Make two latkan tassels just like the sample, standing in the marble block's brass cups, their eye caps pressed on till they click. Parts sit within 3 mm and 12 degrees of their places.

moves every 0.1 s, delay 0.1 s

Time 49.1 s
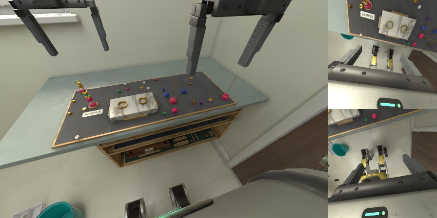C547 R525525301500600500596500528110e594478281 L445525324500600500596500528110e405488266 E484547

hold
R500497500 L500498500
R500491500e500491500 L500491500e500491500
R500483500e500482500 L500483500e500482500
R500477500e500478500 L500476500e500477500
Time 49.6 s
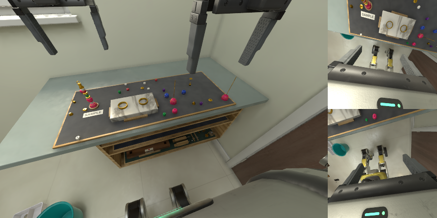C547 R525525301500600500596500528110e593479281 L445525324500600500596500528110e406489266 E484547

R500474500e499477499 L500474500e502477500
R500476500e499478499 L500476500e501478500
R500479500e500479500 L500479500e500480500
R500480500e500480500 L500480500e499480500
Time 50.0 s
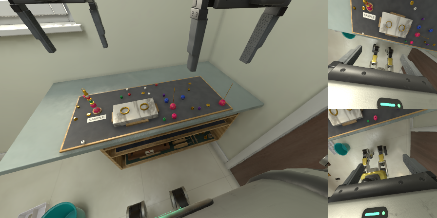C547 R525523301500600500596500528110e593479281 L445524324500600500596500528110e406489266 E484547

R500484500e501481501 L500483500e499481500
R500491500e501486502 L500490500e498486500
hold
hold
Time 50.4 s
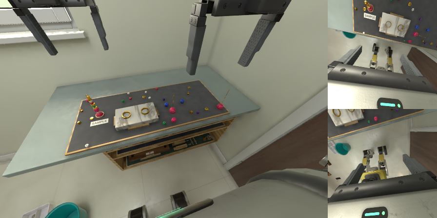C547 R525525301500600500596500528110e593478281 L445525324500600500596500528110e405489266 E484547

hold
hold
hold
L500500500 B505500499
B518500496
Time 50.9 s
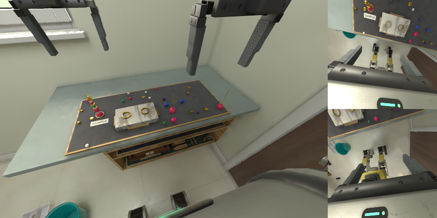C547 R525525301500600500596500528110e594478281 L445525324500600500596500528110e405488266 E484547

B534500492
B546500489
B550499489
B546499490
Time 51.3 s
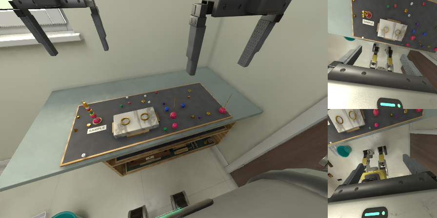C547 R525525301500600500596500528110e594478281 L445525324500600500596500528110e405488266 E484547

B535500492
B519500495
hold
hold
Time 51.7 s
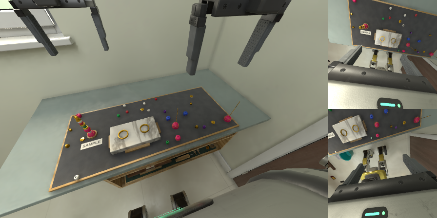C547 R525525301500600500596500528110e594478280 L445526324500600500596500528110e406488265 E484547

hold
hold
hold
hold
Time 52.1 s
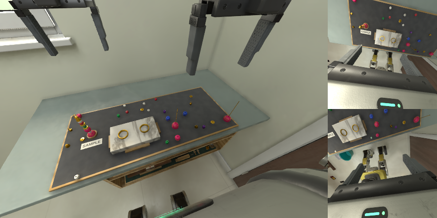C547 R525525301500600500596500528110e594478281 L445525324500600500596500528110e405488266 E484547

hold
E508503
E525511
E540518
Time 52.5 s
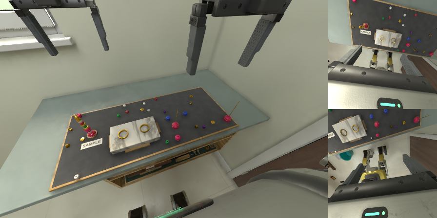C548 R526525301500600500596500527110e594478280 L446525325500600500596500527110e406488267 E485548

E540518
hold
hold
hold
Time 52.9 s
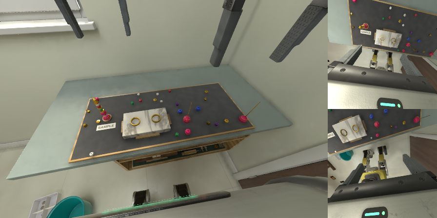C551 R536524297500600500599500513110e601477266 L460524332500600500599500513110e412487281 E493551

hold
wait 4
R501500501
R504499502501501500500
R507499503501503501500e504501494
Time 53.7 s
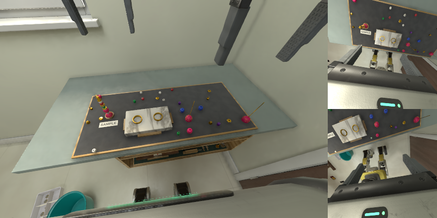C552 R537524297500600500599500511110e601477265 L462524333500600500599500511110e413487282 E494552

R509498505502504501500e505500491
R511497506503505501500e506501490
R514497507503506501500e508503488
R518497508503507502500e509505486
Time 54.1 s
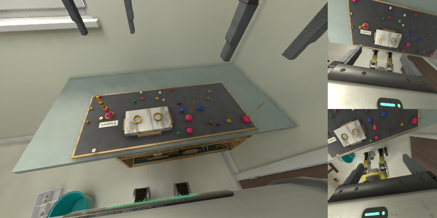C552 R541523299499600503600501506110e603477262 L462524333500600500599500511110e413487282 E494552

R521496508503507502500e511506484
R523496508503508503500e512507483
R524497508504509503500e512508482
R526498508504509504500e513511481
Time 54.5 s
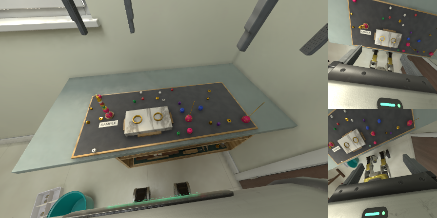C552 R549521302495600508600505495110e608480255 L462524333500600500599500511110e413487282 E494552

R528500507504509504500e514514481
R529501507503509505500e514516482
R529503506503509506500e514518482
R529506506503509506500e514520483
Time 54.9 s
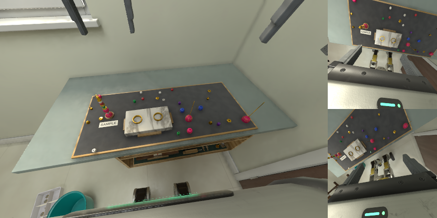C552 R561521306490598514597513481110e614486247 L462524333500600500599500511110e413487282 E494552

R528508506502508506500e513522486
R525511505502507507500e513525488
R522513506502506508500e512527491
R519516506501504507500e511528494
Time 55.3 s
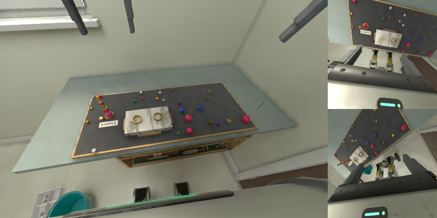C552 R573524308481596519592524470110e621496240 L462524333500600500599500511110e413487282 E494552

R516519507500503507500e509527498
R511520508500501507500e508528502
R506521510500500506500e507528506
R502522511500499505500e505527511
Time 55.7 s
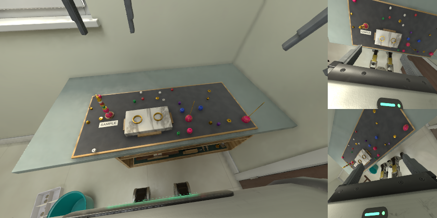C552 R580532311471593522588535467110e625509239 L462524333500600500599500511110e413487282 E494552

R497522512499497505500e504526514
R492521512499495504500e503523515
R489521513500494502500e501519519
R486519514500494501500e499517521
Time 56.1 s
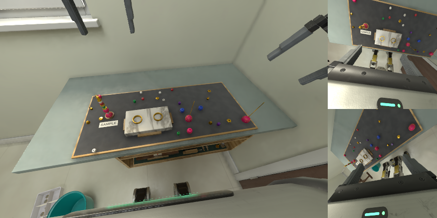C552 R579542316463591519586541470110e626520245 L462524333500600500599500511110e413487282 E494552

R484516514500493500500e497514523
R482515513500492498500e496509524 Le500500500
R482513513500492497500e495505524
R480511514501491495500e493501527 Le500501500
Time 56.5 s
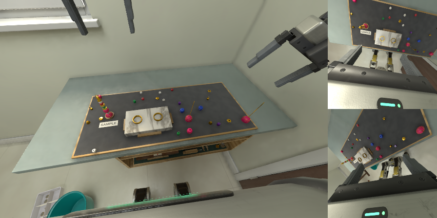C552 R573549322461591515589542479110e626526254 L462524333500600500599500511110e413487282 E494552

R481511513501491494500e492498525
R485508511502492493500e493495521 Le501499500
R487507510502492493500e492492519
R489504510502493492500e492490517
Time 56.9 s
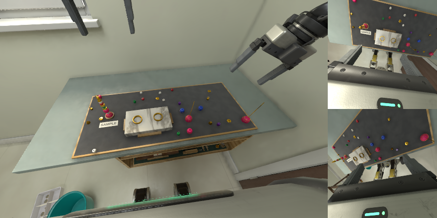C552 R564554328468594512594532494110e621524267 L462524333500600500599500511110e413487282 E494552

R491504510502494492500e492488516
R493502509502495491500e492489515
R495501507502495491500e493488512
R497501507503496492500e493485509
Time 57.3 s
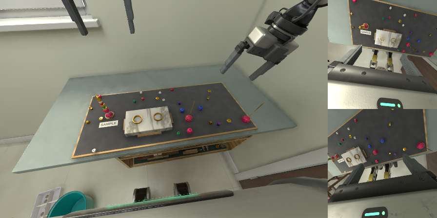C552 R561555332478597512598522502110e619521273 L462524333500600500599500511110e413487282 E494552

R499500507503496492500e494486507
R500499506502497493500e494488507
R501498505502498493500e494488506
R502498505502498494500e495489504
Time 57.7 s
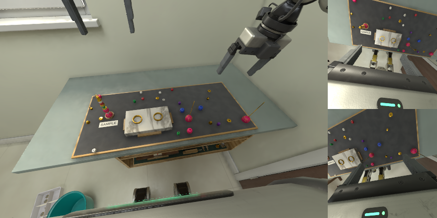C552 R560555335489598515599510508110e616515276 L462524333500600500599500511110e413487282 E494552

R502499504501498495500e496491503
R502499503501499496500
R502499502501500497500
R501499501
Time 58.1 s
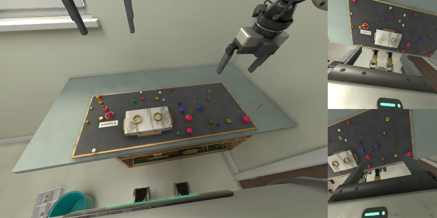C552 R561554337497599517599502511110e614511278 L462524333500600500599500511110e413487282 E494552

hold
hold
R510503497501501500500 L510507499501502500500
R522507494501502500460 L522514498503504500500
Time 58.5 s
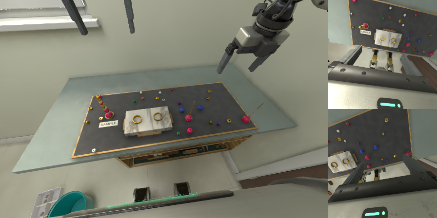C552 R561554337498599517599500511110e614511278 L462524333500600500599500511110e413487282 E494552

R535511492501504500460 L534520498505507500500
R542514490502507500460 L540525498506510500460
R544516489502508500500 L543528497507512500460
R544517489502508500500 L543528497508512500460
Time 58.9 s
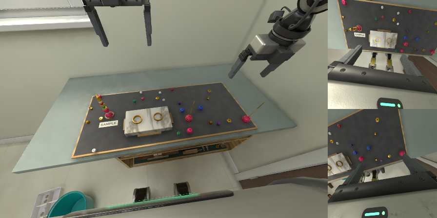C552 R575558334499598519600500504110e620517268 L475532332500600507600500501096e417489285 E494552

R543520489502508499500 L543528498509513499460e520504509
R541523489502508499460 L543528498509513498468
R537526491502507499460 L543528498509513498500
R532529493502506499460 L542529498508514498500
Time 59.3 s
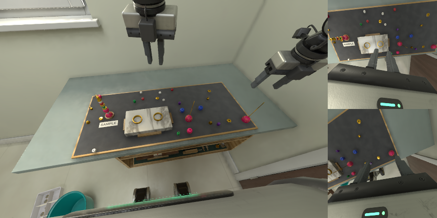C552 R593567329502597522600500492068e626525254 L493544331503598519598500482024e426491290 E494552

R520527496501504500486 L542530497508514497500
R508521498501503500500 L542531497508513496500
R502511499 L541531497508513496500
R500504500 L539532497507512496500
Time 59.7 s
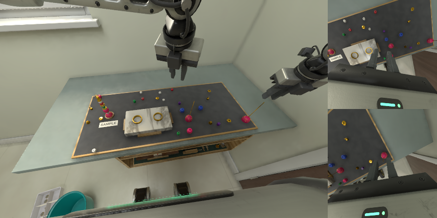C552 R602578327504597524599500486023e627529246 L512558330512595529593500462024e436497294 E494552

L537534498506511497500e526516506
L533535498506509497500
L521531498504506497500
L509523499502503498500
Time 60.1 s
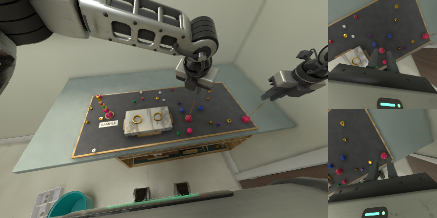C552 R603580327504597525599500485023e627529246 L528572328522591536585500447024e448504297 E494552

L502512501501502499500
hold
L499500500
hold
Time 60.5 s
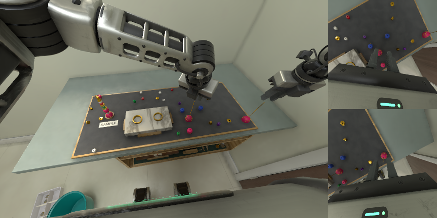C552 R603579327504597525599500485023e627529246 L531579328524590537583500444024e449507298 E494552

L500502500
L500511500
L499521500
L499525501
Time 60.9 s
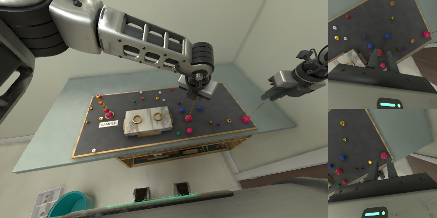C552 R602579327504597525599500485023e627529246 L531581328525590536583500445024e450508298 E494552

L500523500
L500518500
L500513500
L500507500
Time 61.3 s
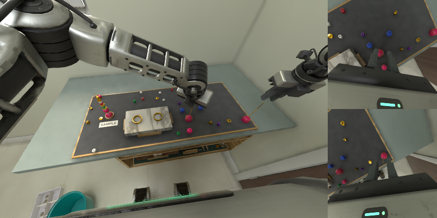C552 R602579327504597525599500485023e627529246 L530590328524590536583500444024e451514299 E494552

L500503500
hold
hold
L500500500500500500476
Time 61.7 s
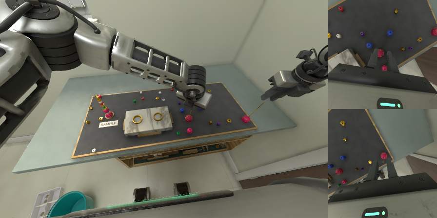C552 R602579327504597525599500485023e627529246 L530593328525590536583500444024e451515299 E494552

hold
hold
hold
L499498500
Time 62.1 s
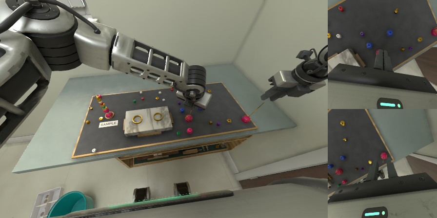C552 R602579327504597525599500485023e627529246 L530593328525590536583500444001e451515299 E494552

L498489500500499500500
L495479499
L481473498500498500500
L466472497500496500500
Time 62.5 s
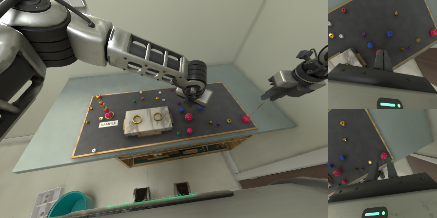C552 R602579327504597524599500485023e627529246 L529588328524590537584500445001e450512299 E494552

L456474497500495500500
L452479496500494500500
L451483496500494500500e457481487
L450485496500494501500
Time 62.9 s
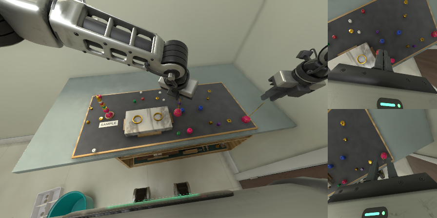C552 R603579327504597525599500485023e627529246 L512577327522590539587500451001e433503296 E494552

L448488495499493501500
L448490495499493500500
L448493496500494500500
L448497496500494501500
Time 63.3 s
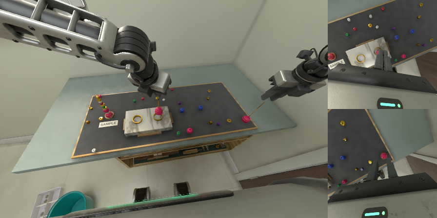C552 R602579327504597525599500485023e627529246 L490571325518590540592500460001e413498289 E494552

L451504496500495501500e462502476
L458510496500496500500e468505478
L475514497
L490515499
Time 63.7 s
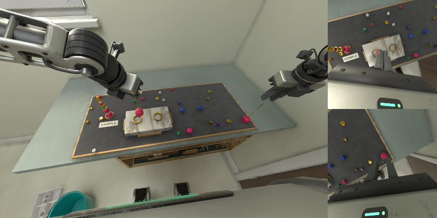C552 R603579327504597525599500485023e627529246 L469572323515590542594500467001e396499278 E494552

L498510501500499501500
L500504500
hold
hold
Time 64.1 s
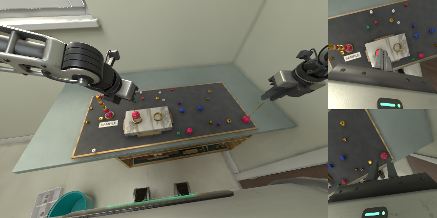C552 R603579327504597524599500485023e627529246 L466577323514590542595500468001e395501278 E494552

L500507500
L500513500
L500514500
L501511500
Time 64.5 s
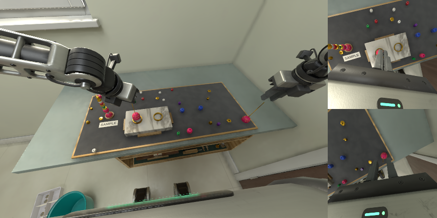C552 R602579327504597525599500485023e627529246 L466580323514590542595500468001e395503279 E494552

L501509500
L500508500
L499506500
L500505500
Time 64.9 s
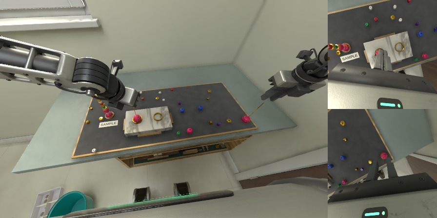C552 R602579327504597525599500485023e627529246 L466584323514590542595501468001e396506281 E494552

hold
L500501500
hold
hold
R500511500
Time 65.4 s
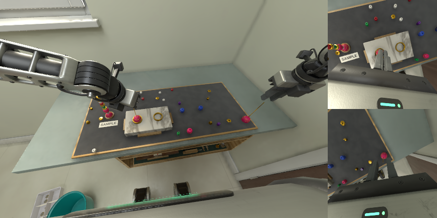C552 R602579327504597525599500485023e627529246 L466585323514590542595501468001e396506281 E494552

R500522499
R501525500
R500522500
R500518500
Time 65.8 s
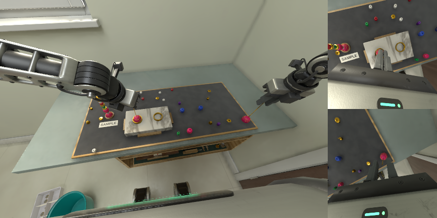C552 R603588327504597524599500485023e627529246 L466585323514590542595500468001e396506281 E494552

R500513500
R500507500
hold
R500501500
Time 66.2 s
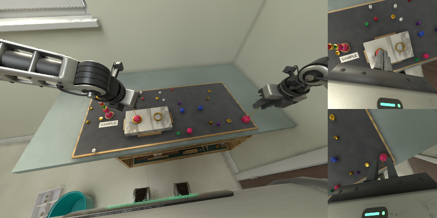C552 R603593327504597524599500485023e627529247 L466585323514590542595500468001e396506281 E494552

R500501500500500500477 L500501500499500500517
R500500500
L500501500500500500500
hold
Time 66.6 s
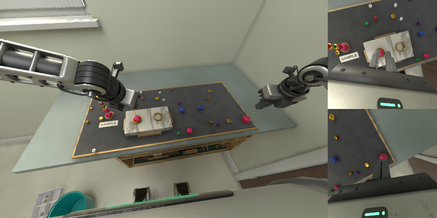C552 R603593327504597524599500485001e627529247 L466585323514590541595500468018e396506281 E494552

R500498500 L500497500
R499490500500499500500 L500487500
R494481500 L500477500
R479477500500497500500 L500470501
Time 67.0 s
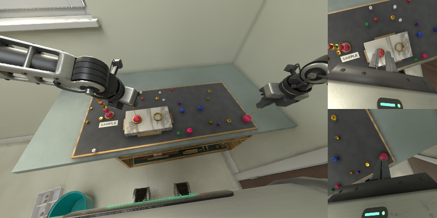C552 R602590327504597525599500486001e627529246 L466582323514590542595500468018e395505280 E494552

R464478500500494500500 L500470505
R454481500500493500500 L498482518501500499500e501490496
R450484500500492500500 L497497532502500499513
R448487500500491500500e493486531 L497511542503500499500e504503506
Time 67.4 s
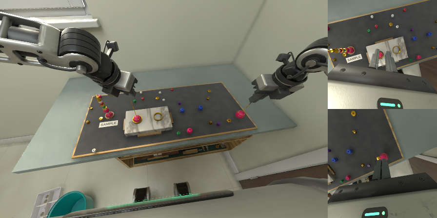C552 R586581327502597525600500494001e626527252 L466572328514589543595500468018e395500277 E494552

R448489500499491500500e490482534 L497520545504500499500e510517516
R446487500500490500500e486478537 L497524546504500499500
R445491499499489500500 L497526545504500498500
R448493500500489501500 L496529543505500499500
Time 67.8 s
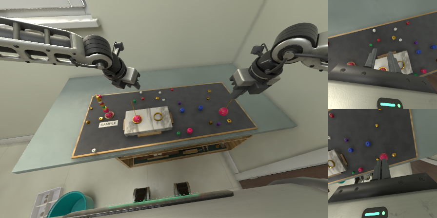C552 R563576326499597525600499509001e622520266 L465580347516587547595500468031e399505283 E494552

R447492500500489501500 L497530542505500499500
R447493499500489500500 L497532541504500499500
R447494500500490500500 L497534540504500498500
R447495500500490501500 L498537536504500498500
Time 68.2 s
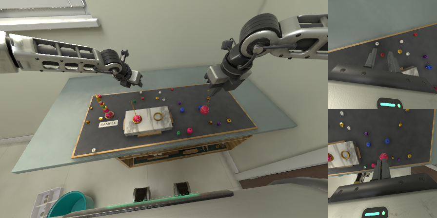C552 R540573326495597524597499525001e611512283 L463593365517584552595500468031e405516290 E494552

R447495500500490501500e462486532 L498537530504500499500
R448496499500490500500e458487530 L499532519
R447497500500490500500e457490527 L500525509502500500500
R447499499500491501500e456495524 L500514503
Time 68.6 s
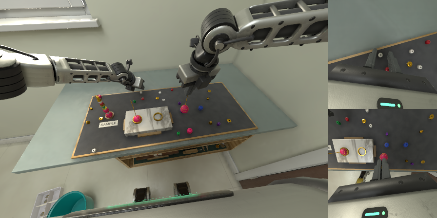C552 R517571326492597523592499539001e594507298 L462608376518581555595500468031e413529295 E494552

R448502499500491501500e455498521 L500505500
R451506500500492500500
R456510500500494500500
R473513500500496501500
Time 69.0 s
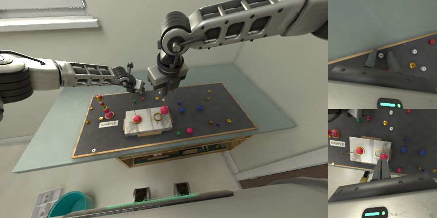C552 R495573326489597521586499550001e574506307 L462611377518581556595500468031e414532295 E494552

R489515500
R498510500
hold
hold
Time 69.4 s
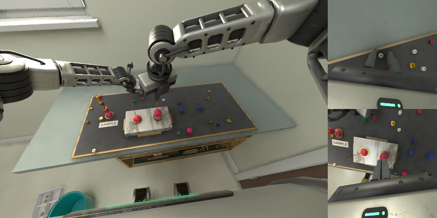C552 R490578326487597521585500552001e567509310 L462611377518581556595500468031e414532295 E494552

hold
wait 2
R501505501
R501511502
R500513501
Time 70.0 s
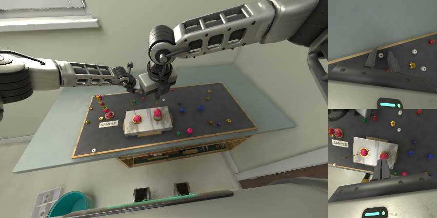C552 R490579326487597521585500552001e567509310 L462611377518581556595500468031e414532295 E494552

R499511500
R500509500
R500508500
R500506500
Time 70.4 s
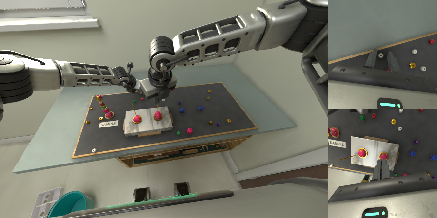C552 R490583326487597521585500552001e566512311 L462611377518581556595500468031e414532295 E494552

R500505500
hold
hold
hold
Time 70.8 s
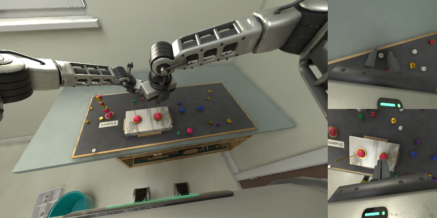C552 R490586326487597521585500552001e566513311 L462611377518581556595500468031e414532295 E494552

L500507500
L500514500
L500514500
L500510501
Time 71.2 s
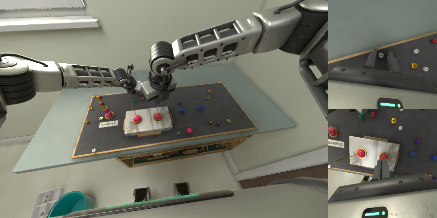C552 R490586326487597521585500552001e566513311 L462614377518581556595500468031e415534295 E494552

L500506500
L500504500
hold
hold
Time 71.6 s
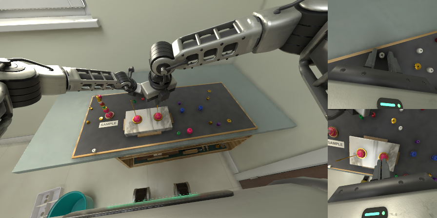C552 R490586326487597521585500552001e566513311 L462617377518581556595500468031e416536296 E494552

R500500500500500500517 L500500500500500500469
hold
hold
hold
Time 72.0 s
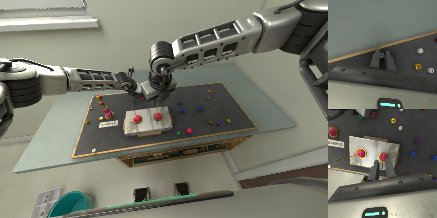C552 R490586326487597521585500552018e566513311 L462617377518581556595500468014e416536296 E494552

R500498500
R500489500
R500478500
R500471501501499500500
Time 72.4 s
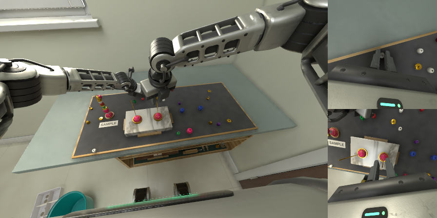C552 R490582326487597521585500552018e566512311 L462617377518581556595500468014e416536296 E494552

R501471503 L500497499
R503485513502499501500e505491496 L500486498500501500500
R505502525504499503513 L500474495500502500500
R507517533507499504500 L502464484500504500500
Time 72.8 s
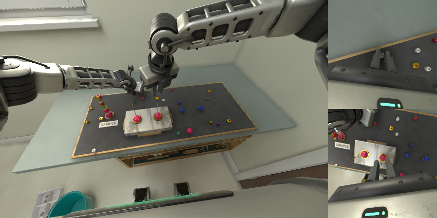C552 R491573330486596523584500554023e568507309 L462612376519581556595500467014e415534295 E494552

R508527536508498505500 L503459473500505500500e475465488
R507533536509497506500 L503458465500507500500
R507535535510497507500 L503460462499508500500
R506537532510498507500 L503463460499508500500
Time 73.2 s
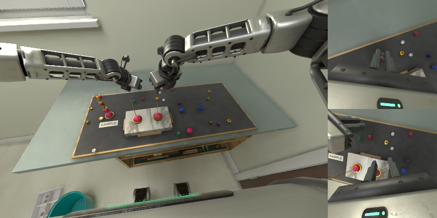C552 R494585346477591534583500556031e573514310 L463595364524581554591501459014e405521291 E494552

R506538530510498506500 L503464458499509500500
R505540526509498506500 L503465457499509500500
R504540522508498506500 L504466456500509500500
R502533513505498504500 L504468455500508500500e481481474
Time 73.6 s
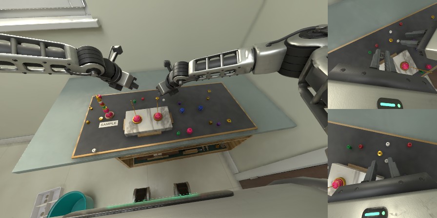C552 R496602358468584545581499559031e576526310 L465579346530581551586500448014e394511281 E494552

R501524505503499502500 L504471454499508500500e483482474
R499513501 L504479455499507500500e485489477
L503488461499505500500e487495481
L502502476499503500500e492502491
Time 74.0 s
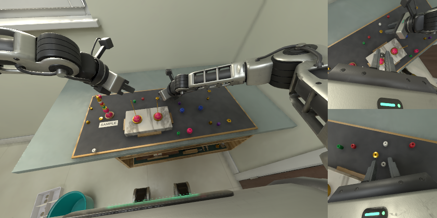C552 R496611360465581547580499560031e575534310 L466568327536581547580500439014e386504270 E494552

L501512490e496505499
L500510497500501500500e499504501
L500504499
L500501500
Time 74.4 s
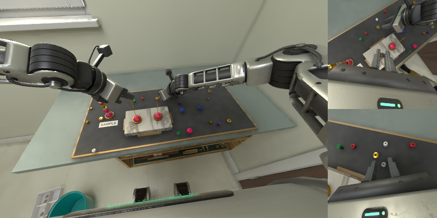C552 R496611360465581548580499560031e575534309 L467571322537581546578500437014e384505268 E494552

hold
hold
L500504500
L500508499
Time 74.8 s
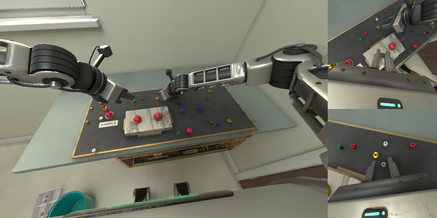C552 R496611360465581548580499560031e575534309 L467571322537581546578500437014e384505268 E494552

L500510500
L500510500
L500513500
L500516500
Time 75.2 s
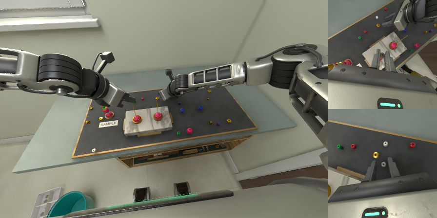C552 R496611360465581548580499560031e575534309 L467576322537581546578500438014e384507269 E494552

L500523500
L500530500
L500533500
L499533500
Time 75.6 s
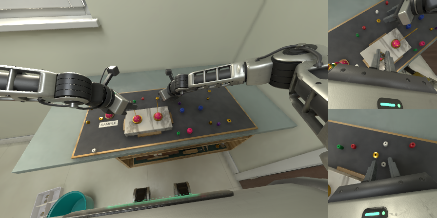C552 R496611360465581548580499560031e575534309 L467587322537581546578500437014e385513272 E494552

L500532500e503521507
L500531500e504519507
L500522500e502514504
L500512500e501508502
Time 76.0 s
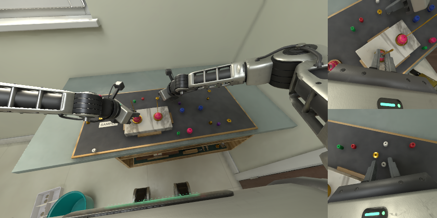C552 R496611360465581548580499560031e575535309 L467601322537581546578500437014e386523275 E494552

L500505499
hold
hold
hold
R500507500
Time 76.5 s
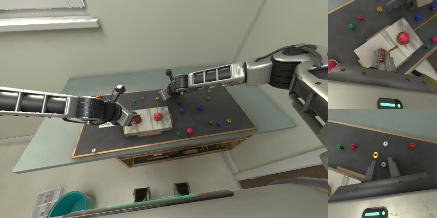C552 R496611360465581548580499560031e575535309 L467603322537581546578500437014e386525275 E494552

R501513501
R501513500
R500509500
R499506500
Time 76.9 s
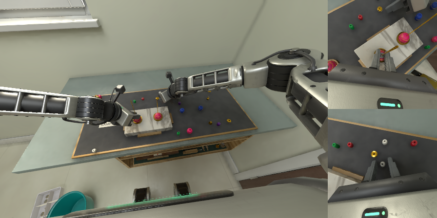C552 R497615360465581547580499560031e575537309 L467603322537581546578500438014e386525275 E494552

hold
R500500500
R500500500500500500469 L500500500500500500511
hold
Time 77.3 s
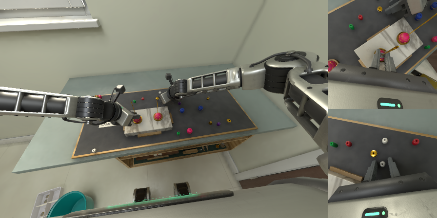C552 R496617360465581548580499560031e574538309 L467603322537581546578500438014e386525275 E494552

hold
hold
R500498500 L500498500
R500487499 L500487500
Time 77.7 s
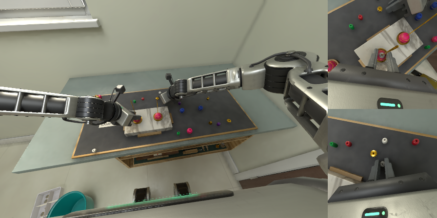C552 R496617360465581548580499560014e574538309 L467603322537581546578500438025e386525275 E494552

R499474496500499500500 L500474501
R498463488500496500500 L500464500
R496457480500494500500 L500459500
R494456474500493500500 L500456500
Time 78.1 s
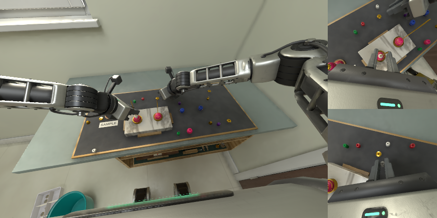C552 R496604357463581546578499563014e577532309 L466591322537581546578500438025e385518273 E494552

R493457470499493500500 L500457500e498471488
R493458468499493500500e509471494 L497464502500499500500e498476488
R493460467500492500500 L492472506499497500500
R493461466500492500500 L478486515499494500500
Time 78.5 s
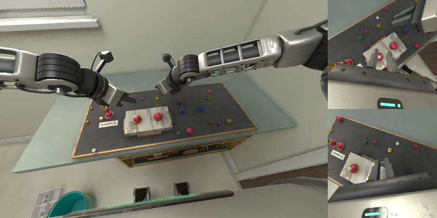C552 R493585344459581542571499571014e582520307 L465573322536581546579500438025e384507268 E494552

R492463466499493500500 L465499525499491501500
R492469468500494500500 L457510529499488501500
R494478472500496500500 L455515530499486501516
R497493482 L455518530498485501500e497508499
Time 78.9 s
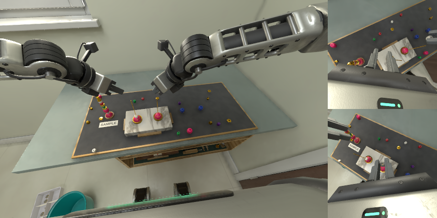C552 R490569328454581538563499578014e585509304 L448575335527582550588500453039e380508263 E494552

R498505492499499500500 L456519530498485501500
R499508498 L457522529498484501500e499514504
R499503500500499500500 L458523528498483501500e500516506
L458523527498484501500
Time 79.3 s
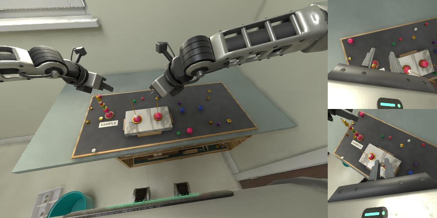C552 R489571326454581536562500578014e585510304 L431583346515584552596499473041e380512264 E494552

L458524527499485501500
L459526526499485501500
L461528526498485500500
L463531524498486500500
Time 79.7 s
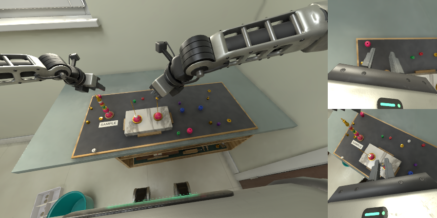C552 R489571326454581536562500579014e585510304 L413594357502586552600500495041e381517269 E494552

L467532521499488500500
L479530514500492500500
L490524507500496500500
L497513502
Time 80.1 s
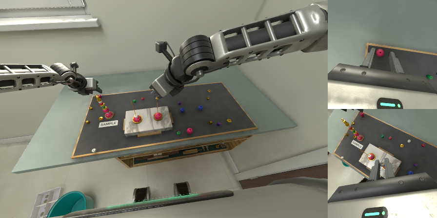C552 R489571326454581536562500579014e585510304 L401607365495587550599500511041e386525275 E494552

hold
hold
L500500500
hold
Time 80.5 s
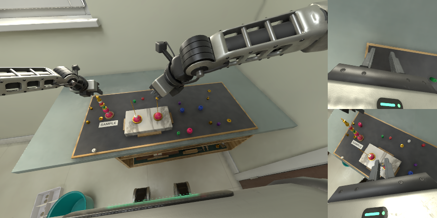C552 R489571326454581536562500579014e585510304 L401609365495587550599500511041e387527277 E494552

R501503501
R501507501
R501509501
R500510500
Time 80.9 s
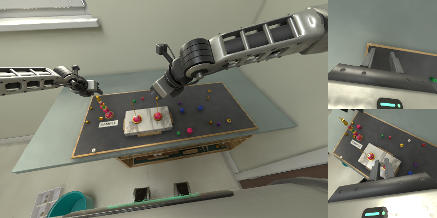C552 R489573326454581536562500579014e585511304 L401609365495587550599500511041e387527277 E494552

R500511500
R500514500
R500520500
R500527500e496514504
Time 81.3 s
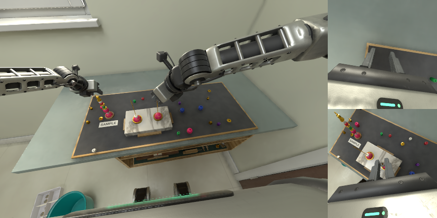C552 R489578326454581536562500579014e584514305 L401609365495587550599500511041e387527277 E494552

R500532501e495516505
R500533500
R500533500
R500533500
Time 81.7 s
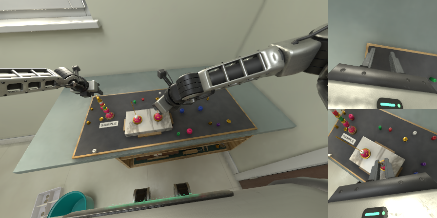C552 R489593326454581536562500579014e582522307 L401610365495587550599500511041e387527277 E494552

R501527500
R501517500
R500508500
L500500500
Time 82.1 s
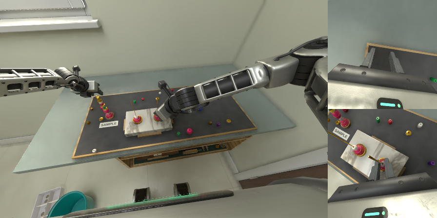C552 R489603326454581536562500579014e581531308 L401610365495587550599500511041e387528277 E494552

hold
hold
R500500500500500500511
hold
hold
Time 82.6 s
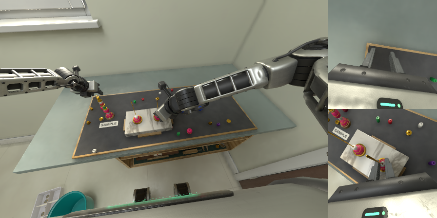C552 R489603326454581537562500579025e581531308 L401610365495587550599500511041e387528277 E494552

hold
R500493500 L500496500498498500500
R500482500 L500489499495494500500
R500471500 L500482498493490499500
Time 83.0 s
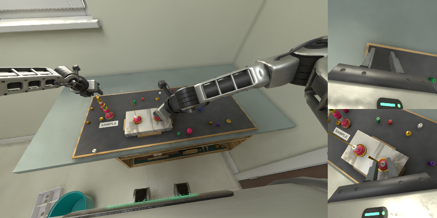C552 R489601326454581536562500579025e582530307 L401609365494588548599500513041e388527277 E494552

R500463500 L500479497491488498500
R500459500 L500479496489486497500
R500458500 L500479495488485496500
R501461499 L501480494488485496500
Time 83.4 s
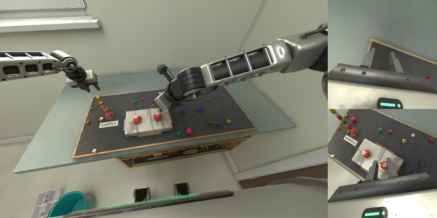C552 R489585326454581537562500579025e583520306 L401600364489594533595500532041e390523280 E494552

R502466499 L502480494489485496500
R510478495499500499500e511482490 L504482493490485495500
R523496490499499499500 L504483492490485494500
R534511486499498498516 L505486490490486493500
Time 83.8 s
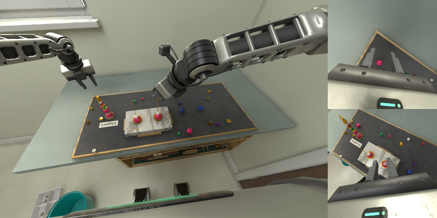C552 R493572325454581536562500579025e587510303 L402591361491598515585500553041e395519283 E494552

R538522483499498498500 L508490487491486493500
R538529482498498498500 L509498485491486493500e503497502
R537532483498498497500 L509504485491486492500
R536535485498497497500 L509510486491485491500
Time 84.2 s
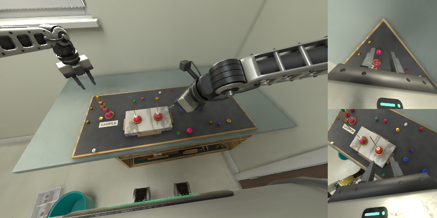C552 R509582317456583533559500581041e601515295 L405588355500600500572500570041e397518285 E494552

R534537485498497497500 L509514487492485491500
R531538486498498498500 L509515488493485491500
R528540487498498498500 L508516489494485490500
R521538491 L507517491494486490500
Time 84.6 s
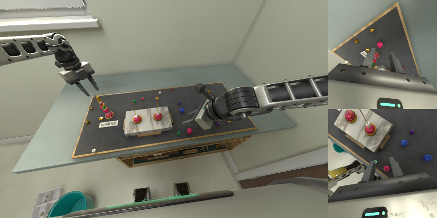C552 R523599311457586529556500583041e612524284 L409594349515598490554500584041e396522285 E494552

R511530496e503517494 L507519491494486490500
R504519499500500499500 L508520492495485489500
R501508500 L508522492496485489500
L506521494497488491500
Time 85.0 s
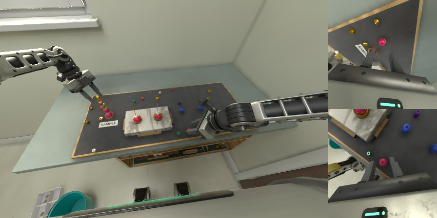C552 R528610309458586528555499584041e614530280 L412602346534593488534500594041e394529284 E494552

L503520497498492493500
L502515499499496496500
L501507500500498499500
hold
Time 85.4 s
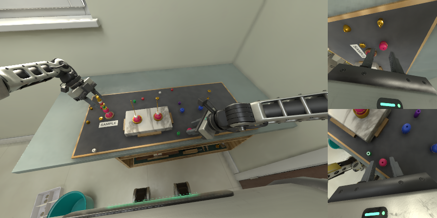C552 R528610309458587528555499583041e614531281 L414609344543590489524500597041e394535282 E494552

hold
hold
R499507500
R499515500
R499515500
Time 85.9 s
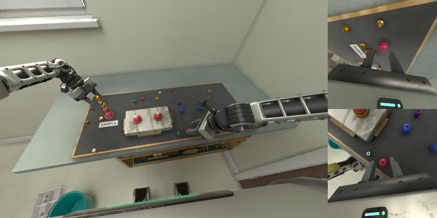C552 R528611309458587528555499584041e614531281 L414609344543590490523500597041e394535282 E494552

R500511500
R500507500
hold
R500501500
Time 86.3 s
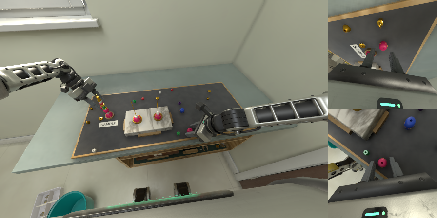C552 R527616309458587528555499583041e613534283 L414609344542590490523500597041e393535282 E494552

R500500500500500500460
hold
hold
hold
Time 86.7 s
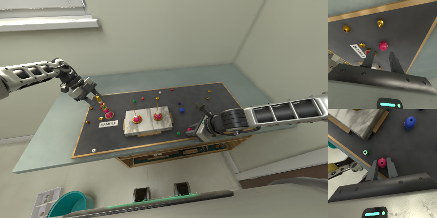C552 R527616309458587528555499583024e613534283 L414609344542590490523500597041e393535282 E494552

R500498500
R499488500
R497477501500502500500
R490466505500505500500
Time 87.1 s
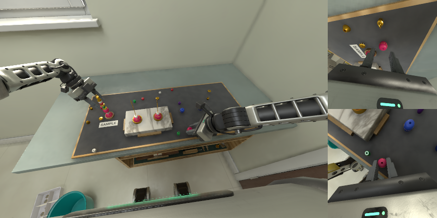C552 R527613309458587528555499583024e613533282 L414609344542590490523500597041e393535282 E494552

R482460509500507500500
R477458511500509500500
R474459511500510500500e477480526
R472461512500510500500
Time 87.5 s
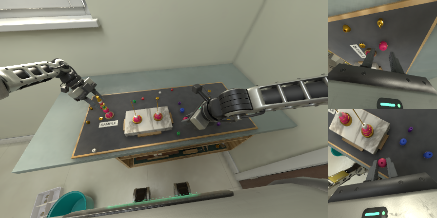C552 R519595313462587533565500576024e610527287 L414609344542590490523500597041e394535282 E494552

R471462513500511500500
R470464514500511500500
R469464514500511500500
R467466514500510500500
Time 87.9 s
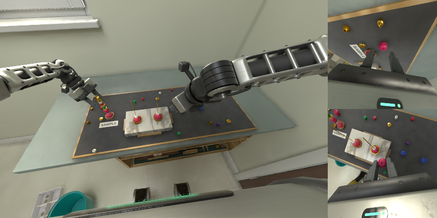C552 R506580319468587538576499565024e596519299 L414610344542590490523500597041e394536282 E494552

R467469514500509500500
R470479513500507501500e465485512
R475491511501505501500e471489508
R485503507501503500500e482498506
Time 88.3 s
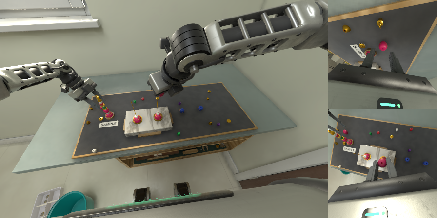C552 R493568324473587542584500554024e580510306 L414610344542590490523500597041e394535282 E494552

R495510503500502500500e492505504
R500510501e498505502
Re500504501
hold
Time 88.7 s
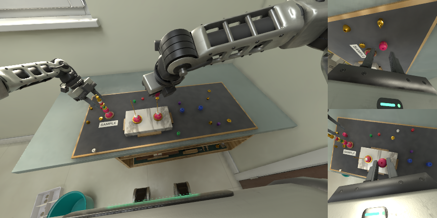C552 R490571326474587543585500552024e575510308 L414609344542590490523500597041e393535282 E494552

hold
R500504500
R500508500
R500510500
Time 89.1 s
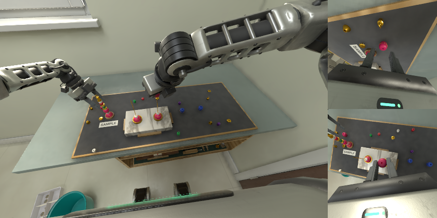C552 R490572326474587543585500552024e575511308 L414609344542590490523500597041e394535282 E494552

R500510500
R500513500
R500517500
R500521500
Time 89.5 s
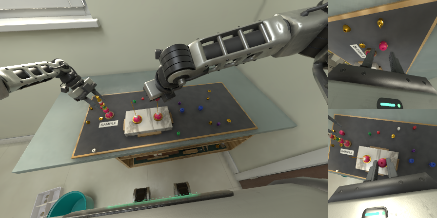C552 R490577326474587543585499552024e575514309 L414609344542590490523500597041e394535282 E494552

R500525500
R500528500
R500528500
R500528500
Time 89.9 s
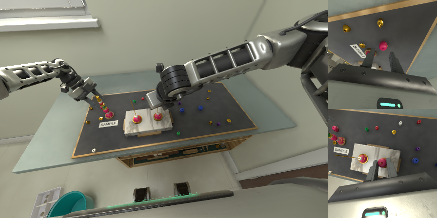C552 R490589326474587543585500552024e573520310 L414609344542590490523500597041e394535282 E494552

R500526500
R500519500
R500511500
R500505500
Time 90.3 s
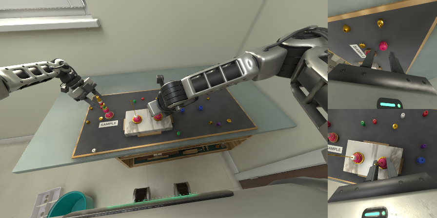C552 R490598326474587543585500552024e572527311 L414609344542590490523500597041e394535282 E494552

hold
hold
L501508499
L501516499
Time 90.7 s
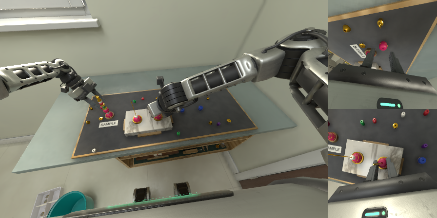C552 R490599326474587543585500552024e572528311 L414610344542590490523500597041e394535282 E494552

L500517499
L500512500
L500507500
hold
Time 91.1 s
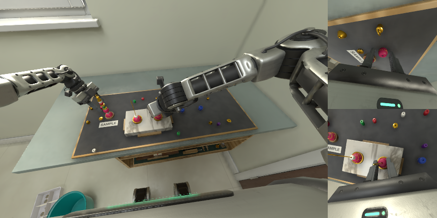C552 R490599326474587543585500552024e572528311 L414616344543590490523500597041e395539283 E494552

hold
R500500500500500500511 L500500500500500500460
hold
hold
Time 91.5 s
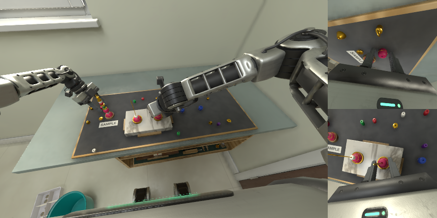C552 R490599326474587543585500552035e572528311 L414616344543590490523500597027e395539283 E494552

hold
R500498500 L500498500
R500488500 L500488500500501500500
R500475500 L500475500500502500500
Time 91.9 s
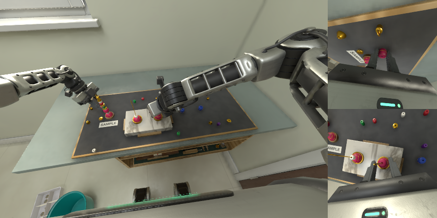C552 R490598326474587543585500552035e572528311 L414615344543590490523500597024e395539283 E494552

R500465500 L502461499500503500500
R500460500e504473497 L504453498500505500500e491472495
R500459500e504473496 L507450496500506500500e493471496
R501461500e505476495 L509450494499507500500e496473494
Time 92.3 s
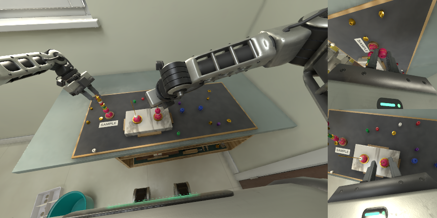C552 R490583326474587543585500552035e574519310 L415598344542590488529500596024e392531281 E494552

R510471500499501499500 L514452493499507499500e497475495
R521483500498503499500 L518454491500507499500e497478496
R535496500496505498500 L524457489500508500500
R547506500494506497500 L529461487500508500500
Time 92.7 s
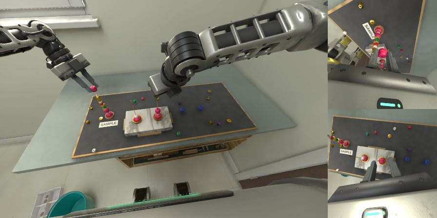C552 R496572326476588542587500550035e579511307 L422577340540590483539500592024e390519279 E494552

R552512500493507496500 L535467484500508500500
R552515499493508496500 L539474482499508500500
R551516499493508496500 L543482481499508499500
R551518499492509497500e533508474 L545489480500508499500e507489504
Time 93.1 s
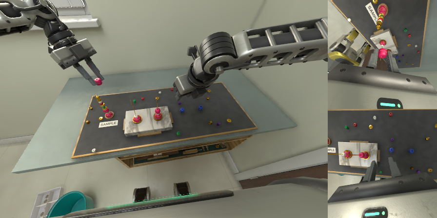C552 R519577326485593535592500540035e595514299 L438564333538590478550500587024e390512278 E494552

R551519499491509497500e531507473 L546497479500507500500
R550519499491509497500 L546503480500507500500
R550521499491509497500 L543511481500506499500
R549521499491509497500 L536516484500505499500
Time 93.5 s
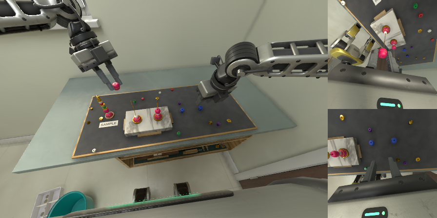C552 R541585325493597524596500528035e609518287 L458564324535590474559500580024e394509281 E494552

R548522499492509497500 L523517490
R547523499492509498500 L510515496500501500500
R546524499492509498500 L502510499
R545525499492508498500
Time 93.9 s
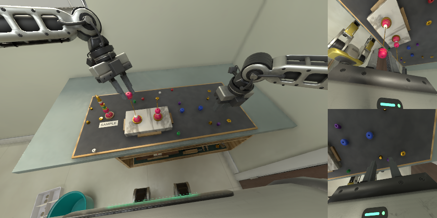C552 R562595325498599511599500514035e617523276 L466571320534590473562500578024e397511284 E494552

R543528499493507499500
R539530499494506500500
R525528499496504499500
R511522499498502499500
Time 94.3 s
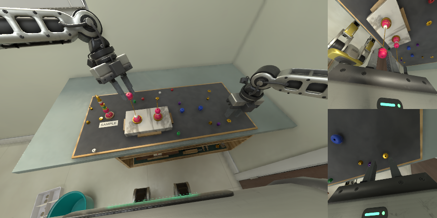C552 R579608324500600501600500504035e620527270 L466571320534590473562500578024e397511284 E494552

R503512500e499500505
R501504500500501500500e499497502
hold
hold
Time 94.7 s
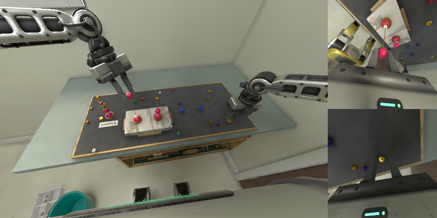C552 R581612324500600500600500503035e620528271 L466571320534590473562500578024e397511284 E494552

L500506500
L500510500
L500511500
L500510500
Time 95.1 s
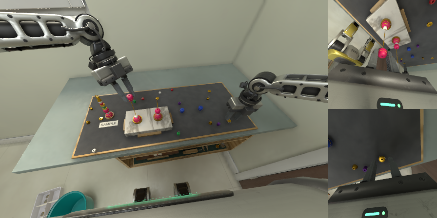C552 R581612324500600500600500503035e620527271 L466574320534590473562500578024e397512284 E494552

L500512500
L500516500
L500522500e502508503
L500526500e502509503
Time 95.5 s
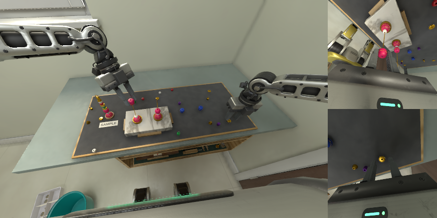C552 R581612324500600500600500503035e620527271 L466580320534590473562500578024e397515285 E494552

L500528500e503511504
L499528500500500500500
L500528500
L500526500
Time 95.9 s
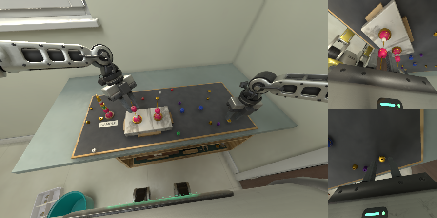C552 R581612324500600500600500503035e620527271 L466592320534590473562500578024e399520286 E494552

L500519500
L500511500
L500505500
hold
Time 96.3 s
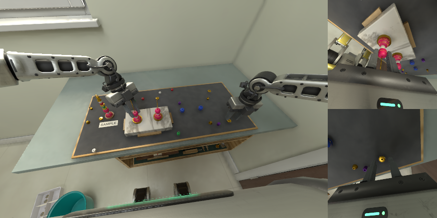C552 R581612324500600500600500503035e620527271 L466599320534590473562500578024e399524287 E494552

hold
R499507500
R499513500
R500513500
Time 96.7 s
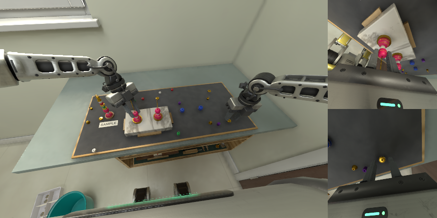C552 R581614324500600500600500503035e620528272 L466599320534590473562500578024e399524287 E494552

R500510500
R500506500
R500503500
hold
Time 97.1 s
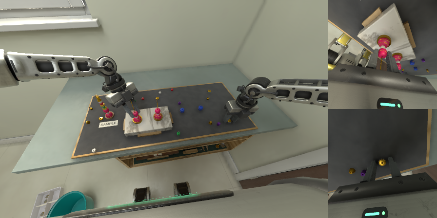C552 R581618324500600500600500503035e619529273 L466599320534590473562500578024e399524287 E494552

hold
R500500500500500500465 L500500500500500500511
hold
hold
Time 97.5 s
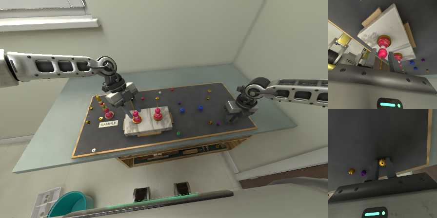C552 R581618324500600500600500503020e619529273 L466599320534590473562500578035e399524287 E494552

hold
R500498500 L500498500
R498488500 L500487500
R494478500500499500500 L500474501
R482470500 L500464501
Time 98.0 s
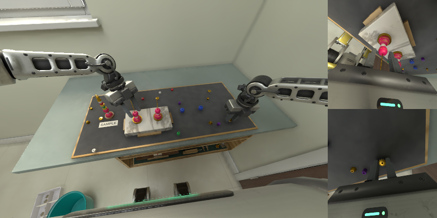C552 R580614324500600500600500503019e619528272 L466595320534590473562500578035e399523287 E494552

R469467501500498500500 L500459500e498479496
R460467501 L500456500e498478495
R458469501500498500500 L500457500499499500500e498479494
R456471500500497500500 L498462500498493498500
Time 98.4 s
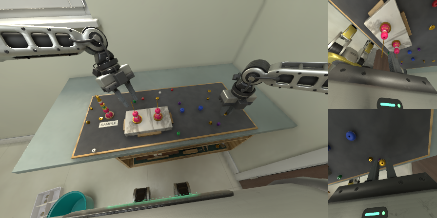C552 R566600324501600501600499505019e617525276 L466577320534590473562500578035e398515285 E494552

R455472500500497500500e480486527 L495468501498486497500
R454473501499497500500e477482528 L490471502497483496500
R454474501499497500500 L485471503497482495500
R454475501500497501500 L480471504498482495500
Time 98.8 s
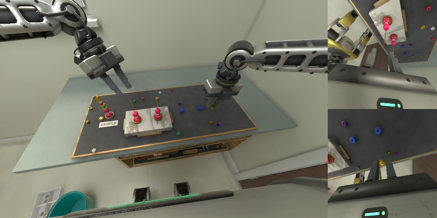C552 R547588324501600500599499510019e609519287 L463563321544587478545500589035e393509280 E494552

R453475501500497501500 L474472504499482495500
R453476500500497500500 L467476504499482495500
R453477501500498500500 L460481506498483495500e479500471
R452478501500498500500 L454492506499484495500
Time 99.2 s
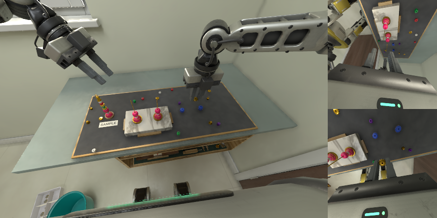C552 R524576325501600500599499515019e591512301 L448551323556582491515500599035e381508265 E494552

R452479501500497501500 L452505506500484496500
R451481501500497501500e456488515 L455521506499486497500
R451483501500498500500e455487512 L461533505499488497500
R454489501500498500500 L469542504500490497500
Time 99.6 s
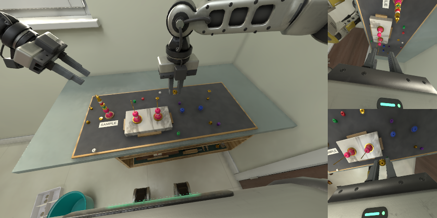C552 R505569325501600500598499518019e577508307 L430556326561579502496500600035e375513257 E494552

R459496501 L476547503501491498500
R474506500501499501500 L483551503501493499500
R490511500 L487552502500495499500e499513500
R499509501 L491552501500496499500
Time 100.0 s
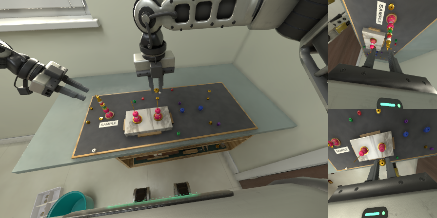C552 R490568325501600501598499520019e561507310 L421577327563577510484500599035e372521252 E494552

L493552502
L495553501500498500500
R500500500 L497550500
L499540500
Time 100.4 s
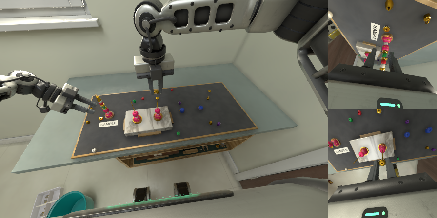C552 R490570325500600501598500520019e561508310 L418600327563577512480501598035e373528254 E494552

L500529500
L500516500
hold
hold
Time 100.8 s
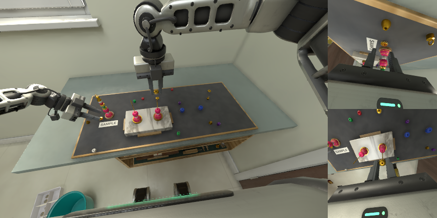C552 R490570325500600501598500520019e561508310 L418610327563577512480500598035e375533258 E494552

hold
hold
R500510500
R500519500
R501518500
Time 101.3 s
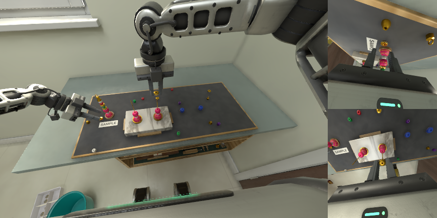C552 R490572325500600501598500520019e561508311 L418610327563577512480500598035e375533258 E494552

R501512500
R500512500
R500516500
R500523500
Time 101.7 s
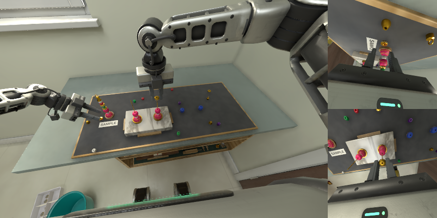C552 R490579325500600501598500520019e560512312 L418610327563577512480500598035e375533258 E494552

R500527500
R500529500e496510502
R500528500e496511502
R500520500
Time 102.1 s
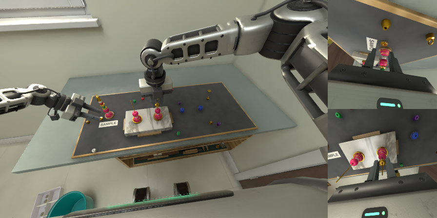C552 R490591325500600501598500520019e559517312 L418610327563577512480500598035e375533258 E494552

R500511500
R500504500
R500501500
hold
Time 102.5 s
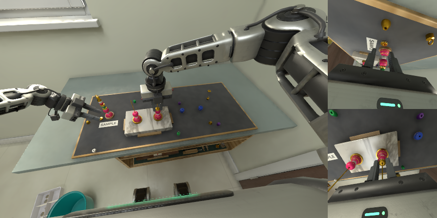C552 R490595325500600501598500520019e559520313 L418611327563577512480500598035e375533258 E494552

hold
R500500500500500500510
hold
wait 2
R500493500
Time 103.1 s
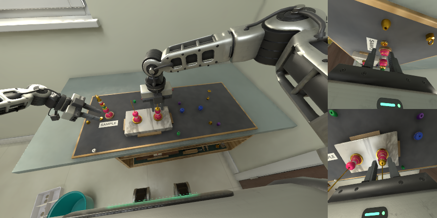C552 R490595325500600501598500520029e559520313 L418611327563577512480500598035e375533258 E494552

R500480500
R500467500
R500460500
R501460499
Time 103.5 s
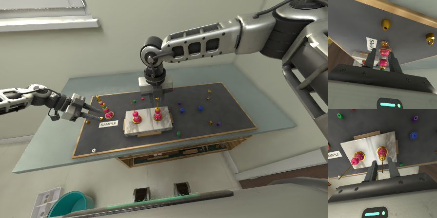C552 R490585325500600501598500520029e560516312 L418611327563577512480500598035e375533258 E494552

R504465496
R513480489
R524502481
R531521475e530502494
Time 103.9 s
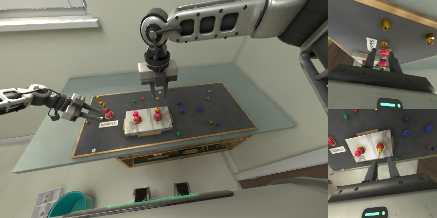C552 R494573322500600501598500520029e564509311 L418611327563577512480500598035e375533258 E494552

R532533474e530508494
R530539476
R527543478
R523546482
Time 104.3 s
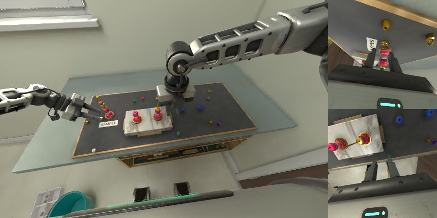C552 R508588311500600501598500520029e576513308 L418610327563577512480500598035e375533258 E494552

R518549486
R512545491
R506535495
R502522498
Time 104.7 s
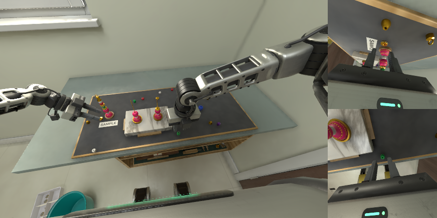C552 R515608306500600501598500520029e581524308 L418610327563577512480500598035e375533258 E494552

R500509499
R500502500
hold
hold
R500506501
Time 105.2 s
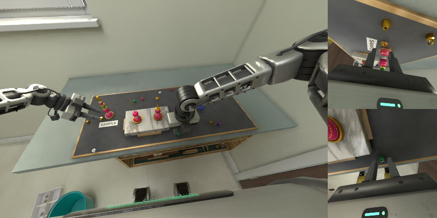C552 R515612305500600501598500520029e581527308 L418610327563577512480500598035e375533258 E494552

R499512502
R499513501
R499509500
R500506500
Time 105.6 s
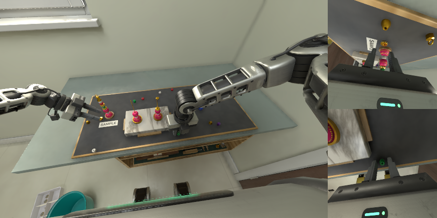C552 R515616306500600501598500520029e580529308 L418610327563577512480500598035e375533258 E494552

hold
hold
R500500500500500500471
hold
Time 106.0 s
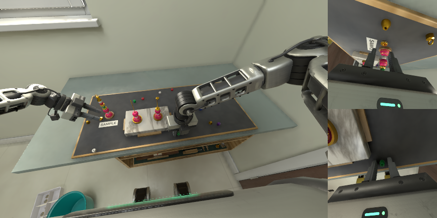C552 R515617306500600501598500520029e579530308 L418610327563577512480500598035e375533258 E494552

hold
hold
R500498500
R499488501
R497475502e501483501
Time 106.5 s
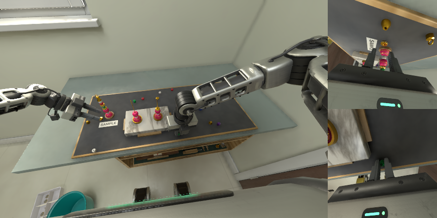C552 R515617306500600501598500520013e579530308 L418610327563577512480500598035e375533258 E494552

R492463507e496475501
R486457511e492474502
R481455514e489477502
R479456516
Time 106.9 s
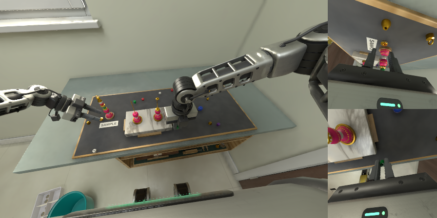C552 R511604309500600501598500520013e578522309 L418611327563577512480500598035e375534258 E494552

R478457518
R477458519
R476459519
R475461520
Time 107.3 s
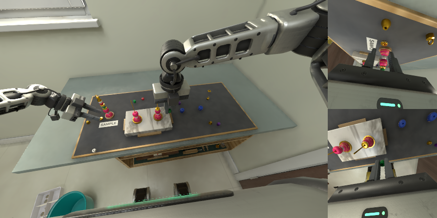C552 R502584316500600501598500520013e572513310 L418611327563577512480500598035e375533258 E494552

R477468519
R480477516
R487492510500500500500
R494505504
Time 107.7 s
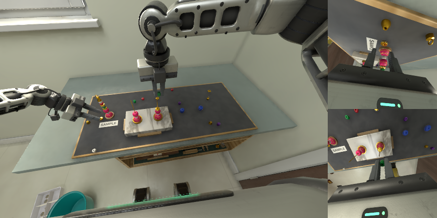C552 R491569325500600500598500520013e561508311 L418611327563577512480500598035e375533258 E494552

hold
R500503501
hold
hold
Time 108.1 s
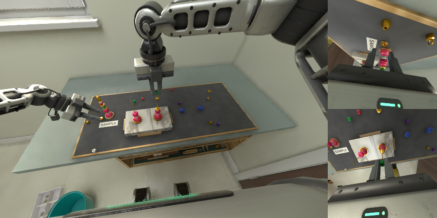C552 R490571325500600500598500520013e561509311 L418611327563577512480500598035e375533258 E494552

R500507500
R500513500
R500513500
R501511500
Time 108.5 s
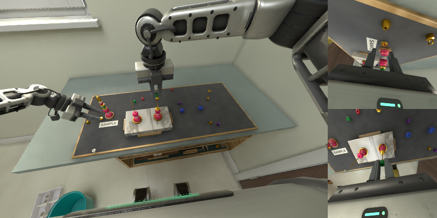C552 R490575325500600500598500520013e560510311 L418611327563577512480500598035e375533258 E494552

R500513500e499501500
R500516500e498504501
R500519500
R500523500
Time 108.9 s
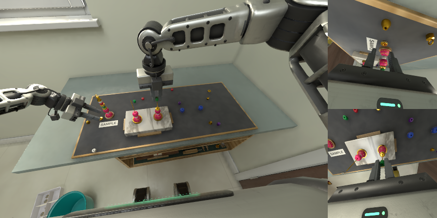C552 R490581325500600500598500520013e560512312 L418610327563577512480500598035e375533258 E494552

R500525500
R500524500
R500517501
R501510500
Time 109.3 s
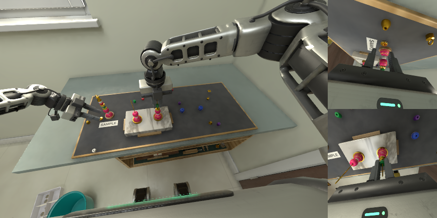C552 R490591325500600500598500520013e559517313 L418611327563577512480500598035e375533258 E494552

R501505500
hold
hold
hold
L500507500
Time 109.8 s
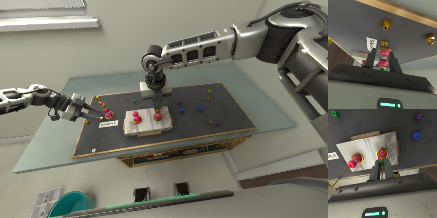C552 R491593325500600500598500520013e559519313 L418611327563577512480500598035e375533258 E494552

L500514500
L501514500
L500510501
L500506500
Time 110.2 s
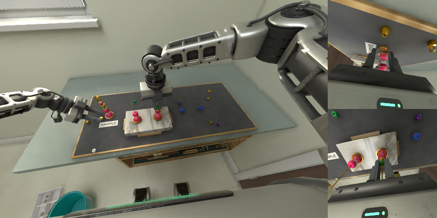C552 R491593325500600500598500520013e559519313 L418615327563577512480501598035e376535259 E494552

L500503500
hold
hold
R500500500500500500511 L500500500500500500465
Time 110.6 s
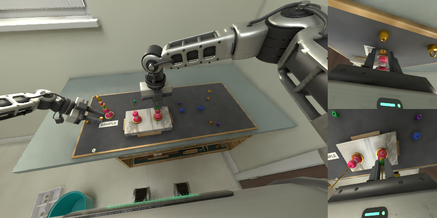C552 R491593325500600500598500520013e559519313 L418617327563577512480500598035e376536259 E494552

hold
hold
hold
R500498500 L500498500
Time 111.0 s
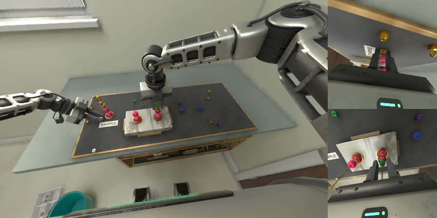C552 R491593325500600500598500520024e559519313 L418617327563577512480500598018e376536259 E494552

R499486500 L500490499500502500500
R499473500 L500482499500505500500e499490501
R500463500 L500477498500510500500
R502460501 L501475497500515500500
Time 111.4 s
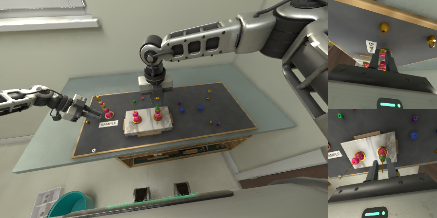C552 R490585325500600500598500520024e560516312 L418611327563577509485500599018e376534259 E494552

R508468505 L502473498500517500500
R516480511501501500500 L503472497500518500500
R529493521502503500500e523495495 L504470497500518500500
R540504528503504500500e532500493 L505467497500518499500
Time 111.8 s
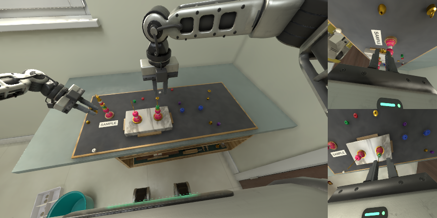C552 R495573329500600502598500519024e564510311 L419599325564577493511500599018e377530262 E494552

R545510531503505501500e532505493 L507464497499518500500
R545513531504505501511 L510462496499518500500
R544515531504506500500 L516459496500518500500
R544516530504506500500 L522457496500517500500e510482512
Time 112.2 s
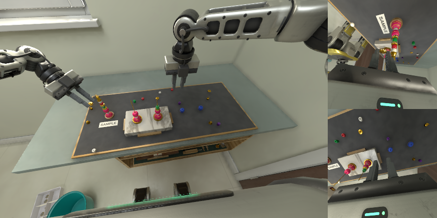C552 R515577342499600507599500512035e578511307 L422583324560577476537500593018e380525267 E494552

R544517530504506500500 L529459496500515500500e512480514
R543518530505506500500 L535464496500512500500e513482514
R542519530505506500500 L541473496500509500500
R543519530504506500500 L546481496499507499500
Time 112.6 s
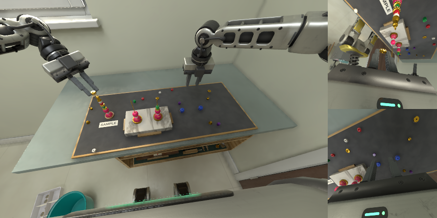C552 R533585355500599513600500502035e587516304 L436566322553577464556500583018e385517273 E494552

R543521530504506500500 L550490496499505499500
R542522530505506499500 L550499496500504499500e518495517
R541523529505506499500 L547509496
R541524528504505500500 L541516497
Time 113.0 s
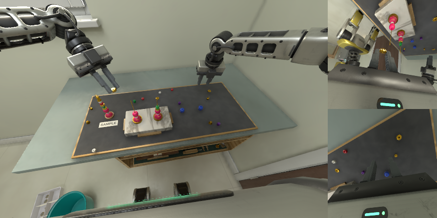C552 R552594369502598519600500493035e592522302 L457563321550577460562500578018e392514280 E494552

R539528527503505500500 L527519498500500500500
R535530525503504499500 L511517499
R522528517503503499500 L502510500
R510523508
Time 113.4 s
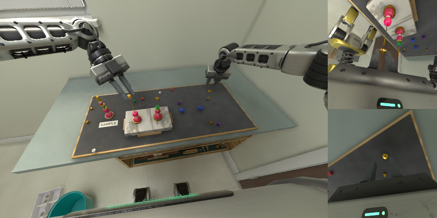C552 R569606379504597523599499486035e591530302 L467571320550576460562500578018e397517285 E494552

R503513503
hold
hold
hold
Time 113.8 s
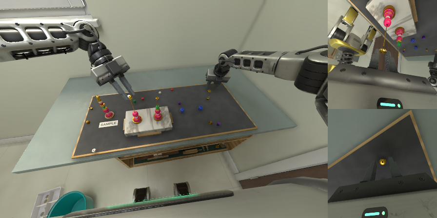C552 R570611381504597524599499486035e590534303 L467571320550577460562500578018e397517285 E494552

hold
hold
L500505500
L500509499
L500511499
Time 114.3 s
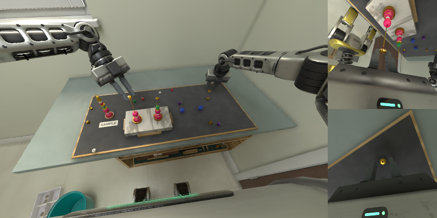C552 R570611381504597524599499486035e590534303 L467572320550577460562500578018e397517285 E494552

L500511500
L500513500
L500516500
L500522500
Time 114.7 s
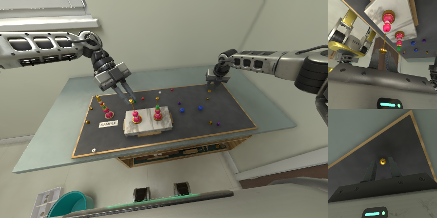C552 R570611381504597524599499486035e590534303 L467578320550577460562500578018e397520285 E494552

L500527500e503510503
L500530500e504512504
L500528500e504511503
L500520500e502508502
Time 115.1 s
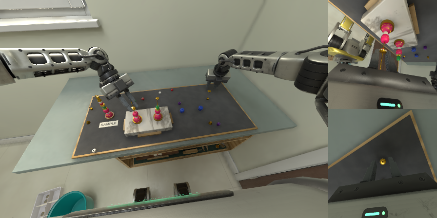C552 R570612381504597524599499486035e590534303 L467590320550576460562500578018e398525286 E494552

L500511500e501505501
L500504500e500504499
Le499501499
hold
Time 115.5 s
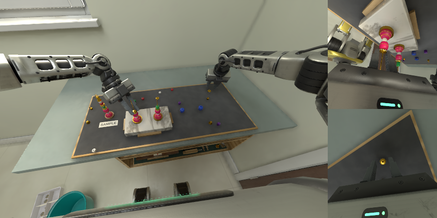C552 R570611381504597524599499486035e590534303 L467594320550576460562500578018e399528287 E494552

hold
R499507500
R499514500
R500514500
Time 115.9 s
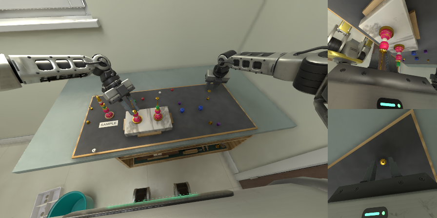C552 R570613381504597524599499486035e589534303 L467594320550577460562500578018e399528287 E494552

R500510500
R500506500
R500503500
hold
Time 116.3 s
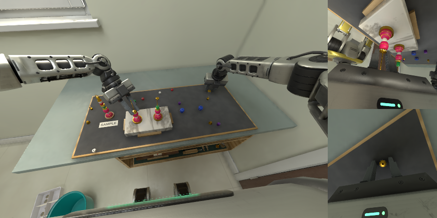C552 R570617381504597524599499486035e588537304 L467594320550577460562500578018e399528287 E494552

R500500500500500500465 L500500500500500500511
hold
hold
hold
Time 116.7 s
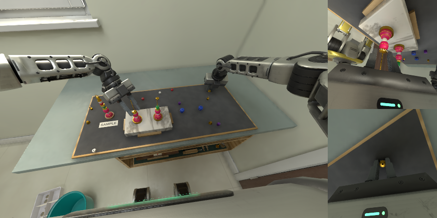C552 R570617381504597524599499486018e588537304 L467594320550577460562500578029e399528287 E494552

R500498500 L500498500
R498489499 L500488500
R495478496500499500500 L500475500
R484470489500496500500 L500464500
R472467481500493500500e513476494 L500459500
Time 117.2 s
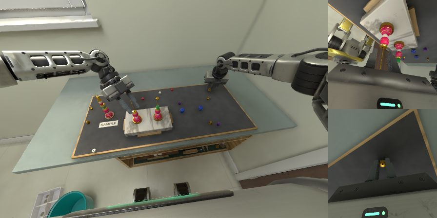C552 R569613380504597524599499486018e590534303 L467588320550577460562500578029e398525286 E494552

R465467476500491500500e511475494 L499461502501501501500e500480498
R463470474500491500500 L498470505502503502500e504480500
R461472474499490500500 L495488516504505505500e513489508
R460474473499489500500 L492507527506507508500e521498514
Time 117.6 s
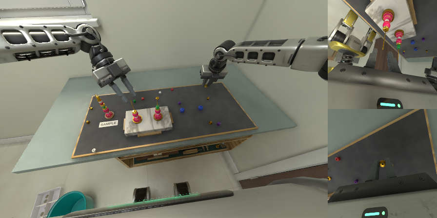C552 R555598371501597525600499498018e594524301 L466572321548578460564500577029e398516285 E494552

R459475473499489500500 L490520531508509509500e525504517
R460475473500489500500 L490525530510511510500e525505515
R459475472500488501500 L490526528511512510500e524504513
R458476472499488501500 L491527527512511509500
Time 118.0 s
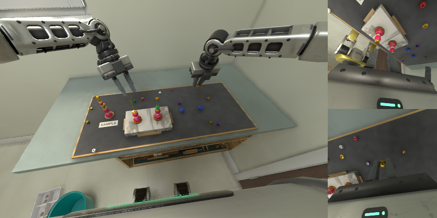C552 R537587359497597525599499515018e593518301 L462578333533588465573500568029e408517292 E494552

R458478472499488500500 L491527526513511509500
R458479472500489500500 L491527525513511509500
R458479472500489500500 L493528524513511508500
R458480471499489500500 L493530524513511507500
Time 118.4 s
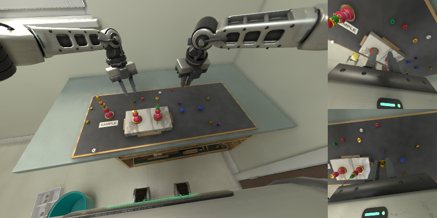C552 R519577346493597524595499532018e588512303 L458590344515596477584500555029e416520296 E494552

R457482471499490500500 L493534524513511507500
R457485471500491500500e471487508 L494536522513510506500
R459490472500492500500e470488507 L496533514510507504500
R463496475500493501500e471493506 L497525507506504503500
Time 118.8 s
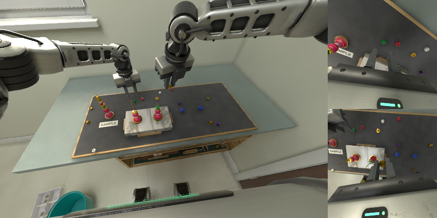C552 R500569334490597522589499546018e576507307 L456605354503600494592500540029e421526298 E494552

R476506484500495501500 L499514503503502501500
R490512494
R498509499
R500503499
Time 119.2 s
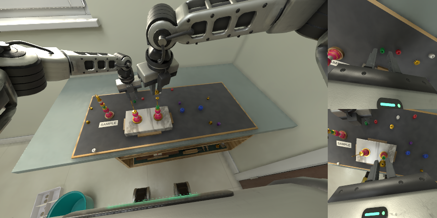C552 R490570326488597521585499553018e568506309 L455611356500600500593500536029e422529298 E494552

hold
hold
R500506501
R500511501
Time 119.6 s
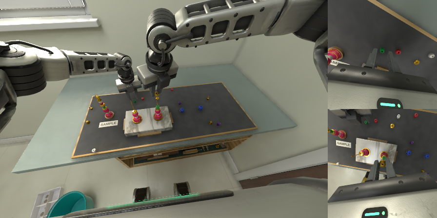C552 R490571326487597521585500552018e568507309 L455611356500600500593500537029e422529298 E494552

R500511501
R501510500
R501513500
R500517500
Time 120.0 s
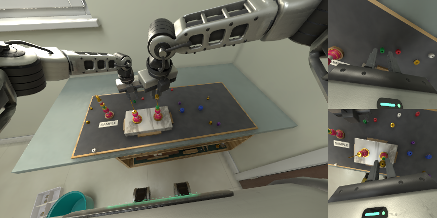C552 R490576326487597521585500552018e567509310 L455611356500600500593500537029e422529298 E494552

R499523500
R500526500
R500520500
R501511500
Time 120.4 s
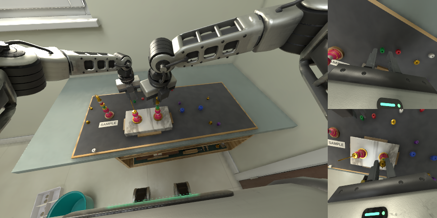C552 R490585326488597521585500552018e566514311 L455611356500600500593500537029e422529298 E494552

R500505500
hold
hold
hold
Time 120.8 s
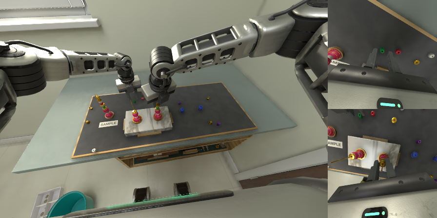C552 R490588326487597521585500552018e566515311 L455611356500600500593500537029e422529298 E494552

L500508500
L500514499
L500514499
L500511500
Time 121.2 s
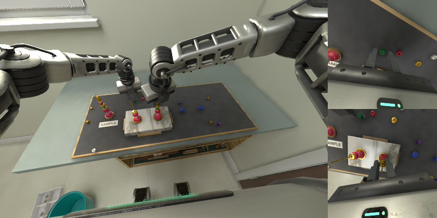C552 R490588326488597521585500552018e566515311 L455614356500600500593500537029e422531298 E494552

L500507501
L500503501
L500501500
hold
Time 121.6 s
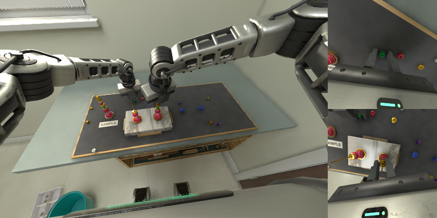C552 R490588326488597521585500552018e566515311 L455617356500600500593500536029e423533298 E494552

hold
R500500500500500500511 L500500500500500500471
hold
hold
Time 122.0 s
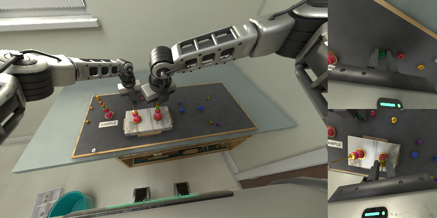C552 R490588326488597521585499552018e566515311 L455618356500600500593500536013e423533298 E494552

hold
hold
hold
hold
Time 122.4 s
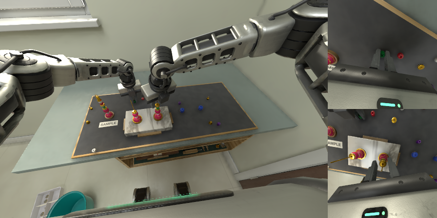C552 R490588326488597521585499552029e566515311 L455618356500600500593500536013e423533298 E494552

hold
R500498500
R500487500
R500474500
R501466500
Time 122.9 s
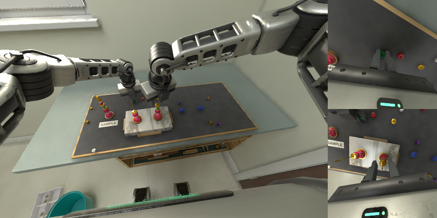C552 R490584326487597521585500552029e566514311 L455618356500600500593500536013e423533298 E494552

R501466503
R506478516501502500500
R511494531502503501500e508498498 L500498500
R515508542503504502500 L500486499500501500500
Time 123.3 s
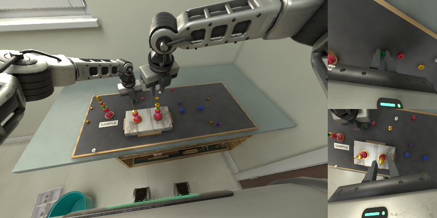C552 R491573331488597523586499551029e569509310 L455618356500600500593500536013e423533298 E494552

R517518547503505502503 L501472496500502500500
R517523548504506502500 L504460487500504500500
R517525547505506502500 L506453479500507500500e481463493
R516527545506507502500 L507451473499509500500e482461490
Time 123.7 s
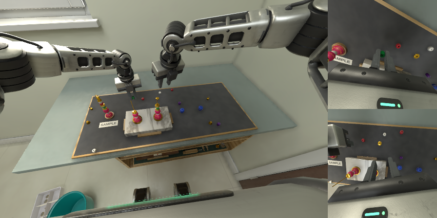C552 R499581351487595528590500544032e572514310 L456605352500600501595500532013e419526297 E494552

R516529545506507502500 L509453470499510500500
R516532544505506502500 L510455468499510500500
R515533542505506502500 L510456467499510500500
R514536539505506502500 L510457465499510500500
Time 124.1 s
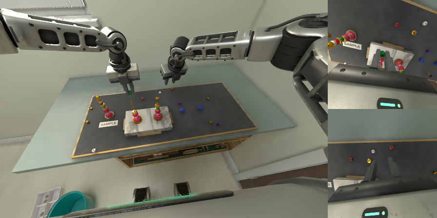C552 R506594371487592536594499535032e571523311 L460584339500600500598500518013e411510292 E494552

R512538534504505502500 L511460464499510500500
R507534523503503501500 L510469465499508500500e493478487
R502526511 L509480469499506500500
R500515503502501500500 L506497480500503500500
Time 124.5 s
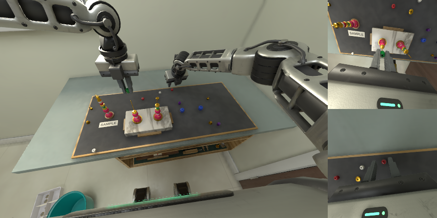C552 R510609383488590541596500529032e565534312 L464569324500600500600500505013e406499285 E494552

L503510491500501500500
L501511498
hold
hold
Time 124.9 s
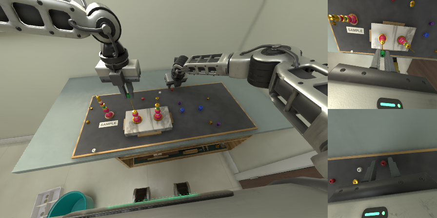C552 R510611383488590543596499528032e564536312 L465571321500600500600500503013e405499285 E494552

hold
L500507500
L500513500
L500513500
L500511500500501500500
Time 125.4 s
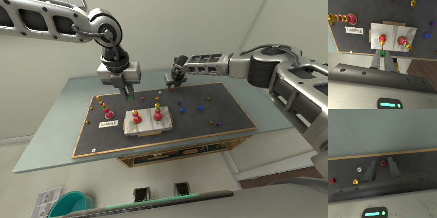C552 R510611383488590543596499528032e564536312 L465575321500600500600500503013e405501286 E494552

L500513499
L500516500
L500520500
L500523500
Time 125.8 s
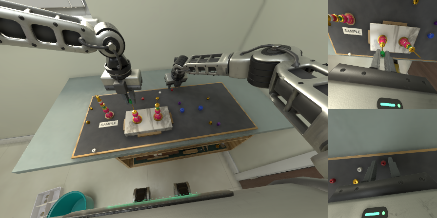C552 R510611383488590543596499528032e564536312 L465580321500600500600500502013e406503287 E494552

L500524500e504509505
L500523500e504508505
L500517500
L500511500
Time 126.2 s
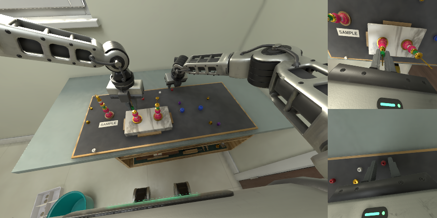C552 R510611383488590543596499528032e564536312 L465590321500600500600500502013e407507289 E494552

hold
L500501500
hold
hold
R500506501
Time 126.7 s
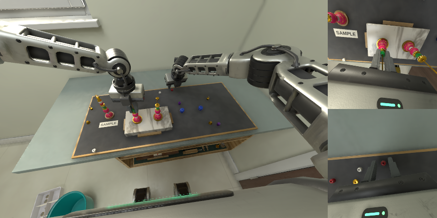C552 R510611383488590543596499528032e564536312 L465593321500600500600500502013e407509290 E494552

R500513501
R500514500
R501510500
R500505500
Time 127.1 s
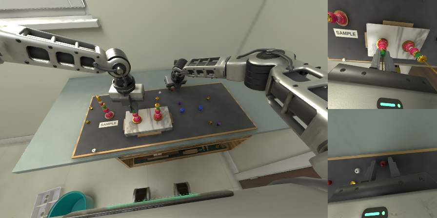C552 R510615383488590542596499528032e563538312 L465593321500600500600500502013e407509290 E494552

R500503500
hold
hold
R500500500500500500468 L500500500500500500511
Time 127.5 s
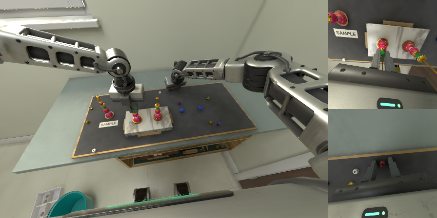C552 R510617384488590543596499528032e562539312 L465593321500600500600500502013e407509290 E494552

hold
hold
hold
hold
hold
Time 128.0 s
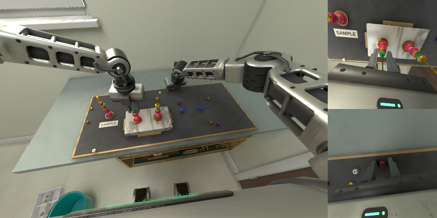C552 R510617384488590543596499528032e562539312 L465593321500600500600500502024e407509290 E494552

hold
hold
R500498500 L500498500
R499488498 L500487500
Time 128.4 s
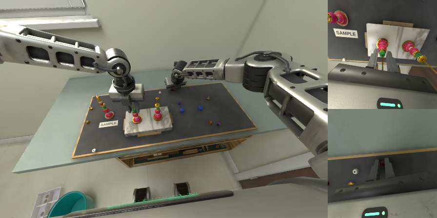C552 R510617384488590543596499528015e562539312 L465593321500600500600500502024e407509290 E494552

R498477496 L500473500
R495467486500499500500 L500462500
R492463476499498500500 L499459499
R489462469 L494467495
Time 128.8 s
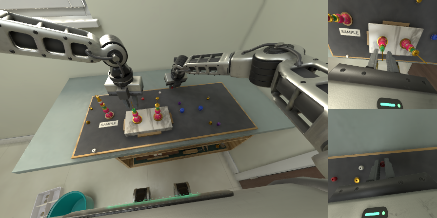C552 R509608381488590543596499529015e566534312 L465583321500600500600500502024e406504287 E494552

R487464466500499500500e513471497 L487480489e487488486
R487466464500498500500 L475498480e477495480
R487467463499498500500 L465513471500500500507
R486468462499498500500 L462522468
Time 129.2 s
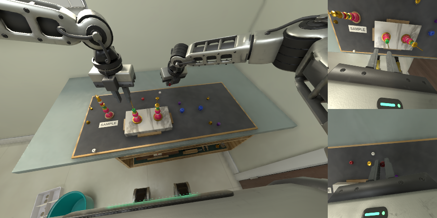C552 R504592366487590542595499531015e572522311 L459574316500600500600500502024e399499281 E494552

R485469461500498500500 L462526469
R485471460500498500500 L463530470
R486472460 L465532471
R485473459499498500500 L466533471e471530466
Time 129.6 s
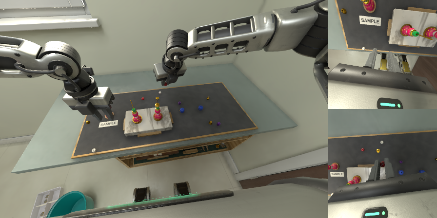C552 R498578349485589542594500534015e574513309 L443584302501600500600499502031e384506268 E494552

R485477458 L467535472e473535463
R485485461 L469538475e479537463
R488494467500499499500 L473539478e485532467
R493504480 L482534486e492522481
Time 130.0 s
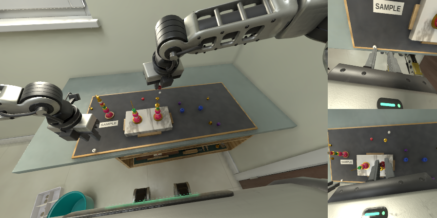C552 R492569332484590541593500536015e571506308 L429600290501600500600499502031e372521252 E494552

R497511493 L491527493e498513496
R500511499 L498516498e501507500
R500504500 L500505500e501503501
Le501501499
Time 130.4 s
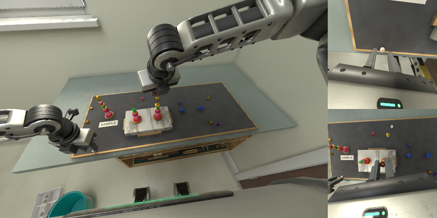C552 R490571326485590541593499537015e568506309 L424611286500600500600500502031e370527247 E494552

hold
hold
R500505501
R500509501
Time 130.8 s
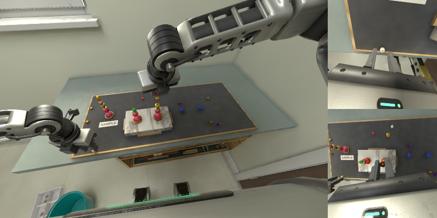C552 R490571326485590541593499537015e568506309 L424612286500600500600500502031e370528247 E494552

R500510501
R500510501
R500512500
R500516500
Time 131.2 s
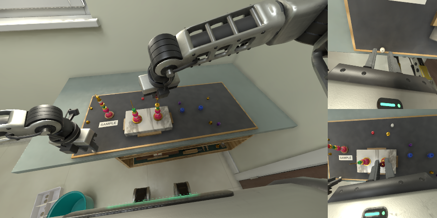C552 R490575327485590541593499537015e568508310 L424612286500600500600500502031e370528247 E494552

R500518500
R500519500
R500515500
R500510500
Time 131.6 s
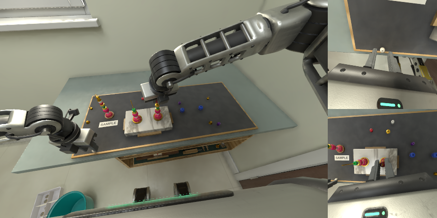C552 R490583327485590541593499537015e567513311 L424612286500600500600500502031e370528247 E494552

R500505500
hold
hold
R500500500500500500511
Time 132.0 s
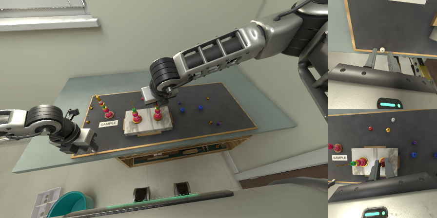C552 R490585327485590541593499537015e567514311 L424612286500600500600500502031e370528247 E494552

hold
hold
hold
R500493500
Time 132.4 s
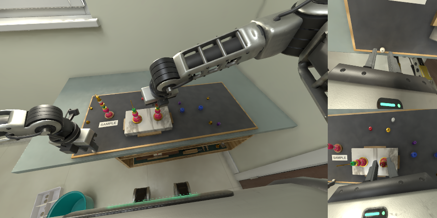C552 R490586327485590541593499537026e567514311 L424612286500600500600500502031e370528247 E494552

R500482500e503486497
R500472501
R500468501499499500500
R499476509
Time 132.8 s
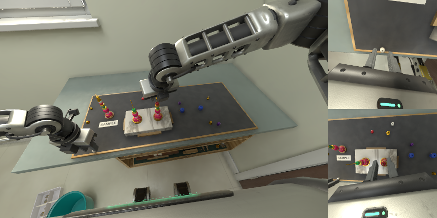C552 R490577327484590541593499537026e567510310 L424612286500600500600500502031e370528247 E494552

R498493522498498499500
R498510533496497499510
R498523538495496498500
R498531538495495498500
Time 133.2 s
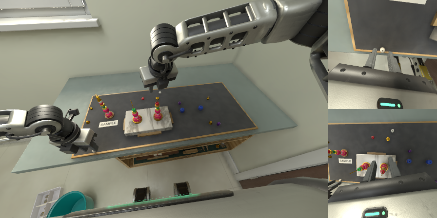C552 R489576338484592536592500540036e568509310 L424612286500600500600500502031e370528247 E494552

R497535537495495497500
R498537536495495497500
R497538534495495497500
R498540531496495498500
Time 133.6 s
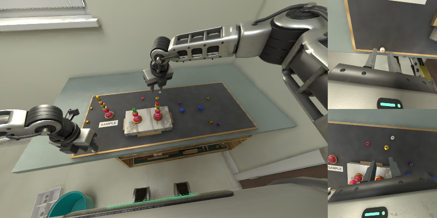C552 R488591354486595527588499547036e562520313 L424612286500600500600500502031e370528247 E494552

R498543527496496498500
R499540519497497498500
R499531510499498499500
R500519504500499499500
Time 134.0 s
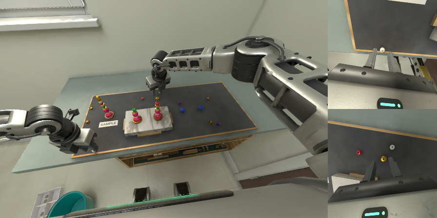C552 R487609364488597521585500552036e551534313 L424612286500600500600500502031e371528247 E494552

R500508501
R499502500500500500500
hold
hold
R500506500
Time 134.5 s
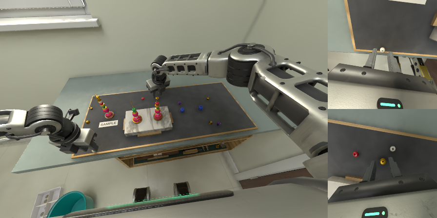C552 R487611364488597521585499552036e550536313 L424612286500600500600500502031e370528247 E494552

R500513500
R500513500
R500509500
R500506500
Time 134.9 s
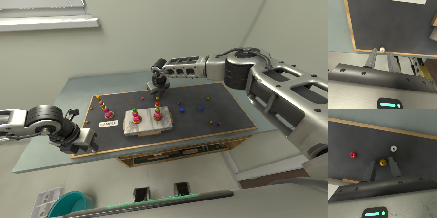C552 R487615364488597521585499552036e549538312 L424612286500600500600500502031e370528247 E494552

hold
R500501500
R500500500500500500465
hold
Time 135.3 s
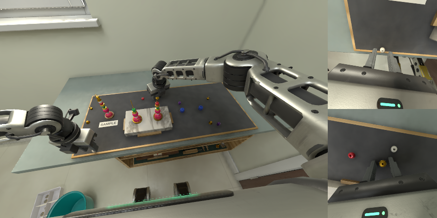C552 R487617364488597521585499552036e548539312 L424612286500600500600500502031e370528247 E494552

hold
hold
R500498500
R500487500
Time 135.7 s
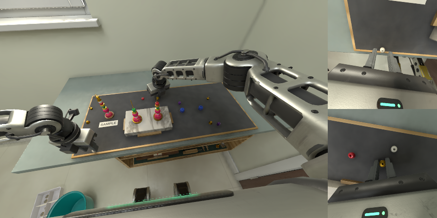C552 R487617364488597521585499552018e548539312 L424612286500600500600500502031e370528247 E494552

R499474499
R496461494
R494453488
R491452482
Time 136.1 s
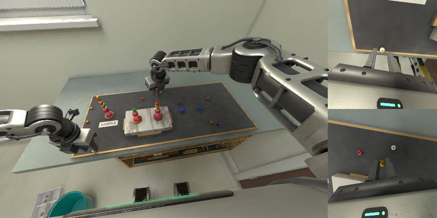C552 R486601362488597521585499552018e552530313 L424612286500600500600500502031e370528247 E494552

R488455476e503469500
R485459471
R483463468
R481467465
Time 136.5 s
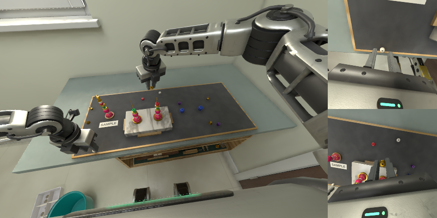C552 R481585352488597521585499552018e553520313 L424612286500600500600500502031e370528247 E494552

R479469462
R478473459
R478477459
R479484460
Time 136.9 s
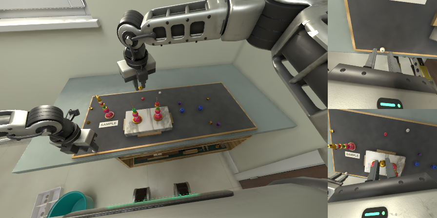C552 R471572335488597521585499552018e550511312 L424612286500600500600500502031e370528247 E494552

R481491464
R488502477
R495509491
R499509498
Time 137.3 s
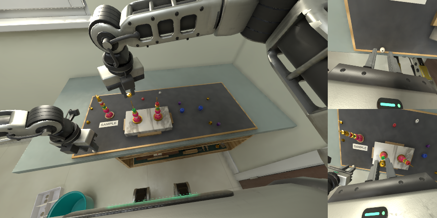C552 R465571322488597521585499552018e543508310 L424612286500600500600500502031e371528247 E494552

hold
hold
R500500500
R500501500
R500505500
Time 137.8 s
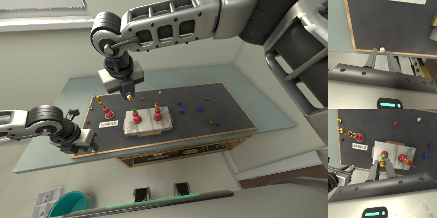C552 R465572322488597521585499552018e543508311 L424612286500600500600500502031e371528247 E494552

R500510500
R500511500
R500511501
R500513501
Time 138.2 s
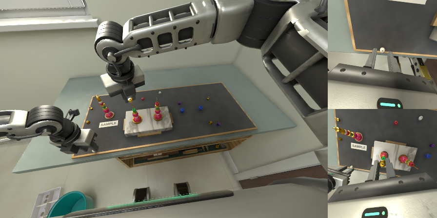C552 R465576322488597521585499552018e543510311 L424612286500600500600500502031e371528247 E494552

R500516500
R500522500e497508501
R500526500
R500521500
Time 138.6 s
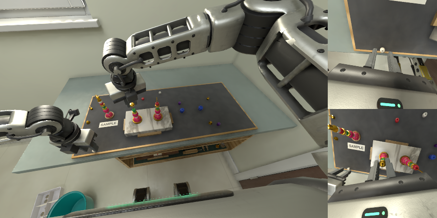C552 R465584322488597521585499552018e542513311 L424612286500600500600500502031e371528247 E494552

R500512500
hold
R500501500
hold
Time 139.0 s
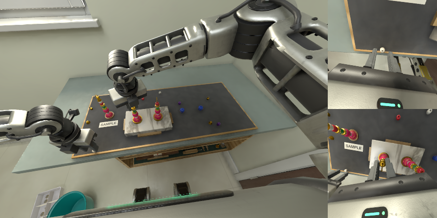C552 R465588322488597521585499552018e541516312 L424612286500600500600500502031e370528247 E494552

hold
R500501500500500500511
hold
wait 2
R500493500
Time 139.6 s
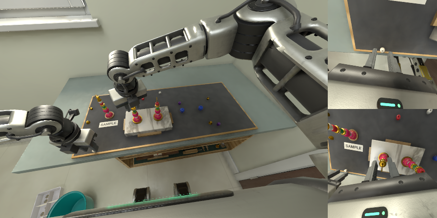C552 R465589322488597521585499552029e541516312 L424612286500600500600500502031e370528247 E494552

R500480500
R500469500
R500463500
R500470507501500500500
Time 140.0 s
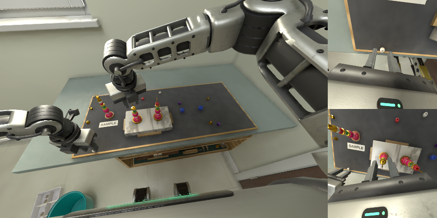C552 R465581322488597521585499552029e542512311 L424612286500600500600500502031e370528247 E494552

R500487520502501501500
R501505532502501502503
R501520541503502502500
R501529544505502503500
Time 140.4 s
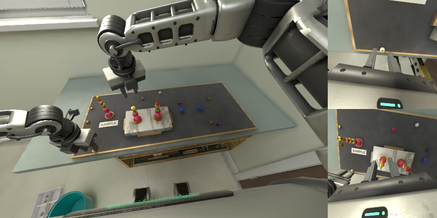C552 R465574330486596523586500552032e543510311 L424612286500600500600500502031e370528247 E494552

R500534543506502503500
R501536541506503503500
R501538539506503504500
R500540536506502504500
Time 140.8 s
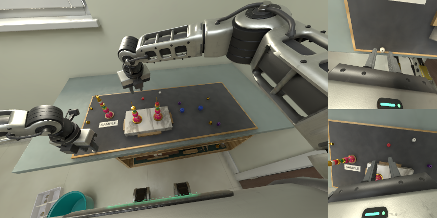C552 R465588348484594531588499548032e542520312 L424612286500600500600500502031e370528247 E494552

R500543532506502503500
R500540523505502502500
R499532512
R500520504
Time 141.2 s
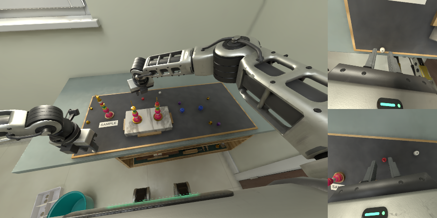C552 R466606362481590538589500545032e538533312 L424612286500600500600500502031e370528247 E494552

R500509501
hold
hold
hold
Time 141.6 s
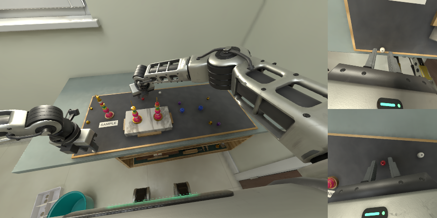C552 R466611363481590539589499545032e537536311 L424612286500600500600500502031e370528247 E494552

hold
R499506501
R499512501
R499513500
R500510500
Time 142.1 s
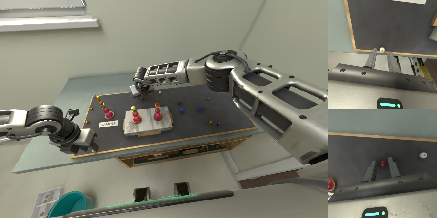C552 R465615363481590539589500545032e536538311 L424612286500600500600500502031e371528247 E494552

R500506500
R500503500
hold
hold
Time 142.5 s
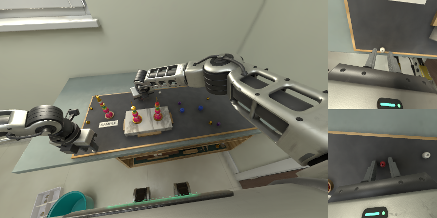C552 R465617363481590539589499545032e535540310 L424612286500600500600500502031e370528247 E494552

R500500500500500500468
hold
hold
hold
R500494499
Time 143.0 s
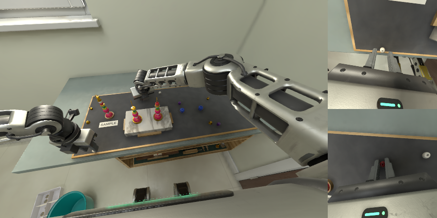C552 R465617363481590539589499545015e535540310 L424612286500600500600500502031e370528247 E494552

R500483498
R500470494
R500462485500499500500
R499458477500498500500
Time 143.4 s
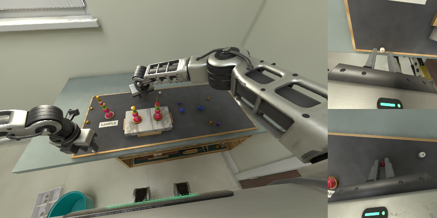C552 R465610362481590539589499545015e537535311 L424612286500600500600500502031e370528247 E494552

R499458472500498500500
R499460470500498500500e511469501
R499462468500498500500e509469499
R500463467499498500500
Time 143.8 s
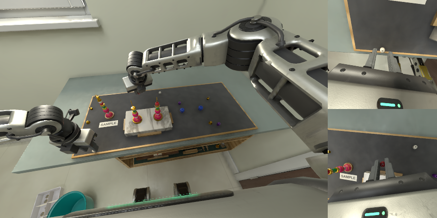C552 R465592351479590539588499548015e544522313 L424612286500600500600500502031e370528247 E494552

R500464466499498500500
R499465465499498500500
R499467463500498499500
R499474464500498499500
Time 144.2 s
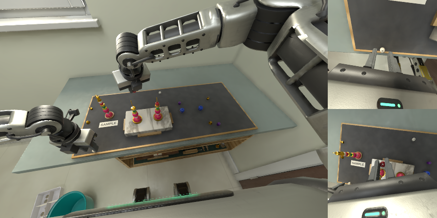C552 R465576336478590538586500551015e547510311 L424612286500600500600500502031e370528247 E494552

R500485469
R500498478
R499508489
R499511497
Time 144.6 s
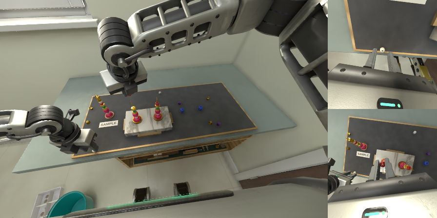C552 R465569323478590538585499552015e547504310 L424612286500600500600500502031e370528247 E494552

hold
R500502500
hold
hold
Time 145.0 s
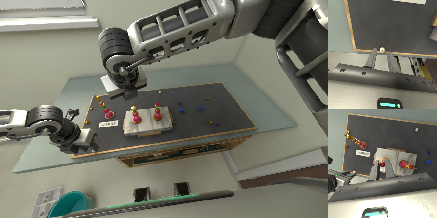C552 R465572322478590538585499552015e546506310 L424612286500600500600500502031e370528247 E494552

R500504501
R500508501
R500510501
R500510500
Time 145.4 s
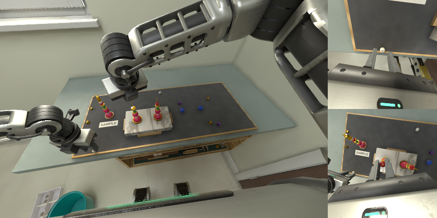C552 R465574322478590538585499552015e546506310 L424612286500600500600500502031e370528247 E494552

R500512500
R500515500
R500519500
R500519500
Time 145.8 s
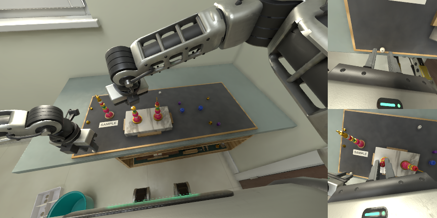C552 R465580322478590538585499552015e545509311 L424612286500600500600500502031e370528247 E494552

R500515500
R500510500
R500505500
hold
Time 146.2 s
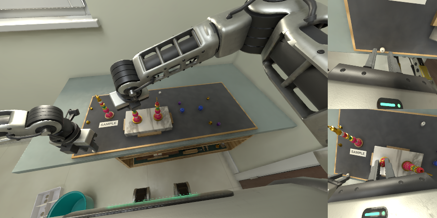C552 R465586322478590538585499552015e544513312 L424612286500600500600500502031e370528247 E494552

hold
L500507500
L500513500
L500514500
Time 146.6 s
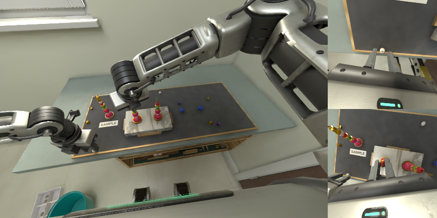C552 R465586322478590538585499552015e544513312 L424614286500600500600500502031e371528247 E494552

L501510500
L500506500
L500503500
L500501500
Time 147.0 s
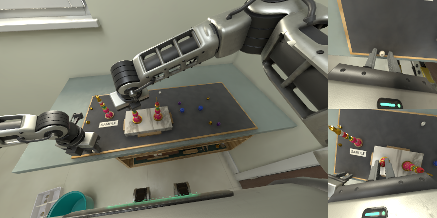C552 R465586322478590538585499552015e544513312 L424618286500600500600500502031e371530249 E494552

hold
R500500500500499500511 L500500500500500500469
hold
hold
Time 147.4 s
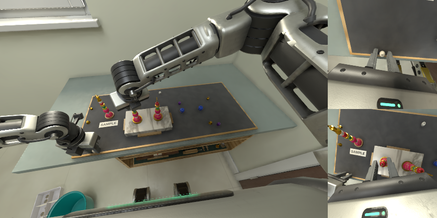C552 R465586322478590538585499553026e544513312 L424618286500600500600500502015e371530249 E494552

hold
R500498500 L500498500
R500488500 L501487501
R500477500 L504474504
R500469501 L513463511
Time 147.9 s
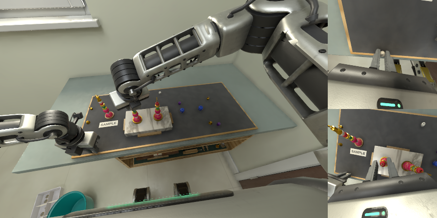C552 R465584322478590537585499553026e545512311 L424616286500600500600500502014e371529249 E494552

R502468504500501500500 L521458517
R508476517 L527458522
R515487531500501500500 L529459524
R520498541 L530461526e521477535
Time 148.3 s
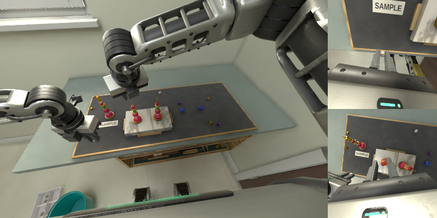C552 R466572325478590538585499552026e549506311 L432599293500600500600500502014e374523256 E494552

R521506544500502500505 L531463526e523478534
R521512544 L532464527e525480532
R521515543500502500500 L533466527
R521520542500502500500 L534467528
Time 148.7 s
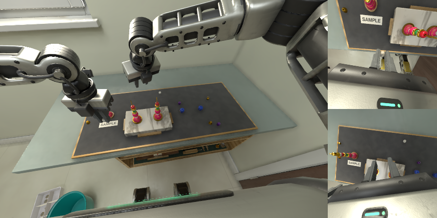C552 R475573344479590538586499550031e557510311 L446582304500600500600500502014e383514270 E494552

R520523541 L535470529
R519526539501502500500 L533478528
R518530537 L529487525
R516535532500502500500 L518501516
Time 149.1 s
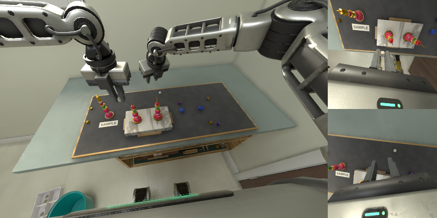C552 R483583361480590539588499548031e560518313 L460569317500600500600500502014e397508283 E494552

R513538528500502501500 L507511506
R510541522 L501510501
R507543515501501500500
R504536507 L500501500
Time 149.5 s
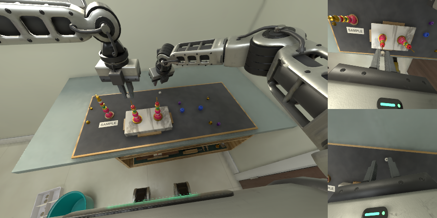C552 R490599374480590539589500546031e558529313 L465571321500600500600500502014e402509287 E494552

R501525503500501500500
R499512501
R500504499
R500500500
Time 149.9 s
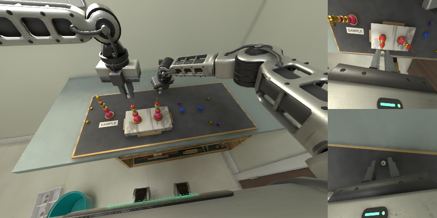C552 R491611376481590539589500545031e555536313 L465571321500600500600500502014e402509287 E494552

hold
hold
hold
hold
L500507500
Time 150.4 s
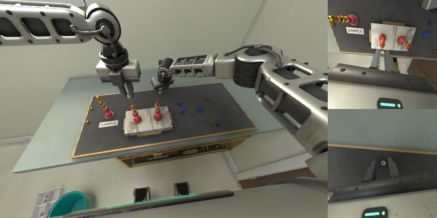C552 R491611376481590539589500545031e555536313 L465571321500600500600500502014e402509287 E494552

L500513500
L500513500e502502502
L500511500
L501513500
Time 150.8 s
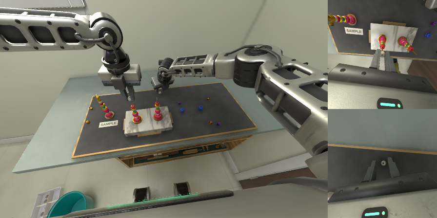C552 R491611376481590539589500545031e555536313 L465575321500600500600500502014e402510287 E494552

L500516500
L500516500
L500513500
L500508500
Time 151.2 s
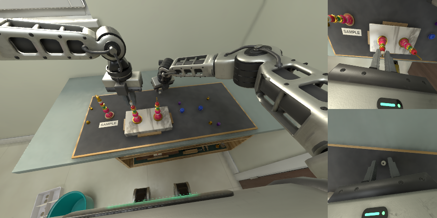C552 R491611376481590539589500545031e555536313 L465582321500600500600500502014e403513288 E494552

hold
hold
hold
R500507500
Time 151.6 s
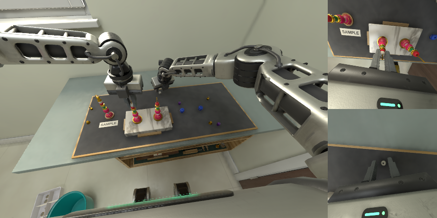C552 R491611376481590539589500545031e555536313 L465584321500600500600500502014e403514288 E494552

R500513501
R501513501
R500510500
R500506500
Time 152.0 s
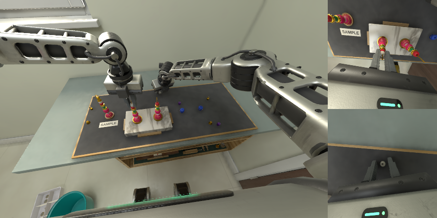C552 R491616376481590539589500545031e553539312 L465584321500600500600500502014e403514288 E494552

hold
R500501500
R500501500500500500469 L500500500500500500511
hold
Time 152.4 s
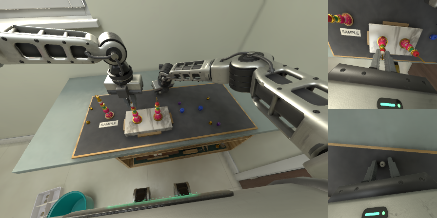C552 R491617376481590539589500545031e553540312 L465584321500600500600500502014e403514288 E494552

hold
hold
R500497499 L500498500
R500487498 L500487500
R500475496 L499475500
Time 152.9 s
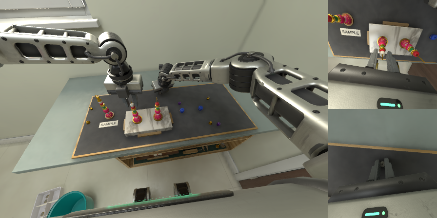C552 R491617376481590539589500545014e553540312 L465584321500600500600500502025e403514288 E494552

R500464486500501500500e514472503 L494472500
R500458475500502500500 L485477500500499500500
R500458468 L468490500
R499460465500502500500 L454503500500499500508e470502476
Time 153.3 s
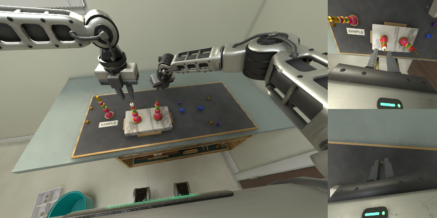C552 R491602370481590540590500544014e559528313 L462573321500600500600500503025e400510285 E494552

R498462463 L447513500499498500500
R499462462499502499500 L448517501500498500500
R500464461499503500500 L449521500500498501500
R499466460499503500500 L450523500500498501500
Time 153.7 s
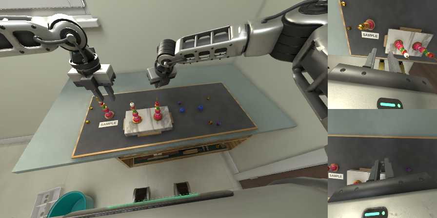C552 R490585355482590541591499541014e566516311 L441577321501600500600499505033e387513274 E494552

R499467458 L451526501500498500500
R499470457500502499500 L453528501500498500500e485511479
R499478460500502500500 L455531500500498501500
R499489465 L458534501500498501500
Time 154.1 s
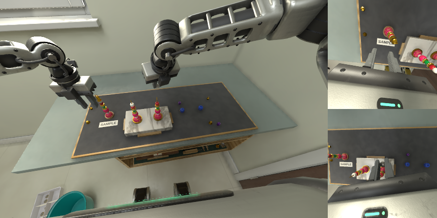C552 R490571337484590541592499538014e570506309 L420588321501600500600499508033e378519264 E494552

R499502478499501500500 L463539501500498500500
R499511491 L470541501
R500510498 L481537500
R500504500 L492528500
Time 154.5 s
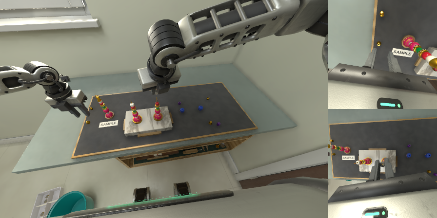C552 R490570327484590541593500537014e569504308 L404604321501600499599500511033e375526260 E494552

L499514500
L500504500
hold
L500500500500499500500
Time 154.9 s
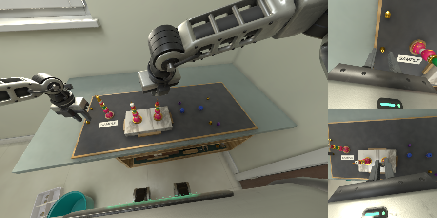C552 R490571327484590541593500537014e569505308 L401612321500600500599500511033e376529260 E494552

hold
hold
R500505500
R500509500
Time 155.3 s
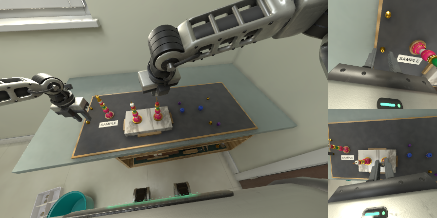C552 R490572327484590541593500537014e568505309 L401612321500600500599500511033e376529260 E494552

R500510500
R500510500e498502501
R500513500
R500515501
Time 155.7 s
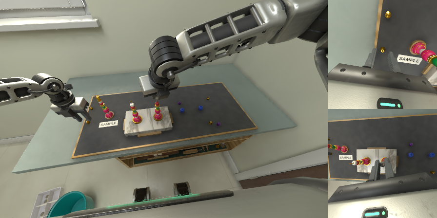C552 R490576327484590541593500537014e568507309 L401612321500600500599500511033e376529260 E494552

R500515500
R500514500
R500508500
hold
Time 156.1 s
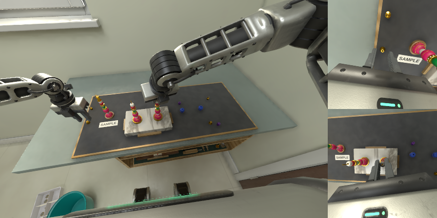C552 R490582327484590541593500537014e567510310 L401612321500600500599500511033e376529260 E494552

hold
L501507500
L501514500
L500514499
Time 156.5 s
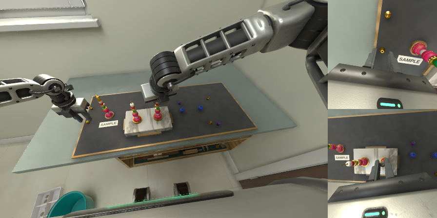C552 R490582327484590541593500537014e567510310 L402614321500600500599500511033e376529261 E494552

L500510500
L500506500
L500503500
L500501500
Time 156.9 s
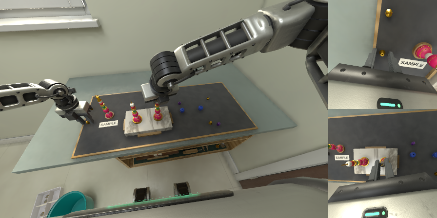C552 R490582327484590541593500537014e567510310 L402618321500600500599500511033e377531262 E494552

hold
R500501500500500500511 L500500500500500500467
hold
R500500499
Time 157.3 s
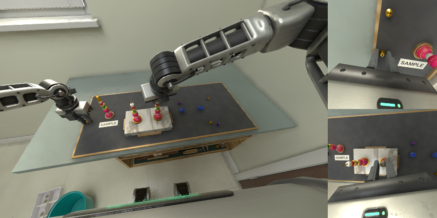C552 R490583327484590541593500537025e567510310 L402618321500600500599500511017e377531262 E494552

hold
R500498500 L500498500
R500487501 L501486500e498491497
R501475500 L503471500
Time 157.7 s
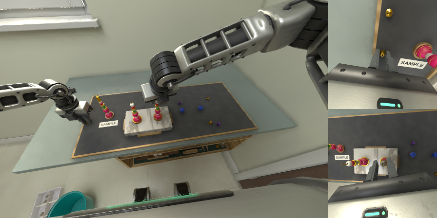C552 R490582327484590541593500537025e567510310 L402617321500600500599500511017e377531262 E494552

R507474499499499499500 L509459500500501500500
R515481498498499499500 L516453500
R531494498496499499500 L525452500500502500500
R545508497494499497509 L532454500
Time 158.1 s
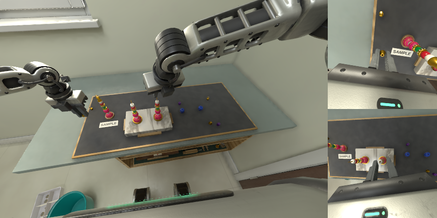C552 R495573326484591539593500538025e572505308 L407599321500600500599500510017e375525259 E494552

R552517497492499496500 L537459500499502500500e508482512
R551521496491499496500 L540463500499502500500
R550524495491498496500e538513480 L543466499
R549526495490498496500e535512479 L546468499500502500500
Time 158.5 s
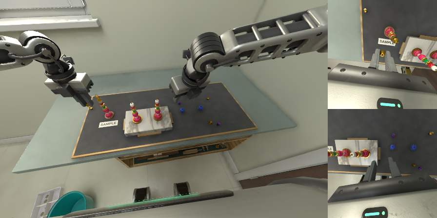C552 R516580325489595527592500539034e590509301 L423581321500600500600500508017e378517264 E494552

R549527495490498496500 L547472500
R548529496490498495500 L549475500500502500500
R546530496491498495500 L551479499
R545532496492498496500 L551482500500502499500e530485525
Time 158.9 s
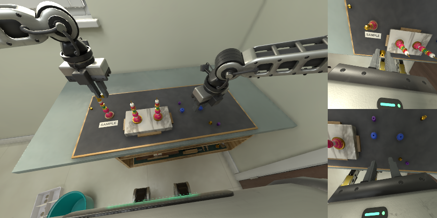C552 R538592323494599513590500543034e604516292 L444569321500600500600500505017e387511274 E494552

R543534496492499496500 L549490500e532488524
R538536497493499496500 L544499500500501500500e530494522
R524532498495499497500 L528509500e520501515
R511525499 L512515500e508505507
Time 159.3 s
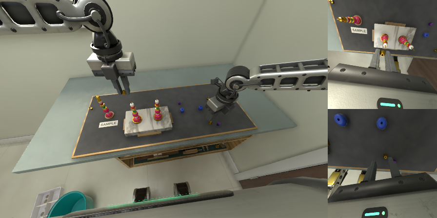C552 R555607321499600501590500544034e611522285 L464566321499600500600501503017e400506285 E494552

R503514499 L502511500
hold
R500500500
hold
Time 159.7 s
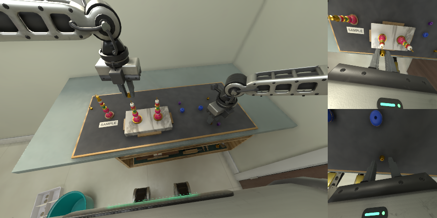C552 R557612321500600501589500545034e611524286 L466570321500600500600500503017e403507287 E494552

L499502500
L499510500
L499518500
L500517500
L500512500
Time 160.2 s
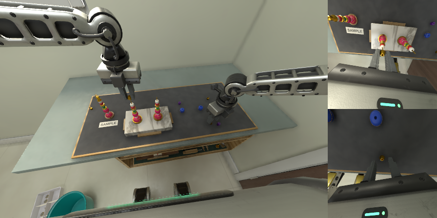C552 R557612321500600501589500545034e611524286 L465574321500600500600500503017e403509287 E494552

L500512500
L500514500
L500510500
hold
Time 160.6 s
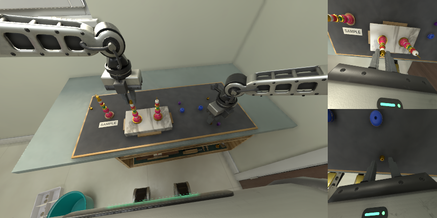C552 R557612321500600501589500545034e611524286 L465580321500600500600500503017e403512288 E494552

hold
R499507501
R499513501
R500513501
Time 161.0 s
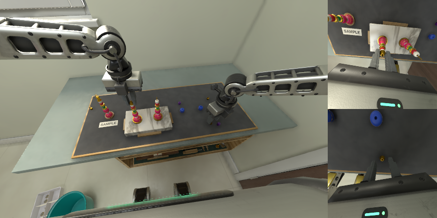C552 R556613321500600501589500545034e610525286 L465581321500600500600500503017e403512288 E494552

R500510500
R500506500
R500503500
hold
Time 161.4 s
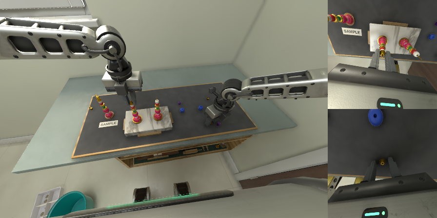C552 R556617321500600501589500545034e609527287 L465581321500600500600500503017e403512288 E494552

hold
R500500500500500500466 L500500500500500500511
hold
hold
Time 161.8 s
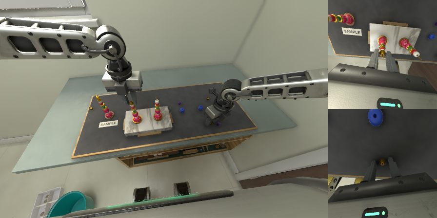C552 R556618321500600501589500545032e609527288 L465580321500600500600500503028e403512288 E494552

hold
R500498500 L500498500
R499488500 L500486500
R495475500e501487498 L498474500500498500500
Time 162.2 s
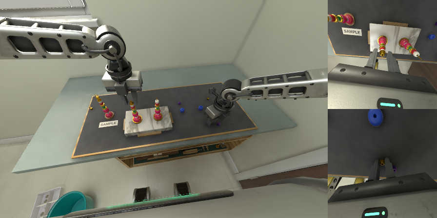C552 R556618321500600501589500545016e609527287 L465580321500600500600500503028e403512288 E494552

R483465501 L490470503500492500500
R471461502499501499500 L480473506500485500500
R463461502499502499500 L472482509500482500500
R460463503500502500500 L468491511500481500500
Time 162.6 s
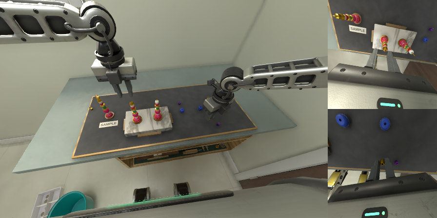C552 R549604322500600500590500544016e607521289 L461569322500600500599500515028e400508285 E494552

R459465503 L468498511499481500500
R458466503500502500500e470481520 L469501511500481500497e487500488
R457467503e467480519 L470504510500481500500
R456468503500502501500e466482517 L472505509500481500500
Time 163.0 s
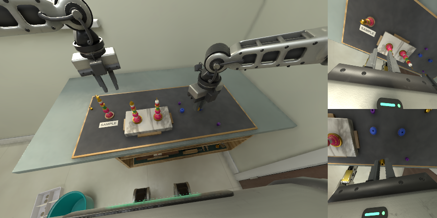C552 R532588323501600500591499542016e596513298 L447567327500600500591500542024e393507279 E494552

R455470503500502501500e463484516 L473507509500481500500
R455471503500502500500e461485514 L473508509500481500500
R454472503e459486512 L474509508500481501500
R453475503500501501500e458488510 L475509508500481501500
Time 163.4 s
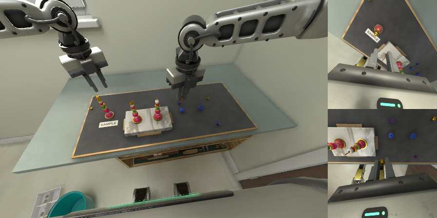C552 R512575324501600500592499539016e580506305 L435569331501600500575500566025e389509275 E494552

R456482503500501501500 L476510508500482500500
R461491503500501500500 L476511508501482500500
R475503502500501500500 L477512508501481500500
R490511501 L477513508500481500500
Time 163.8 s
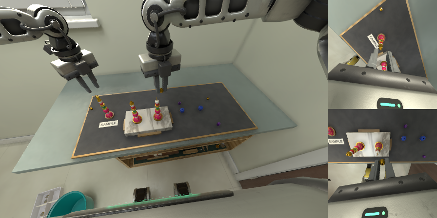C552 R493567325501600500593499537016e562502309 L425574334500600500553500585025e386511273 E494552

R499510500 L477514508500481500500
L478515508500481501500
L478516507500481501500
L478517507500481500500
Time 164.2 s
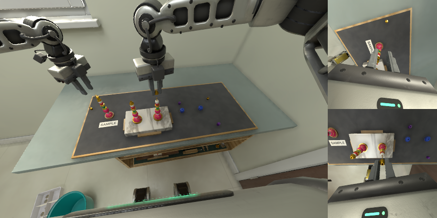C552 R490570325500600500593500537016e560504310 L414580338500600500527500596025e385515273 E494552

L478520507500481500500
L479522507500482500500
L480524507500482500500
L482527506501481500500
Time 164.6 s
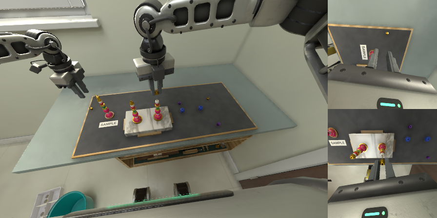C552 R490570325500600500593500537016e560504310 L405589341500600499498501600025e385519273 E494552

L484532505501481500500e503511505
L487535504500482500500
L493531503500487500500
L497525501500492501500
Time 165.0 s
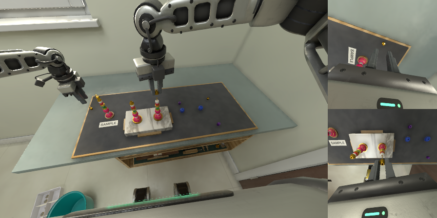C552 R490570325500600500593500537016e560504310 L398602343501600500470500595025e386524276 E494552

L500514501
L500504500
hold
hold
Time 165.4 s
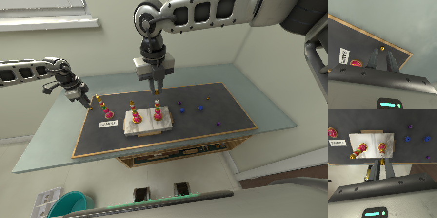C552 R490570325500600500593500537016e560504309 L397609343500600500463500593025e387527277 E494552

L500500500
hold
R500505500
R499514501
R499518501
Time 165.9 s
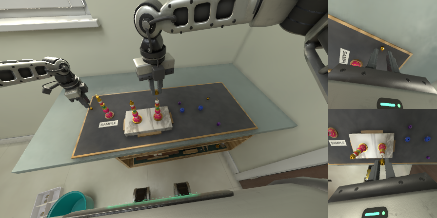C552 R490571325500600500593500537016e560504310 L397609343500600500464500593025e387527277 E494552

R500515501
R500512500
R500513500
R500512500
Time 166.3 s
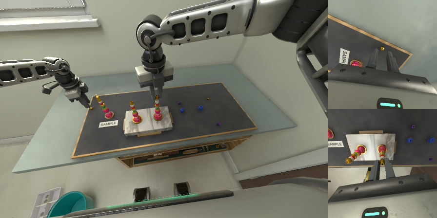C552 R490577325500600500593500537016e559508311 L397609343500600500464500593025e387527277 E494552

hold
R500501500
hold
hold
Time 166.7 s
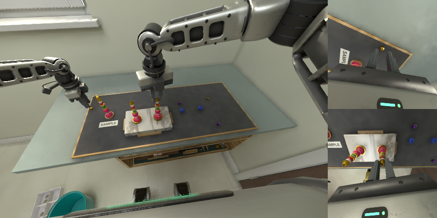C552 R490580325500600500593500537016e559509311 L397609343500600500464500593025e387527277 E494552

L500507500
L500513500
R500500500 L500514501
L500511500
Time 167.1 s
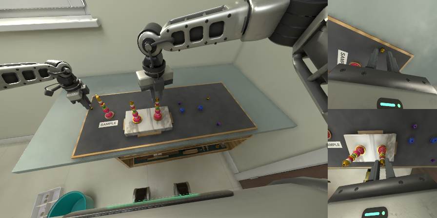C552 R490580325500600500593500537016e559509311 L397612343500600500464500593025e388529277 E494552

L500506500
L500503500
hold
hold
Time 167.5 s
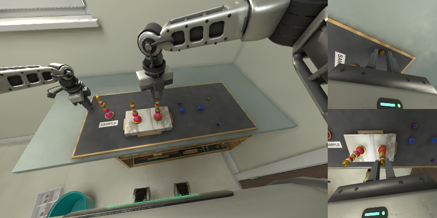C552 R490580325500600500593500537016e559509311 L397615343500600500464500593025e388531278 E494552

R500500500500500500511 L500500500500500500475
hold
hold
hold
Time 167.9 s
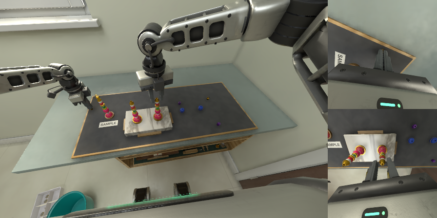C552 R490580325500600500593500537027e559509311 L397615343500600500464500593001e388531278 E494552

R500498500 L500498500
R500488500 L501487500
R502479501500501500500e502486496 L501473500
R509480504500506500500 L505459498500501500500
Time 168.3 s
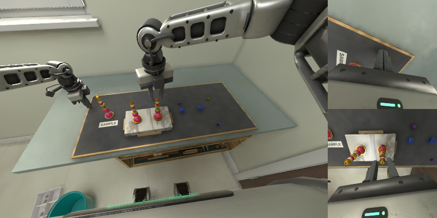C552 R490577325500600500593500537027e559508311 L397611343500600500464500593001e388530277 E494552

R517487508500512500500 L510452496500502500500
R524496512500516500500 L517451495500503500500
R527502513500518500500 L523453492500504500500
R526505513500519500500 L530457490500504499500e499478495
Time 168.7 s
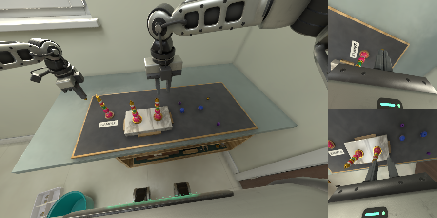C552 R498573329500600500598500519027e565504309 L403591341500600500467500594001e385520274 E494552

R524505513500518500500 L535462488499503499500e502480498
R523506512500518500500 L540468487499503500500e505482501
R522507511500519500497 L543472487500504500500e507484503
R522507510500519500500 L545476485500504500500e509485505
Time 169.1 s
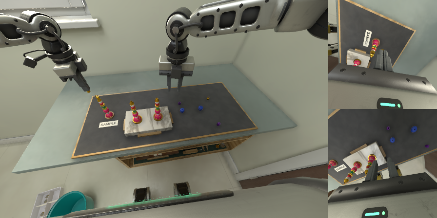C552 R509575335500600500600500490027e573505307 L419575336500600500472500596001e385512272 E494552

R521507511500518500500 L547479484500504500500
R520507511500518499500 L549483484499504500500
R520508510500519499500 L549487484499504500500
R519507510501519500500 L550490484500504499500
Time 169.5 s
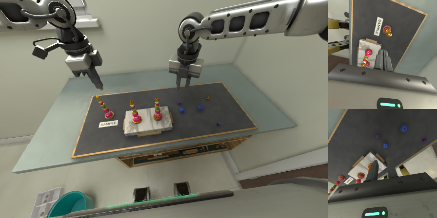C552 R518578339501600500593499463024e579507306 L439566329499600500478500598001e390506276 E494552

R519508509501518500500 L550493484500503499500
R519508509500518500500 L547499485500502500500e524490516
R519508510500518500500 L542504486500502500500e524492515
R518508510500518500500 L527509491
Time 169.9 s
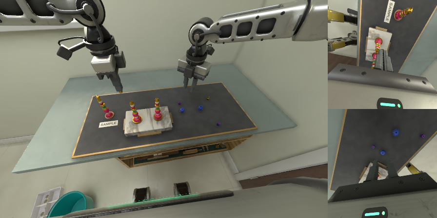C552 R526582344500600500579500439024e583509304 L460565323499600500482500598001e399502282 E494552

R518509509500519500500 L512512496500501499500
R518508509500519500500 L503509499
R518508509500518500500e506501497
R519509510500518500500
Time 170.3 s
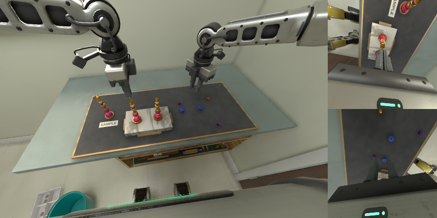C552 R534585348500600500558500419024e587511303 L466568321500600500484500599001e404502285 E494552

R518509510501518500500
R519510509501519500500
R519510509500519500500
R519511510500518500500
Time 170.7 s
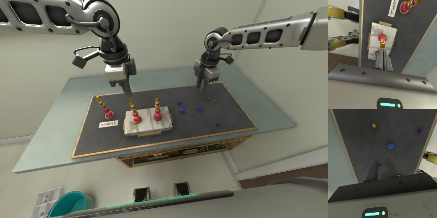C552 R543590352500600500533500406024e590512302 L466568321500600500484500599001e404502285 E494552

R519512510500518500500
R520512510500518500500
R521513510500518500500
R521514510500519500500
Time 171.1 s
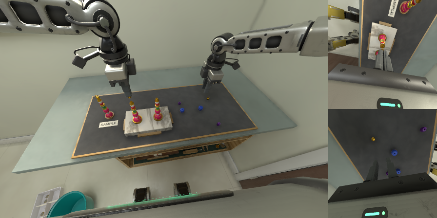C552 R551595356500600500506500400024e591515302 L466568321500600500484500599001e404502285 E494552

R521516511500519500500
R521519511501518500500
R520521510501517500500
R514521507500513500500
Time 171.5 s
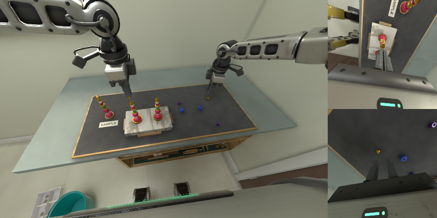C552 R560602361500600500478500402024e592520302 L466568321500600500484500599001e404502285 E494552

R507519503500507499500e494508505
R502512501500503499500e495502503
hold
hold
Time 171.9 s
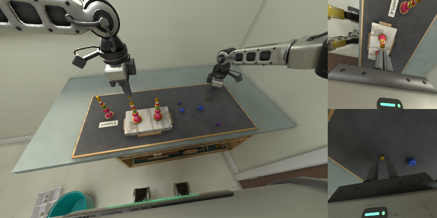C552 R563609362501600500468500405024e591523303 L466568321500600500484500599001e404502285 E494552

hold
L500507500
L499513499
L499513499
L500508500
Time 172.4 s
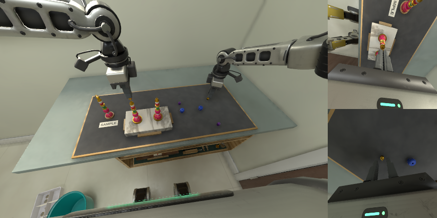C552 R563609362501600500468500405024e590523303 L466571321500600500484500599001e404503286 E494552

L500505500
L500505500
L500507500
L500509500
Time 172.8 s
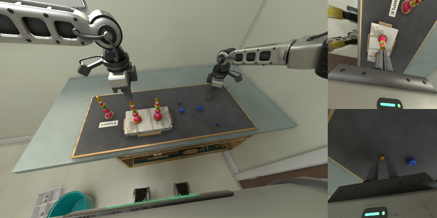C552 R563609362501600500469500405024e590523303 L465574321500600500483500599001e403505286 E494552

L500513500
L499516499
L499516499
hold
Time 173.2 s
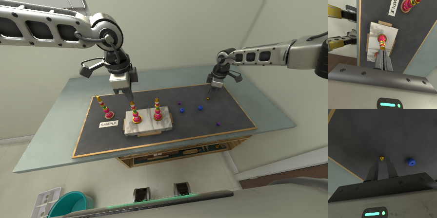C551 R563609362501600500469500405024e590523304 L466575321500600502484498599001e403505287 E494552

L499510499
L498504499
L499500499
L499496499499500500500
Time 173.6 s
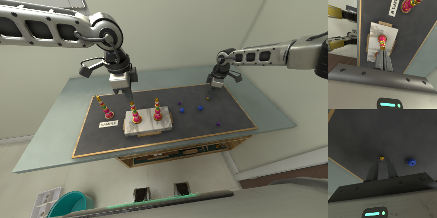C552 R563609362501600500469500405024e590523303 L466575321500600501484499599001e403505287 E494552

L500495500
L500496500
L500498500
hold
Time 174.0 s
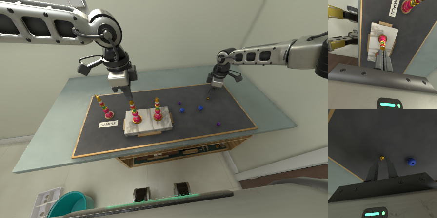C552 R563609362501600500469500405024e590523303 L465573321500600500484500599001e403505286 E494552

hold
hold
R499507501
R499514501
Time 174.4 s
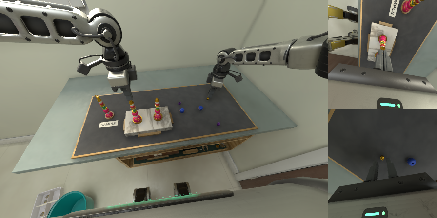C552 R563609362501600500468500405024e590523303 L465573321500600500484500599001e403505286 E494552

R499514501 L500502500
R500510501 L500504500
R500506500 L500505500
R500503500 L500503500
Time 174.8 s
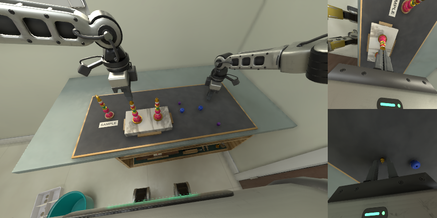C552 R563614363501600500469500405024e589526304 L465574321500600500484500599001e403505286 E494552

R500501500
R500500500500500500476 L500501499500500500517
hold
hold
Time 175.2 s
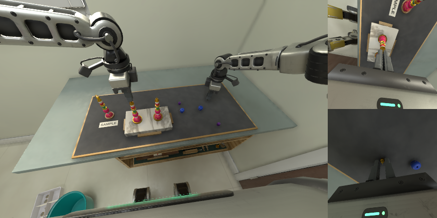C552 R563615363501600500469500405002e589527304 L466575321500600500484500599017e403506286 E494552

hold
R500498500 L500498500
R499489499 L499489500500502500500
R495477497500499500500 L497479500500504501500
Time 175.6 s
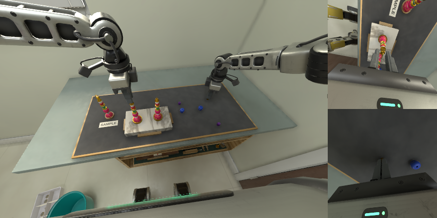C552 R563614362501600500469500405001e589526304 L465574320500600500484500599018e403506286 E494552

R483468491500496500500 L489477497500509501500e494488491
R471464485500494500500 L481480495500515502500
R464465482500493500500 L475485494500518502500
R462467481500493500500 L475489494500518502522
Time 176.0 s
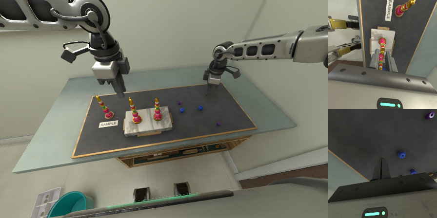C552 R554600358501600501475501403001e591519302 L460565319498600500501500600018e400501283 E494552

R461469479500492500500 L476492494500518502500
R459470479499492500500e488480502 L477494494500518502500
R458472479499491500500e485481503 L477495494500518502500
R458472479500491500500e484482503 L477496495501518502500
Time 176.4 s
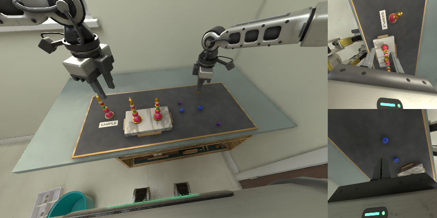C552 R534585348501600500488501401001e586508303 L448561316495600502531500595040e391502275 E494552

R458473478500491501500e482483503 L478497495501518502500
R458474478499491500500 L479497495501518502500
R457475478499491500500 L479498495501518502500
R457476478500491500500 L479498496501518502500
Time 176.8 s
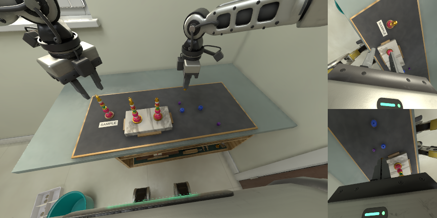C552 R518575339501600500500500400001e580502304 L440560314494600505553499585040e386504270 E494552

R456478477500492500500 L479499495501519502500
R456481477500493500500 L479499495501519502500
R458487479500494501500 L478500495501518501500
R463494481499495501500e470493502 L478500495501518501500e488505479
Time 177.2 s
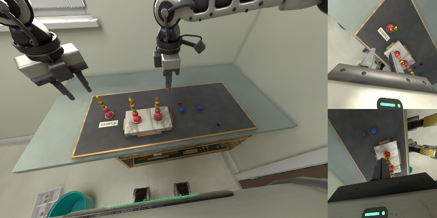C552 R497565328501600501513501401001e564496306 L429559312493599509577500564040e378508260 E494552

R476504488499497500500e479498502 L479501495501518501500
R490512495500498500500 L478501495502518501500
R498511499 L477503495502518501500
L477504494502518501500
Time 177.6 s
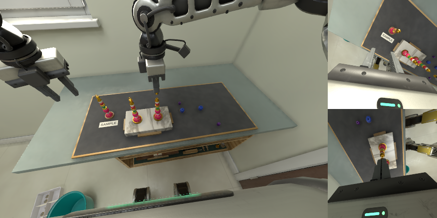C552 R490568325501600500517500401001e558496307 L421560310495599512590499544040e374510252 E494552

R500500500 L476507494502518501500
L476510494502518501500
L481513496501515501500
L489514498501511501500
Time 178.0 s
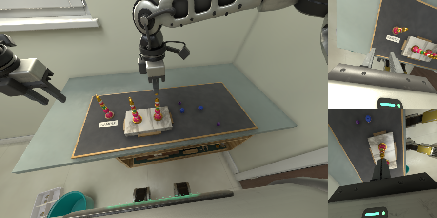C552 R490568325500600500517500401001e558497307 L410563307497599516598499519040e370516241 E494552

L495509499
L498503499500502500500
L500501500
hold
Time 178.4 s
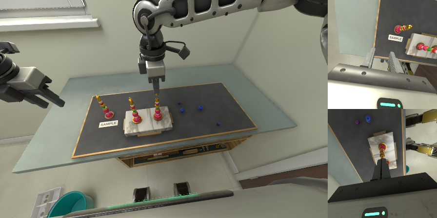C552 R490568325500600500517500401001e558497307 L408567307498598517599500511040e369519238 E494552

R500501500
R500507500
R500512500
R500512500
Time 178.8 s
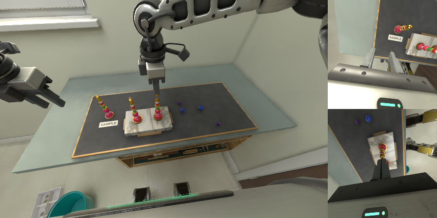C552 R490570325500600500517500401001e558497307 L408567307498599517599500511040e369519238 E494552

R500508500
R500505500
R500505500
R500507500
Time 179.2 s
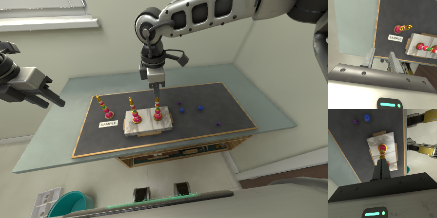C552 R490573325500600500517500401001e558499308 L408567307498599517599500511040e369519238 E494552

R500510500
R501514500
R501517500
R502517500
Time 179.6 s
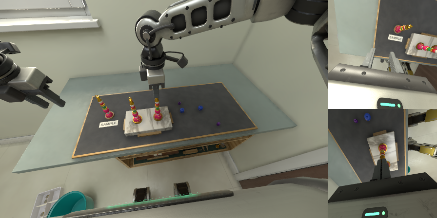C551 R490575326500600501517501401002e557500309 L408567307498598517599500511040e369519238 E494552

R502515499
R502510500
R502504500
R501500500
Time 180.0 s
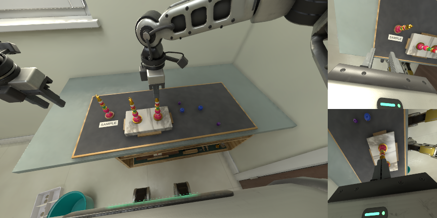C551 R490574325500600501517501401001e558500309 L408567307498598517599500511040e369519238 E494552

R501496500
R501495500
R500495500
hold
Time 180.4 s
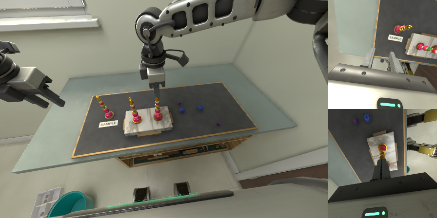C552 R490573325500600500517500401001e558499308 L408567307498599517599500511040e369519238 E494552

L500500500
hold
R501500500
hold
R501503500
R500505500
R500505500
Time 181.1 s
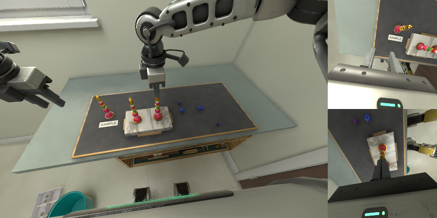C552 R490574325500600500517500401001e558499308 L408567307498598517599500511040e369519238 E494552

R500503500500500500517
hold
hold
hold
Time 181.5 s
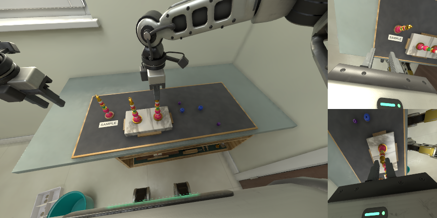C552 R490575325500600500517500401018e558500308 L408567307498599517599500511040e369519238 E494552

R500498500
R501489500500499500500
R503478499500497500532
R513469497500492499500e514483491
R524466494500487500500
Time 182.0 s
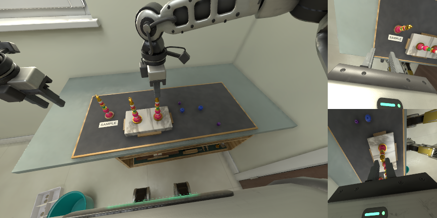C552 R491570325500600500519500402027e559498307 L408567307498599517599500511040e369519238 E494552

R533471492500484500500
R537478491500483500500
R540483490500484499500
R540488490500485499500
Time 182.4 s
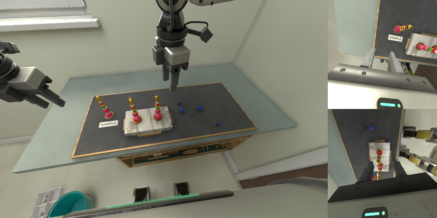C552 R504557322500600501540501408050e573493302 L408567307498599517599500511040e369519238 E494552

R532497492499488500500
R522505495499492500500
R511506498
R503502499500499499500
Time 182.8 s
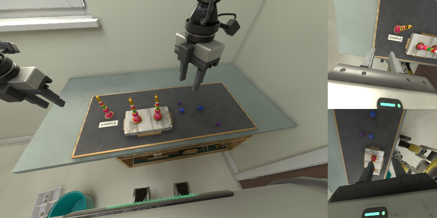C552 R518555318500600500556501417050e587495297 L408567307498599517599500511040e369519238 E494552

R500500500
hold
hold
hold
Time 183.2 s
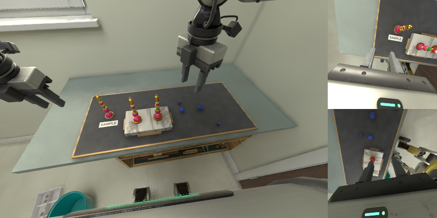C552 R519556318500600500557500418050e587495297 L408567307498599517599500511040e369519238 E494552

hold
hold
hold
hold
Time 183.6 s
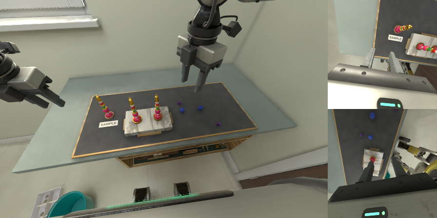C552 R519556318501600500557500418050e587495297 L408567307498599517599500511040e369519238 E494552

hold
hold
hold
hold
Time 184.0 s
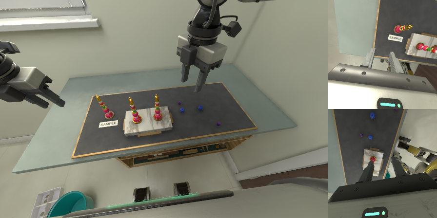C552 R519556318500600500557500418050e587495297 L408567307498599517599500511040e369519238 E494552

done
